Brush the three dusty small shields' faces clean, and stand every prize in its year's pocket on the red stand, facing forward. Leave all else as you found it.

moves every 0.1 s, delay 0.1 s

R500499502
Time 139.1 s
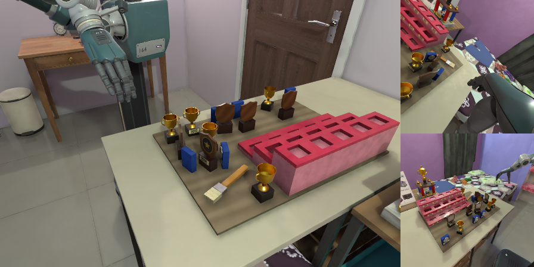C534 R445564398500600500568500427096t515488623i521606624m504606625r487607622l472604602e351497441

R500497502
R500490501e499493500
R501481501e499484500
R501474501e499479500
R500474502e498480500
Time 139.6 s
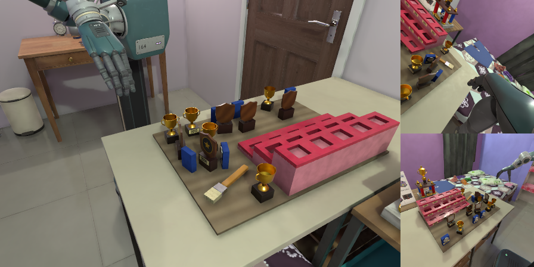C534 R445559398500600500568500427096t515488623i521606624m504606625r487607622l472604602e351494442

R500475501e498480500
R500478501e498480500
R500483501e499481499
R500490502e499486498
hold
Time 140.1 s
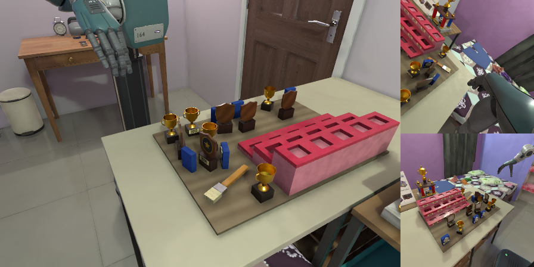C534 R445548398500600500568500427096t515488623i521606624m504606625r487607622l472604602e351482442

hold
hold
hold
hold
B501504499
B503512496
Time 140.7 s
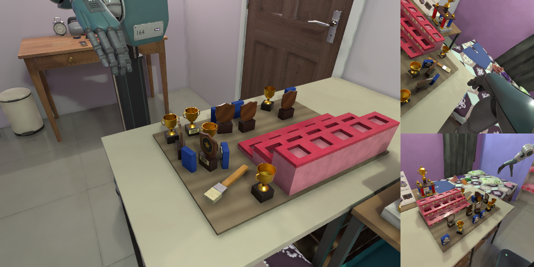C534 R445547399500600501568501427096t515488623i521606624m504606625r487607622l472604602e351481441

B507523491
R503499503 B510533487
B513543484
B515551481
B517558479
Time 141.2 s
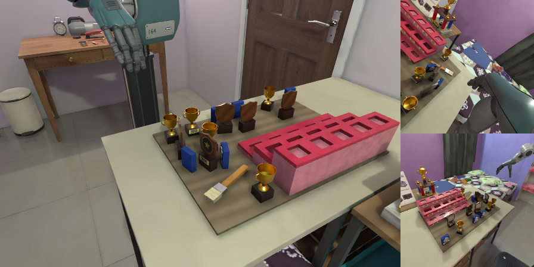C534 R454547405500600500566500425096t515488623i521606624m504606625r487607622l472604602e360480449

B519563476
B520566475
B521568474
B521569474
B520568474
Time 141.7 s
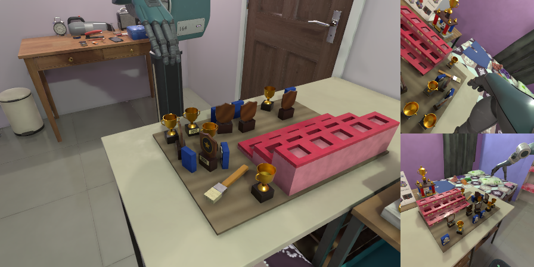C534 R475547417500600501559500419096t515488623i521606624m504606625r487607622l472604602e384480469

B519565475
B518560478
B517555480
B514548482
B511539485
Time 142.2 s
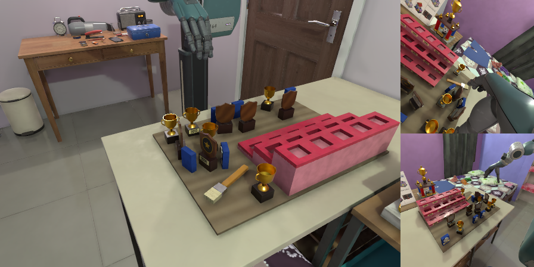C534 R496547427500600501552501415096t515488623i521606624m504606625r487607622l472604602e410481487

B509530488
B506520492
hold
hold
hold
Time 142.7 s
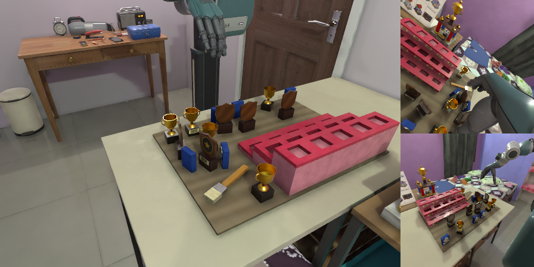C534 R503547430500600500549501413096t515488623i521606624m504606625r487607622l472604602e421481494

hold
hold
hold
hold
hold
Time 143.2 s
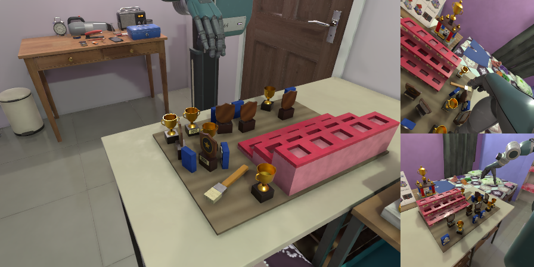C534 R503547430500600501549501413096t515488623i521606624m504606625r487607622l472604602e421481494

hold
hold
R500499502
R498500503e492512499
R495500504e485522498
R493501505501499499500e481531497
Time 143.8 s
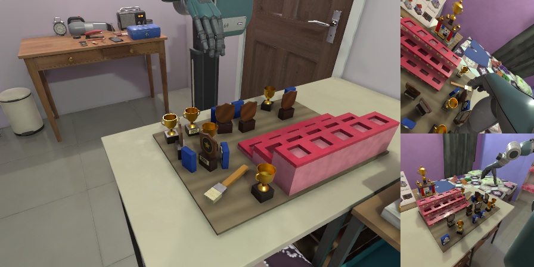C534 R502547430500600500549500413096t515488623i521606624m504606625r487607622l472604602e421482494

R492501506e480537496
R494503507501498499500e480545493
R497503508501497499500e483551490
R500503508501495500500e487555486
R503503509501494500500e494557482
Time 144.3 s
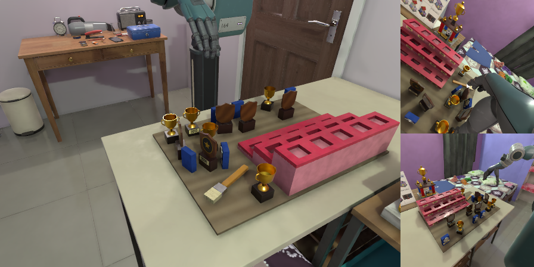C534 R499548433502600502552500414096t515488623i521606624m504606625r487607622l472604602e411501491

R507502509500493500500e501555479
R511501509500493500500e506551477
R513500508499493501500e511545477
R514499508499493502500e514537477
R513497507499493501500e515529481
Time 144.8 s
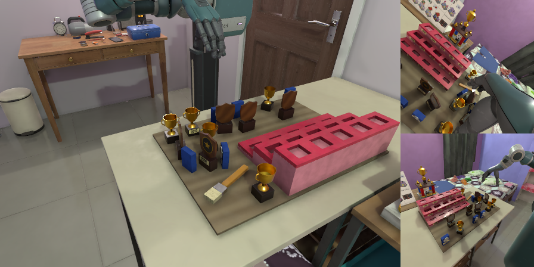C534 R501550436502600502561500421096t515488623i521606624m504606625r487607622l472604602e412529480

R512496506499494501500
R508498505499496501500
R506498504
hold
hold
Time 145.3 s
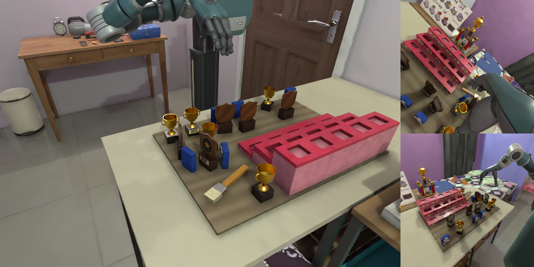C534 R506549438500600500567500426096t515488623i521606624m504606625r487607622l472604602e419540472

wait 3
R502499502
hold
hold
R501498502
hold
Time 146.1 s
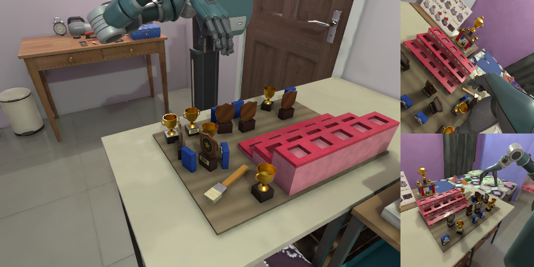C534 R506549439500600500567500426096t515488623i521606624m504606625r487607622l472604602e419540471

hold
Rr500499500
Ri501500500m501500500r500480501l501492504
Ri502500500m502500500r501448487l503463506
Ri502500500r502438457l507439486
Rr502461448l506448460
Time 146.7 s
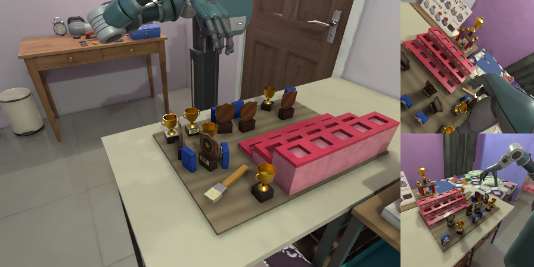C534 R506548439500600500567500426096t515488623i522605624m505606625r487592623l473598605e419540471

Rr502488463l504476456
Rr501499488l500497472
Rr500500498l500500492
R503500502t500502501i500494501m500497500r500500497l500501496
R513499505499499499500t500508501i500489501m500492500
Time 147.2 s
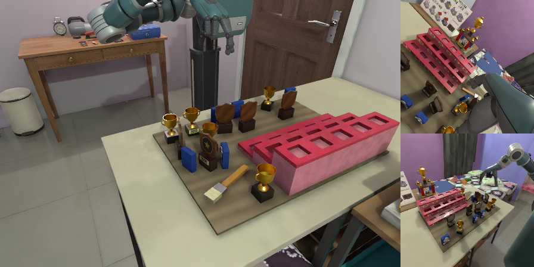C534 R506548439500600500567500426096t515488623i523606624m506606625r490540569l479538562e419540471

R527499509498498497500t500511501i501486500m500488500
R544499514497497493500t500513501i501488500m500488500
R556500518496496490500t500512500i500488500m500488500
R563502521496497490500t500512500i500487500m501488500
R565506522496499493500t500511500i500488500m501488500
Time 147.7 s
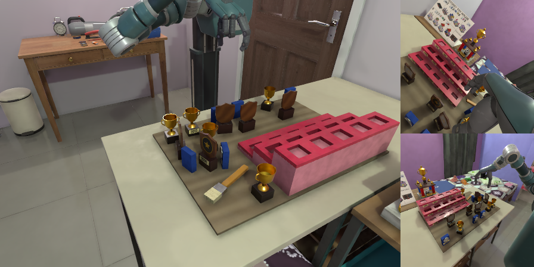C534 R519548442507600498569494428074t515501625i524588625m506592625r490540566l478539559e433549461

R567511522496504500500t500511500i500488500m500488500
R566516522496509507500t500510500i500493500m500488500
R560520520496512513500t500510500i500495500m500489500
R552523518497513515500t500509500i500497500m500495500e579482486
R546528516497513516500t500503500m500497500e563464490
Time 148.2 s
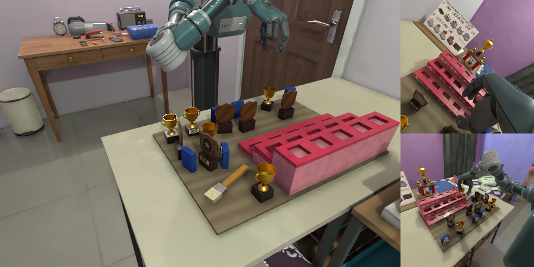C534 R554555453505599490563490423036t515520625i524570625m507571625r490540566l478539559e475554445

R544538514496513515500e556459495
R539547512496511513500t500507498i499495499m500495498r500500498l500500499e550467501
R529549509498508509500t500502500i500499500m500499500r500501500l501500500e535479503
R517543506499504504500i500501500e520485503
R506533503m500502501r500500501e507488501
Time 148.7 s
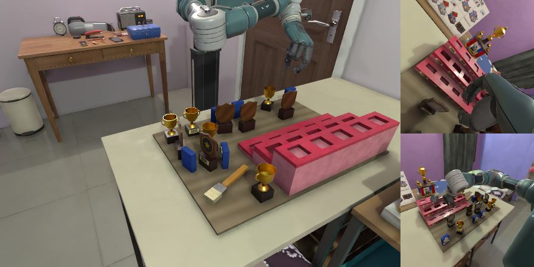C534 R574575459478597487548499412023t515528624i523566625m506566624r490540565l479539559e503538444

R501521502500500500500e502490500
R500510501
hold
hold
hold
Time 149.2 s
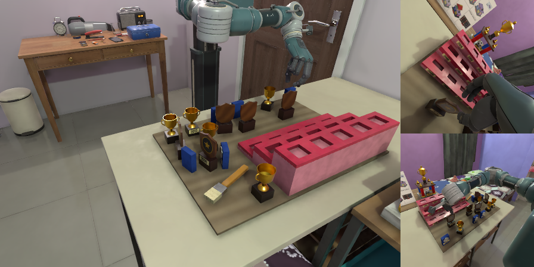C534 R576585460477597488547500412027t515526625i524568625m507568625r490540566l479539559e505534444

R500509501501499500500t500506500i500496500m500495500e497499499
R500519500501499499500e497497499
R500525500501499499500t500506500i500496500m500495500e498503500
R500525501t500505500i500496500m500495500e498509500
R501520501t500505500i500496500m500495500e500511501
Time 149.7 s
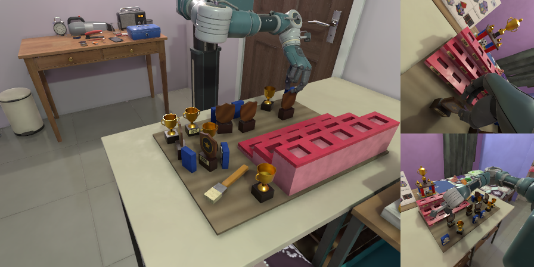C534 R576593459478597489548501412016t515532625i524564625m506562625r490540566l479539559e505534444

R501514501t500505500i500495500m500494500e501508501
R501507501t500505500i500495500m500494500e500503500
Rt500505500i500495500m500494500
Rt500502500i500495500m500499500
R500500502t500500499i500495500
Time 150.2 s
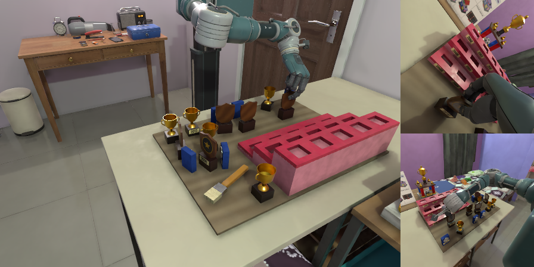C534 R576598459478597489548501412004t515537625i524557625m507555626r490540566l479539559e505537444

Rt500507498i500499499m499496498
Rt501513496i499497498m499493497r500500498l500500498
Rt502519494i498495498m499490496r500500497
Rt502519493i498493497r500500497l500500497
Rt501517494i498492497r500500497
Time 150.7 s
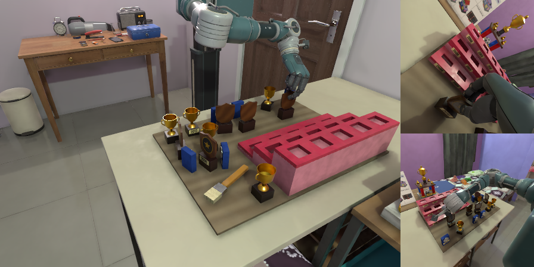C534 R576598459478597489548501412001t515539625i524556626m506554626r490540564l479540558e505537444

Rr500500497l501500498
R500500501m500491495r500500497l501501498
hold
Rr500500497l500500498
hold
R500500501r499501497l500500498
hold
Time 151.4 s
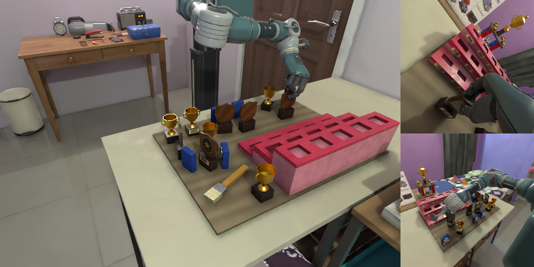C534 R576598459478597489548501412001t515539625i523556625m507554626r491540559l479540553e505537444

R500493500
R500480499r500501499l500501499
R501466489499500499500
R502458474498500498500
R503460457498500496500r500502499
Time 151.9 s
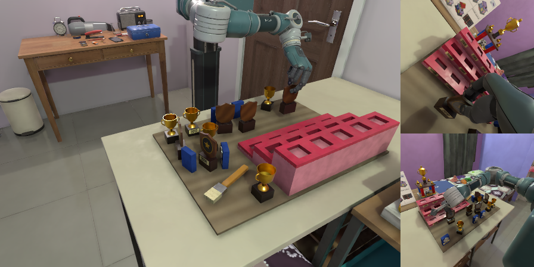C534 R576589456479597488548500412001t516539625i523556625m507554626r490541557l478541551e503534443

R504468443497500495500e472482495
R504480435496500494500e475488497
R504490433495500494500e479495498
R504497439496500494500
R504497447496500495500
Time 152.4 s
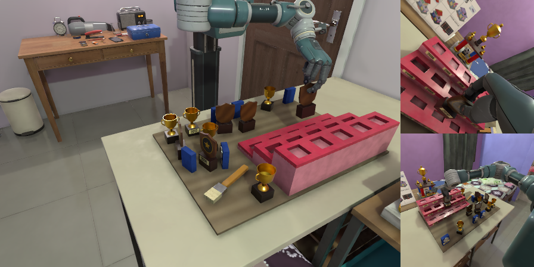C534 R578578425488598483547491412001t516539625i523556625m507554626r490543556l478541551e491526441

R502502463497500496500
R502508479
R501509492
R501505498
R501501501499500499500
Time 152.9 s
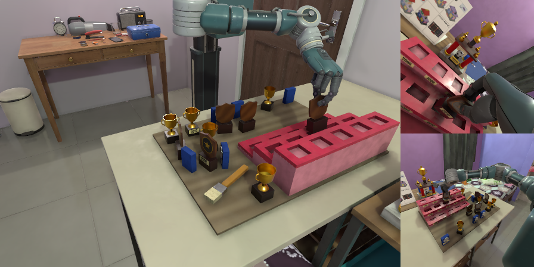C534 R579580411492598480547486413001t516539625i523556625m507554626r490543556l478541551e488529441

hold
hold
hold
R501500502499497500500
R501501502497493500500
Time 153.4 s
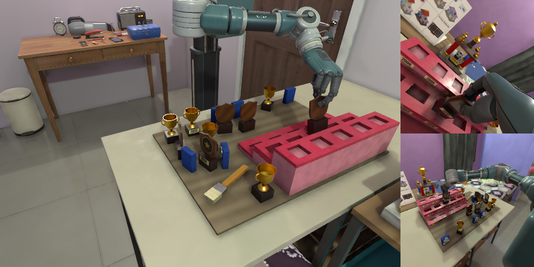C534 R580580411493598480547485413001t516539625i523556625m507554626r490543556l478541551e488530441

R501503502497492500500
R501504502
R500504502
R498502503
R496501503
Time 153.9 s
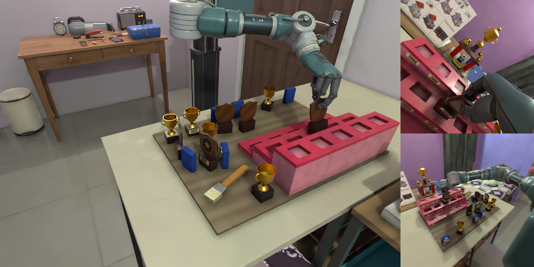C534 R580582411495597476554483417001t516539625i523556625m507554626r490543556l478541551e486531441

R495500503e496498500
Re498498500
R501500501501500502500t499517494i499492497
R505502499503499504500
R506500498503499505500
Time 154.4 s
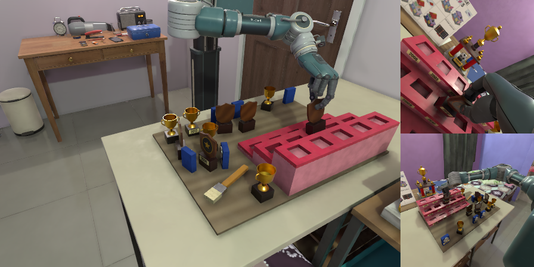C534 R578583411493597477554484417001t515539625i524556625m507554626r490543556l478541551e485530441

R506501498503500505500
R505502499502500504500
R505503499502500504500
R505503499503500504500
R505503498503500504500
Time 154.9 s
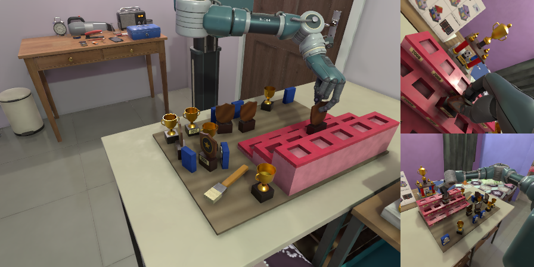C534 R581584410486597482556493417001t515539625i524556625m507554626r490543556l478541551e491530441

R505503499502500504500
R503504500501500503500
R502504501
R502505501501499501500
hold
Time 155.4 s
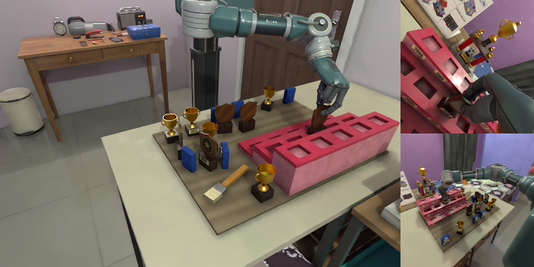C534 R582587409481597485556498417001t515539625i524556625m507554626r490543556l478541551e495530442

R501501501
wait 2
Rt500512496i499495498m499494497
R500499501t500504499i500498499m500498499
Rt500499500i500501500m500501500
R500497501t500499500i500501500m500501500
R500488501t500498500i500502500m500502500
R499478502500501500500t500498500i500502500m500502500
R495472504500502500500t500494499i500506500m500506499r500499502l500499502e494483500
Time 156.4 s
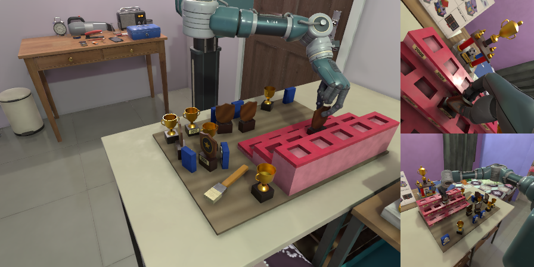C534 R583586409481597486556499417005t515537625i524558625m507557626r490543556l478541551e495530442

R487473507501503499500t500490499i500511500m500510499r500498504
R472479512502505498500t500491500m499509500r500499503l500498505
R459488517503508496500t500494500i500504500r500499506l500499503
R448496521503510495500m499502500
R442498523503511495500r500499504l501500502e444500504
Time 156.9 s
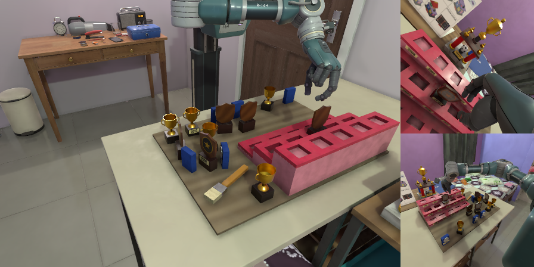C534 R575575412482598488552499414026t515527625i524569625m507567626r490541560l478539555e485524441

R440500525504511495500
R439500525504511494500r500500502
R439501525504512494500l500500502
R439501524503512494500
R442504524503511495500
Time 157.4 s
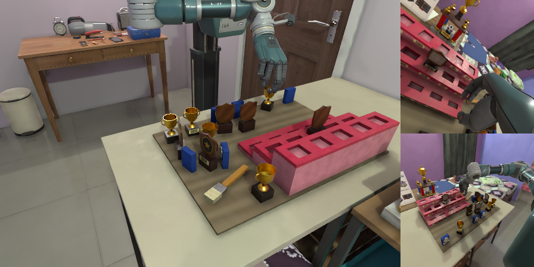C534 R545574423491600496535500406027t515526624i524568625m506568625r490540565l479539558e455526446

R446510522502510495500
R457519518502508496500
R469525513502506497500
R484525508
R494521504500501500500e492502506
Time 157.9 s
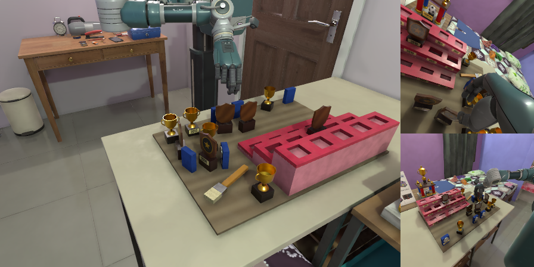C534 R518581434501600501517501401027t515526624i524568625m506568625r490540566l479539559e430530460

R500512502
hold
R501499501
hold
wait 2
R501507501500501500500t500505500i500495500m500495500
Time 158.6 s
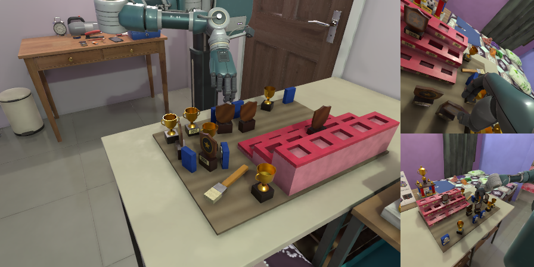C534 R516587435501600501516501401027t515526624i524568625m506568625r490540566l479539559e429531461

R501516501
R501522502t500505500i500495500m500495500
R501521502499500500500t500504500i500495500m500495500
R500517501t500504500i500495500m500495500
R500511501t500504500i500494500m500495500
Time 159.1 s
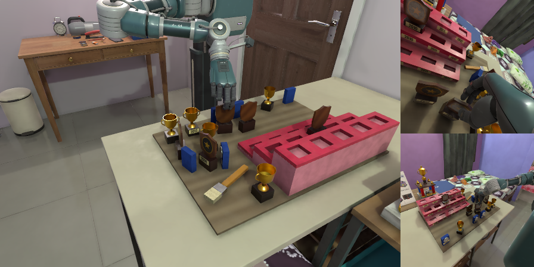C534 R517595435501600501515501401013t515532624i524561626m506561626r490540566l479539559e430533460

R500506501t499505500i500494500m500495500
Rt499505500i500494500m500495500
Rt500505500i499494500m500494500
Rt501503499i499498499m500498499
Rt501509496i498496497m500497497r500500499l500500499
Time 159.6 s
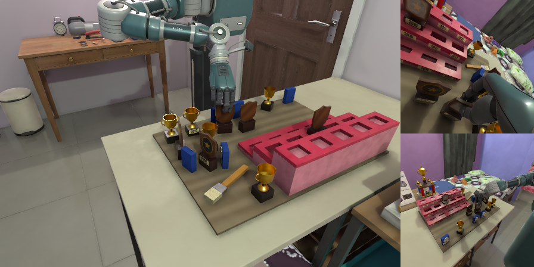C534 R516597435501600501515501401003t515536625i524554627m506555626r490540566l479539559e430534460

Rt502516494i498494497m500495496r500500497l501500497
Rt502516494i498493497m499493496
Ri499492497r500500497l501501497
Rr500500497
Rl500500498
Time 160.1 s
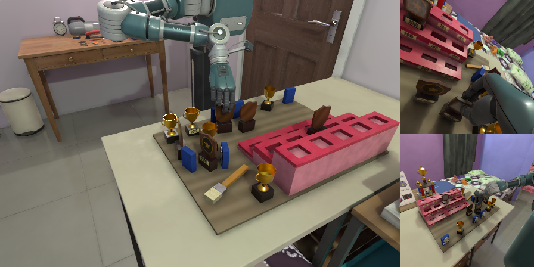C534 R516598435501600501515501401001t515538624i524554625m506555625r490540562l479540555e430534460

R500493501i498492497r500500497l500500498
R500482501
R501467501r500501497l500501498
R501452501
R505444500
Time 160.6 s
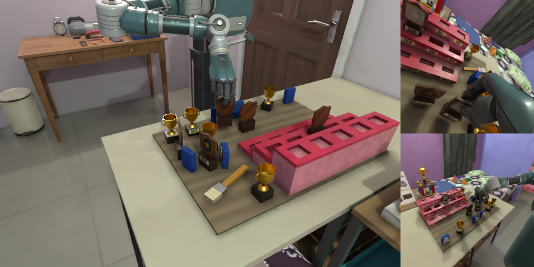C534 R516591435501600501515501401001t515538624i524554625m506555625r491541558l479540553e430533460

R511443496499498500500r499501499l500501499
R519454490498496501500e515481489
R526469484498495501500e522484485
R535483478497493502500t501514495m500493497r500501499
R544493473495491501500
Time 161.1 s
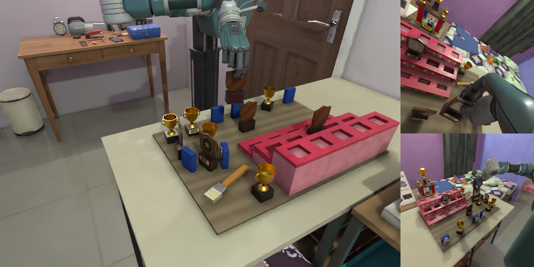C534 R525566429500600498521498402001t515538624i524554625m506555625r490542557l478542551e435524456

R550499469494490501500
R553500467494490501500
R552499468493490501500
R550499470493490500500e538498487
R543501473494491500500
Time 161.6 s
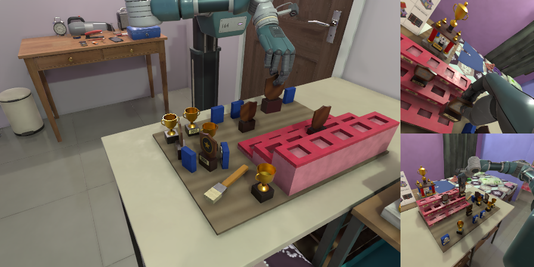C534 R550566412499599489537490408001t515538624i524554625m506555625r490542556l478542551e456524446

R535503478495492500500
R525513485497494499500
R516524490497497499500
R508529495
R504525499
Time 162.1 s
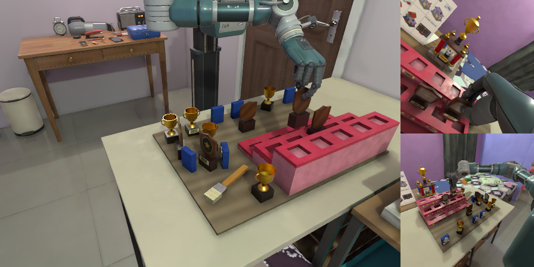C534 R564572403500599483547485413001t515538624i524554625m506555625r490542556l478542551e469526442

R501516501
hold
R500501502
R501499502500499500500
hold
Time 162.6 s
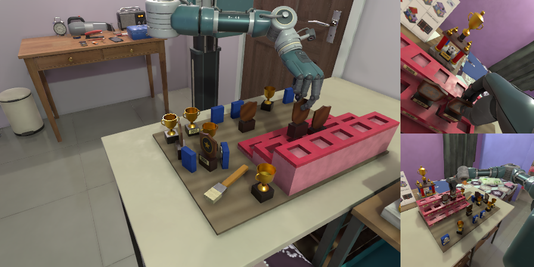C534 R565578403501598483546484413001t515538624i524554625m506555625r490542556l478542551e470530442

hold
hold
R500500501499500500500
R500502501497501499500
R500505501496501499500
R500506501496501499500
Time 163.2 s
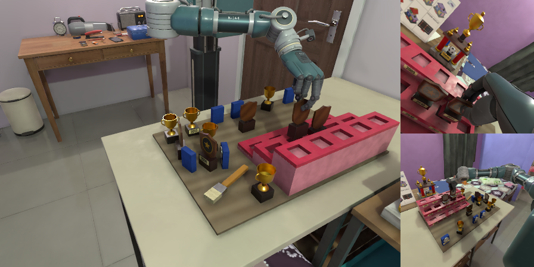C534 R565579402501598482547484413001t515538624i524554625m506555625r490542556l478542551e470531442

R501506501
R501505501498500500500
R501503503e500500500
R501502505e500499500
R502500506e500500500
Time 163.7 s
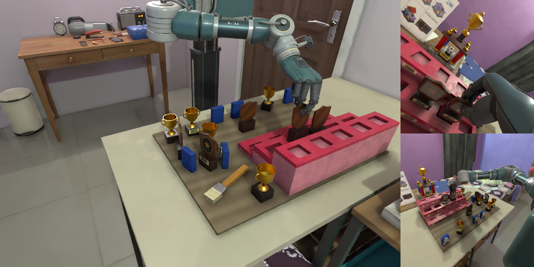C534 R565582402502597477546479414001t515538624i524554625m506555625r490542556l478542551e470532442

R502500507e500501500
R502500504501500500500e500500500
R501500500504500500500e500500500
R500501496505500500500e500500500
R500501495506500500500e500500500
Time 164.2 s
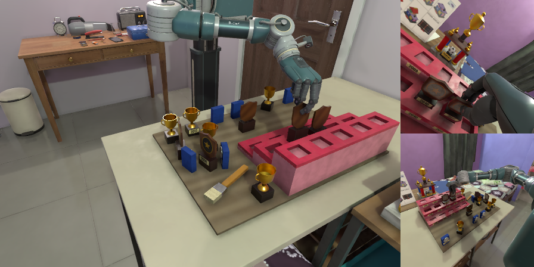C534 R566582404502598479546481413001t515538624i524554625m506555625r490542556l478542551e470532442

R500501495505500500500e501500500
R501502496505500500500e502499499
R500503496505501500500
R500503496505501500500
R500501496504500499500
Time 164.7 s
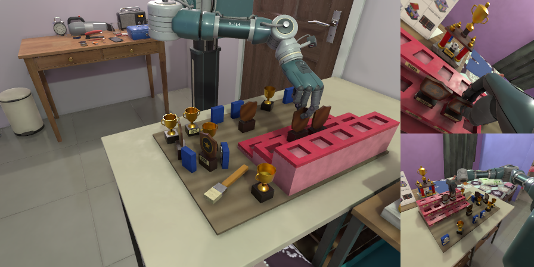C534 R566584401502599489546489412001t515538624i524554625m506555625r490542556l478542551e471532442

R500504497504500500500
R499504498503500500500
R500505499
R500505500501500500500
R500503500
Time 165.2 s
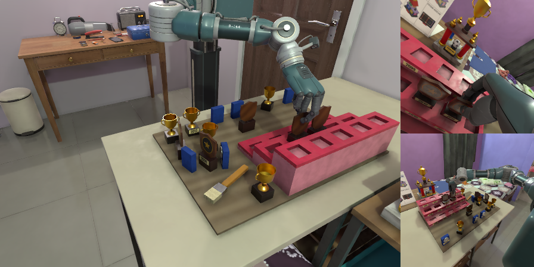C534 R565586399502600495545494411001t515538624i524554625m506555625r490542556l478542551e472533442

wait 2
Rt501509497i499495498m500495498
Rt500501500i500499500m500499500
R501500501t500499500i500501500m500501500
R501498501t500499500i500502500m500502500
R500487502t500499500i500502500m500503500
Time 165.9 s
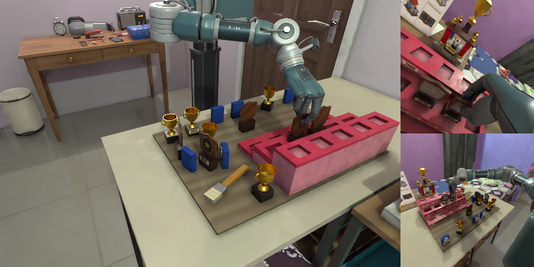C534 R565587399502600496545495411004t515536624i524555626m506556626r490542556l478542551e472533442

R499475502500501500500t500498500i500503500m500503500
R492469502500505499500t500493500i500509500m500507500r500499502l500499502
R481472503500511499500t500490500i500511500m500510500r500497503l501498503
R466480503499519497500t500493500r500498506l500498505e478491504
R454490504499526495500i499504500r500499504l500499503e469494507
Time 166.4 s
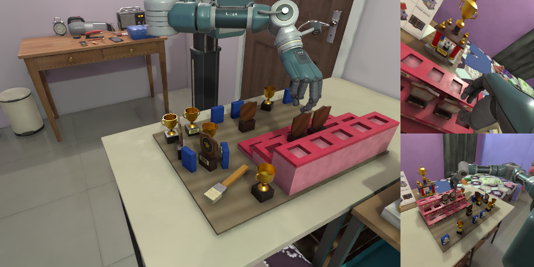C534 R562577399503600496539495408019t514529624i524563626m506563625r490541558l478541553e469529442

R446497504500530493500r500500503
R443500504500532492500r500500502l501500502
R442500504501533493500r500500502l500500503
R443500505503533494500r500500502l500500502
R445500505505533496500r500500502l500500502e476499510
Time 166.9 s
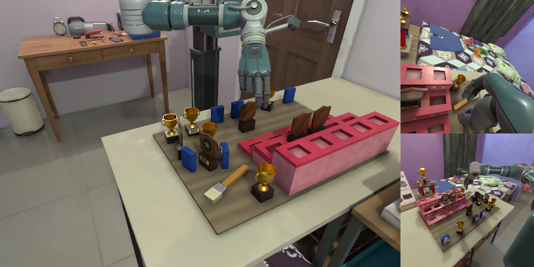C534 R532574400512599492482494402026t514526624i523567626m506568626r490540564l478539558e452529447

R448500504506534498500e482498508
R450499503506534501500e488498505
R452500503507534502500e492500503
R453499503507533504500e494500502
R454500503507533505500e495500502
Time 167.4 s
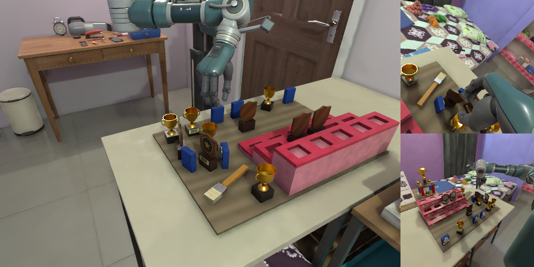C534 R508574401510599494434503425026t514526624i523567626m506568626r490540566l478539559e443528451

R455503503506533505500
R457507503505532505500
R462517503504527504500
R470525503502521502500
R483527503501512501500
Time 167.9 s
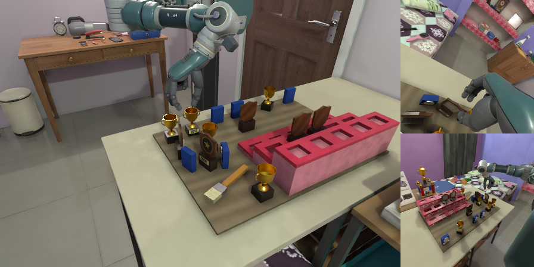C534 R484579402502600501403502475026t514526624i523567626m506568626r490540566l478539560e440528453

R493522502500505501500
R499512501
R501505501
hold
hold
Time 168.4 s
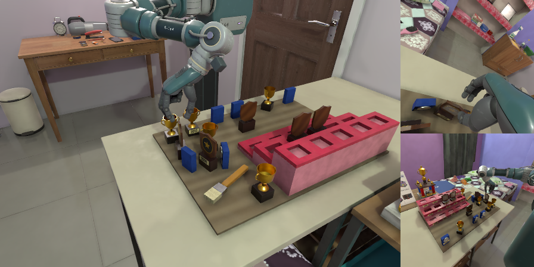C534 R481587403501600502402501482026t514526624i523567626m506568626r490540566l478539560e439532454

R502507500499499500500t501503500i500497500m500497500
R503515499499498500500t501505500i500495500m500494500
R502522499t500505500i500494500
R501521500t500504500i500494500m500494500
R501517501t500504500i500494500m500494500
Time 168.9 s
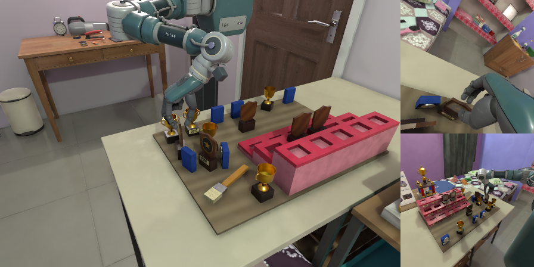C534 R482592402501600501402501481017t515530624i523563626m506563626r490540566l478539560e440533453

R501511501t500504500i500494500m500494500
R501506501t500504500i500494500m500494500
Rt500505500i500494500m500494500
Rt500505500i500495499m500495499
Rt500504498i499497498m500498498
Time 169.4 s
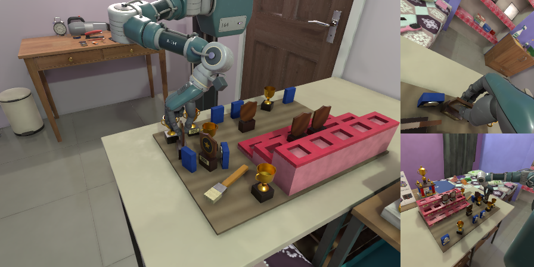C534 R482598402501600501402501480004t515535625i524554626m506554626r490540566l478539560e441535453

R500500502t501511496i499496498m500496497r500501498l501500498
Rt502516494i498493497m499493496r500500497
Rr500500497l501500497
Rt502515494i498492497m499492496r500500497
Rr500500497l501500498
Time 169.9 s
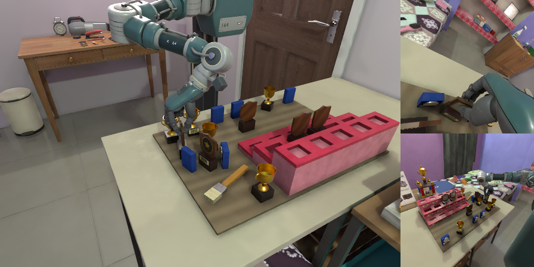C534 R482598402501600501402501480001t515537624i524553625m506553625r490540563l479539557e440536453

Rr500500497l500500498
R501498501t501515495r500500497l500500498
hold
Rr500501498l500501498
hold
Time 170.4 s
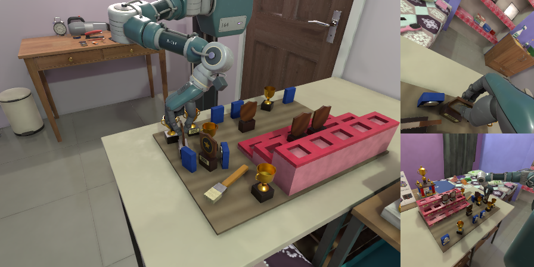C534 R482598402501600501402501480001t515537624i524553625m506553625r491540559l479540554e441535453

hold
R500485501r499501499l500501498
R502470502500499500500
R507452503499497500500e499480499
R514442505499494500500r500501499
R525439506498490500500
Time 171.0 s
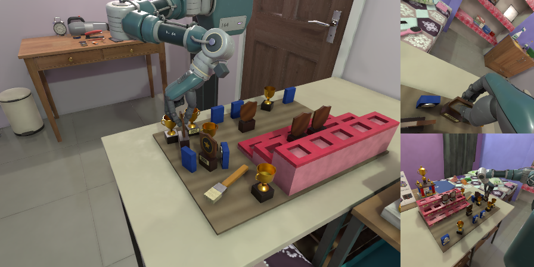C534 R482591402501600501402501480001t515537624i524553625m506553625r490541557l478541551e440532453

R535446508498485499500e513461495
R544463510497481499500e517460495
R551480512496477498500e519468495
R559493513494473497500e520479494
R566497514493470496500e523488492
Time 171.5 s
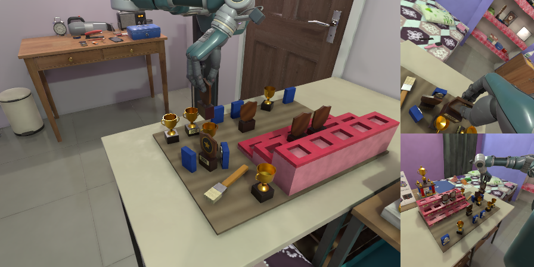C534 R501566406503600496412501452001t515537624i524553625m506553625r490542556l478541551e447514451

R569500515493470496500e527495490
R570500515493470497500e529496490
R570500515492470498500e533498490
R571499515492471498500e536498491
R571499515493472499500e539503491
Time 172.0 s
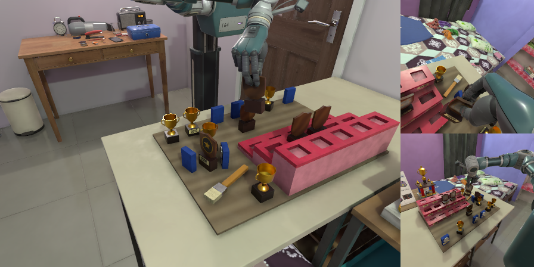C534 R536565412512599488448496415001t515537624i524553625m506553625r490542556l478541551e462509446

R570499515494473501500
R571500515495474503500
R571499514495474503500e547500498
R571499514496475504500e548499501
R570498513497476504500e548500504
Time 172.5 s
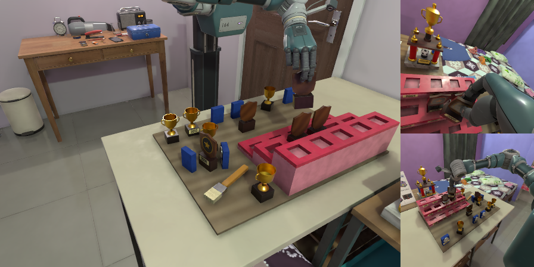C534 R569566419516598486489487401001t515537624i524553625m506553625r490542556l478541551e485510443

R569499514498476504500e547503506
R566499513499477504500e542506507
R556500511499480502500e536507507
R545503508500484501500e529507507
R530515505500489500500
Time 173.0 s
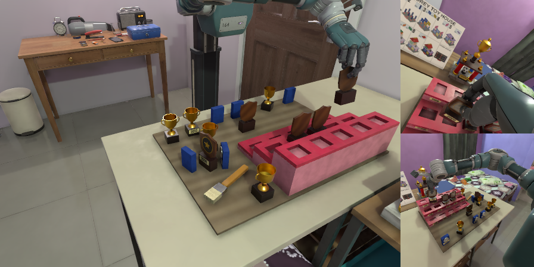C534 R603565426514598488531484406001t515537624i524553625m506553625r490542556l478541551e508510446

R518527503500493500500
R508530501
R503524500499499499500
R501513501
hold
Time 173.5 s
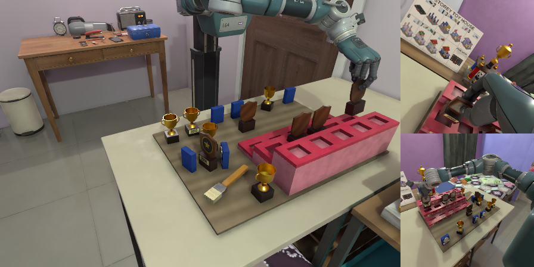C534 R615576428515598490545484412001t515537624i524553625m506553625r490542556l478541551e514517447

hold
hold
R500501502500500499500
R499503503499500498500
R499505504498500498500
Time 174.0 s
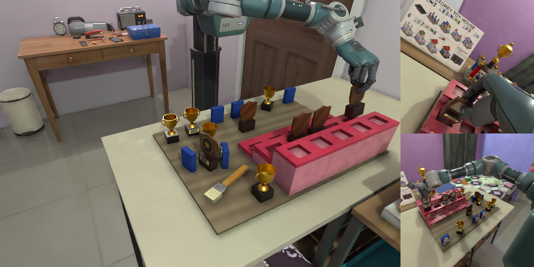C534 R615578428516598490545483412001t515537624i524553625m506553625r490542556l478541551e514519447

R499505503497500498500
R499505503498501498500
R499505503498500498500e501501500
R500505503
R500504502
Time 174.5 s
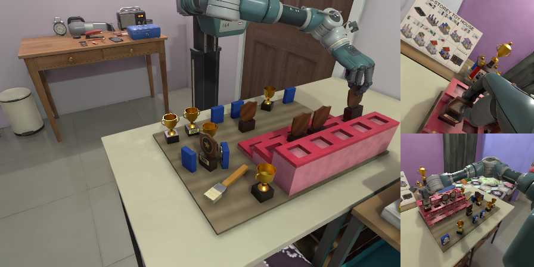C534 R614581429520597487544479413001t515537624i524553625m506553625r490542556l478541551e513520447

R498504502
R496502502t502515495i498491497m500493497r500501499
R495500503
R496499503
R500500501501500502500
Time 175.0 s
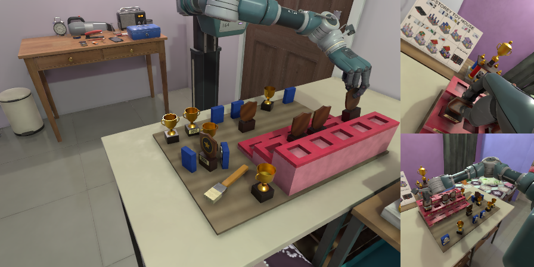C534 R613583429520597486544479413001t515537624i524553626m507553626r490543556l478541551e512521446

R504501499502500504500
R506501498503500505500
R506501499503500505500
R505502499503500505500
R505503499503500504500
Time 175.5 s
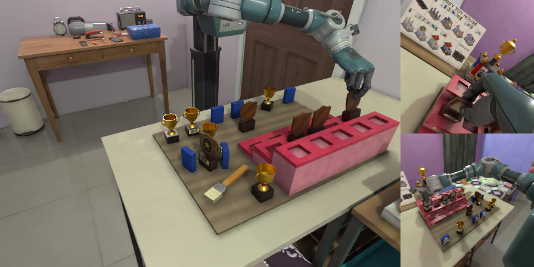C534 R614583428514598490545484412001t515537624i524553626m507553626r490543556l478541551e515520447

R505503498503500504500
R505503498502500504500
R505503499502499504500
R503504500
R502505501501500502500
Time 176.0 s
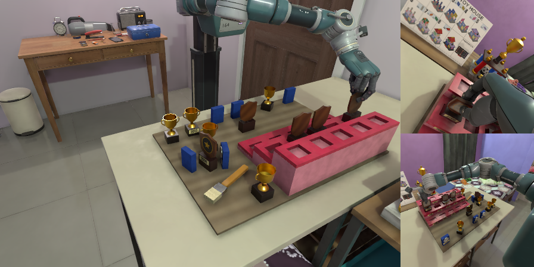C534 R616585427507600494546492412001t515537624i524553626m507553626r490543556l478541551e519521449

R502505501
R502504501501500501500
hold
hold
hold
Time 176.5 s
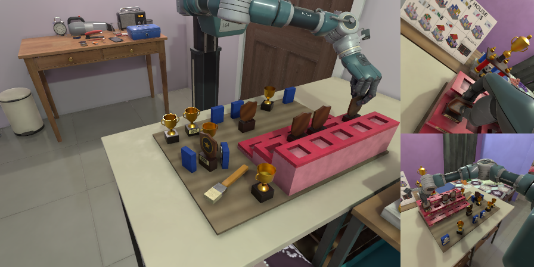C534 R617588427505600496547494412001t515537624i524553626m507553626r490543556l478541551e521523450

hold
hold
R500500501
Rt503516494i498492496
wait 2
Rt501509497i499495498m499496498
Rt500501500i500499500m500499500
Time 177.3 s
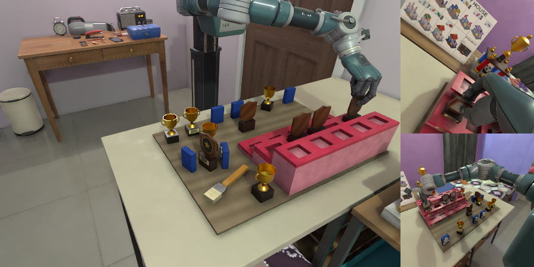C534 R617588427505600496547494412001t516537624i524553625m507553626r490543556l478541551e521523450

R500499502t500499500i500501500m500501500
R500497502t500498500m500502500
R500489501t500498500i499502500m500502500e501492501
R499481500t500498500i500502500m500503500
R493481498t500493500i500509500m500509500r500499502l500499502
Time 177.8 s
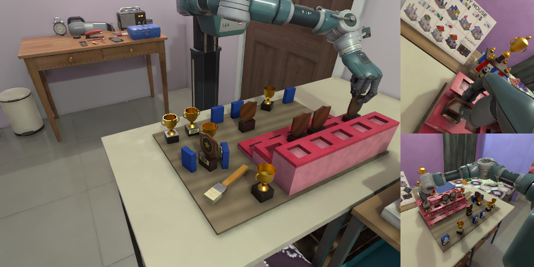C534 R617585427505600496547494412006t515534624i523555626m507556626r490543556l478541551e521522450

R485488494500499501500t500488500i500514500m500514500r500498506l500498505
R471495485500497502500t500484500i500517500m500517500r500499504
R458498477500496502500t500488500i500514500m499513500r500497504e461496486
R448500471499495503500t500494500i500508500r500499505l501500502e451495486
R443499469499495503500e447497488
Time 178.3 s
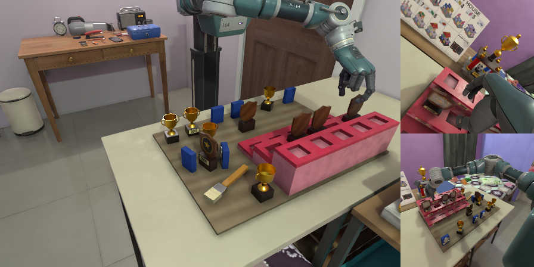C534 R604581419503600496550495414043t515517624i524575626m507576626r490540562l478539556e510518446

R441499469500495503500r500501503l501500502e446499491
R441500469500495503500l500500502e446499495
R442500469499495504500r500500501
R442499469499495504500l500500502
R442499469500495503500
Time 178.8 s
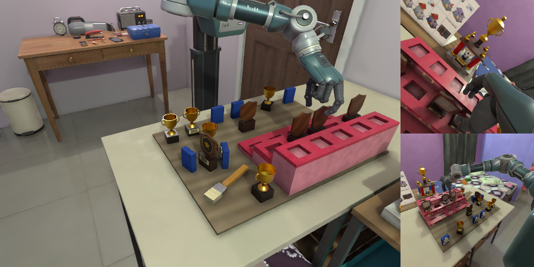C534 R576581404499600495558496418045t515517624i524577626m506577626r490540566l479539558e482516442

R442500469500495503500e456503506
R441500468499495503500e459502508
R442500469499494503500e463503509
R442504469499494503500e467507509
R443509469499495503500e471511509
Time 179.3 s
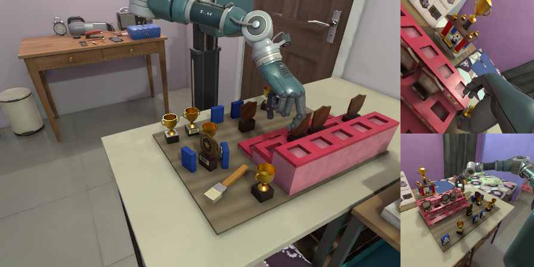C534 R543581385494600493566498425045t515517624i524577626m506577626r490540566l479539560e460518445

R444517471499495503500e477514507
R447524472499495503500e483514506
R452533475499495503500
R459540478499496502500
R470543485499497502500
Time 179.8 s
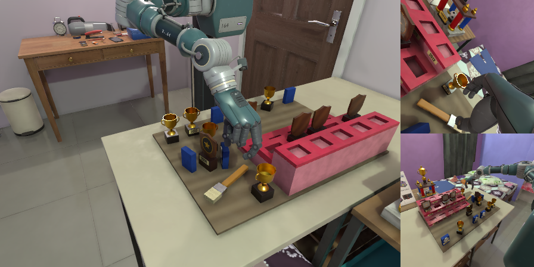C534 R518591371491599491572500430045t515517624i524577626m506577626r490540566l479539560e449524449

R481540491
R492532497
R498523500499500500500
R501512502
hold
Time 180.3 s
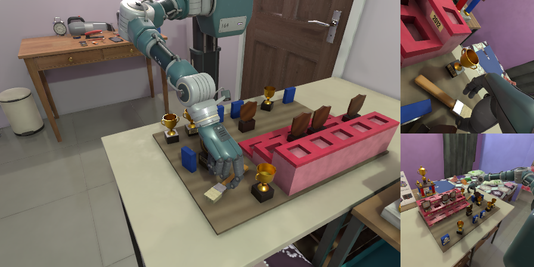C534 R509609366489599490573501432045t515517624i524577626m506577626r490540566l479539560e449533448

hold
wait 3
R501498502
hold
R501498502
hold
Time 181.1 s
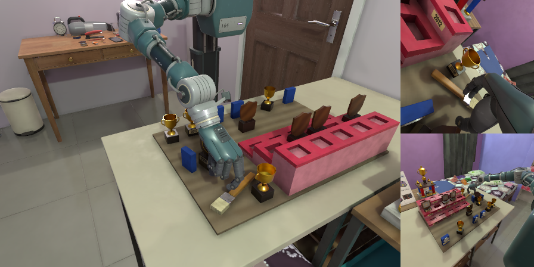C534 R509610366489599489573500432045t515517624i524577626m506577626r490540566l479539560e449534448

hold
R502499497e507501497
R504500493499499500500e512501495
R507501488e517507493
R507503486e520509493
R507505486
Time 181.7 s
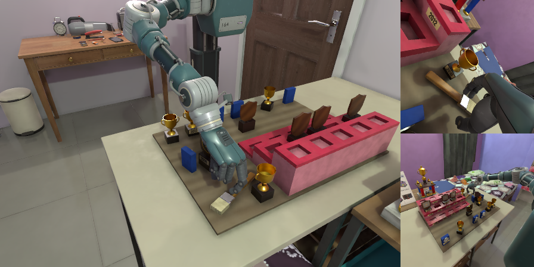C534 R511611362489599488574500433045t515517624i524577626m506577626r490540566l479539560e453534447

R505505489499499500500
R503504495
R501500499
R501502501
R501506501
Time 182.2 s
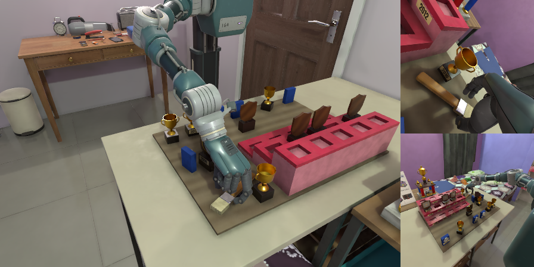C534 R513613357490599488574500433045t515517624i524577626m506577626r490540566l479539560e460538445

R501508502
R501505502
hold
R500499502
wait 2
R500500502
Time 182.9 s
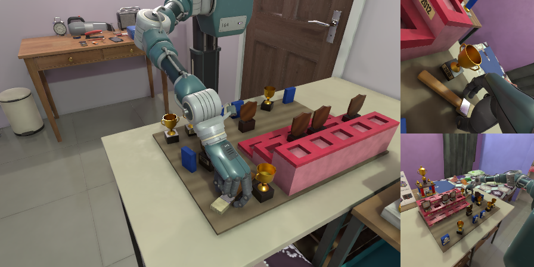C534 R513616357490599488574500433045t515517624i524577626m506577626r490540566l479539560e461539445

R500502502
R500504503
R500504503
R500503502
R500499502
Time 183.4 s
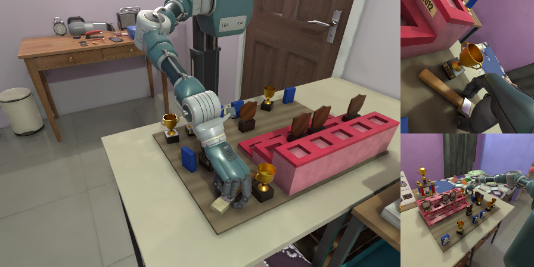C534 R513617357490599488574499433045t515517624i523577626m506577626r490540566l479539560e461540445

hold
hold
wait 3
Rt500505500i500495500m500494500
R500498502
Rt500505500i500494500m500494500
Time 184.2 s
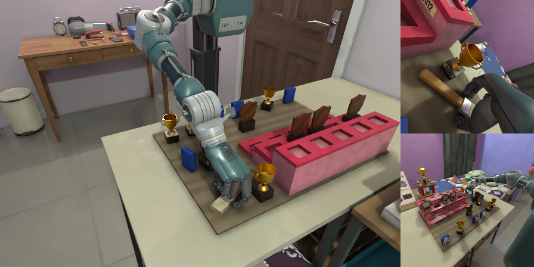C534 R513617357490599488574499433043t515518625i524576626m506576626r490540566l479539560e461540445

Rt500504500i500494500m500494500
Rt500504500i500494500m500494500
Rt500504500i500494500m500494500
Rt500505500i500494500m500494499
Rt500504499i500497499m500497498
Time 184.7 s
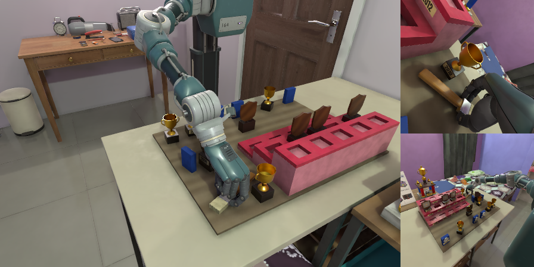C534 R512617357490599488574500433028t515524625i524567626m506566626r490540566l479539560e461540445

Rt501517495i499493497m500492496r500500498l500500498
Rt502530490i498487495m499487494r500500497
Rt503535487i498484495m499484493r500500497l501500497
Rt503533487i498484495r500500497
Ri498483494m500483493r500500497l501501498
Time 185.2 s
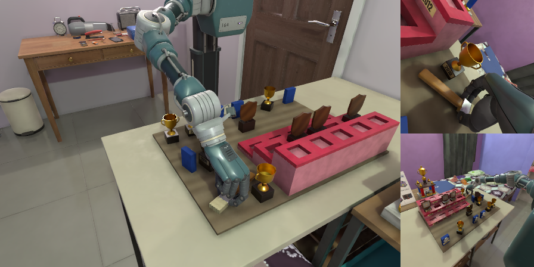C534 R512617357490599488574500433024t515526624i524565625m506565625r490540563l479539557e461540445

Rr500500497l501500498
Rr500500497l500500498
hold
Rr500501497l500500498
hold
hold
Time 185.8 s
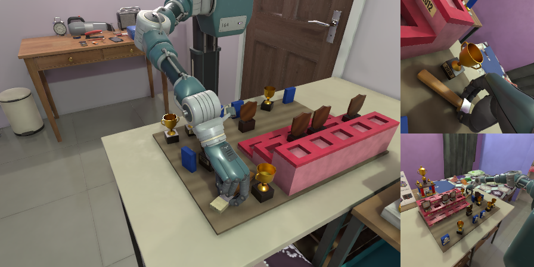C534 R512617357490599488574500433024t515526624i524565625m507565625r491540558l479540554e461540445

R501486503t504533487r499501499l500501499
R502472504
R506455507500498499500
R511446512500496499500r500501499l500501499
R519441519500493500500e489473502
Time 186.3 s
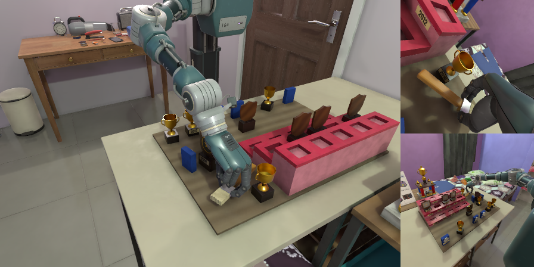C534 R513610358490599488575500433024t515526624i524565625m507565625r490541557l478541552e457535445

R526443526501490500500e493474502
R534449532501487500500e496480502
R538455535502486499500e499484502
R541462539502484499500e503487500
R544466541502483499500e508489498
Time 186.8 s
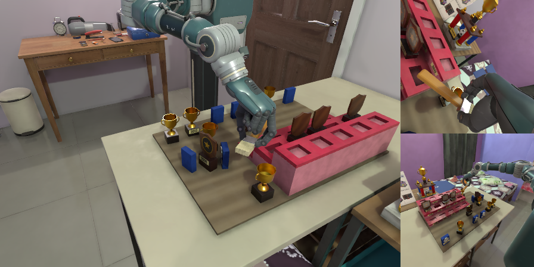C534 R527581371493599487586499449024t516526624i524565625m507565625r490542556l478541551e453523447

R546474544502482499500e512493496
R548478545502482499500e516494495
R549485546502481500500e520496494
R550489546502481500500e525497493
R551494546502481499500e527499493
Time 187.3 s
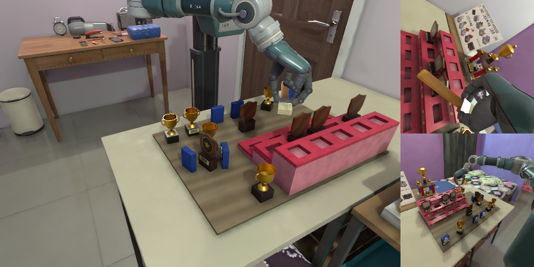C534 R551568393498599488598499478024t516526624i524565625m507565625r490542556l478541551e459518445

R551497546502481499500t505533487r500501500e531501493
R550499547502481500500e533503494
R550500547502481500500e539504494
R551499547502480500500e542504496
R550501546502480500500e545505498
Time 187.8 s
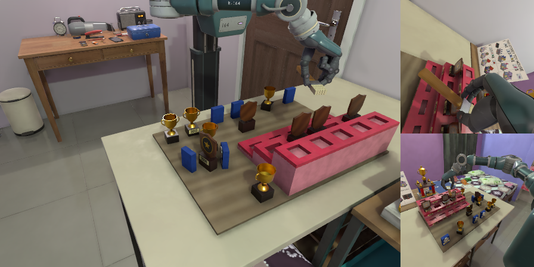C534 R574566414502600491600499508024t517526624i524565625m507565625r490543556l478541551e476518442

R549508545502481500500e547510500
R546515542501483500500e546514502
R537525535501486500500e539518503
R526529525501490500500e527518504
R515529512501495500500
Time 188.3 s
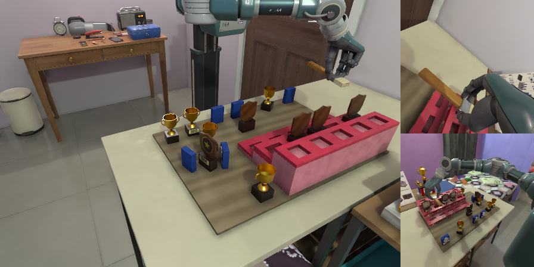C534 R600572437504600495591499542024t517526624i524565625m507564625r490543556l478541551e498523442

R509524501500498500500
R507513494500499499500
R507506491
R505501493
hold
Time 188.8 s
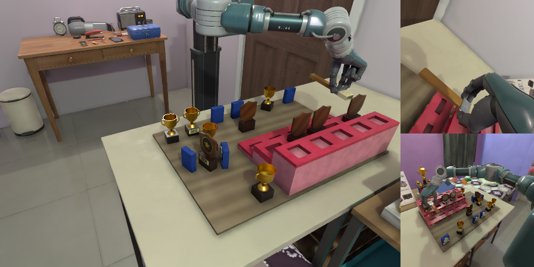C534 R605582438504600497588498547024t517526624i524565625m507564625r490543556l478541551e505529444

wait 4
R500500501
hold
hold
R501502499500499501500
R504507495502496503500
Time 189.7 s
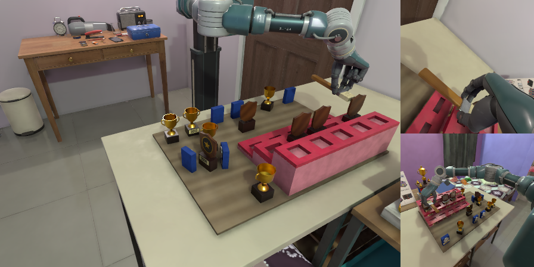C534 R606582437505600496588498547024t517526624i524565625m507564625r490543556l478541551e506530444

R506508493503495503500
R506505494
R503500496
R501499498
R505499502499501500500
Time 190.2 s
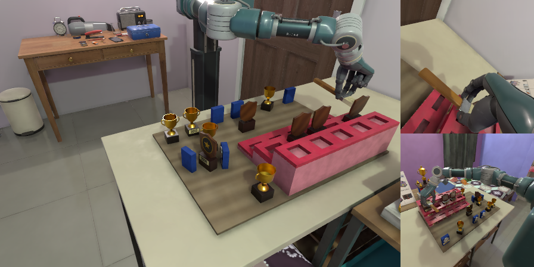C534 R608585434502600499586499551024t517526624i524565625m507564625r490543556l478541551e512532446

R512499506499504500500
R517499509
R517499509500499500500t500533487m498485493
R508500505500495500500
R495500499500493500500
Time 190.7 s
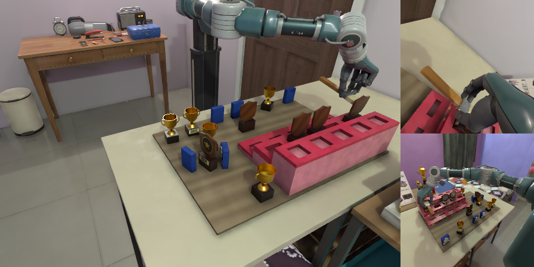C534 R613585436501600499587499549024t519526624i524565625m507563625r490543556l478541551e517532448

R486500493
R484500491500501500500
R492500496500506500500
R505500503500507500500
R514500507
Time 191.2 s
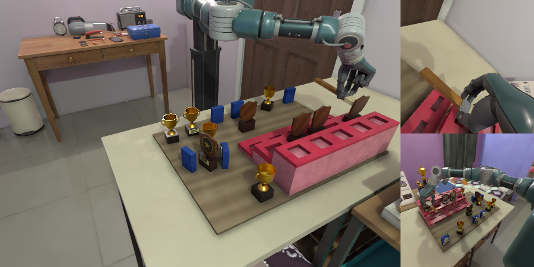C534 R609585434502600499586499552024t517526624i524565625m506564625r490543556l478541551e513533447

R517499509499499500500
R509499505499495500500t499533487m499486494
R495500499500493500500
R486500493500496500500
R484500491500502500500
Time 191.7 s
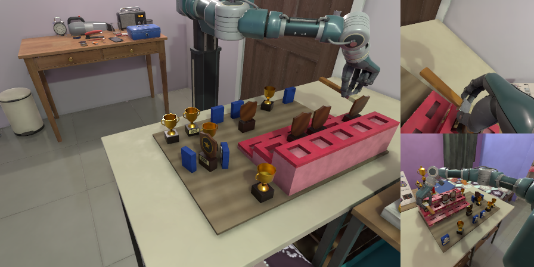C534 R613585436501600499584499554024t516526624i524565625m505564625r490543556l478541551e517534448

R487503494500504500500
R492509498
R497513501
R500514502
R504511504499502500500
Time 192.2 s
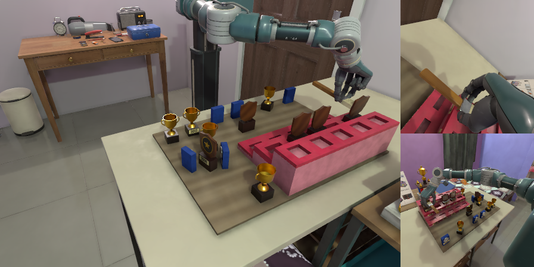C534 R608588434502600500586499552024t516526624i524565625m505564625r490543556l478541551e512536446

R512506507499505500500
R517501510
R517499510500499500500
R508499505500494500500
R495499499500492500500
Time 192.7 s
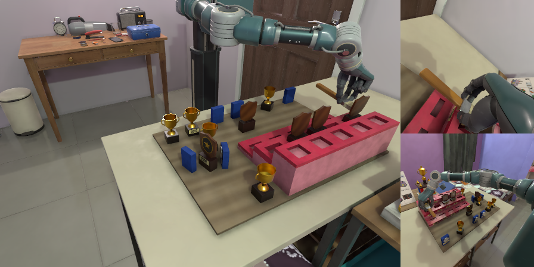C534 R613591437501600499587499549024t516526624i524565625m505564625r490543556l478541551e516537448

R486499494
R484499492500502500500
R492500496500506500500
R505500503500508500500
R514500508
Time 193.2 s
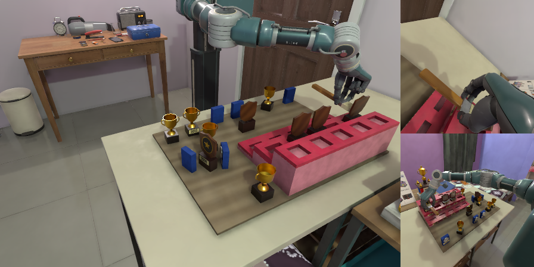C534 R609590435502600499586499551024t516526624i524565625m505565625r490543556l478541551e513538447

R517499510499499500500
R509499506499494500500
R495499499500492500500
R485500493
R483500491500501500500
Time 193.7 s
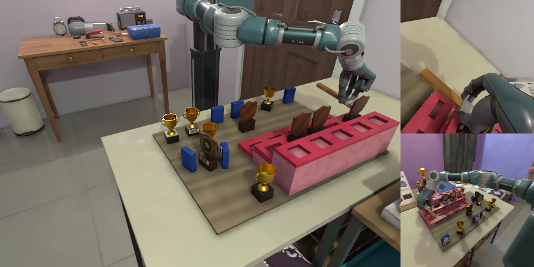C534 R613591437501600499584500553024t515526624i524565625m505565625r490543556l478541551e517538448

R488500494500504500500
hold
R499500500
hold
hold
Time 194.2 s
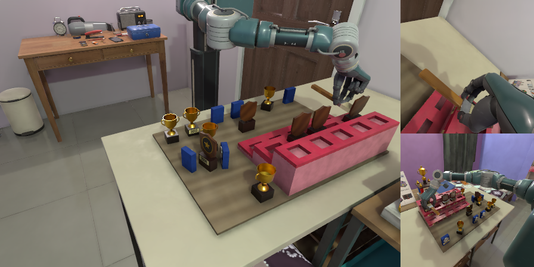C534 R608591434501600499586499552024t515526624i524565625m505565625r490543556l478541551e512539447

R490498505499501500500
R478497507
R461495502
R451493493
R445491483500501500500e449497493
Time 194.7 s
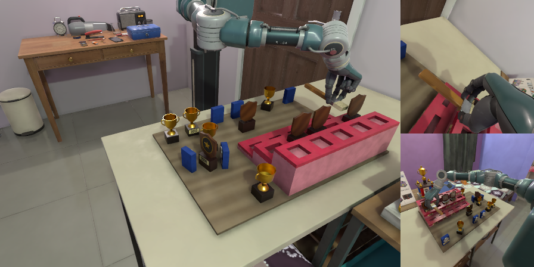C534 R600590435501600498586500551024t515526624i524565625m505565625r490543556l478541551e502538444

R446491478e453494496
R454491476
R464493477t502529489i497485495m501485494
R478495480500501500500t502525491i497489496m501485494
R488497484t502522493i497491497m501487495
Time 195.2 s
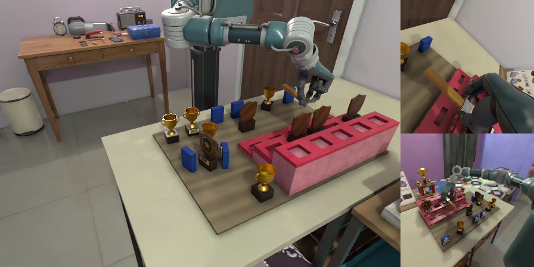C534 R576586425502600498587499550021t514527624i524562624m505565626r490543556l478541551e480537441

R496499491
R499499497500500501500
hold
hold
R501499501499499500500
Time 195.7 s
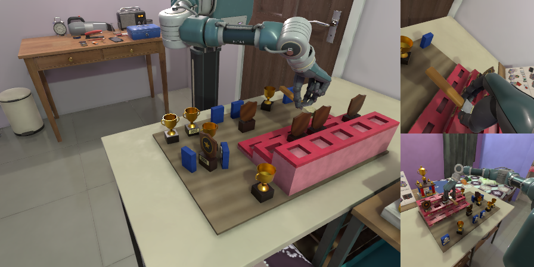C534 R572585419501600498587500549022t514527624i523563624m507565626r490543556l478541551e479537441

R502499500494496499500
R502498498490494498500
R503498497491495498500
R503499496
R503500497
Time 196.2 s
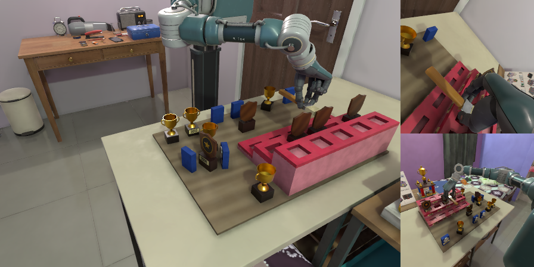C534 R573585417504599487584503555022t514527624i523563624m507565626r490543556l478541551e479536441

R503500499
R509499504500503500500t503524492m499486494
R515499508500505500500t503528490i499489496m499485493
R518500510500502500500t502531489i498487496m499484493
R514500509500497500500t501532487i498486495m499484493
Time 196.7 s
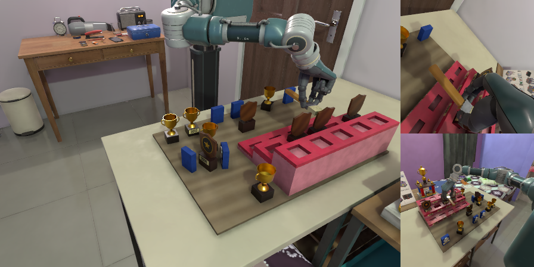C534 R575585418504599488585503552022t517527624i523563625m506565626r490543556l478541551e481536441

R501499502500493500500
R489499496500493499500
R484499492500498499500t500526490i498488496m500485493
R487500494500504500500t501529488i498486495m500483492
R500500500499507501500t502531488i498485495m500482492
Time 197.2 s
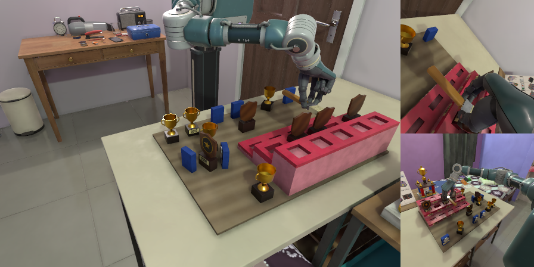C534 R574585417505599488582502557022t515528624i523563625m506566626r490543556l478541551e482537441

R512500506499507501500
R518499510499502500500t502528490i498487496m499483493
R515499509500496500500t501531488i498486495m499482492
R502500502500493500500
R489500496500494500500
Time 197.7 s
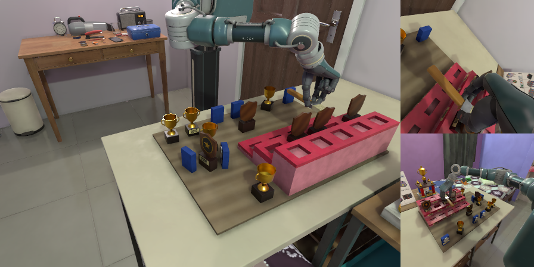C534 R579585420504599487584504555021t516527624i524563625m507565626r490543556l478541551e484537441

R483499492500499500500t501528490i498488496m498484493
R486500493500503500500t501525491i498489496m498485493
R492505498500503500500t501522493i498491497m499486494
R497512501500502500500t502525491i498490496m499484493
R500514502t504528489i498488496m499483492
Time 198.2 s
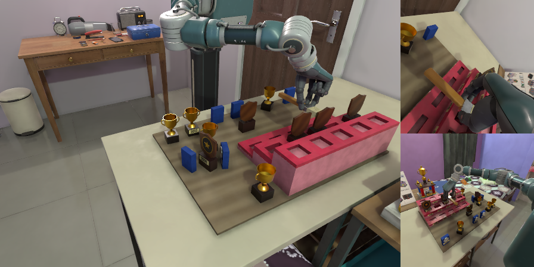C534 R573586417504599487583503555022t514527624i524563625m507566626r490543556l478541551e480538442

R503513502500501500500t503522493i499491497m499486494
R509507504500503500500t503525492i498490497m499485494
R516503508500505500500t502528490i498488496m499484494
R518500509499501500500t501532487i497486495m499483493
R514500508499496500500t499532487
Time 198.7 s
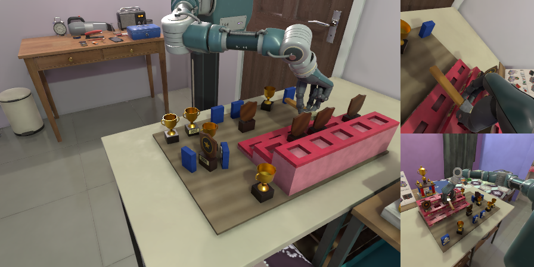C534 R576590419504599488586503551021t519527624i523563625m506564625r490543556l478541551e481541442

R502499502500493500500t498532487
R490499496500494500500t497532487i499485495
R485499492500498500500
R487499493500504500500
R500500500500507500500
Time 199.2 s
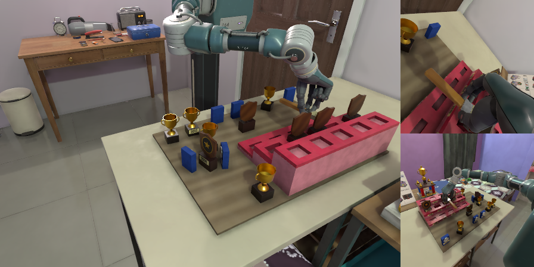C534 R574590418505599488582503557021t514528624i524562625m505566626r490543556l478541551e482541442

R511500506499507500500t503531488i498487495m500481491
R517500509499502500500
R515499508500496500500
R502499502500493500500
R490499496500493500500
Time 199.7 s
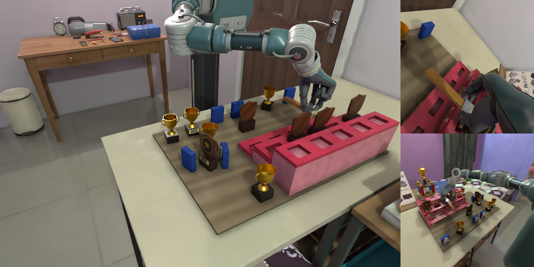C534 R578590420504599488584503555021t514527624i524562625m506565625r490543556l478541551e484542442

R484499492500499500500
R486499493500504500500
R493499497t504531488
R498499499
hold
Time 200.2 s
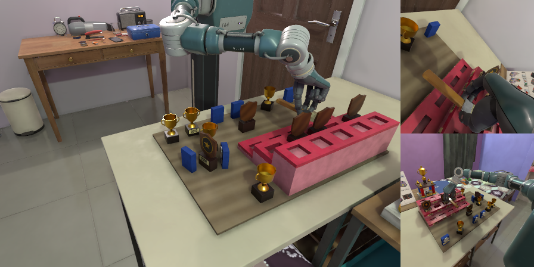C534 R573590417504599488583503555021t513528624i524562624m506566625r490543556l478541551e480542442

hold
R491497509500502500500
R482494514499504500500
R473490508499506500500
R471486495499506500500t505531488
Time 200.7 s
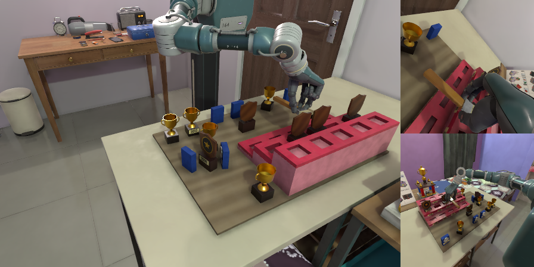C534 R568589420504599487585504552021t514528624i524562625m506566625r490543556l478541551e475542442

R480488485500506500500
R492492483500504500500
R500496489
R501498497500501501500
hold
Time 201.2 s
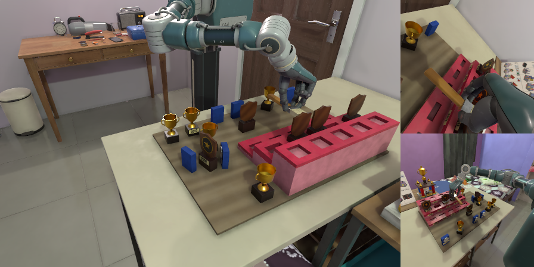C534 R561585414503599486589504546021t515527624i524562625m506565625r490543556l478541551e468540443

R500499502
R500499501500499500500
R502499499500495501500
R503499497500492502500
R505499496500494502500
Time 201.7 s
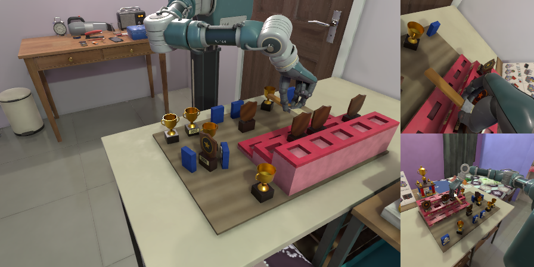C534 R561585413502599487587505549021t515527624i524562625m506565625r490543556l478541551e469540443

R504499496
R502499498
R500499499499499500500
R493500497500497500500
R486500493500495500500
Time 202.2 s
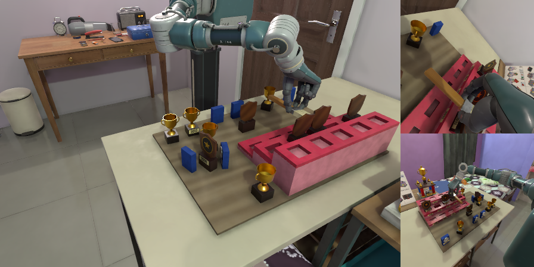C534 R562585411502599486585506553021t515527624i524562625m506565625r490543556l478541551e473539442

R483500492500499500500
R488500494500504500500
R501499500500507500500
R512499506499507500500t505532488
R517499510499502500500
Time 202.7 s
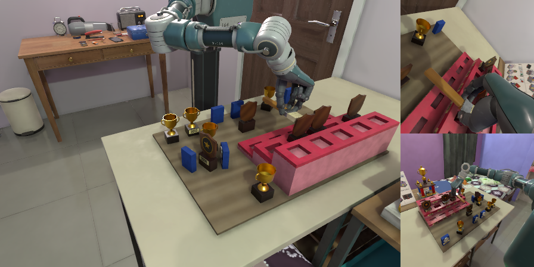C534 R557585408501599487586506551021t515527624i524562625m506565625r490543556l478541551e470540443

R514499509500496500500
R502499502500493500500
R490499496500493500500t501532487m500483493
R484500492500498500500
R487500494500504500500
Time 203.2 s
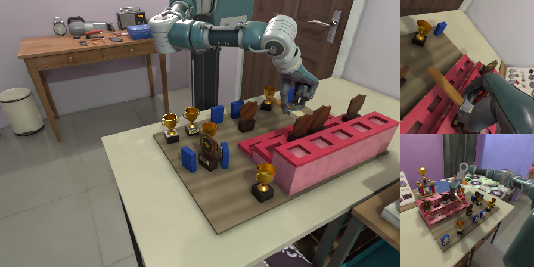C534 R559585409502599486583506556021t517527624i524563625m507565625r490543556l478541551e473540443

R500500500500507500500
R512499506500507500500
R518499510500502500500t501525491i497490497m498485494
R516500510499497500500
R509506508499496500500t499529489i498488496m499484493
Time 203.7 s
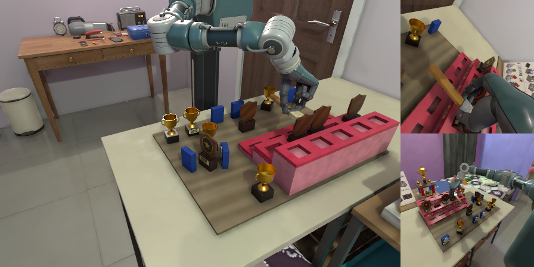C534 R561585410501599487587506550022t518527624i523563625m506564626r490543556l478541551e472541443

R503511505t499532487i498485495m500483492
R500514503
R498512502500499500500i498486495
R492507498500497500500
R486502493500495500500t499525491i498490497m499486494
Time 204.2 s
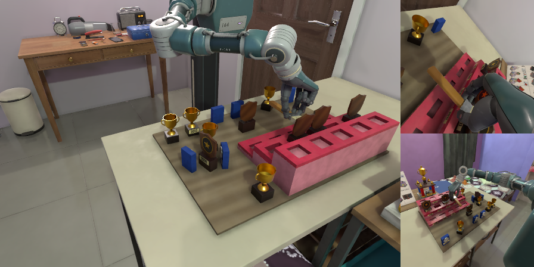C534 R562590412502599486585506553021t517527624i524563625m507565626r490543556l478541551e473543443

R484500492500499500500t499522492i498491497m499487494
R488500494500504500500t501525491i498490497m499484493
R500500500500507500500t503528489i498488496m499482492
R512499506500507501500t504531488i498487495m498480491
R518499509500502501500
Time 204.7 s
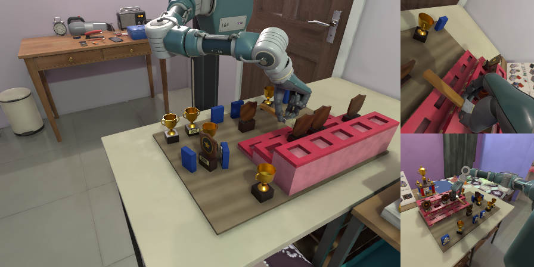C534 R557591409501599487586506550022t514528624i524563625m507566626r490543556l478541551e470544444

R515498508499496500500
R502499502500493499500
R490499496500494499500
R485499493500499500500
R488499494500504500500
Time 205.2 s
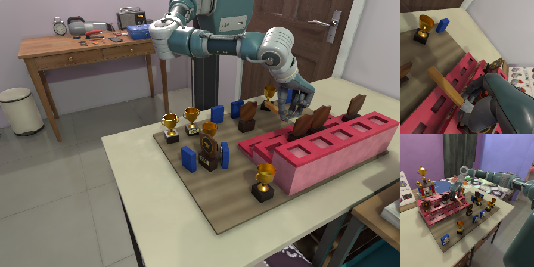C534 R558591410502599487583506555021t516527624i523563625m505565625r490543556l478541551e472544443

R501499500500507500500
R512499506499506500500
R517499509499502500500
R516499509500497500500
R510499506500496500500t499532487i498487496m500483492
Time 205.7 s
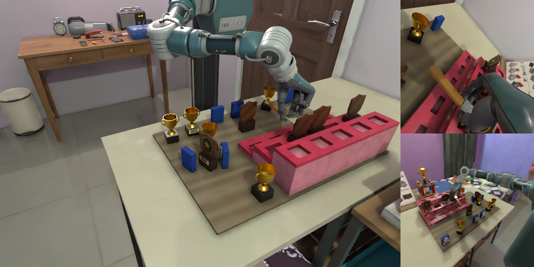C534 R560591411501599486587506550021t518527624i523563625m505564625r490543556l478541551e471545443

hold
hold
R498499506
R497499511
R494499515
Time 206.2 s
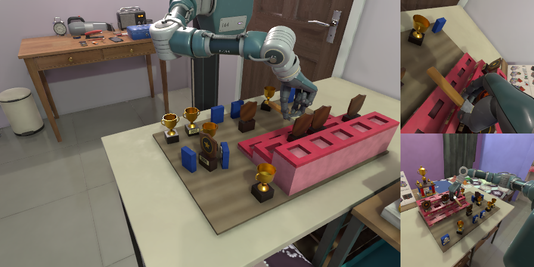C534 R561591413501599486585506552021t516527624i523563625m506565625r490543556l478541551e473545443

R494497514
R495488509
R496478502500502500500
R494469494501504500500
R489468488501507500500
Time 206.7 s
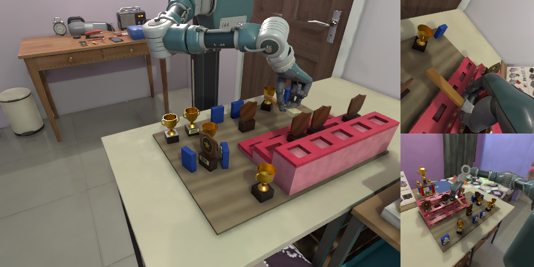C534 R559586417502599486585506552021t515527624i523563625m506565625r490543556l478541551e468544444

R482476481501511499500
R477487475501515499500e483491503
R471495467501518499500
R468498463501520499500
R469500465501520498500
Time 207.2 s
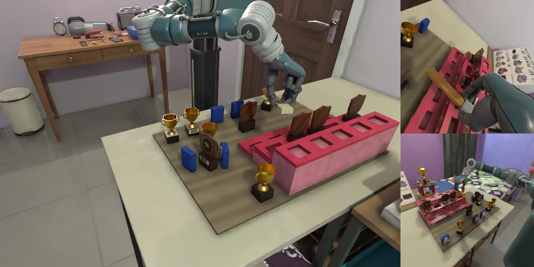C534 R547577403500599488596503529021t515527624i523563625m506565625r490543556l478541551e461539445

R473500470501517498500
R480499478500513499500
R487499486500509500500
R494499494
hold
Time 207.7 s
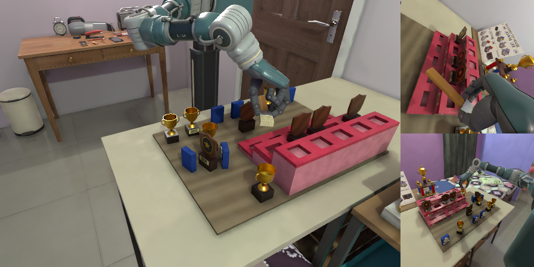C534 R537577391500600490600501506021t515527624i523563625m506565625r490543556l478541551e455539446

hold
hold
hold
R492501492500506499500
R483503481501512499500
R472509469501519499500e493499503
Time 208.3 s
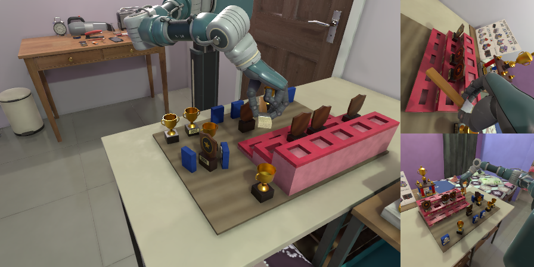C534 R534577388500600490600500500021t515527624i523563625m506565625r490543556l478541551e455539447

R467515463501524498500
R463526461501526498500
R465537462501525498500
R471547468500521498500
R478552475500516498500
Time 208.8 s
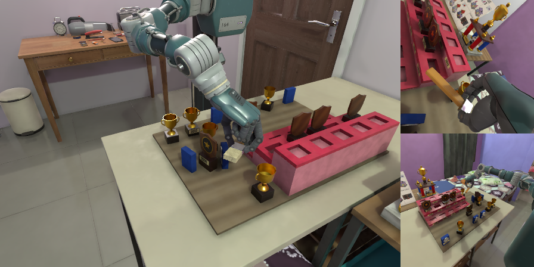C534 R519588370499600493593498464021t515527624i523563625m506565625r490543556l478541551e452541448

R486551485500511499500
R493545492499506500500e513517499
R497534498
R499523500499501500500
R501512502
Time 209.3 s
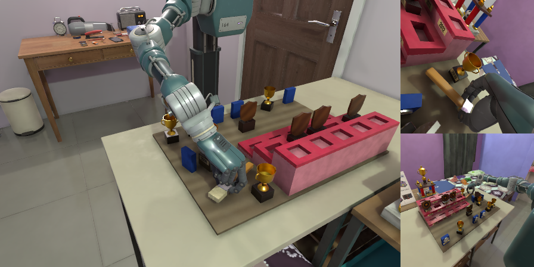C534 R511613362500600494585497448021t515527624i523563625m506565625r490543556l478541551e456550448

hold
R501499502
hold
R500499502
R500501502
R500503502500499501500
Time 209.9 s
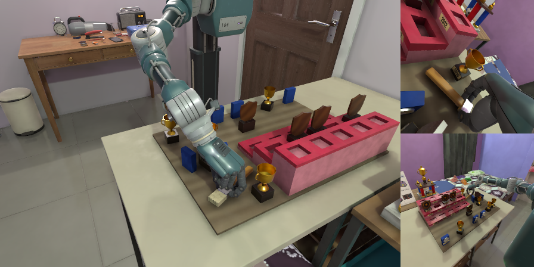C534 R511615362500600494585497447021t515527624i523563625m506565625r490543556l478541551e457552449

R501504502
R501504502
R500504502
R500503502
R500504502
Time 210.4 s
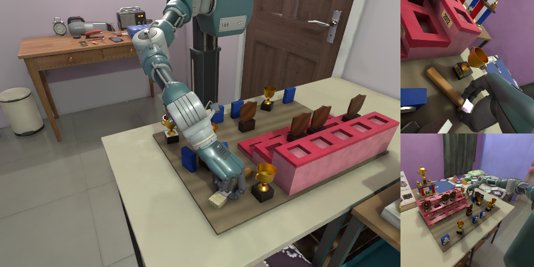C534 R512617362500600494585497448021t515527624i523563625m506565625r490543556l478541551e458553449

R500499501
R500499502
hold
hold
hold
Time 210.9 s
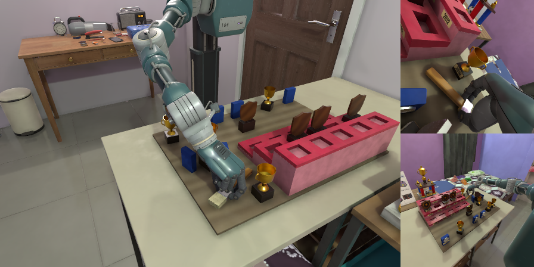C534 R511617362499600494585497448021t515527624i523563625m506565625r490543556l478541551e459553449

hold
Rt500529489i499488496
R500499502t500515496i499494499m500491497
Rt501500500i499500500m500499500
R500498502t500499500i500501500m500501500
R500497502t500499500i500502500m500501500
R500488502t500499500i500502500m500502500
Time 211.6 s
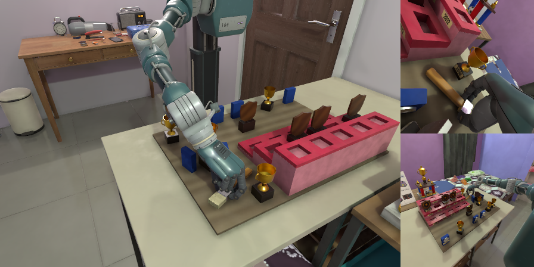C534 R512617362499600494585497448024t515525624i523563625m506566626r490543556l478541551e458553449

R500475502t500498500i500503500m500503500
R501459501500501500500t500492500i500510500m500508500r500500503l500499503
R503449501t500488500i500514500m500513499r500499504
R510447501501503500500t500485500i500517500m501516499r500498507l501497504
R518453501501505500500l501499504
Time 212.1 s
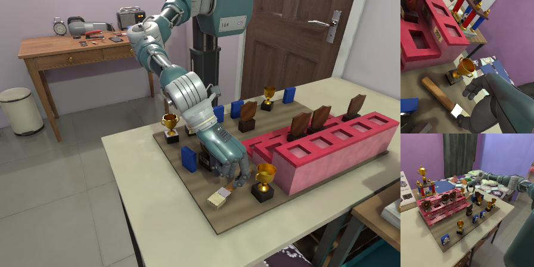C534 R512603362499600494585497447042t515517624i523574625m506576626r490542559l478541553e455547448

R529468500502507499500r499500503l501499504e516484491
R535482499503508499500m500501500r500500502
R539493499503509499500i501501500r500500502l500500502
R537498499503509499500
R528503500502507499500r500499501
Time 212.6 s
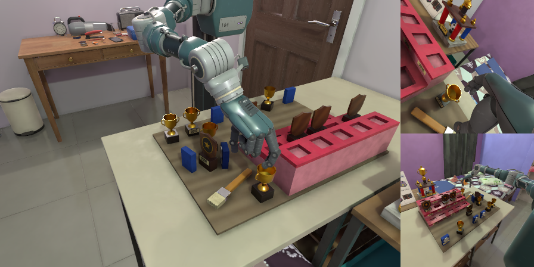C534 R524588361500600498579498439064t515507624i523586625m506586625r490541564l479539558e462540445

R516505501501504500500
R505505502500502500500
hold
hold
hold
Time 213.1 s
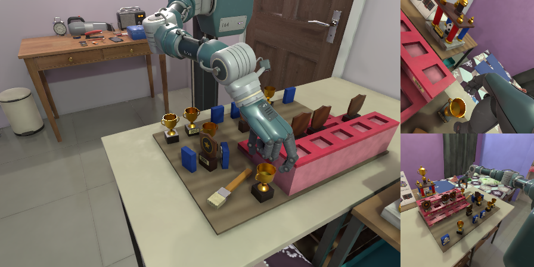C534 R534590361501600501573500432064t515507624i524586625m506586625r490540566l479539559e468540443

R502506501t500503500i500497500m500497500
R502513502t500509500i500491500m500492500
R502518502t500512500i500488500m500488500
R501517502t500512500i500488500m500488500
R501513502t500510500i500495500m500495500
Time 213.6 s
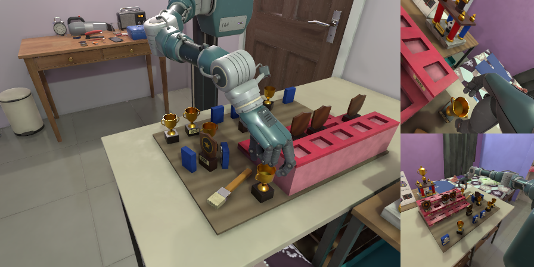C534 R534595361501600501573500432048t515515624i524578625m506578625r490540566l479539559e469543443

R500509502t500502500i500495500m500495500
R500505502t501503499i499498499m500498499
Rt501508498i499495499m500495498r500500497l500501498
R500500502t501515497i499494499m500494498l501500497
Rr500500497l501501497
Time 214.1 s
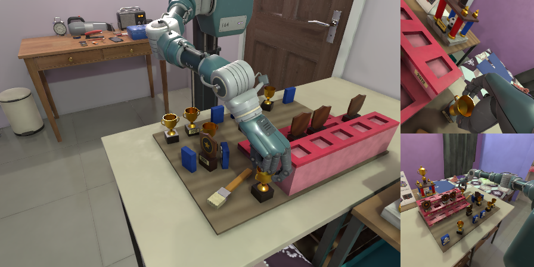C534 R534599361501600500573500432037t515520624i524571625m506572625r490540565l478539559e470545444

Rt501515497i499492498m500492498r500500497l501501498
Rr500500497l500500498
Rr500500497l500500498
Ri499493499r500500497l500500498
hold
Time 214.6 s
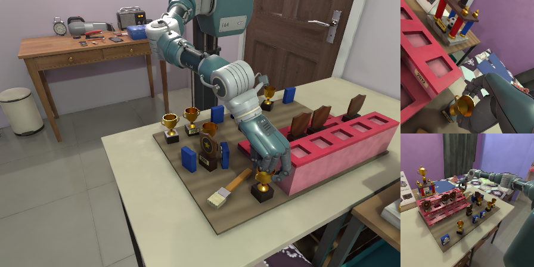C534 R534600361501600500573500432035t515521624i524571625m507572625r490540560l479540554e470545444

Rr500501498l500501498
R500493502
R500482502
R501465502r499501499l500501499
R501449502e498478498
R505441505499500499500e498475497
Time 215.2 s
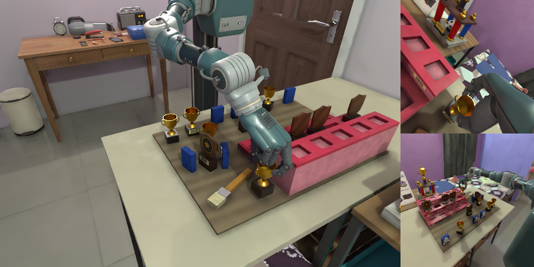C534 R534593361501600500573500432036t515521624i524571625m507572625r490541557l478541552e469542443

R511441509t500515497r500502499e501474497
R521453515499500498500
R530468519499500497500
R539484524499500496500
R547493528499500495500
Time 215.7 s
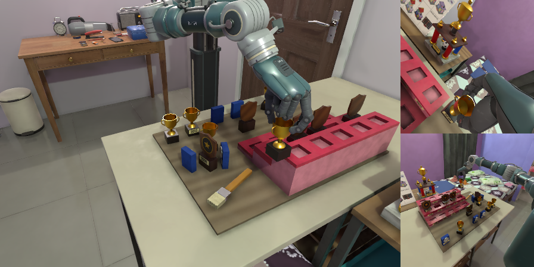C534 R542569365504600499573496432036t514521624i524571625m507572625r490543556l478542551e468532443

R553498533498500495500
R556499535498500494500e515502498
R556499535498500494500e520500497
R554499533498500494500
R549499530498500495500
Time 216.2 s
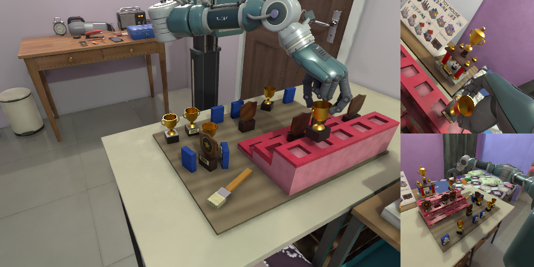C534 R568567381513599496573488432036t514521624i524571625m507572625r490543556l478542551e474532442

R540500526499500496500
R528502518499500497500
R516507511
R507508505
hold
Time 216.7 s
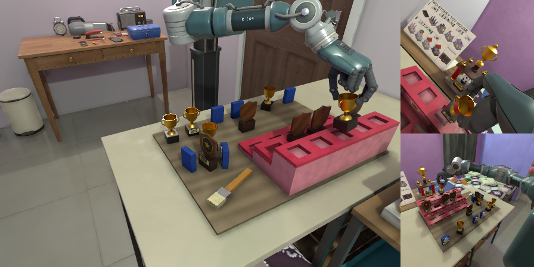C534 R587568392519598494572482433036t514521624i524571625m507572625r490543556l478542551e483534441

hold
R500499502
Rt502515497m499492498
hold
hold
R500500501500501499500
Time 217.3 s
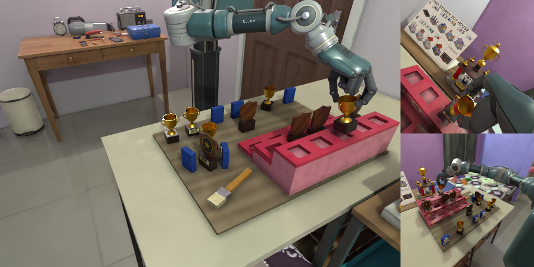C534 R587569392519598495572482433036t515521624i524571625m506572625r490543556l478542551e484535441

R501503501
R501505502501502499500
R502505502
R502505502501502499500
R501505502501501500500
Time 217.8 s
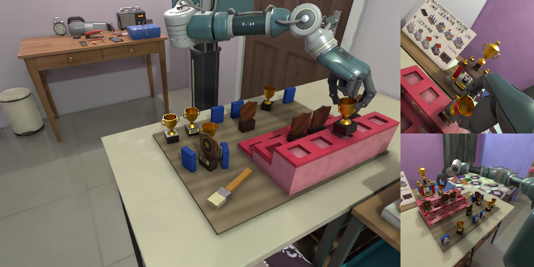C534 R587571392521598495570482431036t515521624i523571625m506572625r490543556l478542551e484536441

R500506502
R499504502
R497502502
R495500503
R495500503
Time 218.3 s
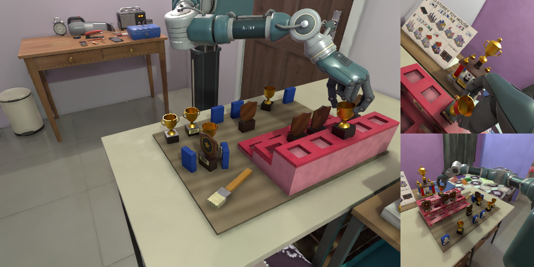C534 R587574392521598496569483430036t515521624i523571625m506572625r490543556l478542551e483537441

R498500503500500501500
R502501501501500503500
R505501501502499505500e514493499
R507501501502499506500
R506501500502500506500
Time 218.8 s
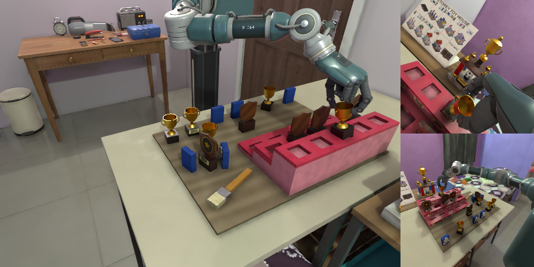C534 R587574392518598497570486430036t515521624i523571625m506572625r490543556l478542551e485537441

R506502500502500506500
R506501499501500506500
R506501500501500506500
R506502500502500506500
R506502500502500505500
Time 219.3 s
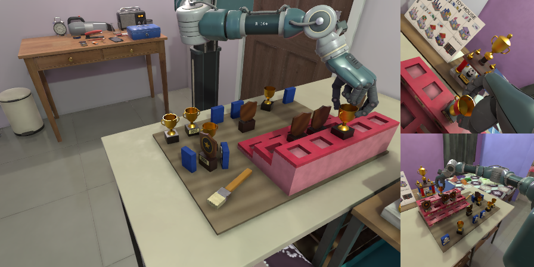C534 R589576392507600500572495430036t515521624i523571625m506572625r490543556l478542551e493534442

Rt500515497
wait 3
Rt500510498i500495499m500495499
R500500501t500503500i500499500m500498500
R500499501t500499500i500501500m500501500
R500497502t500499500i500502500m500501500
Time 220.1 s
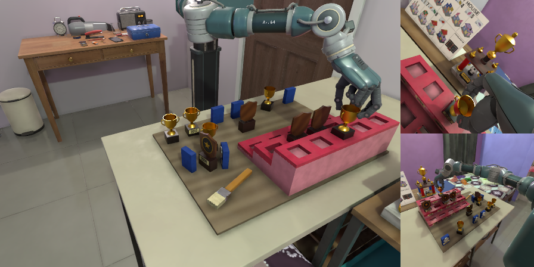C534 R591576391503600502572499430036t514520624i524571625m506572625r490543556l478542551e497533442

R499488502t500499500i500502500m500502500
R495477503t500498500i500503500m500503500
R481470507499502500500t500494500i500507500m500506500r500499502l500499501
R465471511500504500500t500489500i500512500m500511500r500497503l501498503
R449480514500506501500t501491500i500510500m500510500r500497504l501498506e449491498
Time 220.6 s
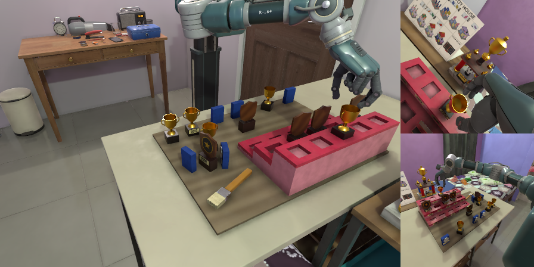C534 R586567393503600501570499429048t514514624i524578625m506578625r490542557l478541552e493530442

R439491517500507501500i500506500r500499506l500500504e440495502
R434498519500507501500l500500502e434500507
R433499519501507500500r500499503l500500502e436502512
R433499519501507500500r500500502e437501517
R433500519501507501500r500500502e439501522
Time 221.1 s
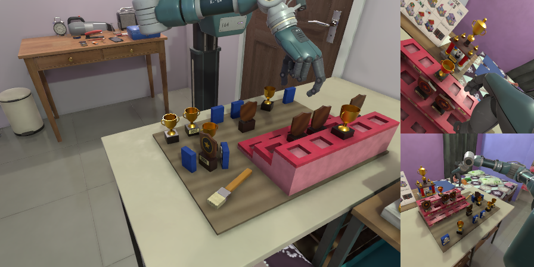C534 R554563401503600501561499421064t515507624i524586626m506586625r490540564l478540557e463528444

R433500519501507501500l501500501e441501526
R433500519501507501500r500500501e443500532
R432500519501507501500
R432500519501507501500l500499501
R433502519500507501500
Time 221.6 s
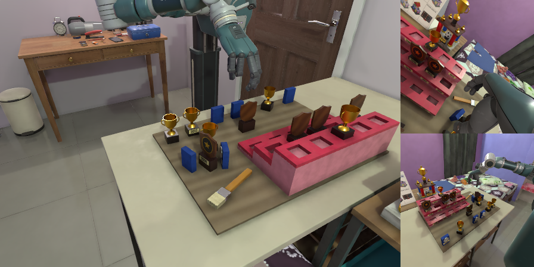C534 R519563410502600501551500414064t515507624i524586626m506586625r490540566l479540559e432528458

R434506519500507501500
R435513518501507501500
R437520517501507501500
R443531516501506500500
R450539515500505500500
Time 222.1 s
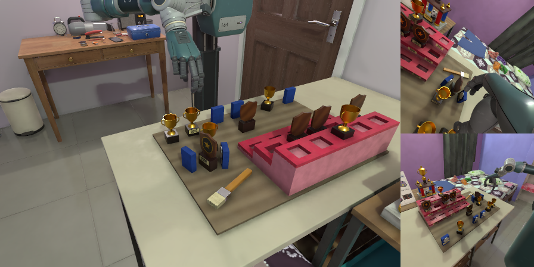C534 R489568417501600501541500409064t515507624i524586626m506586625r490540566l479539559e409527484

R463543510500504501500e486498533
R477542507500503501500
R490534503
R496525502
R500513501
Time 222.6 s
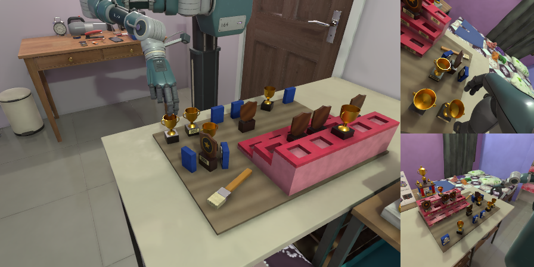C534 R472588422501600501535501406064t515507624i524586626m506586625r490540566l479539559e403526499

hold
hold
hold
R501505502499500500500t500506500i500495500m500494500
R502511502t500512500i500489500m500489500
R503515502t500512500i500488500m500488500
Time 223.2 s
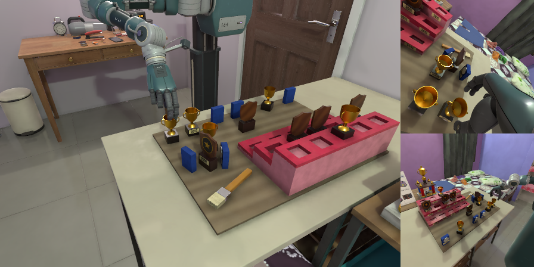C534 R472593422501600501535500406058t515510624i524583626m506583625r490540566l479539559e403525499

R502514501t500511500i500489500m500489500
R501512501t500504500i500494500m500495500
R500508502t500498500i500499500m501500500
R500505502t500505499i499498499m500497499r500500499l500500499
Rt500512498i499496499m500495498r500500497l501500497
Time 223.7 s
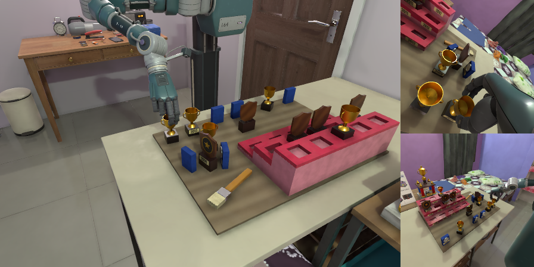C534 R472599422501600501535500406039t515518624i524572626m506573626r490540566l479539559e404526497

R501500501t501515497i499493498m500493497
Rt501513498m500493498r500500497l501501497
Rt501514497i499491498m500491498r500500497
Ri499492499r500500497l500500498
Rr500500497l500500498
Rl500501498
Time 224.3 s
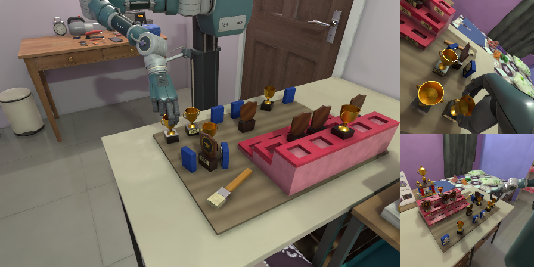C534 R472599422501600501535500406035t515521624i524570625m506572625r490540561l479540555e404526496

R501497501r500501497l500501498
R501486501
R503472500
R511456497499499500500r500501499l500501499
R521446494499499499500
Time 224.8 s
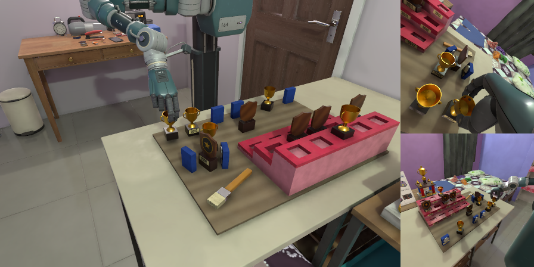C534 R472596422501600500535500406035t515521624i523570625m506571625r490541557l479541552e403525498

R534444489499499498500
R543448485499499498500t500515497r499501499
R551456481499498498500
R556462479499498497500
R560470478499498497500
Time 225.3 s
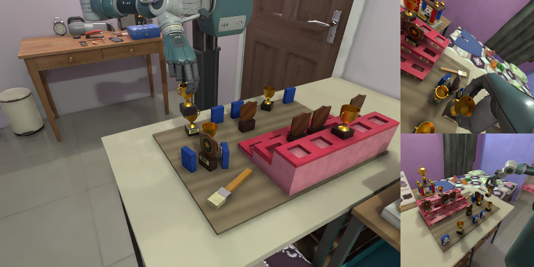C534 R490569415504600499537497407035t515521624i523569625m506571625r490542556l478542551e410527484

R561475477498498497500
R563482477498498497500
R564486477498498496500
R565492477498498496500
R565496476498498496500
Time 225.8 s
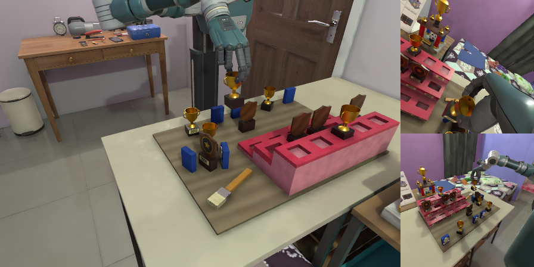C534 R518558404509600498540494409035t515521624i523569625m506571625r490542556l478542551e432529458

R565499476498498497500
R565500476497498497500
R564502477497498496500
R560507478498498496500
R549517481498498497500e541492491
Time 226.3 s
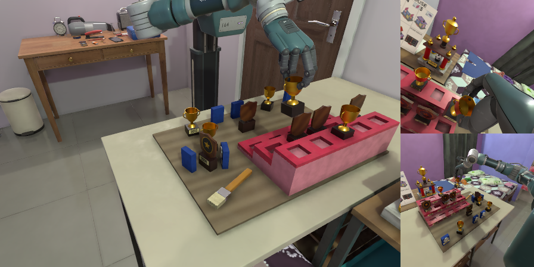C534 R552557391515599496543490410035t515521624i523569625m506571625r490542556l478542551e462531444

R536526486498499498500e530495495
R518525492e516505498
R506524498e505512500
R500513500
hold
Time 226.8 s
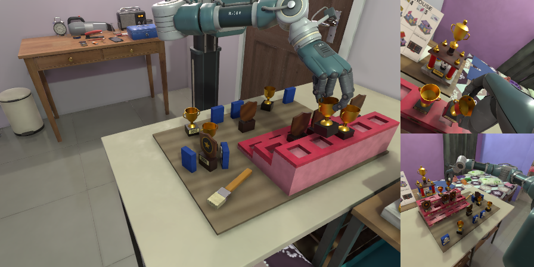C534 R571568384519598495544487411035t515521624i523569625m506571625r490542556l478542551e475532441

hold
hold
R500501501500500499500
R500503500501500499500
R500505500502500499500
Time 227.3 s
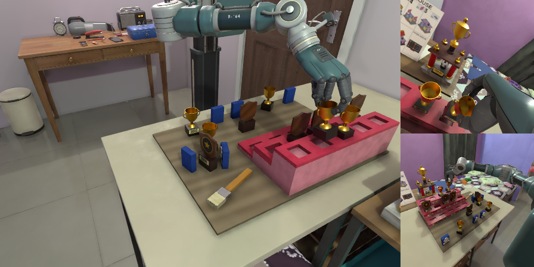C534 R571569383519598494544486411035t515521624i523569625m506571625r490542556l478542551e475532442

R500505500502500499500
R500505500502500499500
R500504500501500499500
R501505501
R501505502
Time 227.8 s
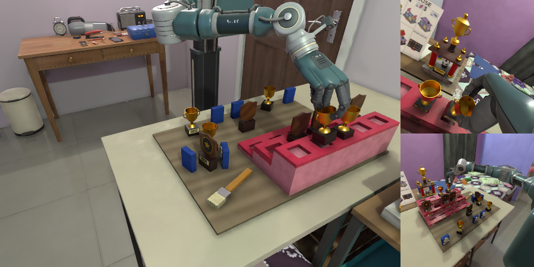C534 R571572383521598498544488411035t515521624i523569625m506571625r490542556l478542551e475534442

R499504503t502515497r500501500
R496501503
R494500503
R495500503
R500500502501500502500
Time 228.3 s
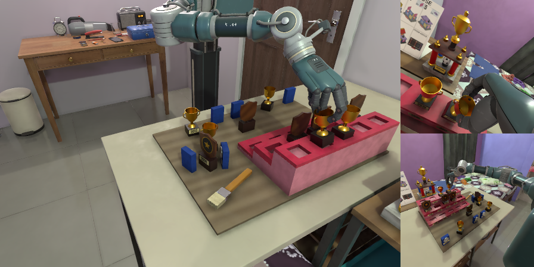C534 R570574383521598497544488411035t515521624i523569625m506571625r490543556l478542551e474535442

R504500501502500504500
R507501500502500506500
R507501500502499506500
R506502500502499506500
R505502500501500506500
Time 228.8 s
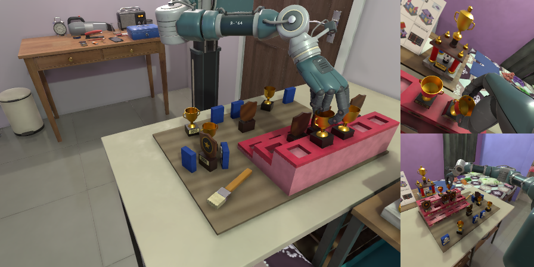C534 R571575383516599500545493411035t515521624i523569625m506571625r490543556l478542551e478534441

R506502500501500506500
R507501500501500505500
R506501500502500505500
R505501500501500504500
hold
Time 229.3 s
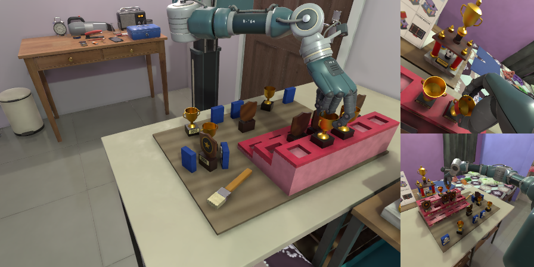C534 R574576382505600503546500411035t516521624i523569625m506571625r490543556l478542551e486532441

R501500501500500501500
hold
hold
R500499502t500508499i500497499m500496499
Rt501500500i500500501m500499500
Rt500499500i500501500m500501500
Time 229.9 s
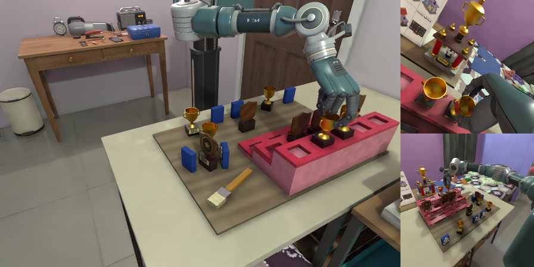C534 R574576382503600503546502411035t516520624i524570625m506571625r490543556l478542551e488532441

R500497502t500499500i500502500m500502500
R499488503t500499500m500503500
R497479506t500498500i500503500m500503500
R490476516t500494500i500507500m500505500r500499502l500499501e485488499
R482480529500499500500t499496500r500498506l501497503e471490500
R472488542500498501500t499498500r500500505l501498505e458496502
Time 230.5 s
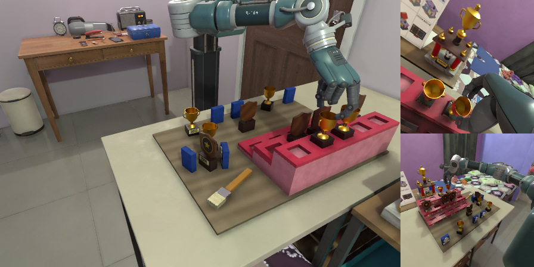C534 R573570384503600503546502411044t516516624i524575626m506576625r490542557l478541552e485529441

R466495551500498501500r500499503l500499503e452500505
R464500556500498501500t500501500r500500502l500500502e450501508
R463501557500498501500r500500502l500500502e451500511
R463501558500497501500r500500502
R463504557r500500502l501500502
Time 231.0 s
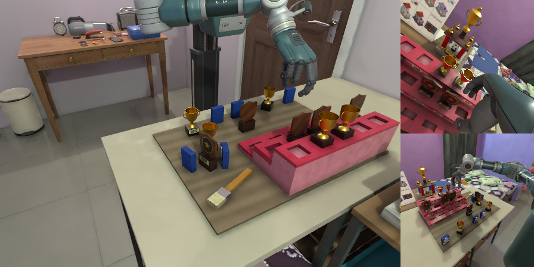C534 R556567409502600502549501413049t515514624i524579626m506579625r490541563l478539557e461527444

R464512555501498501500
R467520551501498501500r500500501l500500502
R474528540r500499501l500500501
R483533528501498501500e478510512
R491531515e488509508
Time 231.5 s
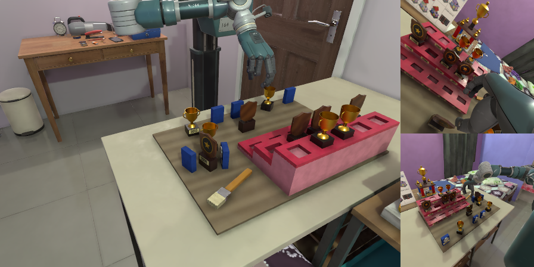C534 R538574434501600502551501414049t515515624i524579626m506579625r490541565l478539559e442531452

R497524507e493507504
R500513503500500500500e497505502
Re497502501
hold
hold
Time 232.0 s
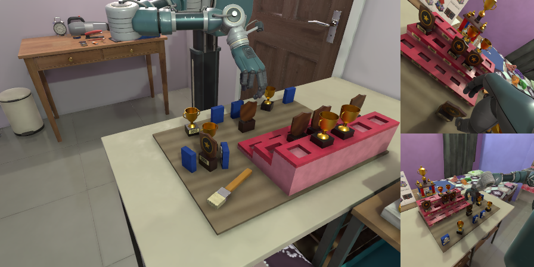C534 R536584438501600503553502415049t515515624i524579626m506579625r490540566l479539559e439534454

R501508501499503500500t500503500i500497500m500497500
R501518501498506500500t500505500i500494500m500495500
R501525501499506501500t500505500m500495500
R501524501499503500500t500505500i500494500m500495500
R500520501t500504500i500494500m500495500
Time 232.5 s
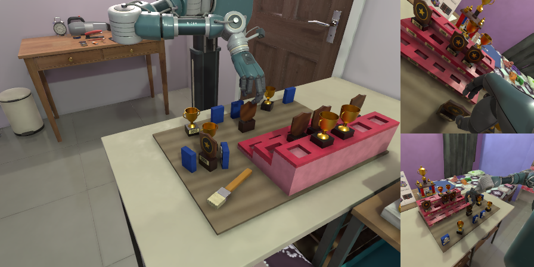C534 R536590438501600501547501412040t515519624i524574626m506574625r490540566l479539559e441537453

R500514502t500504500i500494500m500495500
R500507501t500504500i500494500m500495500
Rt500505500i500494500m500495500
R501500501t500505500i500494500m500495500
Rt500505500i500494500m500495500
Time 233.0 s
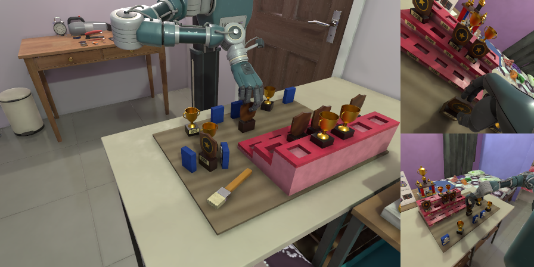C534 R536597438501600501547500412025t515525625i524564626m506566625r490540566l479539559e441540453

Rt500505500i500494500m500495500
Rt500505500i500494500m500495500
Rt500505500i500493500m500495500
Rt500505500i500493500m500495500
Rt499505500m500494500
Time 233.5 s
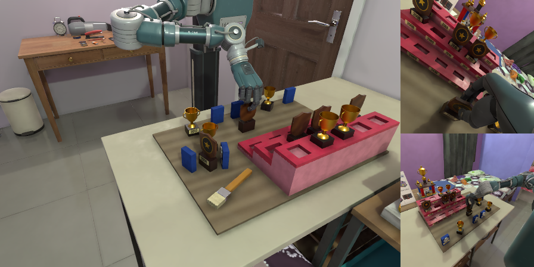C534 R536597438501600501547500412009t516533625i524555626m506558626r490540566l479539559e441540453

Rt499501500m500494500
Rt500504499i499496499m500499499
Rt501511497i498494498m500498498r500500499l500500499
Rt502517494i497492497m499495496r500500497l501500497
Rt502518493i497491496m499493496
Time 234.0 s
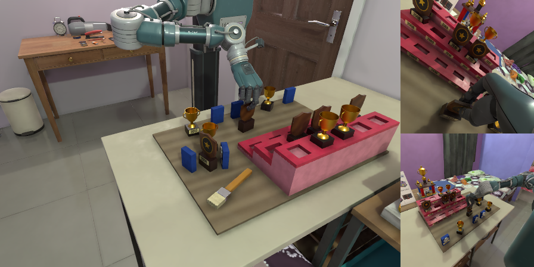C534 R536597438501600501547500412003t515535625i524551626m506554625r490540565l478539559e441540453

Rt503517494i497490496m499492496r500500497l501501497
Rr500500497
R500497501l501501498
R500486500r500500497l500500498
R501473497500501500500e499487499
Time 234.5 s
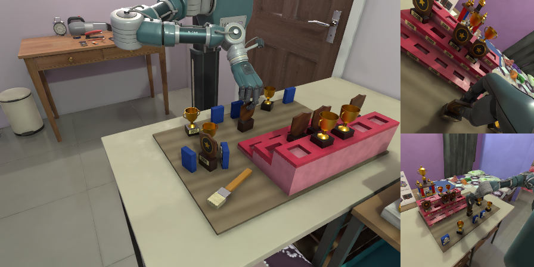C534 R536597438501600501547500412001t514536624i524551626m506554625r490540561l479540555e441540453

R504462484499502499500m500493497r500501497l500500498e499483498
R507457469498503497500e500484498
R509462453497504495500e504487497
R511472443497505494500r500501499l500501499
R512484438496505494500
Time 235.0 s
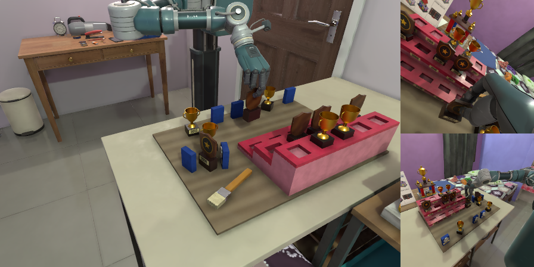C534 R538580426505600498543496410001t515536624i524551626m506554625r490541557l479540552e442533452

R512492438496505494500
R510498446496505494500r499501499l500501499
R508500456496505495500e513502494
R505504472497503497500
R503508486
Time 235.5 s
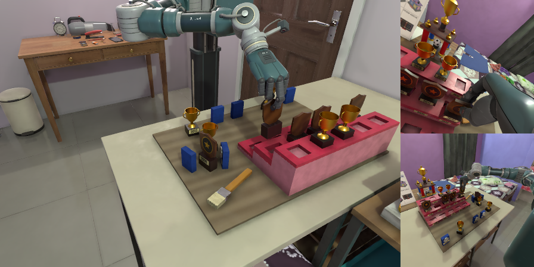C534 R544576396515599493534488407001t515536624i524551626m506554625r490542556l478542551e449533448

R501507496499500499500
hold
hold
R501499502499500500500
hold
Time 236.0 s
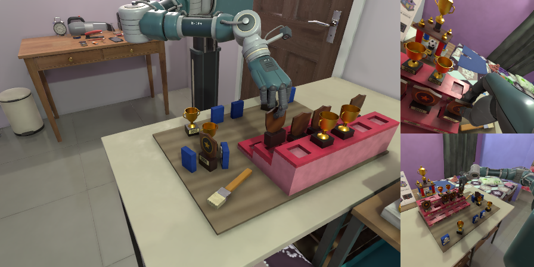C534 R545578392516598491533486407001t515536624i524551626m506554625r490542556l478542551e451534448

hold
hold
R501502501498501498500
R501504501496501496500
R501505501496501496500
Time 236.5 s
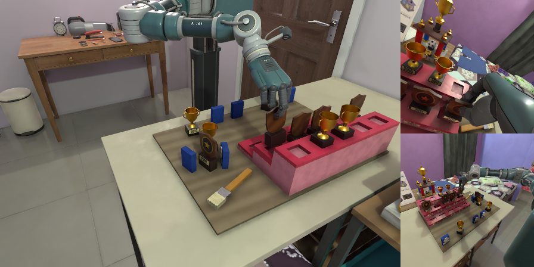C534 R545578392517598490533484407001t515536624i524551626m506554625r490542556l478542551e450535448

R501504501497501497500
R501505502
R499504502
R497502503
R495500503
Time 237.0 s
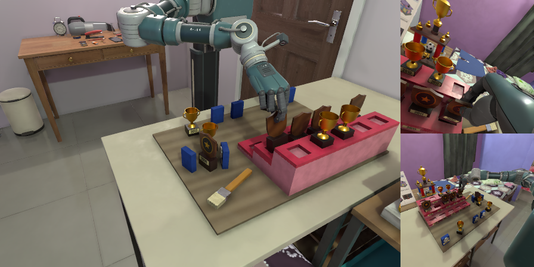C534 R545581392521597485531479407001t515536624i524551626m506554625r490542556l478542551e449537449

R495500503
R499500501501500502500
R503500500502499504500
R506500498503499505500
R506501498503500505500
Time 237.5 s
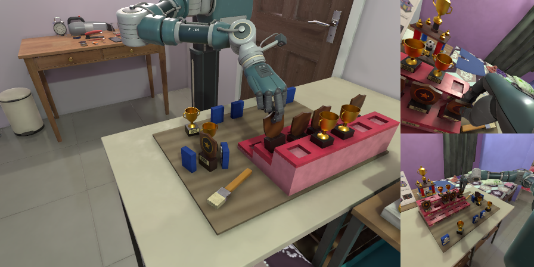C534 R544582392519597487532481407001t515536624i524551626m506554625r490542556l478542551e449537449

R506501498503500504500
R505502499502500504500
R505503499502500504500
R505503499502500504500
R505502498503500504500
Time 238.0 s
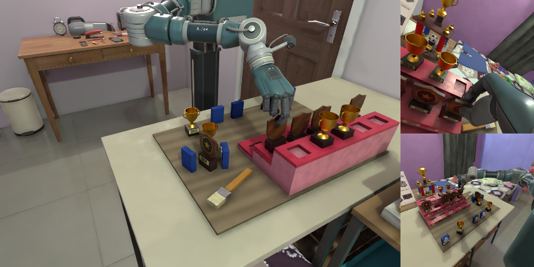C534 R546583390511599492533488406001t515536624i524551626m506554625r490542556l478542551e455536446

R504503499502500503500
R503504500501500502500
R502505501501500502500
R502504501
hold
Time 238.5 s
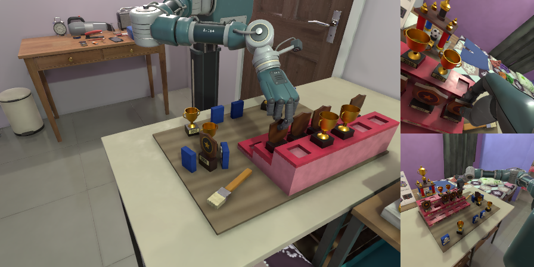C534 R548586390506600495534493406001t515536624i524551626m506554625r490542556l478542551e459536445

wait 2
Rt502509497i499495498m500496498
Rt499500500i500499500m500499500
R500499501t500499500i500501500m500501500
R500497501t500499500i500502500m500502500
R500488501t500498500i500503500m500503500
R501477503500499500500t500498500i499503500m500503500e500489499
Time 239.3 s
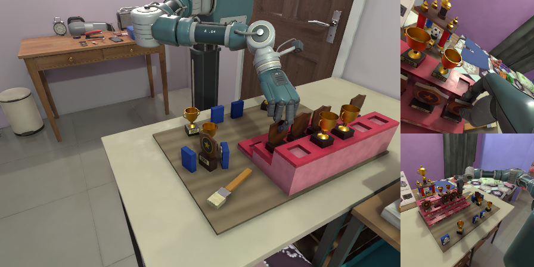C534 R548586389506600496534494406005t514534625i524553626m506555625r490542556l478542551e459536445

R502471510500496500500t501493500i500514501m500508500r500500503l500499503e497487500
R504473521500491501500t501488500i500515501m500513500r500499504e492489502
R506482536501484501500t500484500i500517499m500516500r501497504l501498506e487493504
R508491549501478501500t500483500i500516499m500517500r500499505e485495505
R510497559501474501500t500483500i500517499m500517500r500499504l500500503
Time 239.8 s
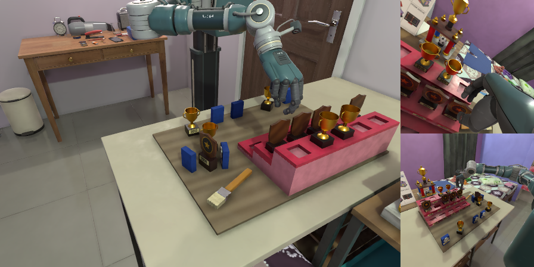C534 R549575395505600496542494409027t515524625i524567627m506567625r490542559l478541554e456531446

R511499565501471501500t500490500r500501503l500500502
R512499567501470501500t500496500r500500502
R512500568501470502500r500500502
R512500568501470502500l501500501
R513500568501469502500e501500499
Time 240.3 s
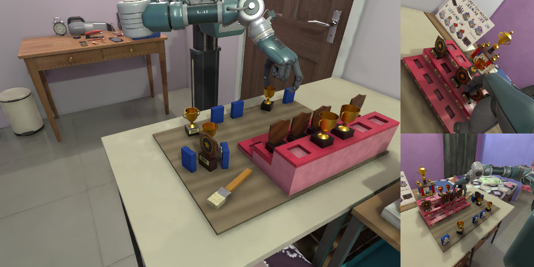C534 R554574429504600500582496443064t515507625i524586626m506586625r490540565l478539559e450531448

R513500568501469501500e507498497
R512502567500470501500
R511510565500471501500
R511516559500474501500
R508527546501480501500
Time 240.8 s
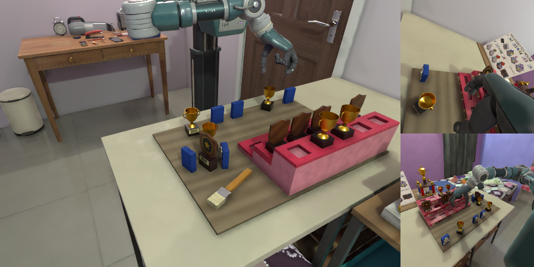C534 R560575462502600500600498492064t515507625i524586626m506586625r490540566l479539559e455532446

R505533531500486501500
R502530517
R501522508500497500500
R501512502e498503500
R501505501
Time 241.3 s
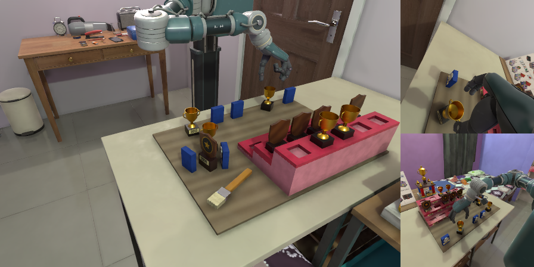C534 R562588477500600501599499514064t515507625i524586626m506586625r490540566l479539559e461539445

hold
hold
R499506501t500501500i500498500m500497500
R498514501t500506500i500492500m500492500
R498519501t500510500i500488500m500488500
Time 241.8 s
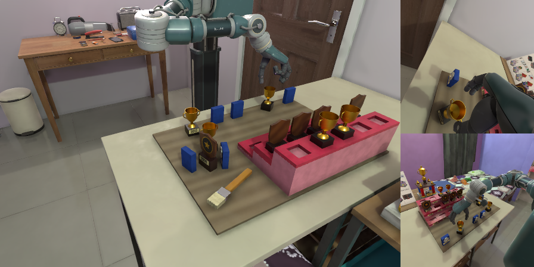C534 R562591477501600501599499514064t515507625i524586626m506586625r490540566l479539559e461539445

R499519501t500510500i500488500m500488500
R500515501t500510500i500495500m500495500
R500510501t500509500i500495500m500495500
R500505501t500502499i500498499m500498499
R500503501t501506498i499495499m500494498r500500497l500500498
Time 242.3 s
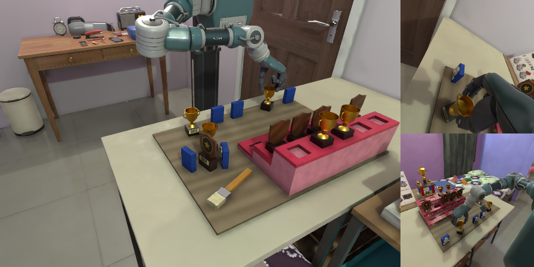C534 R561598477501600501599499514039t515519625i524573626m506573626r490540566l479539559e460544446

Rt501512497i499494498m500492497
Rm500493498r500500497l501500497
Rt501515497i500492499m500491498r500500497
Rl501501498
Rr500500497l500500498
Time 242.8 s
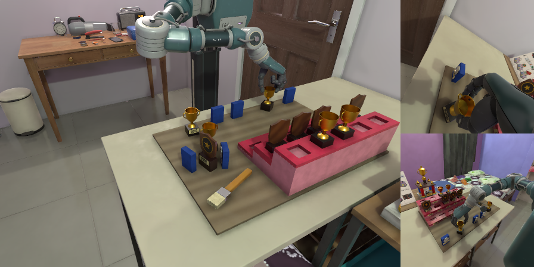C534 R561599476501600501599499514035t515520624i524570625m507571625r490540562l479540556e460544446

Rl500500498
R500498501r500501497l500500498
R501488501
R503474500500501500500r500501498l500501498
R508458495500502499500
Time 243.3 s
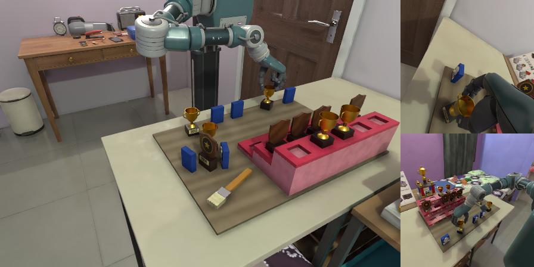C534 R561598476500600501599499514035t515520624i524569625m507571625r490541558l479540553e460543446

R513448488500503499500e508474495
R521446478500506499500r499501499l500501499e513472494
R528449471500508498500e518476494
R534456464501509497500e521480494
R537463460500510496500
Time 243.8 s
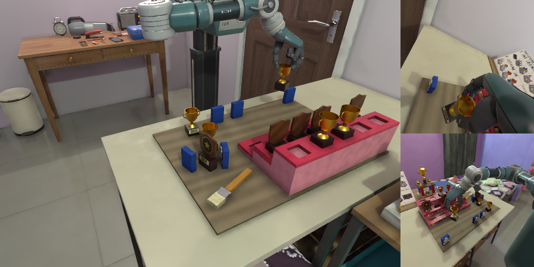C534 R571572466503600502600497505035t515520624i524569625m507571625r490542556l478542551e465532443

R540469457500512496500
R542475455500512496500
R543483453500512496500
R544490452499513496500e537497499
R544495452498513496500e537496501
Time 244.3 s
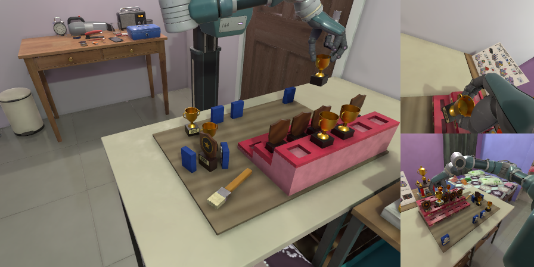C534 R592559442510599502598490485035t515520624i524569625m507571625r490542556l478542551e481526441

R544498452498513495500e539497503
R543500453498512495500
R540500456498512496500
R534502464498510497500
R527506472498508497500
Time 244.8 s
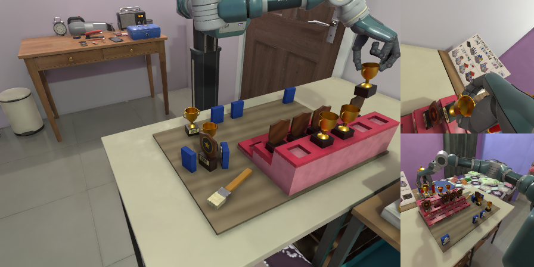C534 R614558418516599498592484464035t515520624i524569625m507571625r490542556l478542551e502525443

R518518481498506498500
R511529488
R505530495499502499500
R502523499e502511501
R500512502e501503500
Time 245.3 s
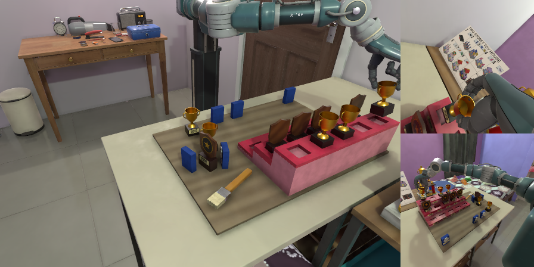C534 R621567410518598496589482458035t515520624i524569625m507571625r490542556l478542551e512531446

R500505503e500502501
hold
hold
hold
hold
R501501502499498500500
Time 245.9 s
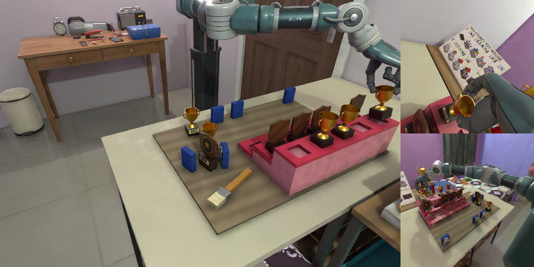C534 R621571410519598495588481458035t515520624i524569625m507571625r490542556l478542551e512532446

R503503502499496499500
R503505502499495498500
R502505502
R500504503
R498503503
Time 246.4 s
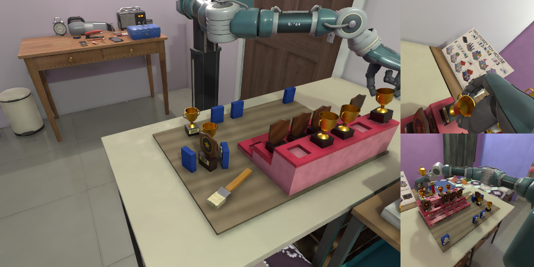C534 R622573410521598495590479462035t515520624i524569625m507571625r490542556l478542551e512534446

R496502503
R495501503
R495500503
R499500502500500502500
R503501501501500504500
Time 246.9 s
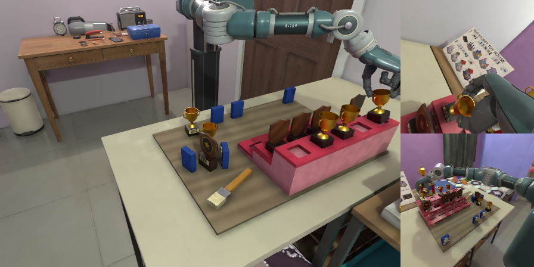C534 R620574411521598495590478462035t515520624i524569625m507571625r490542556l478542551e509535445

R506502501502499506500
R506502500502499506500
R506501500501500506500
R505501500501500506500
R506501500501500506500
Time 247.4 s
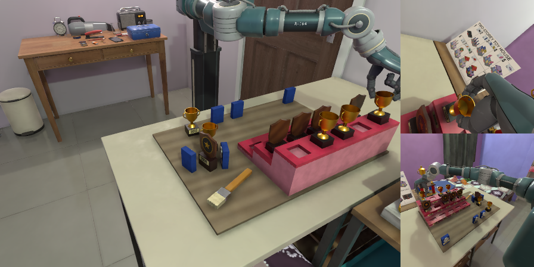C534 R623575410513599498592487463035t515520624i524569625m507571625r490542556l478542551e517533448

R506502500502500506500
R506502500501500506500
R505501501501500505500
hold
hold
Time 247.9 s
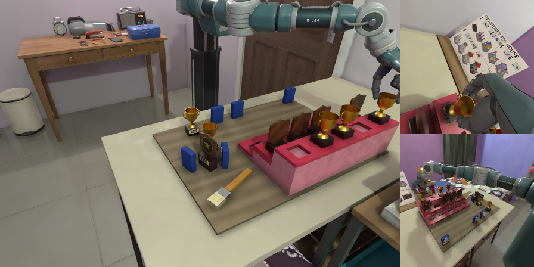C534 R625576410502600500593498463035t515520624i524569625m507571625r490542556l478542551e527531453

hold
hold
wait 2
R499500502
hold
hold
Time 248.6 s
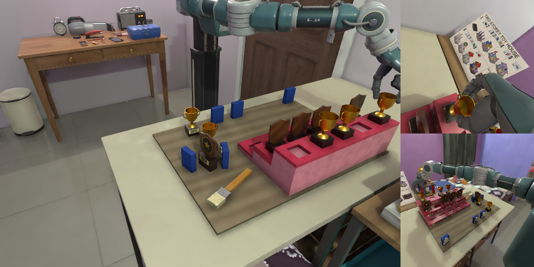C534 R625576410502600500593498463035t515520624i524569625m507571625r490542556l478542551e527531453

hold
Rt500509499i499496499m500495499
Rt500501500i500499500m500499500
Rt500499500i500501500m500501500
R500498503t500499500i500502500m500502500
R499489504t500498500i500502500m500502500
R497479507500501499500t500498500i500503500m500502500
R492476517499504499500t500495500i500507500m500506500r500500502l500499502
R486481529499507499500t500496500r500499504l501498503
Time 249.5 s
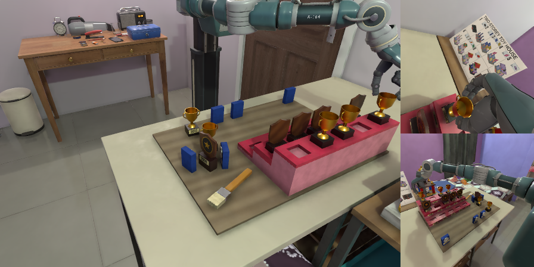C534 R625573411503600500593498462041t515517624i524572625m507574626r490542556l478542551e526529452

R480489542499510498500t500499500r500499503l501498506e462485484
R477496549499512498500r500499506l500500504e464484487
R474500556499514498500l500500503e468490490
R473499561499515498500r500500504l500500502e476493493
R472500564499516498500e484494496
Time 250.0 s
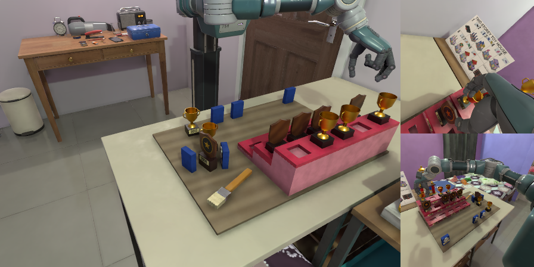C534 R615567431505600497584494446049t515514624i524578625m507579626r490540563l478540557e508522445

R472501564499516498500r500500502e494494499
R473502563499516498500l501500501e505495502
R473505563498515498500e513496504
R473513563498515499500l501499501e522501506
R473520561498515499500e529507508
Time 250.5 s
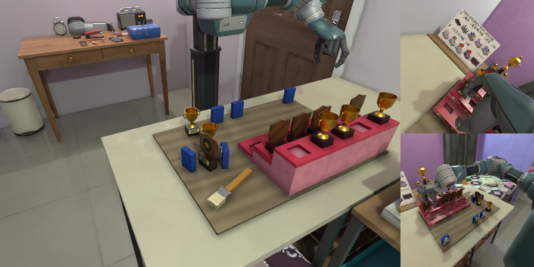C534 R600568462509599493566489426049t515514624i524579625m507579626r490540566l479540559e506519444

R476530556498514499500e534516510
R479539550498512500500e538526514
R485543539499509500500
R490543526499506500500
R495537514e512523507
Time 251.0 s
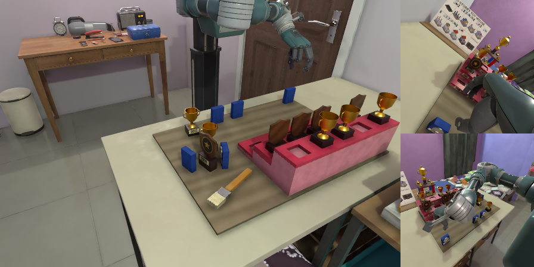C534 R588584487509599488548485413049t515514624i524579625m507579626r490540566l479539560e522528450

R498528506e505515504
R500516503e501508501
Re499504499
R500500501
hold
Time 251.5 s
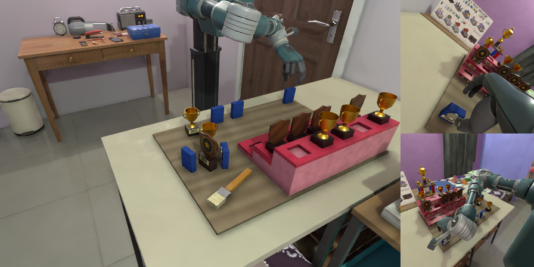C534 R586596491508599487546485412049t515514624i524579625m507579626r490540566l479539560e525536452

hold
hold
hold
R501499500
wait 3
R500507501t500504500i499496500m499496500
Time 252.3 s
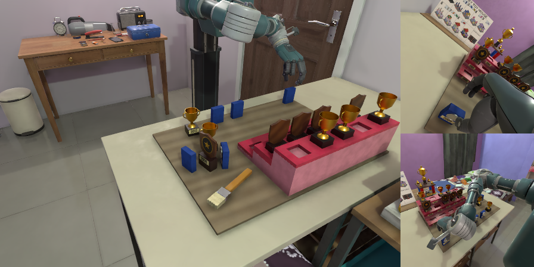C534 R586596490508599487546485412049t515514624i524579625m507579626r490540566l479539560e525536452

R500515501501500500500t500510500i499490500m499490500
R500520501t500512500i500488500m500487500
R500519501t500511500i500487500m500487500
R500515501t500510500i500488500m500488500
R500510502t500510500i500494500m500494500e502503502
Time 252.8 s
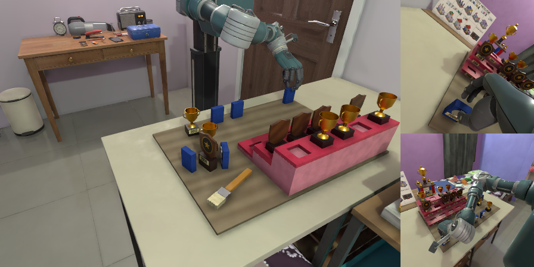C534 R586604490508599488546486412021t515528624i524564626m506564626r490540566l479539560e525540453

R500505502t500503500i500496500m500496500
R500503501t500503498i499496498m500497498r500500499
Rt501509496i499493497m500494496r500500497l500500498
Rt502515495i499492497m500492496l501500497
Rm499494498r500500497
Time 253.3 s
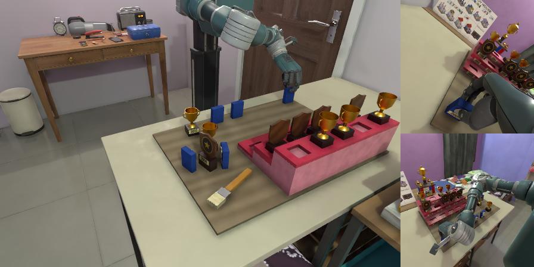C534 R586606491508599488546486412014t515530624i524559625m507559625r490540565l479539558e525541453

Rm499494498r500500497l501501497
Rr500500497
Rm500493497r500500497l500500498
R500498501r500500497l500500498
R500487500500499500500
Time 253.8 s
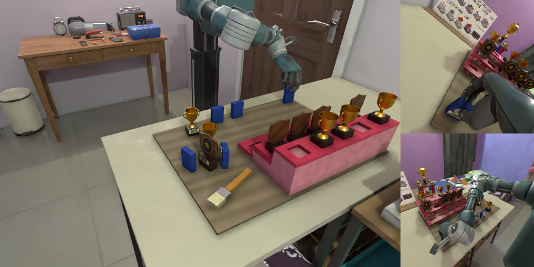C534 R586606491508599488546486412013t515531624i524559625m506559625r490540560l479540554e525541453

R500474496500497500500r500501497l500501498
R498466485501489502500
R497465474503480503500e453460476
R496473464506472505500r500501499l500501499
R495483460508469507500
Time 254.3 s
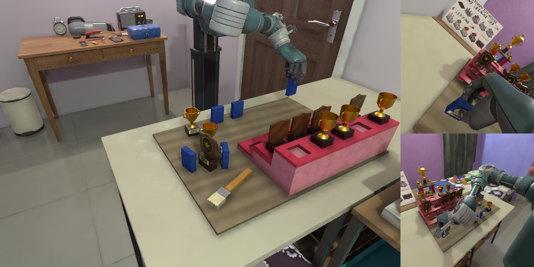C534 R586592483507599493562490422013t515531624i524559625m507559625r490541557l479541552e516531447

R496492457507467508500
R496497457505466506500r499501499
R496500458502465502500e455489498
R495500459500466497500e460493500
R495499464499471494500e468495501
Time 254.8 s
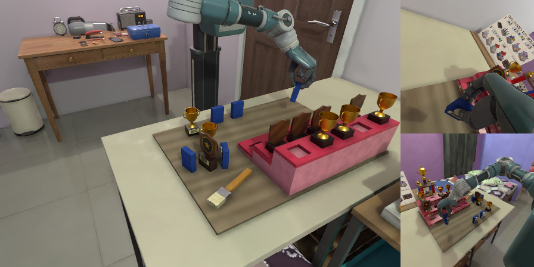C534 R583590462500600502595501470013t515531624i524559625m507559625r490542556l478541551e486520441

R495500470499476492500e478495502
R496500474499478492500e482505501
R497500475500479493500e482523500
R497501476501479494500
R497501480501481495500
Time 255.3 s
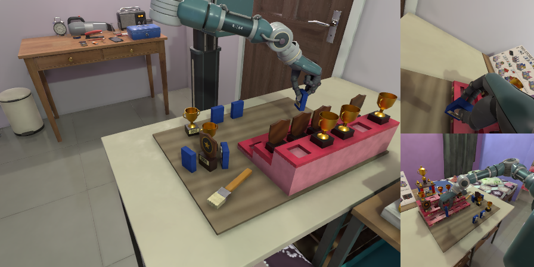C534 R581589446512599504599488510013t515531624i524559625m507559625r490542556l478541551e474522442

R498499485501485497500e497531501
R499499493500491498500e500521501
Rt503515496r500501500e502507500
R501500501500499500500
R501499501
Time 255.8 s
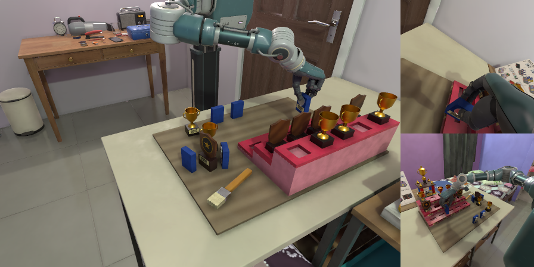C534 R581589440515599507595483527013t516531624i524559625m507559625r490543556l478541551e472534442

hold
hold
R500500501500504500500
R501500501500510499500
R503500500500518498500
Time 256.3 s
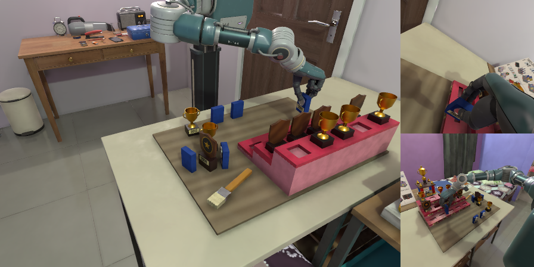C534 R581589440515599507596483524013t516531624i524559625m507559625r490543556l478541551e473533442

R504500499501524496500
R504499498501526495500e493486500
R504499500501525495500
R504499501501525496500
R505500501500527495500
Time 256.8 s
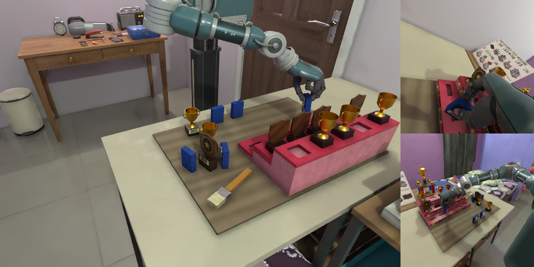C534 R583589439523597501596477485013t516531624i524559625m507559625r490543556l478541551e469527442

R506500499499530494500e499542503
R506499498499532493500e506542503
R506499499499533493500
R507499500497533494500
R507501500497532494500
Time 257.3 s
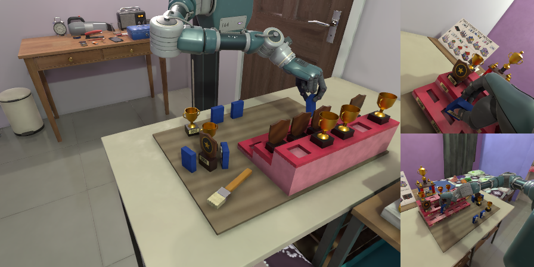C534 R585590437530595487573469439013t516531624i524559625m507559625r490543556l478541551e471543443

R506504500497528495500e532521503
R505509500497524496500e530518504
R503513501497516498500t501515495i498492497m499494498
R502517502498508500500
R500513501
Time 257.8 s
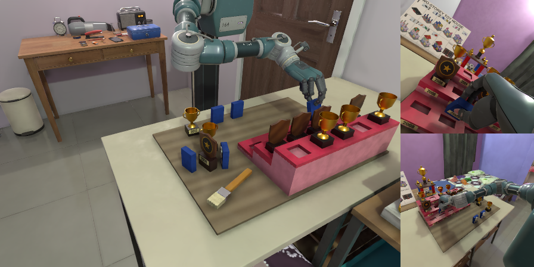C534 R588594436527592471541462417013t516531624i524559625m506559625r490543556l478541551e485554445

R500506501500501500500
hold
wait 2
R501500502
R501502502
R501504503499500500500
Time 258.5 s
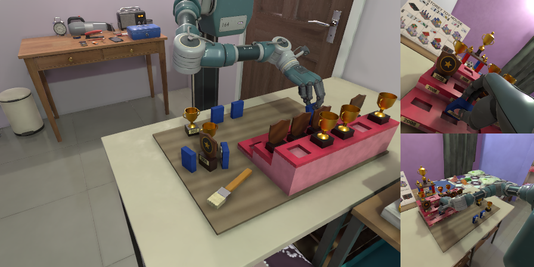C534 R588596436527592471539462416013t515531624i524559625m506559625r490543556l478541551e486557446

R502505503
R501506503
R501506502
R499505502
R497503502
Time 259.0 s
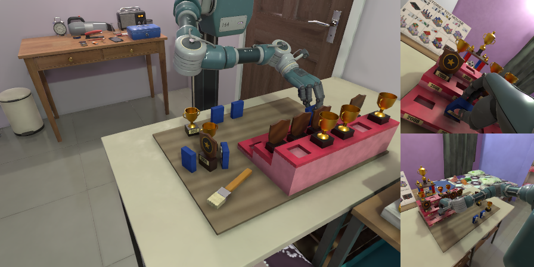C534 R588599437527592470539461417013t515531624i524559625m506559625r490543556l478541551e487558447

R495501502
R495500503
R497500502501500501500
R501501500503499504500
R505501497505499506500e508491497
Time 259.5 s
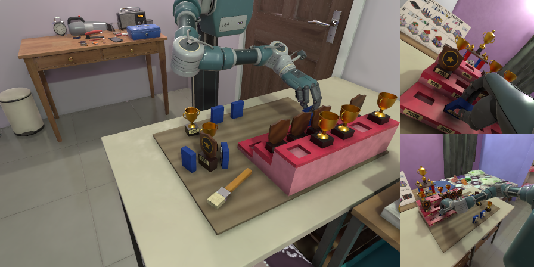C534 R586600437526592470539462416013t515531624i524559625m506559625r490543556l478541551e485559447

R506501497506499507500e510489496
R506501497506500507500
R505501497505500507500
R506500497505500507500
R506501498505499506500
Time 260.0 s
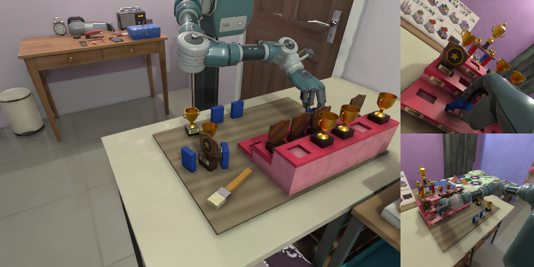C534 R588601436516597479544474414013t515531624i524559625m506559625r490543556l478541551e490555445

R506501497506499506500
R505502497506500506500
R505501498504500506500
hold
hold
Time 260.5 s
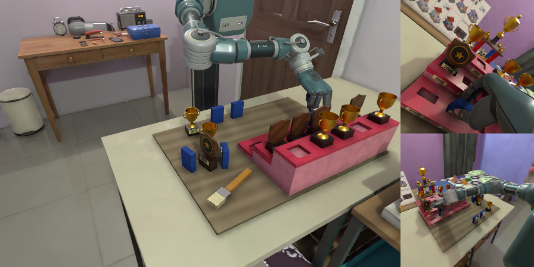C534 R591602434507599488547487413013t515531624i524559625m506559625r490543556l478541551e495553445

hold
Rt501508498i499496499m500497499
R501499501t500501500i500499500m500499500
Rt500499500i500501500m500501500
R500497501t500499500i500501500m500502500
R499487501500499500500t500499500i500502500m500502500
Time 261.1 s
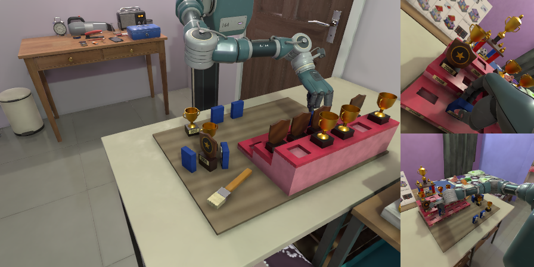C534 R591602434505599489547488413016t515529624i524560625m506560626r490543556l478541551e495552445

R496474499500498500500t500498500i500503500m500503500e493484495
R486464494500492501500t500495500i500507500m500507500r500498502l500499502
R472461487500485503500t500496500r500499504l500499503
R457469480500476504500t500498500r500497505l501497504
R447479475499470504500i500502500r500499506l501499505
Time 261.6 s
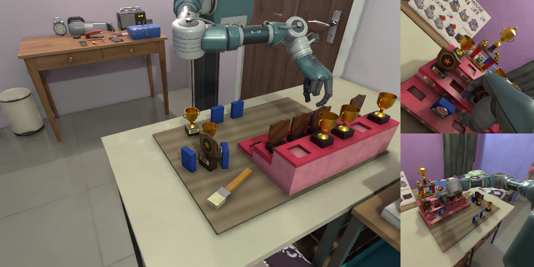C534 R583588430504599489560489421028t514525624i524567625m506568626r490541559l478540554e487544443

R441491472499467505500e423483510
R441497472498467505500r500501503l500501503e432484515
R445500474498468504500r500500502l500500502e443483517
R448500476497470503500r500500502e455487517
R450499477497471503500
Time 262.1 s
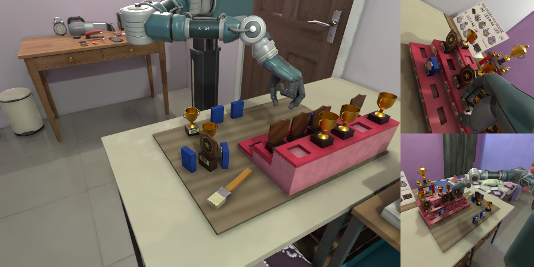C534 R557584417503599488592492460029t514524624i524569625m506568626r490541565l478539559e452535447

R450501478497471503500
R450500478497470502500
R447501477497469502500
R445500475496467501500
R443500474496466501500
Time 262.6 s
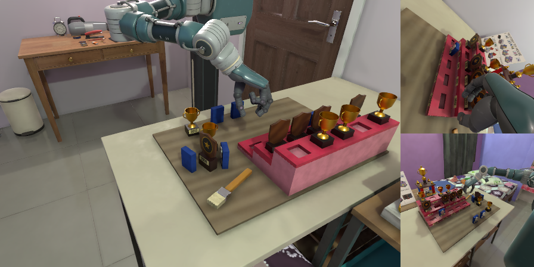C534 R531584404507598484599495510029t514525624i524569625m506568626r490540566l478539559e439535454

R445499475495467500500e506500496
R452499479496471500500
R461500483496477500500
R475504490498485501500
R486507496499491501500
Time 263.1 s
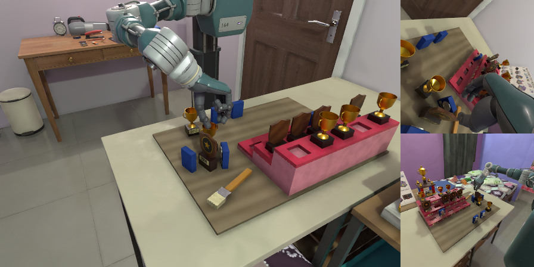C534 R503585391517597482580497560029t514525624i524569625m506568626r490540566l478539559e440536453

R495504499
R499501501
hold
hold
R499507501499500501500t501504500i500497500m500496499
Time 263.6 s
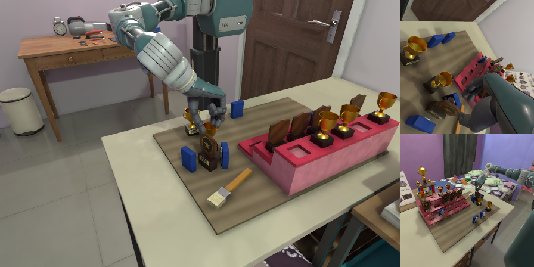C534 R501586390517597482577498564029t514525624i524569625m506568626r490540566l478539559e442537452

R497516500498500501500t501505500i500495500m500494499
R497521500498500501500t500505500i500495500
R499520501t500504500i500495500m500496500
R501516502t500504500i500495500m500496500
R501511501t500504500i500495500m500496500
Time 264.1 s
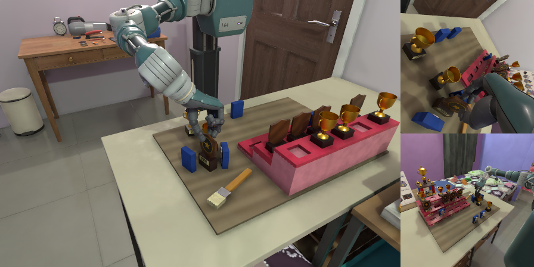C534 R500595389516597480577500564016t515531624i524562626m506562625r490540566l478539559e442539453

R500505501t500504500i500495500m500496500
R500502502t500504500i500494500m500496500
Rt500505500i500494500m500496500
Rt500505500i500494500m500496500
Rt500500499i500499499m500495500
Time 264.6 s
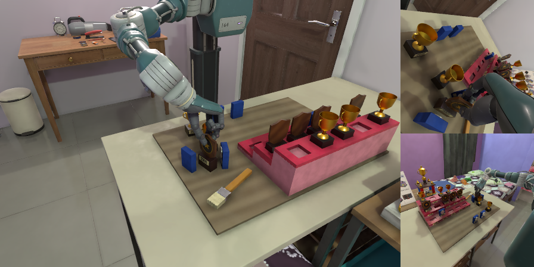C534 R500597389516597480577500564004t515536625i524554626m506556625r490540566l478539559e442540453

Rt500504498i499496498m500499499
Rt501511496i498494497m500497497r500500498l501500498
Rt502518494i498492497m500496497r500500497
Rm500494497r500500497l501501497
Rr500500497
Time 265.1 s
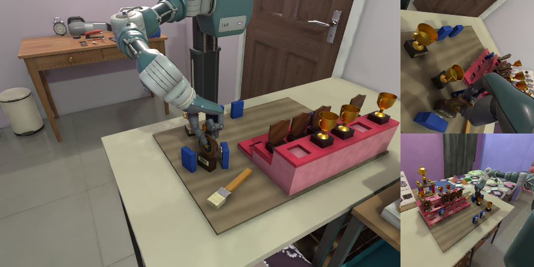C534 R500597389516597480577500564002t515537624i524553625m506555625r490540564l479539558e442540453

Rr500500497l501500498
R501498502r500500497l500500498
Rr500500497l500500498
hold
Rr500501497l500501498
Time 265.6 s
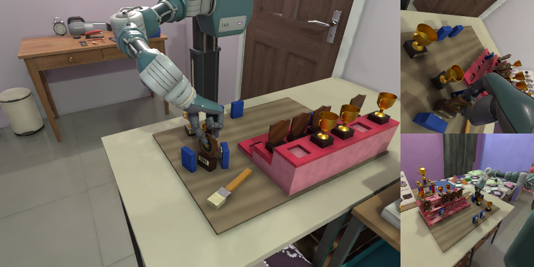C534 R500597389516597480577500564001t515538624i524553625m507555625r490540560l479540554e442540453

hold
R500492502
R500480502m499493497r500501499l500501498
R503463502500502500500e497487501
R506448504500504500500e496481500
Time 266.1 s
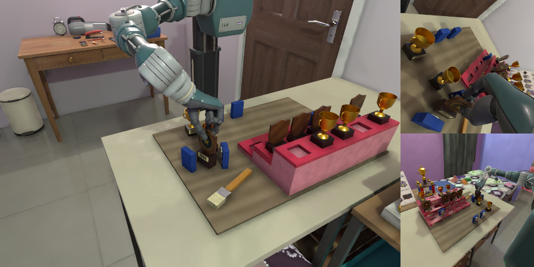C534 R500592389516597480577500564001t515538624i524553625m507555625r490542557l478542551e442539453

R512438505500507500500r499501499e496479501
R519435507501510500500e499481500
R529439509501515499500e501483498
R538447512502520499500e501485500
R545461515502524498500e501489499
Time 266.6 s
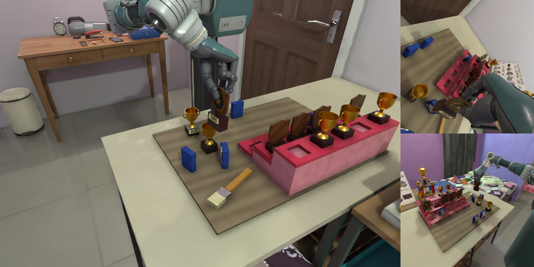C534 R509562392513597479587499549001t515538624i524553625m507555625r489543556l478542551e440530453

R551478516502528498500e502493499
R555491517501531497500e505495497
R559497518501532497500e511493494
R561499519501533496500
R562499519501534496500
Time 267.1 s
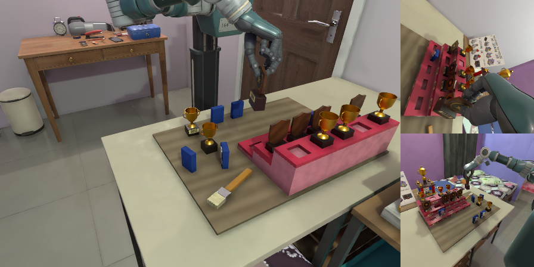C534 R536554400505597478600495500001t515538624i524553625m507555625r489543556l478542551e442525452

R562500518500535496500
R562499518500535496500
R562499519499534495500
R562499519498534495500t503515495m499493496
R561499519498534496500e574488491
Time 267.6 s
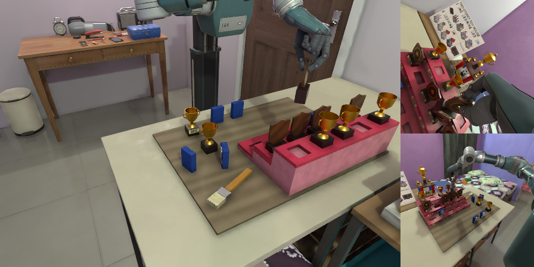C534 R567554409499598478582489444001t515538624i524553625m507555625r489543556l478542551e463519444

R559498518498533496500e578487498
R551499516498529496500
R542502514498524497500
R529511510499517498500
R519527507499511499500
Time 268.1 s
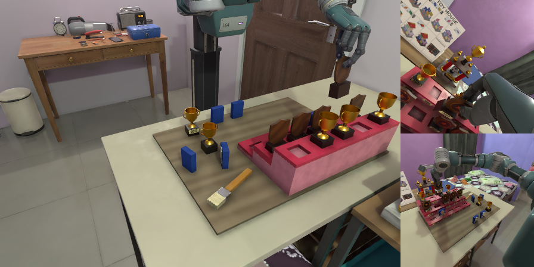C534 R593555417493597478545484412001t515538624i524553626m506554625r489543556l478542551e499515444

R509540503499506499500e518518502
R504545501
R501540501
R500532502
R501519502
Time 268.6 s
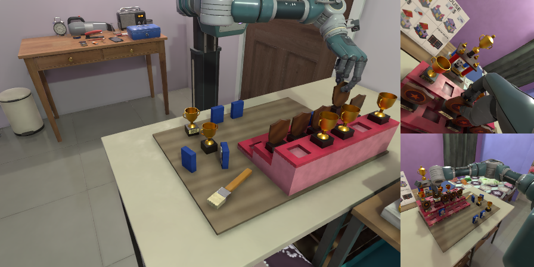C534 R597574417492597478538483409001t515538624i524553626m506554625r489543556l478542551e508523445

hold
R500501501
hold
hold
hold
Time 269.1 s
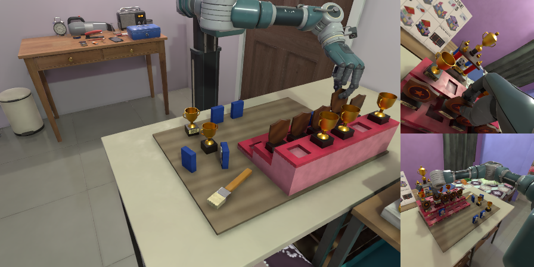C534 R597578417492597478538483409001t515538624i524553626m506554625r489543556l478542551e508526445

hold
hold
R501500502
R500502504500499499500
R500504505499498497500
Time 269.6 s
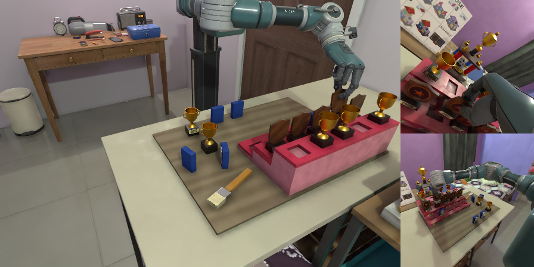C534 R597578417492597478538483409001t515538624i524553626m506554625r489543556l478542551e508526445

R500504505499498496500
R501504505499498497500
R500504504499498498500
R500505503
R499505502
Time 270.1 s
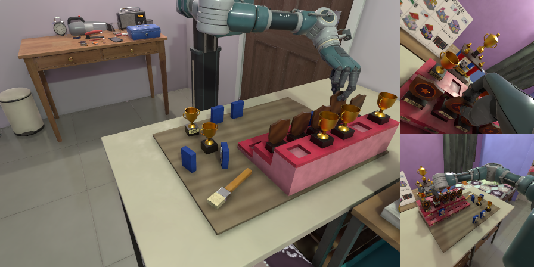C534 R597581419498597477540479411001t515538624i524553626m506554625r489543556l478542551e505529444

R498503503
R496501503
R496499503
R497500502
R501500500502500502500
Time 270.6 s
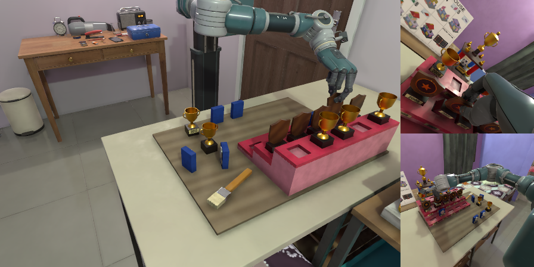C534 R595582420498597477541480411001t515538624i524553626m506554625r489543556l478542551e504530443

R504501499503500504500e509496502
R506501499503500505500
R506501499503500505500
R505502498503500505500
R505503499503499504500
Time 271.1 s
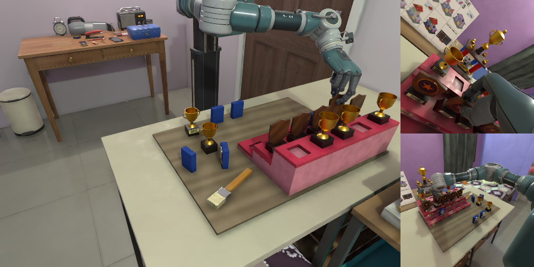C534 R597583419491598482542487410001t515538624i524553626m506554625r489543556l478542551e507528444

R505503499502499504500
R505503499502500504500
R505503499502500504500
R503504499
R502505500501500501500
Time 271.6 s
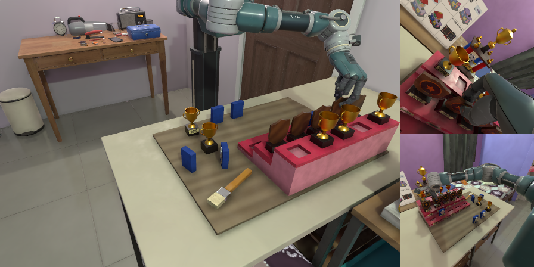C534 R599585418485598486543494410001t515538624i524553626m506554625r489543556l478542551e512529446

R502505501501500501500
R502503501
R501501501
hold
hold
Rm499494497
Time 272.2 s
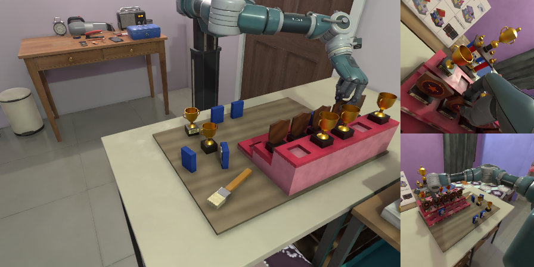C534 R600587417484598487543495410001t515538624i524553626m506554624r489543556l478542551e514530447

Rt501507498i499496499m500497499
R500499501t500499500i500501500m501500500
Rm500501500
R500497501t500499500i500502500m500502500
R500487501t500498500i500502500m500502500
R498475502t500497500i500503500m500503500
R489470501t500491500i500510500m500509500r500498503l500499501e488484496
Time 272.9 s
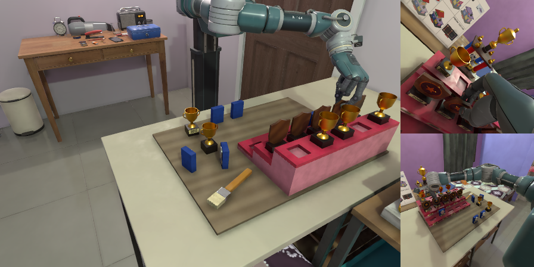C534 R600585417484598487543495410006t515535624i524556626m506557625r489543556l478542551e514529446

R476474499501500499500t500487500i500515500m500514500r500498506l501498505e476484493
R458482497502500498500t500484500i499518500m500517500r501498506l500499504e457488489
R442493496503499497500t500483500i499518500m500518501r500500503l501499506
R433495495503499496500t500485500i500515500m500515501r500500502
R429499495504499497500m500509500r500500502l501499503
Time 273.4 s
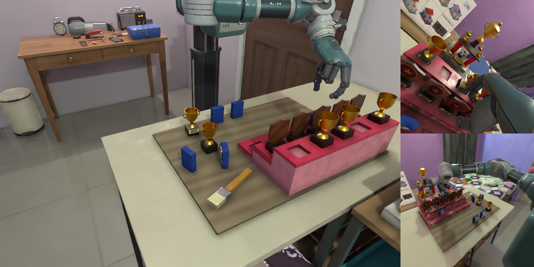C534 R580574416487599489544496410051t515514625i524580626m507580626r490540562l478540557e496523442

R429500496504499497500r500500502e424502505
R429500495504499497500r500500502l500500501e423501512
R429500495504500497500r500500502l500500501
R429500495504500497500
R429502496504499497500
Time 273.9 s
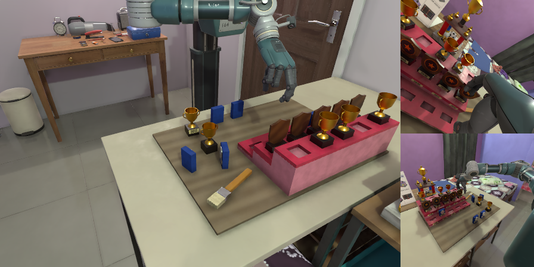C534 R544574413494600495545498411064t515507624i524586626m507586625r490540565l479539559e457524445

R429503495503499497500
R431510495503499497500
R436519496503499497500
R449529497503499498500
R464535498502500499500
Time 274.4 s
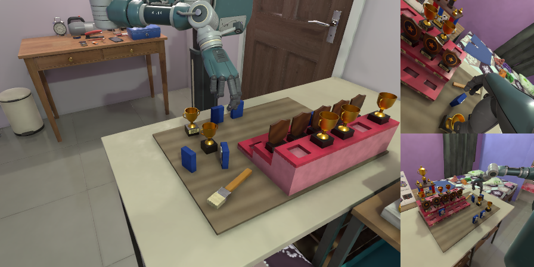C534 R509580410500600500546500411064t515507624i524586626m507586625r490540566l479539560e425528464

R482532499501500499500
R493524500
R499513502
R500505502
hold
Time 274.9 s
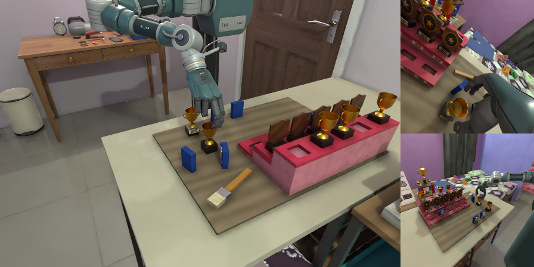C534 R502592409501600502547501412064t515507624i524586626m507586625r490540566l479539560e419531470

hold
R501504501t500503500i500499500m500497500
R502510501499500500500t500508500i500493500m500492500
R501514501t500512500i500490500m500488500
R501513501t500511500i500489500m500488500
R500510501t500510500m500495500e501499498
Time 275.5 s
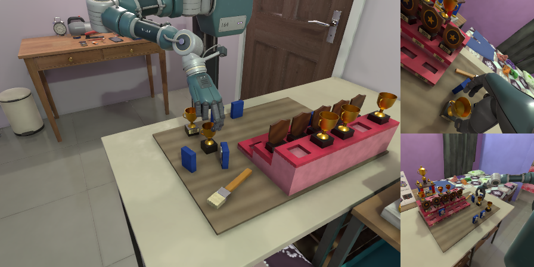C534 R503596409501600501547500411050t515514625i524580626m507578625r490540566l479539560e420531470

R501507501t500498500i500493500m499500500
Rt500501499i499498499m500497499
R500502501t500508498i499496498m500494498r500500498l500500498
Rt501510498r500500497l501500497
Ri500496500r500500497
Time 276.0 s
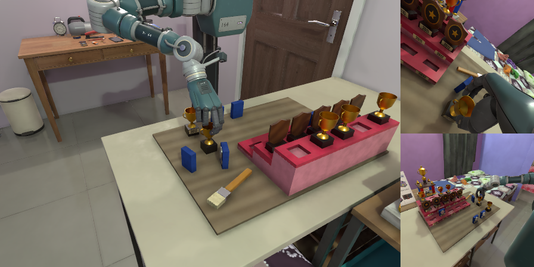C534 R503599409501600501546500411037t515519624i524571625m506572625r490540565l479539559e420531469

Rt500509499i500495500m500494499r500500497l501501497
Rr500500497
Rt500510499i499495499m500493499r500500497l500500498
Rr500500497l500500498
hold
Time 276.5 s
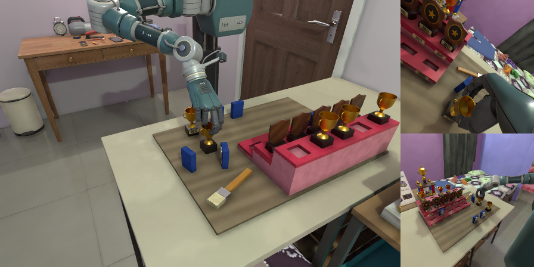C534 R503599409501600501546500411036t515520624i524570625m506571625r490540560l479540555e420531469

Rr500501498l500501498
R500500501
R500501501
Rr500501499l500501499
Rt500512498
Rt501513497i500495499m500493498l500501499
Rt501515497i499494499m500492498r499501499
R501494502t501515497
R501482502r500501499
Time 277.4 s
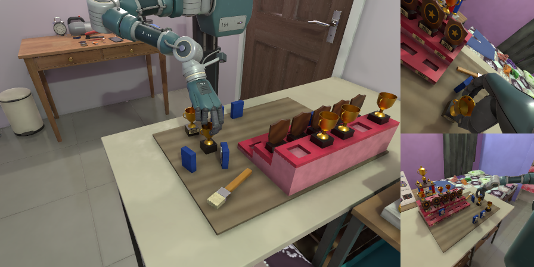C534 R503599409501600501546500411035t515520624i524569625m506571625r490542557l478542551e420531469

R505466501t500513498i500495499
R511452501t500510498i500496499m499494498
R522444500499500499500t500511498m499493498
R532443499t500513498i499495499
R540447498499500498500t500515497i499494499m500492497e525487477
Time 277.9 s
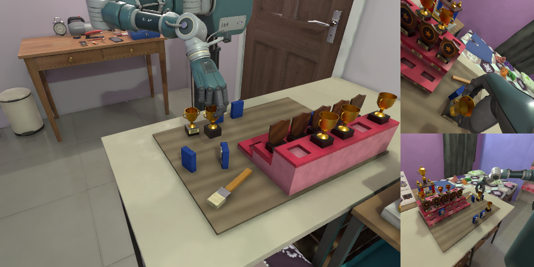C534 R505585409501600500546500411035t515520624i524569625m506571626r490543556l478542551e421529468

R546451498499500498500m500491497
R551457498499501497500t501515497
R556463498499501497500
R559468497499500497500
R561472497499500497500e548484476
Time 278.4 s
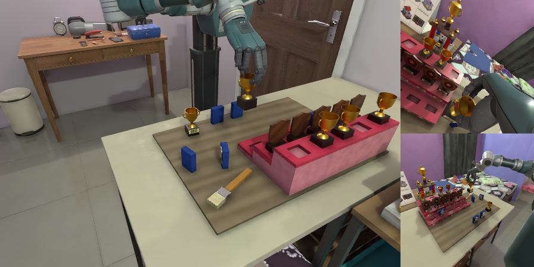C534 R531559407506600499546497411035t515520624i524569625m506571625r490543556l478542551e438522454

R562477497498500497500
R563481497498500497500
R564485497498500496500
R565489497498500496500
R565493497498500496500e558494493
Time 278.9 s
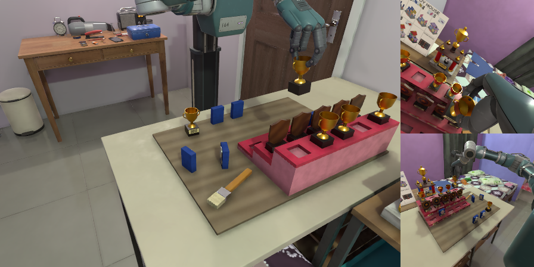C534 R559548405510599498546493411035t515520624i524569625m506571625r490543556l478542551e466516444

R564495497498500496500e557495497
R559498498498500496500e554499500
R551504499e547503503
R542515498499501497500
R534529498
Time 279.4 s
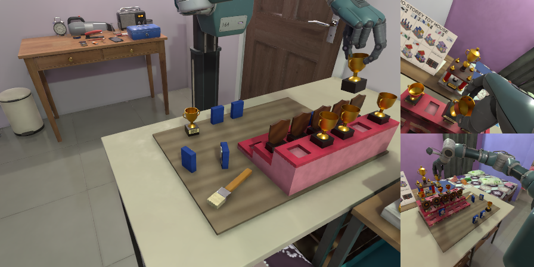C534 R592546403516599496545489412035t515520624i524569625m506571625r490543556l478542551e494514443

R524540499499500498500
R514543500
R505538501e505520499
R501529501e500513500
R500517501
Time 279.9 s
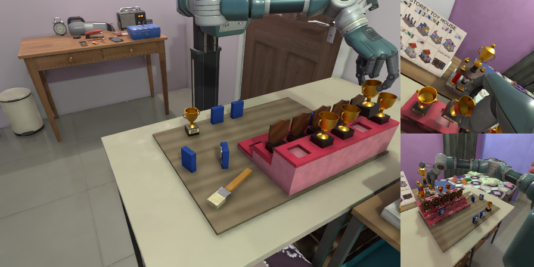C534 R605565401518598495544487411035t515520624i524569625m506571625r490543556l478542551e503524443

hold
hold
R500499502
hold
hold
hold
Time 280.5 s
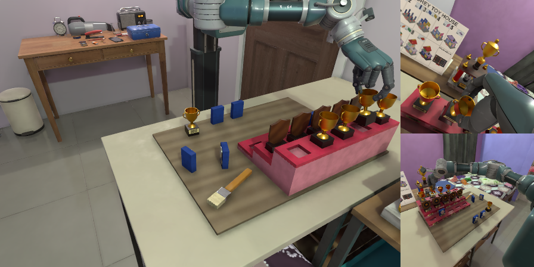C534 R605570401519598495544487411035t515520624i524569625m506571625r490543556l478542551e503526443

R501500501
R501503501500499499500
R501505501501499499500
R500506500
R501505501501499499500
R501505501
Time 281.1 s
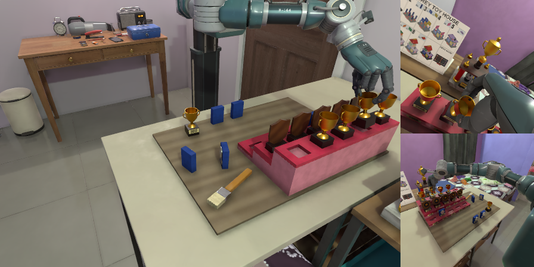C534 R605571401520598496545488412035t515520624i524569625m506571625r490543556l478542551e503527443

R501505501
R499504502
R497502503
R495500503
R495500503
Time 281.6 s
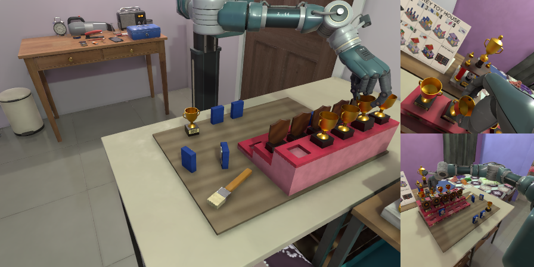C534 R605574401521598497546488412035t515520624i524569625m506571625r490543556l478542551e502528443

R498501503501500502500
R503501501501500504500t500515497
R506501500502500505500
R507501500502499506500
R506501500502500506500
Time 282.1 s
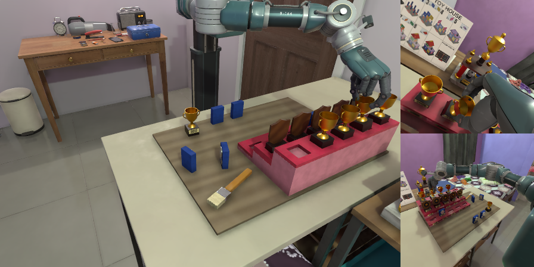C534 R605575401516599499546492412035t515520624i524569625m506571625r490543556l478542551e504528443

R506501500501500506500
R506501500501500505500
R506501500501500505500
R506502500502500506500
R506502500501500505500
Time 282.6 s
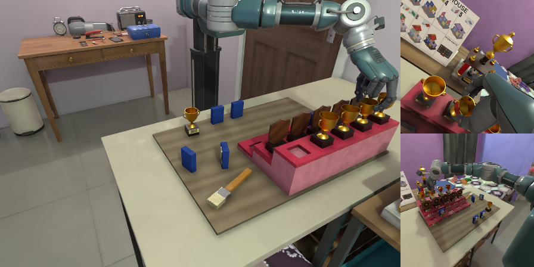C534 R608576400506600502547499412035t515520624i524569625m506571625r490543556l478542551e512527446

R504501501501500503500
hold
hold
R500500502t500514498i499495499m500492498
Rt500506499i500498499m500496499
R500499501t500499500i500501500m500501500
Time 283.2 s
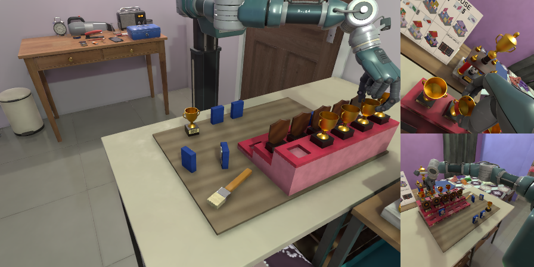C534 R609576400502600503547502412035t515520624i524569625m506571625r490543556l478542551e517527448

R499497501
R498487502500499500500t500499500i500502500m500502500e497492500
R495477504500497500500t500498500i500502500m500502500e494487498
R483470507499490500500t500497500i500504500m500504500e475485492
R469473510500483500500t500492500i500511500m500509500r500500503l501498502
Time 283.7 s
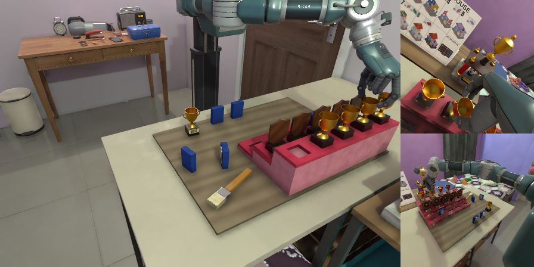C534 R608573400502600503548502412039t515518624i524571625m506574625r490543556l478542551e515524447

R454481513500475500500t500490500i500514500m500512500r500499504l500499503
R446492516500470500500t500493500r500498507l500498506
R441499517500467501500r500499504l500499504
R440500518500466501500r499500503l500500502
R440501519501465500500r500500502l500500502
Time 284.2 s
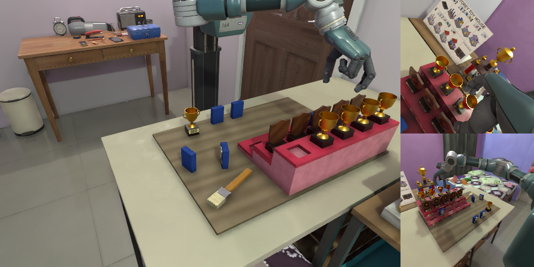C534 R588564406501600502577500436063t515508624i524586625m506586625r490541562l478540556e486524441

R440501519501465500500r500500502
R439501519501465500500m501500500r500500502e450510510
R440500519501465500500l501500501e454508513
R439500518501465500500r500499501e459507514
R439500518501465500500r500499501l501500501
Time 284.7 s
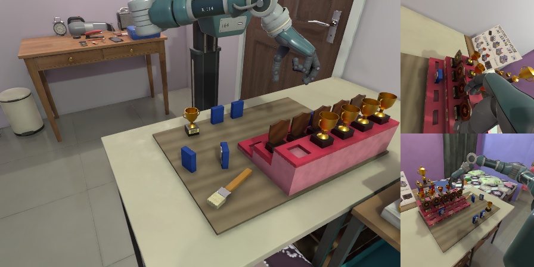C534 R554564415500600501600500497064t515507624i524586625m506587625r490541565l478539559e457529445

R439500518501465500500
R440500518501465500500
R440500518501465500500
R439502518501466500500
R439509518501466500500
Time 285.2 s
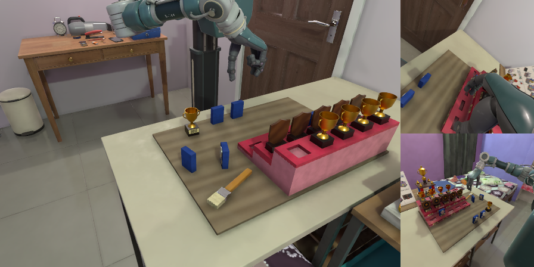C534 R523564423500600500584499554064t515507624i524586625m507587625r490540566l479539559e441532452

R440518518501466500500e477500516
R444530517501468500500e479503516
R451540515501472500500e482507515
R464546511501479501500e488510511
R478544507501487501500e494508506
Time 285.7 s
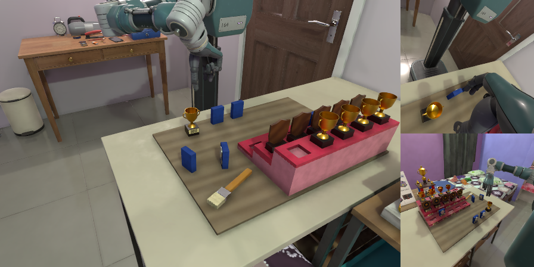C534 R494575431501600501543499590064t515507624i524586625m507587625r490540566l479539559e429534461

R490535504501494501500e497505503
R496525502500498500500e500506501
R499512502e500502500
R500504502e500500500
Re500501500
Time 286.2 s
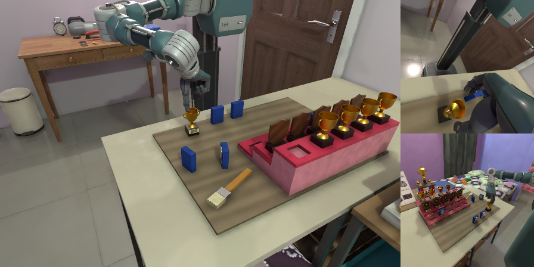C534 R488592433501600502531498595064t515507624i524586625m507587625r490540566l479539559e427536463

hold
hold
R500506500500499501500t500502500i500497500m500497500
R499512499t500508500i500491500m500492500
R499516499t500512500i500488500m500488500
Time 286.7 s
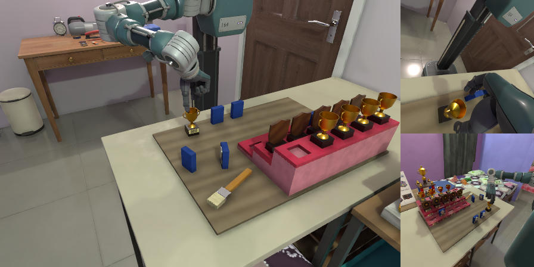C534 R488592433501600501531498595064t515507624i524586625m507586625r490540566l479539559e428537463

R499515500499499500500t500511500i500488500m500488500
R500511501t500510500i500495500m500495500
R501507501t500503500i500495500m500495500
R501504501t501503499i499498499m500498499
Rt501508498i499495499m499495498r500500497l500500498
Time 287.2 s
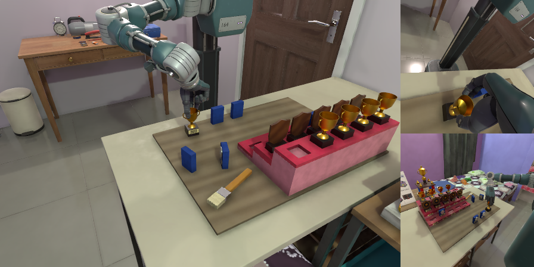C534 R488599432500600501529499596038t515520625i524573626m507573626r490540566l479539559e429539462

R500501501t501514497i499494499m499494498
Rr500500497l501500497
Rt501515497i499491498m500492498r500500497
Rr500500497l501500498
Rr500500497l500500498
Ri499492499r500500497l500500498
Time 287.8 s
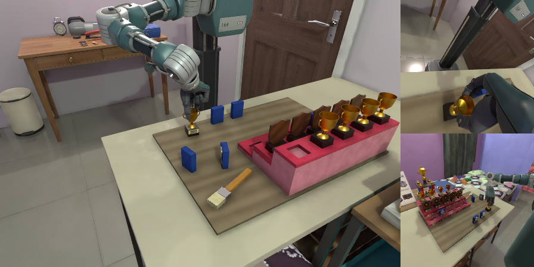C534 R488600432500600501529499596035t515521624i524571625m506571625r490540561l479540555e429539462

R500498501
R500488501500501500500r500501497l500501498
R502474500500502500500
R506456497500507500500
R510445493500513501500r499501499l500501499
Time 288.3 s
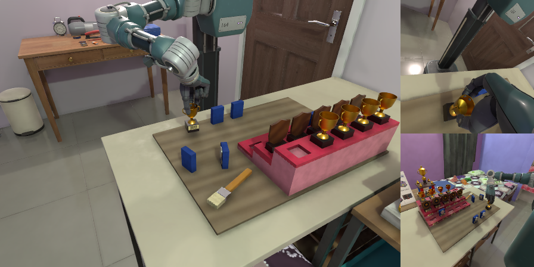C534 R488593431500600501531499595035t515521624i524571625m506571625r490541557l479541552e428538462

R516442487500521501500
R521447482501527502500e508487492
R524455479501531502500t500515497r500502499l500501499
R525463478501533502500
R525471479501534501500
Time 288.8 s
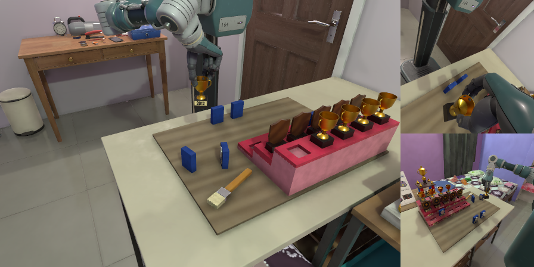C534 R497567423498600503568499573035t514521624i524571625m506571625r490542556l478542551e431532459

R524476479501533501500
R524480479501533501500
R524483479501533501500
R524486479501533500500
R524490479501533500500e504494496
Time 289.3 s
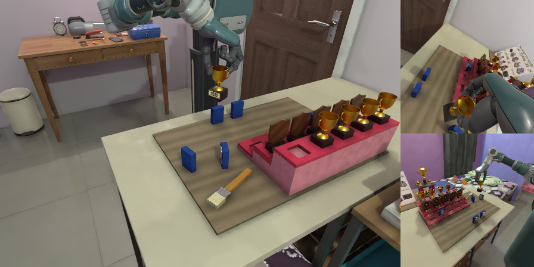C534 R510556411499600507597499523035t514521624i524571625m506571625r490543556l478542551e435530456

R524493479501534500500e505494497
R524494479501534500500e506495496
R524497479501533500500e508497495
R524499479501533499500e509497494
R524499479501533499500e512495493
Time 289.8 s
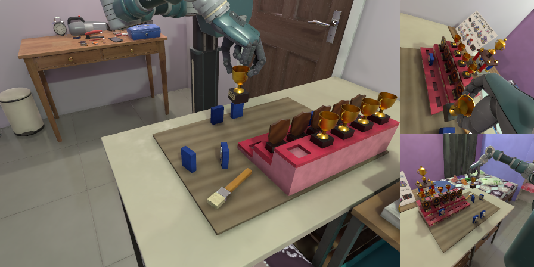C534 R522553400504599510594499465035t514521624i524571625m506571625r490543556l478542551e438527454

R523500479501533499500
R524500479501533499500
R524499479500534499500
R524499480500534499500
R523500480500534499500
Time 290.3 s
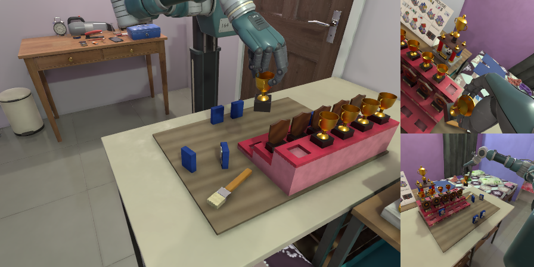C534 R534553388512599508559499419035t514521624i524571625m506571625r490543556l478542551e446524450

R523502480500534498500
R524504480499533498500
R524511480499533498500e539495489
R523518481499531498500e541498490
R518527485499526499500e537506492
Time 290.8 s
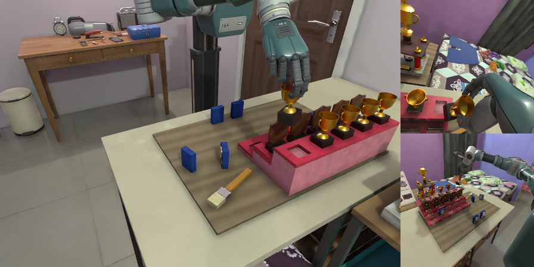C534 R547557377518598500505499400035t514521624i524571625m506571625r490543556l478542551e463522444

R513532490499520499500
R507530495500512499500
R503522499
R500512501
hold
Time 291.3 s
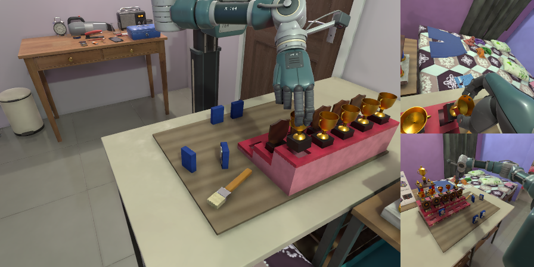C534 R551570372519598496481500402035t514521624i524571625m506571625r490543556l478542551e475526441

hold
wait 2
R501499502499500500500
R502500503
R503502504498499499500
R504503505498499498500t502515497i499491498m500493499
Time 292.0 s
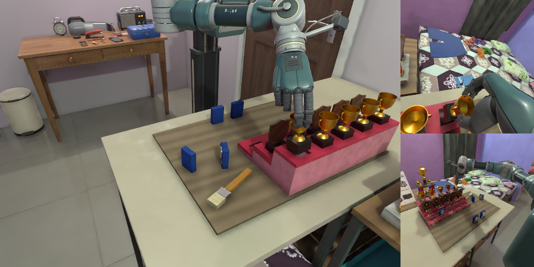C534 R552571372519598495481499402035t514521624i524571625m506571625r490543556l478542551e475527441

R504503505498499497500
R503502505
R501504503
R501505502
R499504502
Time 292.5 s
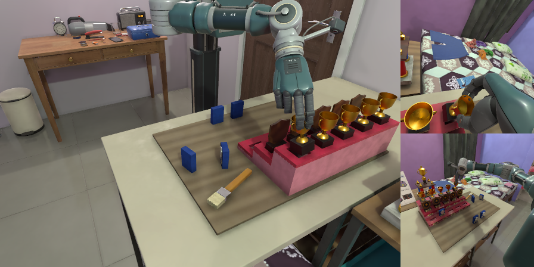C534 R553573374522597493482497402035t514521624i524570625m506571626r490543556l478542551e473528442

R497501503
R495500503
R495500503
R499500502500500501500
R504500501501500504500
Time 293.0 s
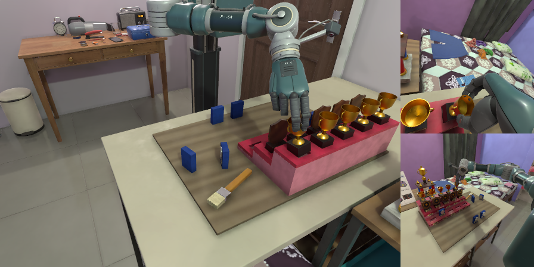C534 R551575374522597493482497402035t515521624i524570625m506571626r490543556l478542551e472529442

R507500500502499506500
R507500500502499506500
R506501500501500505500
R506501500501500505500
R506501499501500506500
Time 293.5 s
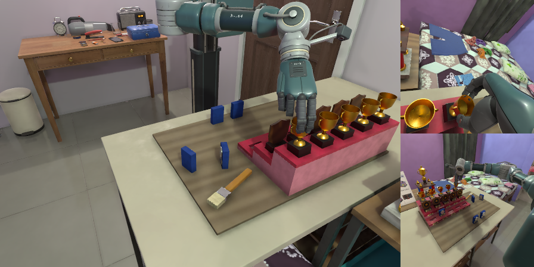C534 R554575374514599496483498401035t514521624i524570625m506571626r490543556l478542551e478528441

R507501500502500506500
R507502500502500506500
R505501501501500504500
hold
hold
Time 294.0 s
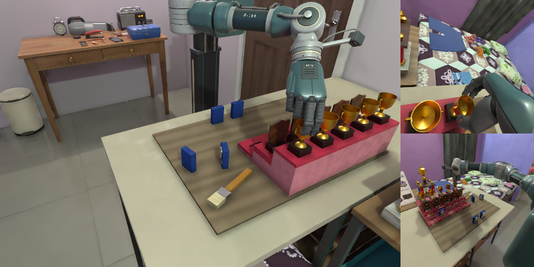C534 R556577373504600498483499401035t514521624i524570625m506571626r490543556l478542551e486528441

R500499501t501511498i499494498m500495498
Rt500503500i500498500m500499500
Rt500499500i500501500m500501500
R501497502t500499500i500501500m500502500
R499489502t500499500i500502500m500502500
R496480503500501500500t500498500i500503500m500502500e498490500
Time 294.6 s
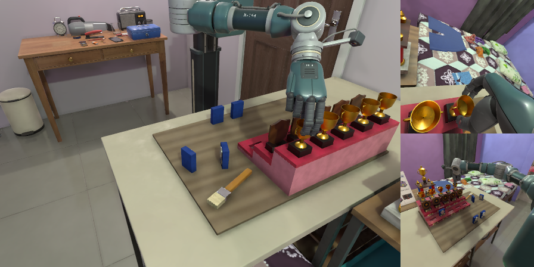C534 R556576373505600499483499401039t514518624i524572625m506573626r490543556l478542551e486528441

R484477505499504501500t500495500i500507500m500506500r500499502l500499501e489488500
R471480508498508501500r500498504l500499502e477490501
R456489511497513502500t501498500r500499503l501498505e468494502
R446495513497516502500r500499506l501499503
R440500514497517503500l501499505
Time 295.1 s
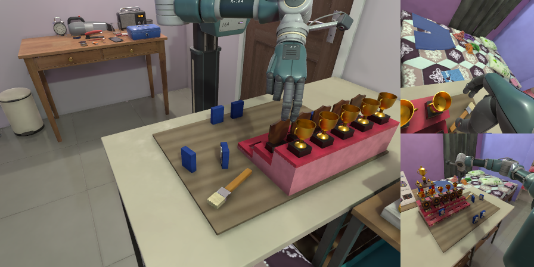C534 R542568376502600495470496405050t515514624i524579625m506579626r490541559l478540554e477523441

R438500515498518503500r500499505
R438504515498518503500r500500502l501499503
R439510515498518503500r500500502l500500501e463504511
R441519514498517504500l500500501e466505512
R445525513498516504500l500500501
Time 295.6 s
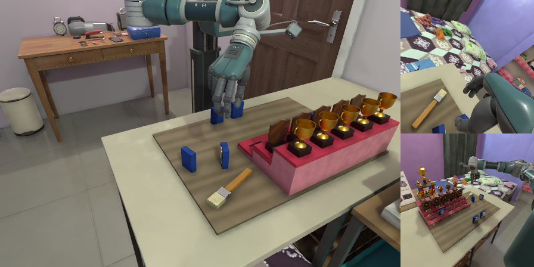C534 R511571382496599491443490419050t515514624i524579625m506579626r490540565l479539559e456524446

R451534511499514503500
R459541510499512503500
R472543507499508502500
R484539505499505501500
R493530503
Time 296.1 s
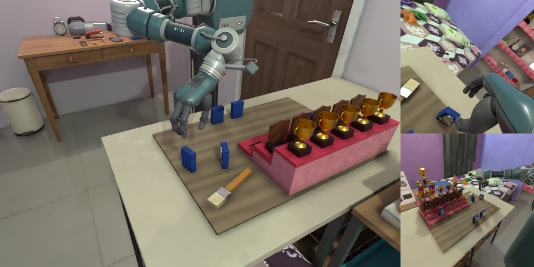C534 R490589386489599490428485432050t515514624i524579625m506579626r490540566l479539560e444530451

R497521502e504505498
R500510501
R501503501
hold
hold
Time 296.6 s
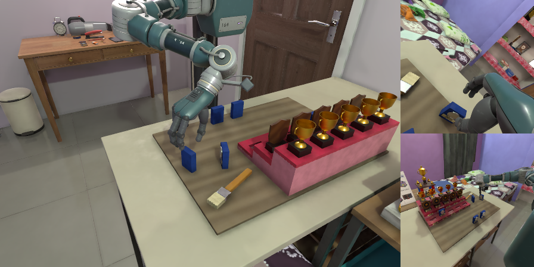C534 R488597387489599490427485433050t515514624i524579625m506579626r490540566l479539560e444533451

R500506501t500503500i499497500m500497500
R499513501500501500500t500509500i499491500m500491500
R499517502t500512500i500488500m500487500
R500516502t500511500i500488500m500487500
R501514502t500510500i500487500m500487500
R501509501t500510500i500494500m500494500
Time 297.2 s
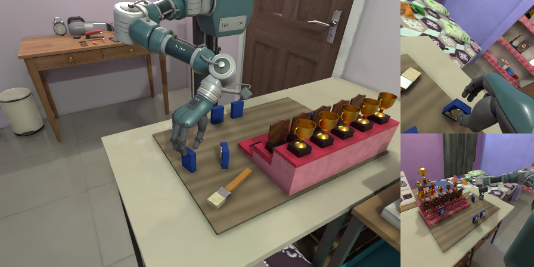C534 R488603387489599490426485434030t515524624i524569626m506568626r490540566l479539560e445536451

R501504501t500504500i500494500m500495500
Rt500501499i500497499m500497498
R500501501t501506497i499494498m500494497r500500498l500500498
Rt502514495i498493497m500492496r500500497
Rt502516495r500500497l501500497
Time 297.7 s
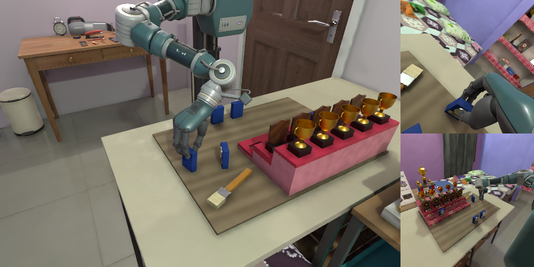C534 R488606387489599490426485434015t515529625i524560626m506560625r490540566l479539559e445537451

Ri499493498r500500497
Rr500500497l501501498
Rr500500497l501500498
R501497502r500500497l500500498
R501487502
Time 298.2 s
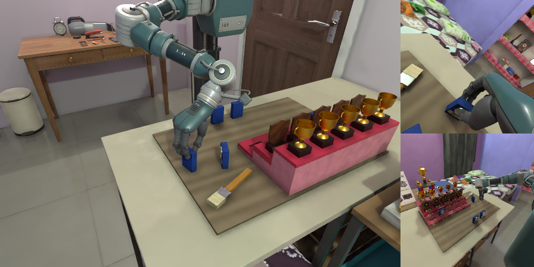C534 R488606387489599490426485434013t515531624i524559625m507559625r490540560l479540555e445537451

R504474503499498500500r500501497l500500498
R513461508499493501500
R525455513499486503500e498484500
R540459520498478505500r499501499l500501499e502485498
R551469525496473506500e506488496
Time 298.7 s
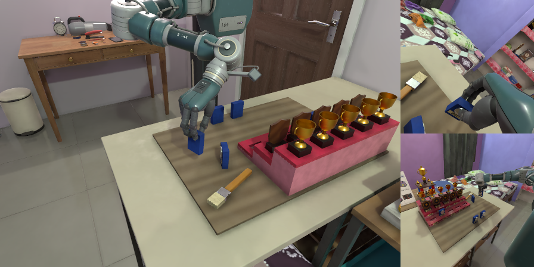C534 R493593389488599488434483427013t515531624i524559625m507559625r490541557l479540553e444532451

R556483528495469506500e512494494
R557492528495468506500r500501499l500501499e512497494
R556498529494468505500e515499493
R556500529494468504500
R556500529493468503500
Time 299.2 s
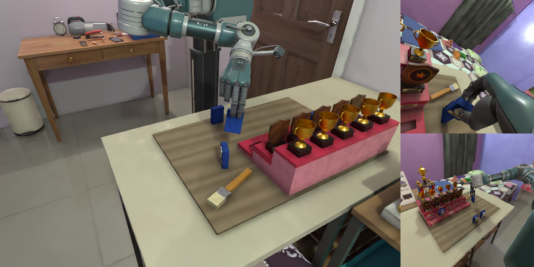C534 R520584402489596473481471406013t515531624i524559625m507559625r490542556l478541551e450529448

R556500528493468502500
R554504527493469501500e515502494
R549508525493471501500
R539517520495477500500
R528525515496484499500
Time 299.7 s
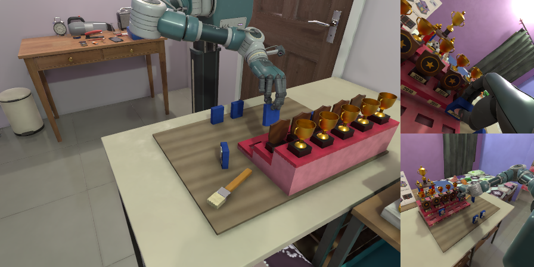C534 R550586416506591458537459417013t515531624i524559625m507559625r490542556l478542551e458530445

R515528508498491499500
R506523503e504511500
R501512501
hold
hold
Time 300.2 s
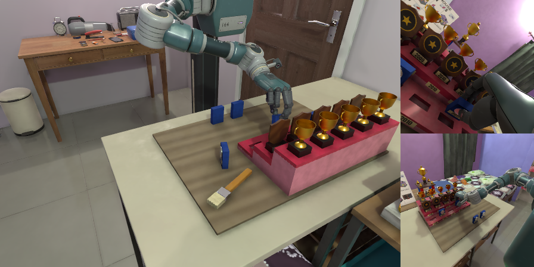C534 R556597419511590457546457422013t515531624i524559625m507559625r490542556l478542551e462536444

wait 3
R500500502
R500502503502499501500
R499504503503499502500
R499504503503499502500
R499505503502499502500
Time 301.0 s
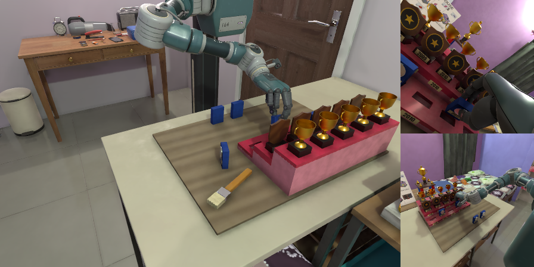C534 R556598419511591459547459422013t515531624i524559625m507559625r490542556l478542551e462536444

R500505502
R500506502
R501504503
R501502505
R502500506
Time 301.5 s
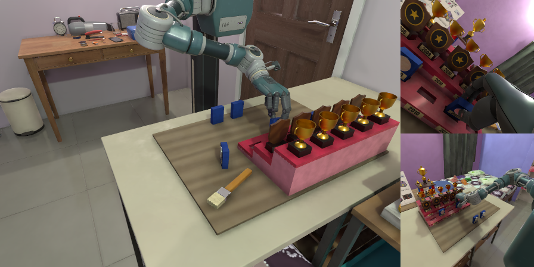C534 R555601420509592461548462421013t515531624i524559625m507559625r490542556l478542551e462537444

R502500506
R502500502503501500500
R501500498507501501500
R500501495509501501500
R500501494509500501500e498492500
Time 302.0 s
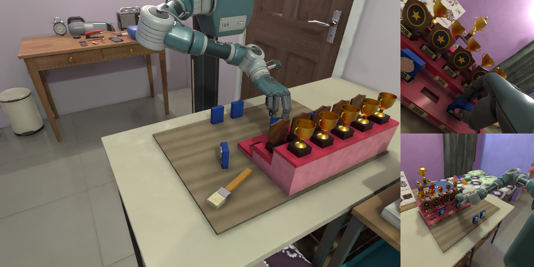C534 R556601421509593465548465419013t515531624i524559625m507559625r490542556l478542551e463537444

R501501494509500501500e499492500
R501501494509500501500e500493500
R500502495509501501500e499495500
R500502495508501501500e501493499
R500501494508500501500e502493499
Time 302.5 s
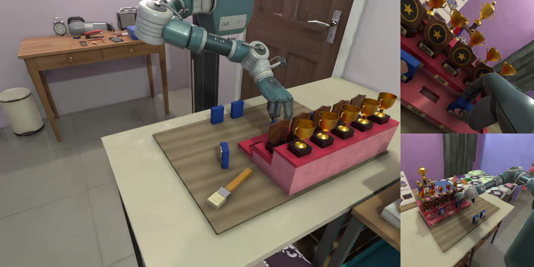C534 R556602418507598480548479415013t515531624i524559625m507559625r490542556l478542551e462534444

R501501495508500501500e499497500
Re500499500
R501501500502500500500
hold
hold
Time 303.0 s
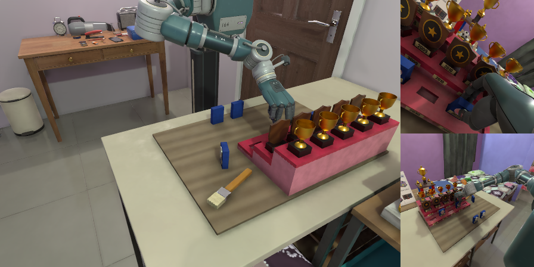C534 R556603416506599490548489413013t515531624i524559625m507559625r490542556l478542551e463531444

R500500502t502511497i499494498m499495499
R500499502t501504499i500498499m500498499
Rt500499500i500501500m500501500
R501497501t500499500i500501500
R500489501t500498500i500502500m500502500
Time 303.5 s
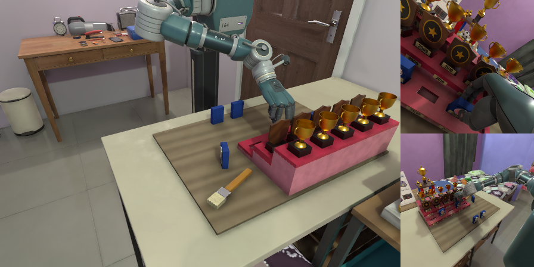C534 R556603416506599491548489413016t515529624i524560625m506560625r490542556l478542551e463531444

R497478500500498500500t500498500i500502500m500502500
R489471495499492500500t500495500i500507500m500507500r500499501l500499501
R479471490500485500500t500490500i500512500m500512500r500497503l501498503
R469480484500478500500t500493500r500499506l501498505
R463489481500473500500m500506500r500499505e457487520
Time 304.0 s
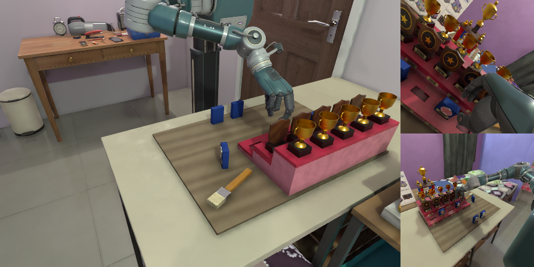C534 R551591413507599491560489421034t515521624i524570626m506570625r490540558l478540553e455526446

R465496482500474499500e466485518
R471497485500478499500r500500502l500500502
R475499488500481499500r500500502
R476500488500482499500r500500502l500500502
R476500488500481499500r500500502e486516508
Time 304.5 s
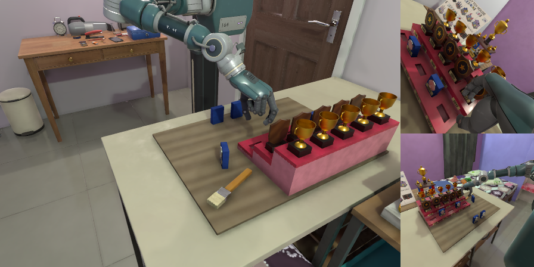C534 R535590404512599495586487450039t515519624i524573625m507574625r490540564l478539558e439521454

R476500488500480499500r500500502l501500502e490522505
R473500488500479499500
R469500485500475499500
R468503484500474498500
R472510486500477498500
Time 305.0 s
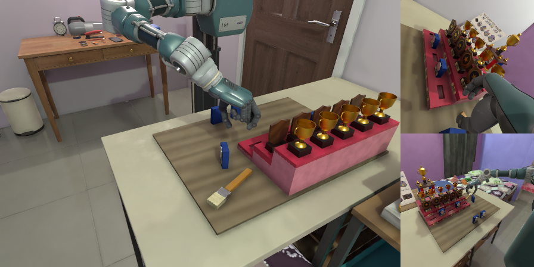C534 R520590396515599499598485484039t515519624i524573625m507574625r490540566l479539560e435529456

R480516490500483498500
R489518495500490500500
R496515499
R500508501
R501502502
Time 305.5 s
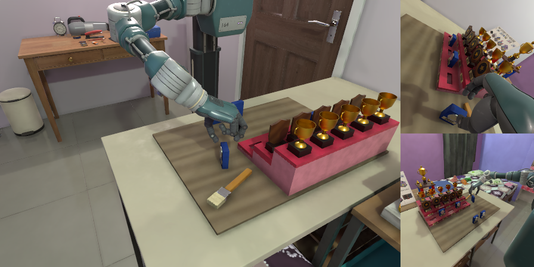C534 R513598392516599503599483505039t515519624i524573625m507574625r490540566l479539560e440535453

hold
R500499501500500500500
R500499501
hold
R500501501t500504500i500495500m500495500
R499506500499498500500t500510500i500490500m500490500
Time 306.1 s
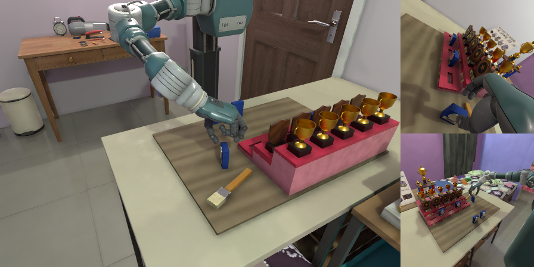C534 R513598392517599503598483505039t515519624i524573625m507574625r490540566l479539560e440536453

R498511499498497500500t500511500i500488500m500488500
R499514500t500510501m500489500
R499514501t500508501i500494500m500494500
R500510501t500501499i499497499m500498499
R500507502t501506497i499495498m499496498r500500498l500500498
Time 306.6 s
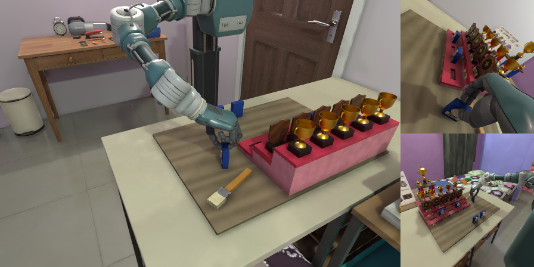C534 R512603391517599502598483507013t515532625i524561626m507560626r490540566l479539560e442538453

R500506502t501507497r500500497
R500503501t501510497i499494499m500494498r500500497l500500497
Rt501511497m500493498r500500497
Rt501512497i499493498r500500497l501501498
Rt501513497i499492498m499492497l501501498
R500502502r500501497l500501498
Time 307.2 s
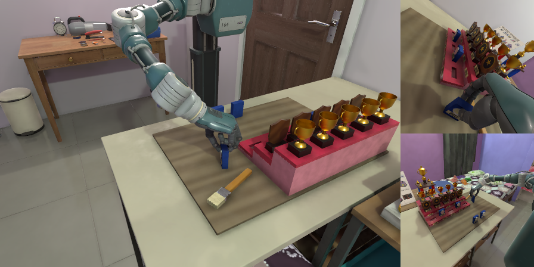C534 R512605391517599501598483507013t515531624i524560626m506560626r490540562l479539556e442539452

Rt501515496i499491498m500492497l500500498
hold
R500498502t501516495i498491496m500491496r500501498l500501498
R501487503500502500500
R504477505501506500500
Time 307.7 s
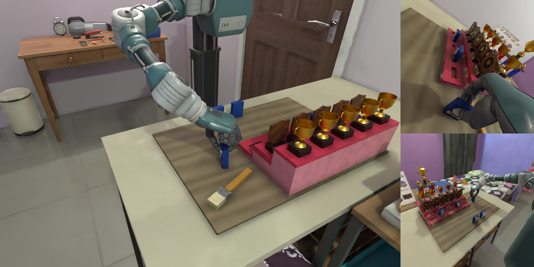C534 R512605391516599502598484507013t515531624i524559626m507559626r490541558l478541553e442539453

R510471509501515500500i498492497r499501499l500501499
R516477513502522502500
R519485516503527504500
R521492516503529503500
R519497515502528500500e492486505
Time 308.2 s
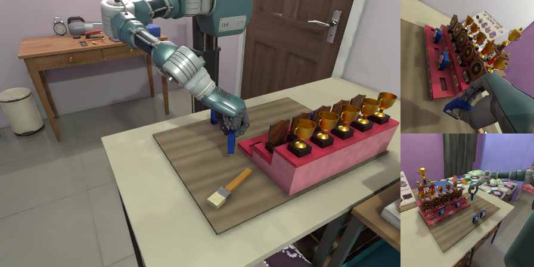C534 R518594396513599500596487474013t515531624i523559625m507559625r490542557l478542551e435533457

R517499514501525498500
R514499512499523496500
R512500511497520493500
R510500511496518492500
R510501512496517492500
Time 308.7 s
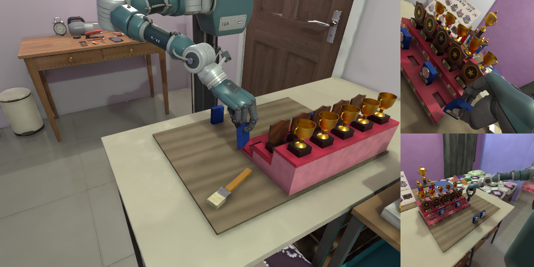C534 R526594402519598493577481439013t515531624i523559625m507559625r490542557l478542551e431528459

R511500511494517492500e494519506
R512500511493517491500e495526506
R512499511492517491500e499528504
R512498511492518492500e504526501
R512500511493518493500
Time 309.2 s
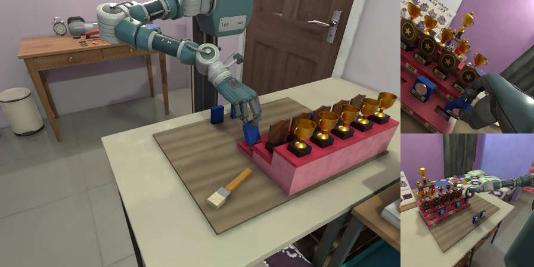C534 R531594406528594479556466424013t515531624i523559625m507559625r490542557l478542551e429537462

R509503508495514495500
R506507505497508497500
R502506502
hold
hold
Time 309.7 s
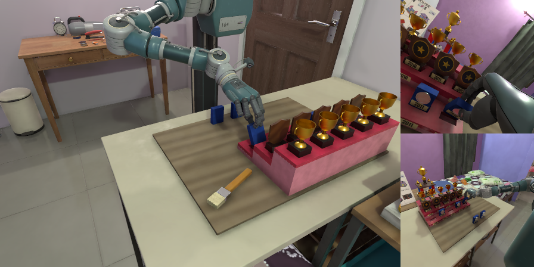C534 R535596409529590467537457417013t515531624i523559625m507559625r490542557l478542551e432545460

hold
R501500502500500501500
R502501503503500503500
R503502503505499505500
R503503502504499505500
R502504502
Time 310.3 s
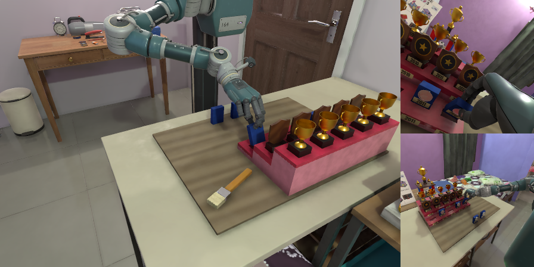C534 R535597409525592471539463416013t515531624i523559625m507559625r490542557l478542551e433545459

R500505502
R497503503
R495501503
R495499503
R497500502501500501500
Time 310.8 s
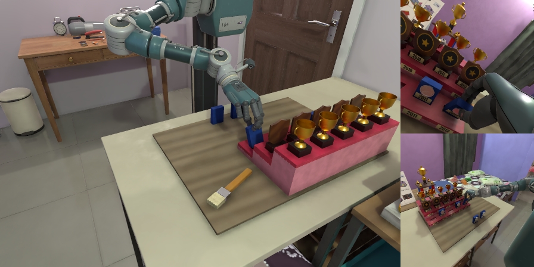C534 R535599410524593472540464416013t515531624i523559625m507559625r490542557l478542551e434545459

R501500500503500503500
R504500497505500506500
R506501497506500507500
R506501497506500507500
R506501497506499507500
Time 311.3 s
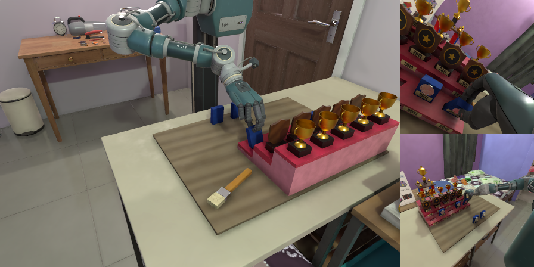C534 R535600409517596478543473414013t515531624i523559625m507559625r490542557l478542551e436544457

R506501497505499507500
R506501497505500506500
R506501498505500506500
R506501497505500506500
R506501498505500506500
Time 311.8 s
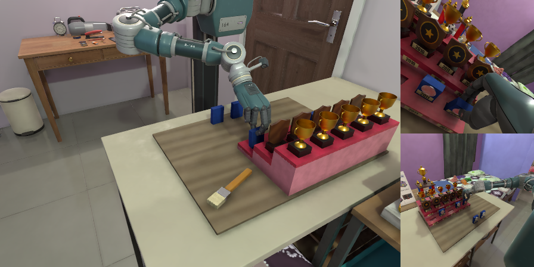C534 R538601407506599488546486412013t515531624i523559625m507559625r490542557l478542551e442543453

R504500499503500504500
Rt502516495i499493498r500501499
hold
hold
Rt501508498i500496499m499495498
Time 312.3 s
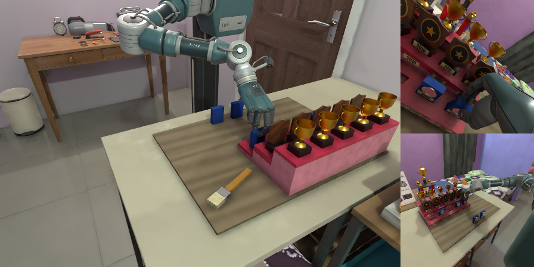C534 R539601407502600491546491412013t515531624i524559626m507559625r490543556l478542551e446543451

R501498501t499500500i500500499m500499500
Rt500499500i500501500m500501500
R500497502t500499500i499502500m500502500
R498489503t500499499i500502500m500503499
R495480505t500498500i500503500m500503500e492489502
R485476512499500498500t500493500i500509500m500509500r500500503l501498502e480487509
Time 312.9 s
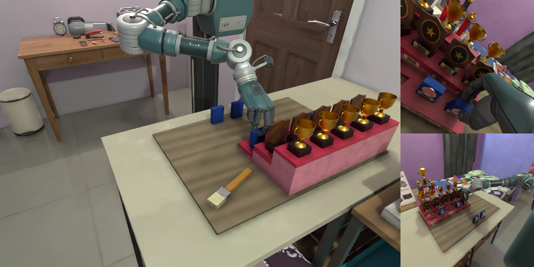C534 R538601407502600491546491412017t515528625i523561626m507561626r490543556l478542551e446542451

R474478519498500497500t500491500i500512500m500512500r500499504l500499503e466488518
R467486524497499497500t500494500r500496505l501498505e462491524
R468494523497499497500t500497500r500498505l500499503
R478503517m499501500r500500504l500500503
R488507510500500498500r500501503l500500502
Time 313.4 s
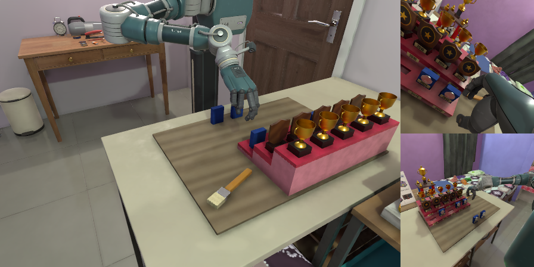C534 R528591414506599488547487413038t515520624i524573625m507574625r490540561l478540556e431537460

R497506505r500500502
R499502502500500500500r500500502l501500501
Rl501500501
Rr500500501
Rl500499501 B499500500
B491501500
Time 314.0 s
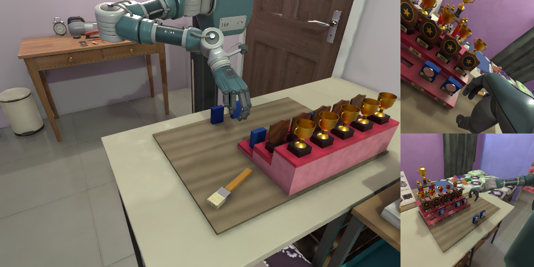C534 R523593418508599487546485413039t515519624i524574625m506574625r490541566l479540559e427537463

B477503500
B460506500
B447508500
B441509499
B444508500
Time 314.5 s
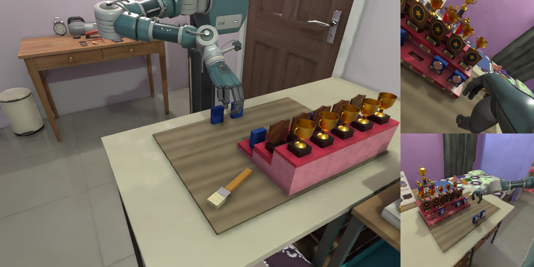C534 R519593427508599487547485413039t515519624i524574625m506574625r490540566l478539559e422536476

B452506500
B466504501
B483502500
hold
hold
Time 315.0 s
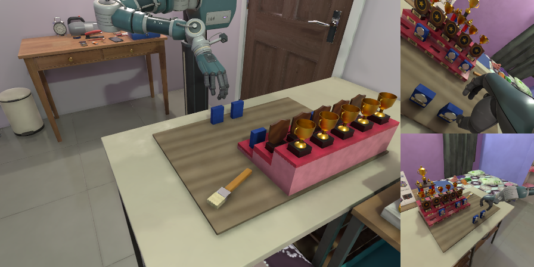C534 R510593451508599487546485413039t515519624i524574625m506574625r490540566l478539559e415537496

hold
hold
hold
hold
hold
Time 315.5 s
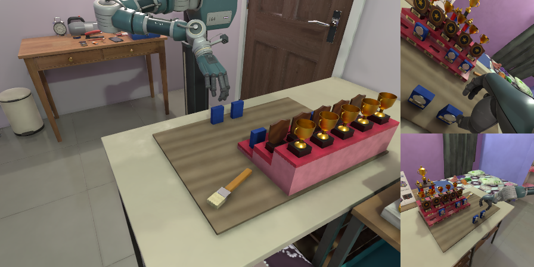C534 R510593450508599487546485413039t515519624i524574625m506574625r490540566l478539559e415537495

hold
R501509501t500501500i500499500m500499500
R502518502500501500500t500507500i500493500m500494500
R501524502t500512500i500488500m500488500
R501523501t500512500i500488500m500488500
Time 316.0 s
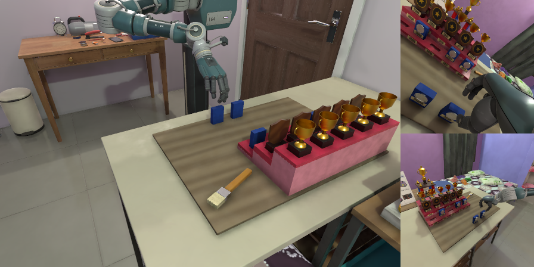C534 R510597451507599487546485412035t515522624i524572625m506572625r490540566l478539559e415538495

R501519501t500506500i500497500m500495500
R501512502499500499500t500505499i500497499m500498499r500500499
R500506502t501507498i499495499m500497499r500500497l501501498
R500503502t501508498i499494499
R500502501t501508497m500495498r500500497l501500497
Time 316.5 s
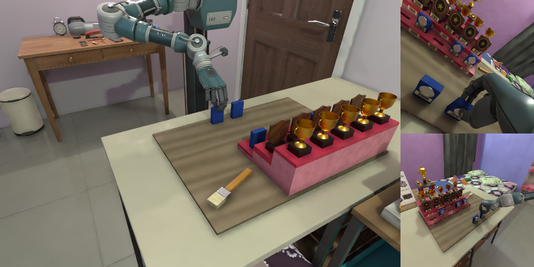C534 R511605451508599487546484412015t515532624i524562625m506563625r490540565l479539559e416541495

Rt501510497i499493498m500494498r500500497l500500498
Ri499492498m500493498l500500498
Rt501511497r500500497l500500498
Rt501513496i499492497m499493497l501501498
hold
R500499501t501515496i499492497m500492497r500501498l500501498
R502489501
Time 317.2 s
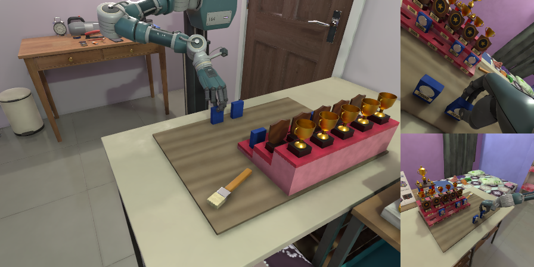C534 R511605451509599487545484412013t515533624i524561625m506561625r490540559l479541554e416541495

R507477499499500501500
R523471494496500500500m499493497r500501498l500501498
R540473489494499500500e529502478
R556483484492499500500e546507470
R564492480491499500500t502515495r499502499e556512470
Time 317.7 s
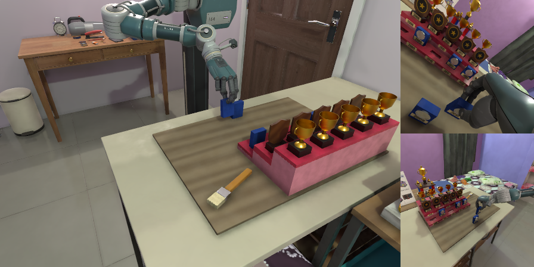C534 R519596448508598483546481413013t515533624i524561625m506561625r490542556l478542551e422541490

R568499480490499499500e561515474
R568500480490499499500
R567500481490498499500
R564499481490498499500
R555499484491499499500e552509495
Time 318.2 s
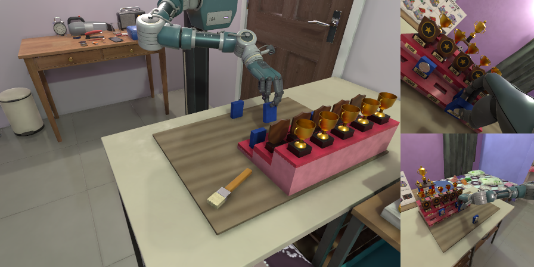C534 R556594435510594466548466419013t515533624i524561625m506561625r490543556l478542551e454547478

R545501487492499499500e543506498
R529505492e528504500
R515508496497500499500
R504506499498500499500
R501503501
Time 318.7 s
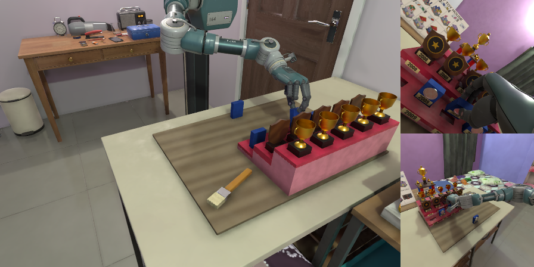C534 R572596430511590459548459423013t515533624i524561625m506561625r490543556l478542551e473550477

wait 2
R500500501
R500501500501502502500
R500503499503504503500
R501504499504504503500
R501505500503503502500
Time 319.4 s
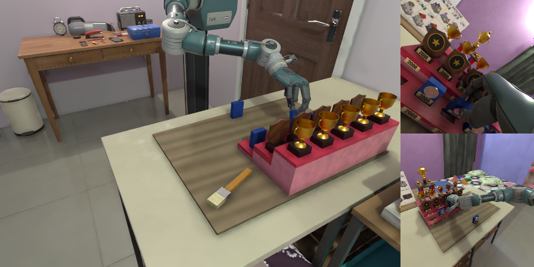C534 R572598429509591459547460421013t515533624i524561625m506561625r490543556l478542551e475551477

R500505501
R500504503
R501502504
R502501506
R502500507
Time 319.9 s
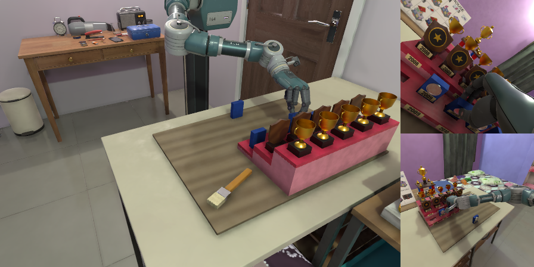C534 R573600429506592461545463419013t515533624i524561625m506561625r490543556l478542551e476552477

R502500505501500501500
R501500500504500501500
R501500495508500501500
R500501494509501501500
R501501494509501501500
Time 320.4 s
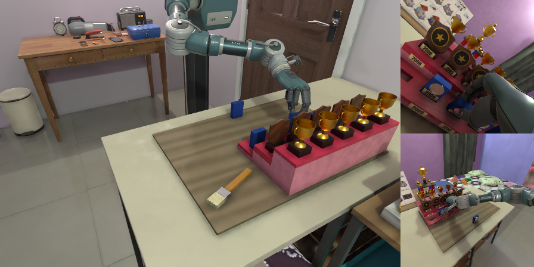C534 R573601430505594467546468417013t516533624i524561625m506561625r490543556l478542551e477551477

R501501495508500501500
R500500494508500501500
R500501495508500501500
R500502495509500501500
R501502495509500501500e507494500
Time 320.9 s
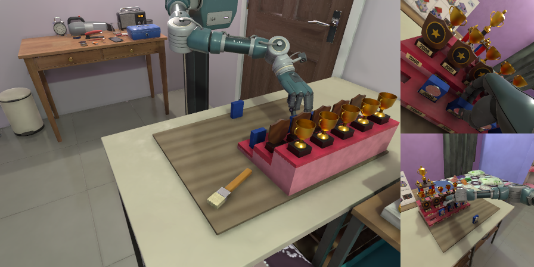C534 R573602427503598481546482413013t515533624i524561625m506561625r490543556l478542551e480549477

R501502496507501501500
R501502498
R500502500501500500500
hold
hold
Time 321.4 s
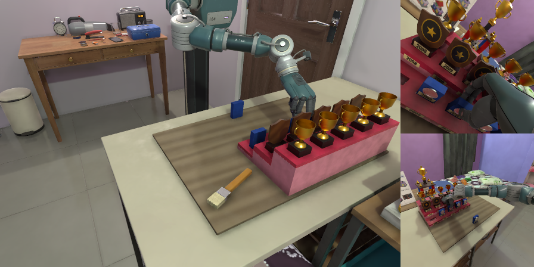C534 R574602425502600491545491411013t515533624i524560625m506561625r490543556l478542551e482547477

R500501502t501509498i499495499m500496499
Rt500502500i500499500m500499500
R500500502t500499500i500501500m500501500
R499499502t500499500i500502500m500502500
R498491503t500498500i500502500m500502500
R495483505t500498500i500502500m500502500
R486481512t500493500i500507500m500507500r500498502l500499502
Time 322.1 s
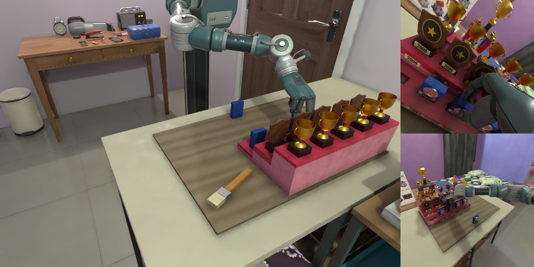C534 R573601425502600491546491411018t515530625i524563626m506563625r490543556l478542551e482547477

R475487521499500499500t500490500i500510500m500510500r500499504l500499503
R463493530r500498507l501498506e454498499
R455498537499499498500l501499504e446498502
R451500540r500500504l500500503
R451501541499499498500i499501500r500500502l500500502
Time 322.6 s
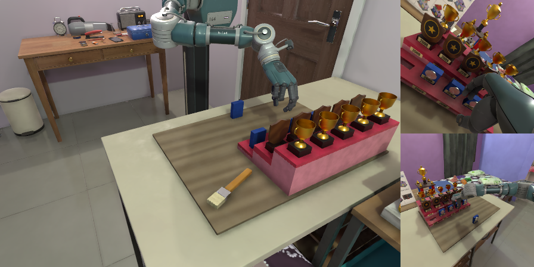C534 R561595434504599489546489412037t515521625i524573626m506573625r490541561l478540556e463545476

R452500540r500500502
R454501539500499499500
R461500533500499499500r500500501l501500501
R469501527500500499500r500499501e466495514
R480504518e477497510
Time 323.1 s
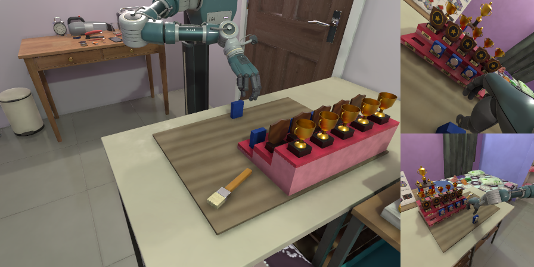C534 R535595455508599487547485413039t515520625i523574626m506574625r490541565l478540558e437546483

R489507510500500500500l500499501e488498506
R496506505e494500503
R499502502
hold
hold
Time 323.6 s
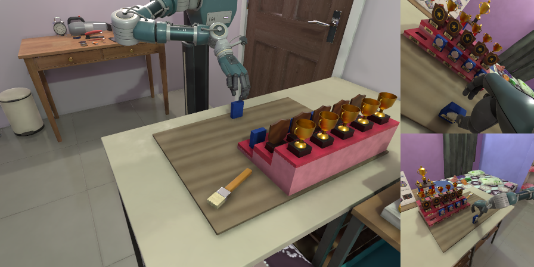C534 R529597460508599487546485413039t515520625i523574626m506574625r490540566l478539560e431545486

hold
R501505502t500504500i500497500m500497500
R501511503t500509500i500491500m500492500
R501516503t500513500i500488500m500488500
R501515502t500512500i500487500m500488500
R500512501t500505499i500497499m500498499
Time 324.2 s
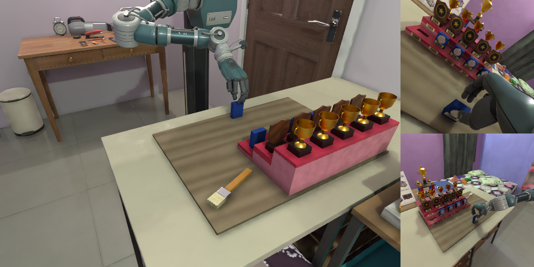C534 R529602460508599488547485413019t515530625i523564626m506564626r490540566l478539560e432547486

R500508501i500498500m500498500
R500506501t501506498i500496499m500497499
Rt501510497i499493498m500494498r500501498l501501498
R500501502t501511497i499493498m500494498r500500497
R500501502t501512497r500500497l501500497
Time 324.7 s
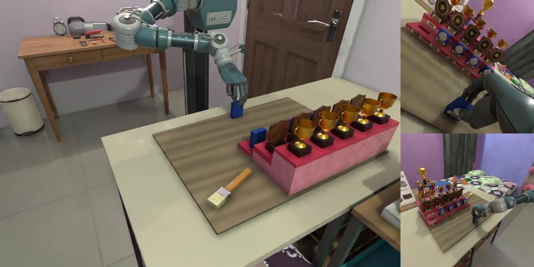C534 R529605460508599487546485413014t515532624i524561626m507561625r490540565l479539558e432548486

Rt501513497i499493498m499494498r500500497l500500498
Rt502514496m499493497r500500497l500500498
Rt502515495i499491497r500500497l501501498
hold
R501499501t502516495i498491497m500492497r500501497l500501498
R501489501
R504477501r500501498l500500498
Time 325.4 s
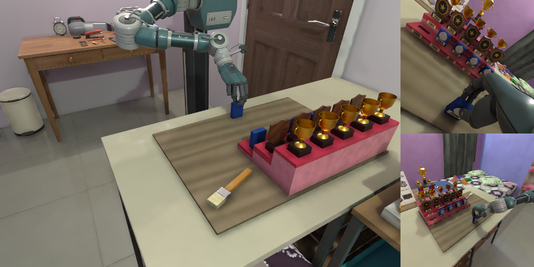C534 R529605460508599487546485413013t515533624i524561626m506561625r490540559l479541554e432548486

R515464499499500498500
R527459497498500497500r500501498l500501498e520490488
R542461494496500496500e535492483
R553469492495501496500e546495481
R560480491495501495500r499501499
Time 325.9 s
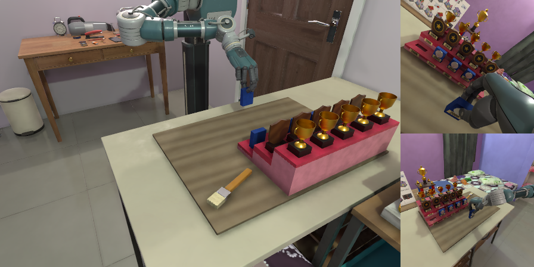C534 R539589459512598485546481413013t515533624i524561626m507561625r490542556l478542551e440544482

R562488490495501494500
R562495490495500494500
R562498491495500494500
R563500491494500494500e555507500
R563501491494501494500e556506504
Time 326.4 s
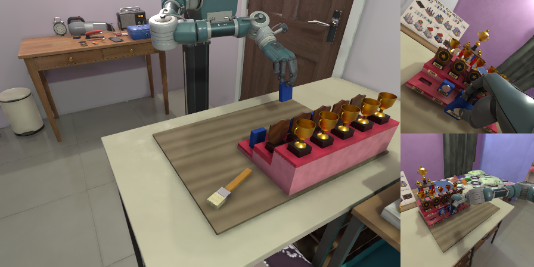C534 R571583453520595477543471414013t515533624i524561626m507561625r489543556l478542551e468547476

R561504490494501494500e554508508
R557510491495500494500e549509511
R545519493496500495500
R531525496496500497500
R516526498
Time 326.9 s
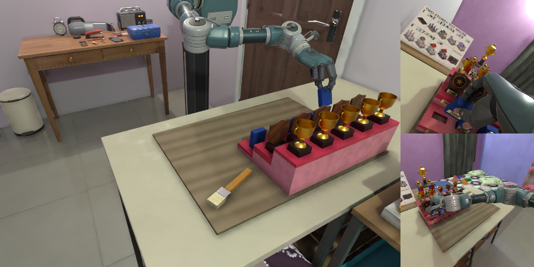C534 R601587447529591470539460417013t515533624i524561626m507561625r489543556l478542551e494551480

R506521499499500499500
R500513500
hold
hold
hold
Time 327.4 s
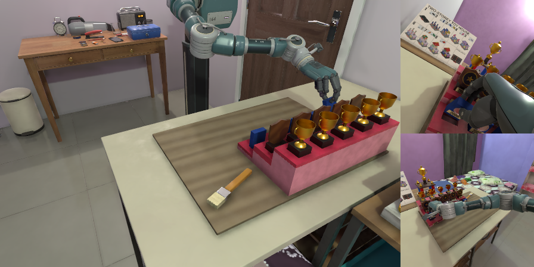C534 R605596446530590468538458417013t515533624i524561626m507561625r489543556l478542551e498556483

hold
R500502501
R500504501501500501500
R500505501
R500504501501500501500
R500505501501500501500
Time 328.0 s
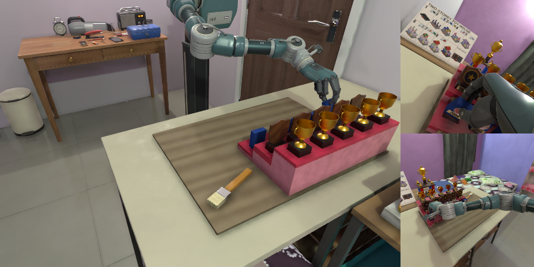C534 R605598446529591469538460417013t515533624i524561626m507561625r489543556l478542551e498556484

R500505501
R498504501
R496502502
R495500503
R495500503
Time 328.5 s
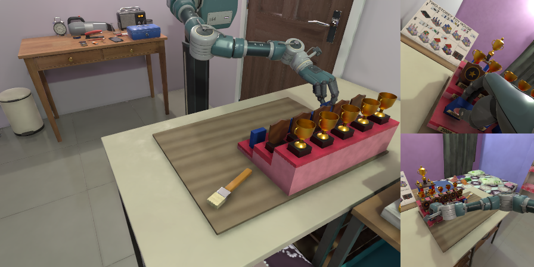C534 R604600446528591470538461417013t515533624i524561626m507561625r489543556l478542551e498558484

R499500501502499503500
R503501498504499506500e509491500
R506500497506499507500
R506500497506500507500
R505501497506500506500
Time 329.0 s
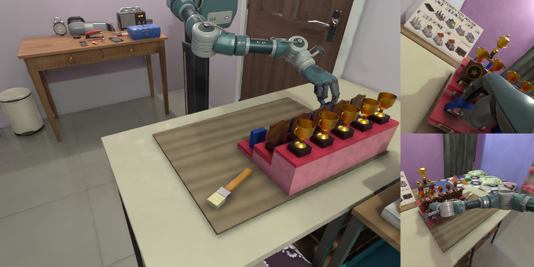C534 R604601446522595476542469415013t515533624i523560625m507561625r489543556l478542551e499555484

R506501498505499506500m499491496r500501500
R505501497505499507500
R506500497505500507500
R506500497505500506500
R506501498505500506500
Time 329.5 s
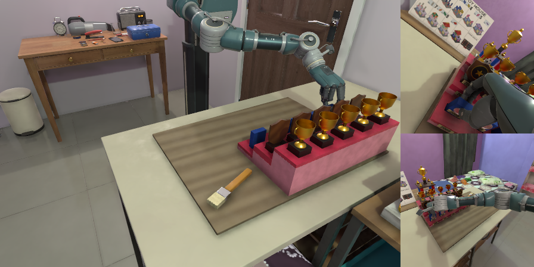C534 R607602444511598485546482413013t515532624i523560625m506560625r490543556l478542551e507552485

R503501499504500504500
hold
hold
Rt502513496i499493498m500493497
R500499501t501506499i500497499m500497499
Rt500499500i500501500m500501500
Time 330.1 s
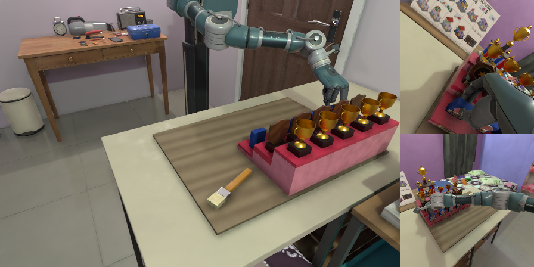C534 R607602443507599490547488412013t515532624i523560625m506560625r490543556l478542551e511550487

R500497501t500499500
R500488502t500499500i500502500m500502500e501492498
R500476502t500498500i500502500m500502500e500486496
R499460504500502501500t500496500i500505500m500504500e501480496
R497450506500504501500t500491500i500510500m500509500r500499502l500500503e502475495
R496441509500508501500t500487500i500514500m500514500r500498506l501498505
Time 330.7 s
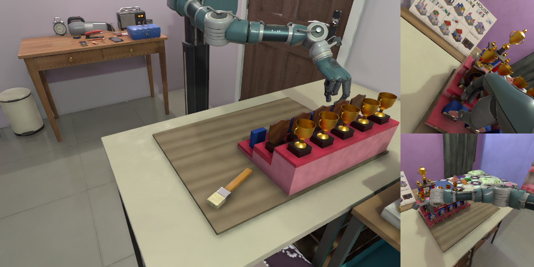C534 R607596443506599490546488412019t515529625i524563626m506563625r490543556l478542551e511545486

R494439511501511501500t500484500i500516500m500517500r500499504l500499503
R491438516502516501500t500483500i500516500m500517500r500499506l501498504
R488440520503520501500t500483500i500516500m500517500r500499505l501499504
R485445525503525501500m500511500r500498503l501499503e516468509
R483452527504529501500r500500502l500500502e517468512
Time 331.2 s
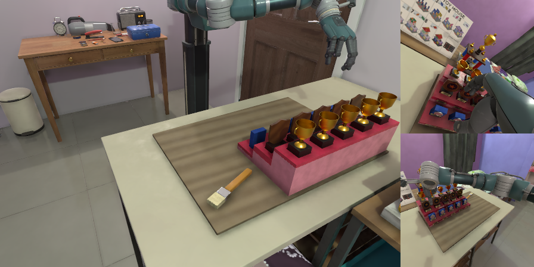C534 R603563449503600491525491404068t515505625i524589626m507589625r490541564l479539558e513530485

R482463528504530500500r500500501e516469512
R482474527504529500500e512471511
R483485523503526500500e508475509
R486492519503522500500e506479508
R490501513502515500500e504488505
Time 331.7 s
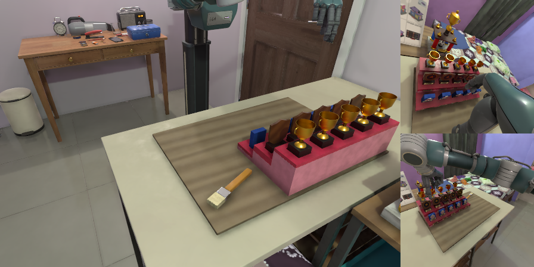C534 R594546462500600497477497403080t515499625i524594626m507594625r490540566l478539559e519515490

R495506507501508500500e502497502
R498506503e502499501
Re502499501
hold
hold
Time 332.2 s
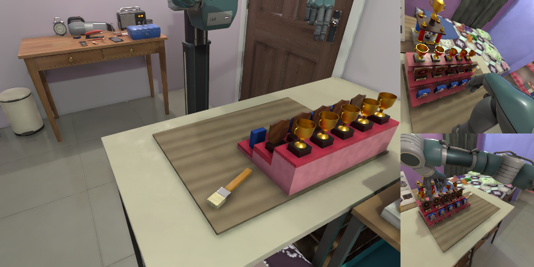C534 R592547466500600499463499407080t515499625i524594626m507594625r490540566l478539559e519511491

R500499502500501500500
hold
R500500502500500500500
hold
R499500501
hold
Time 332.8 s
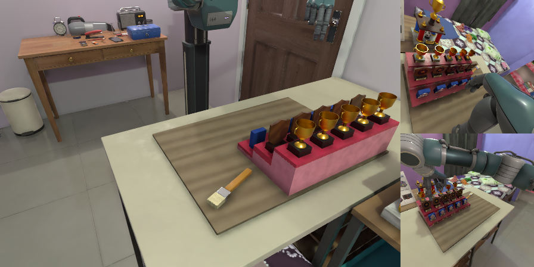C534 R592547466500600500463500407080t515499625i524594626m507594625r490540566l478539559e519511491

hold
hold
hold
hold
hold
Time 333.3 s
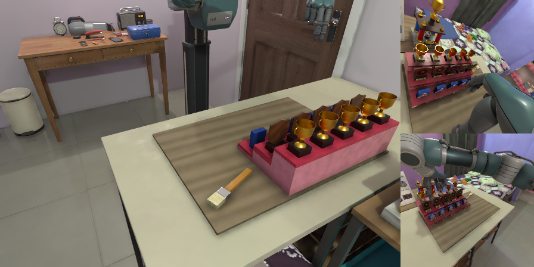C534 R592547466500600500463500407080t515499625i524594626m507594625r490540566l478539559e519511491

hold
hold
hold
hold
hold
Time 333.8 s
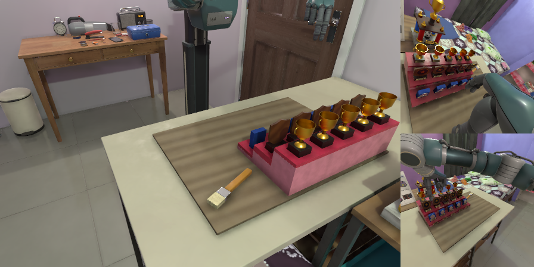C534 R592547466500600500463500407080t515499625i524594626m507594625r490540566l478539559e519511491

done
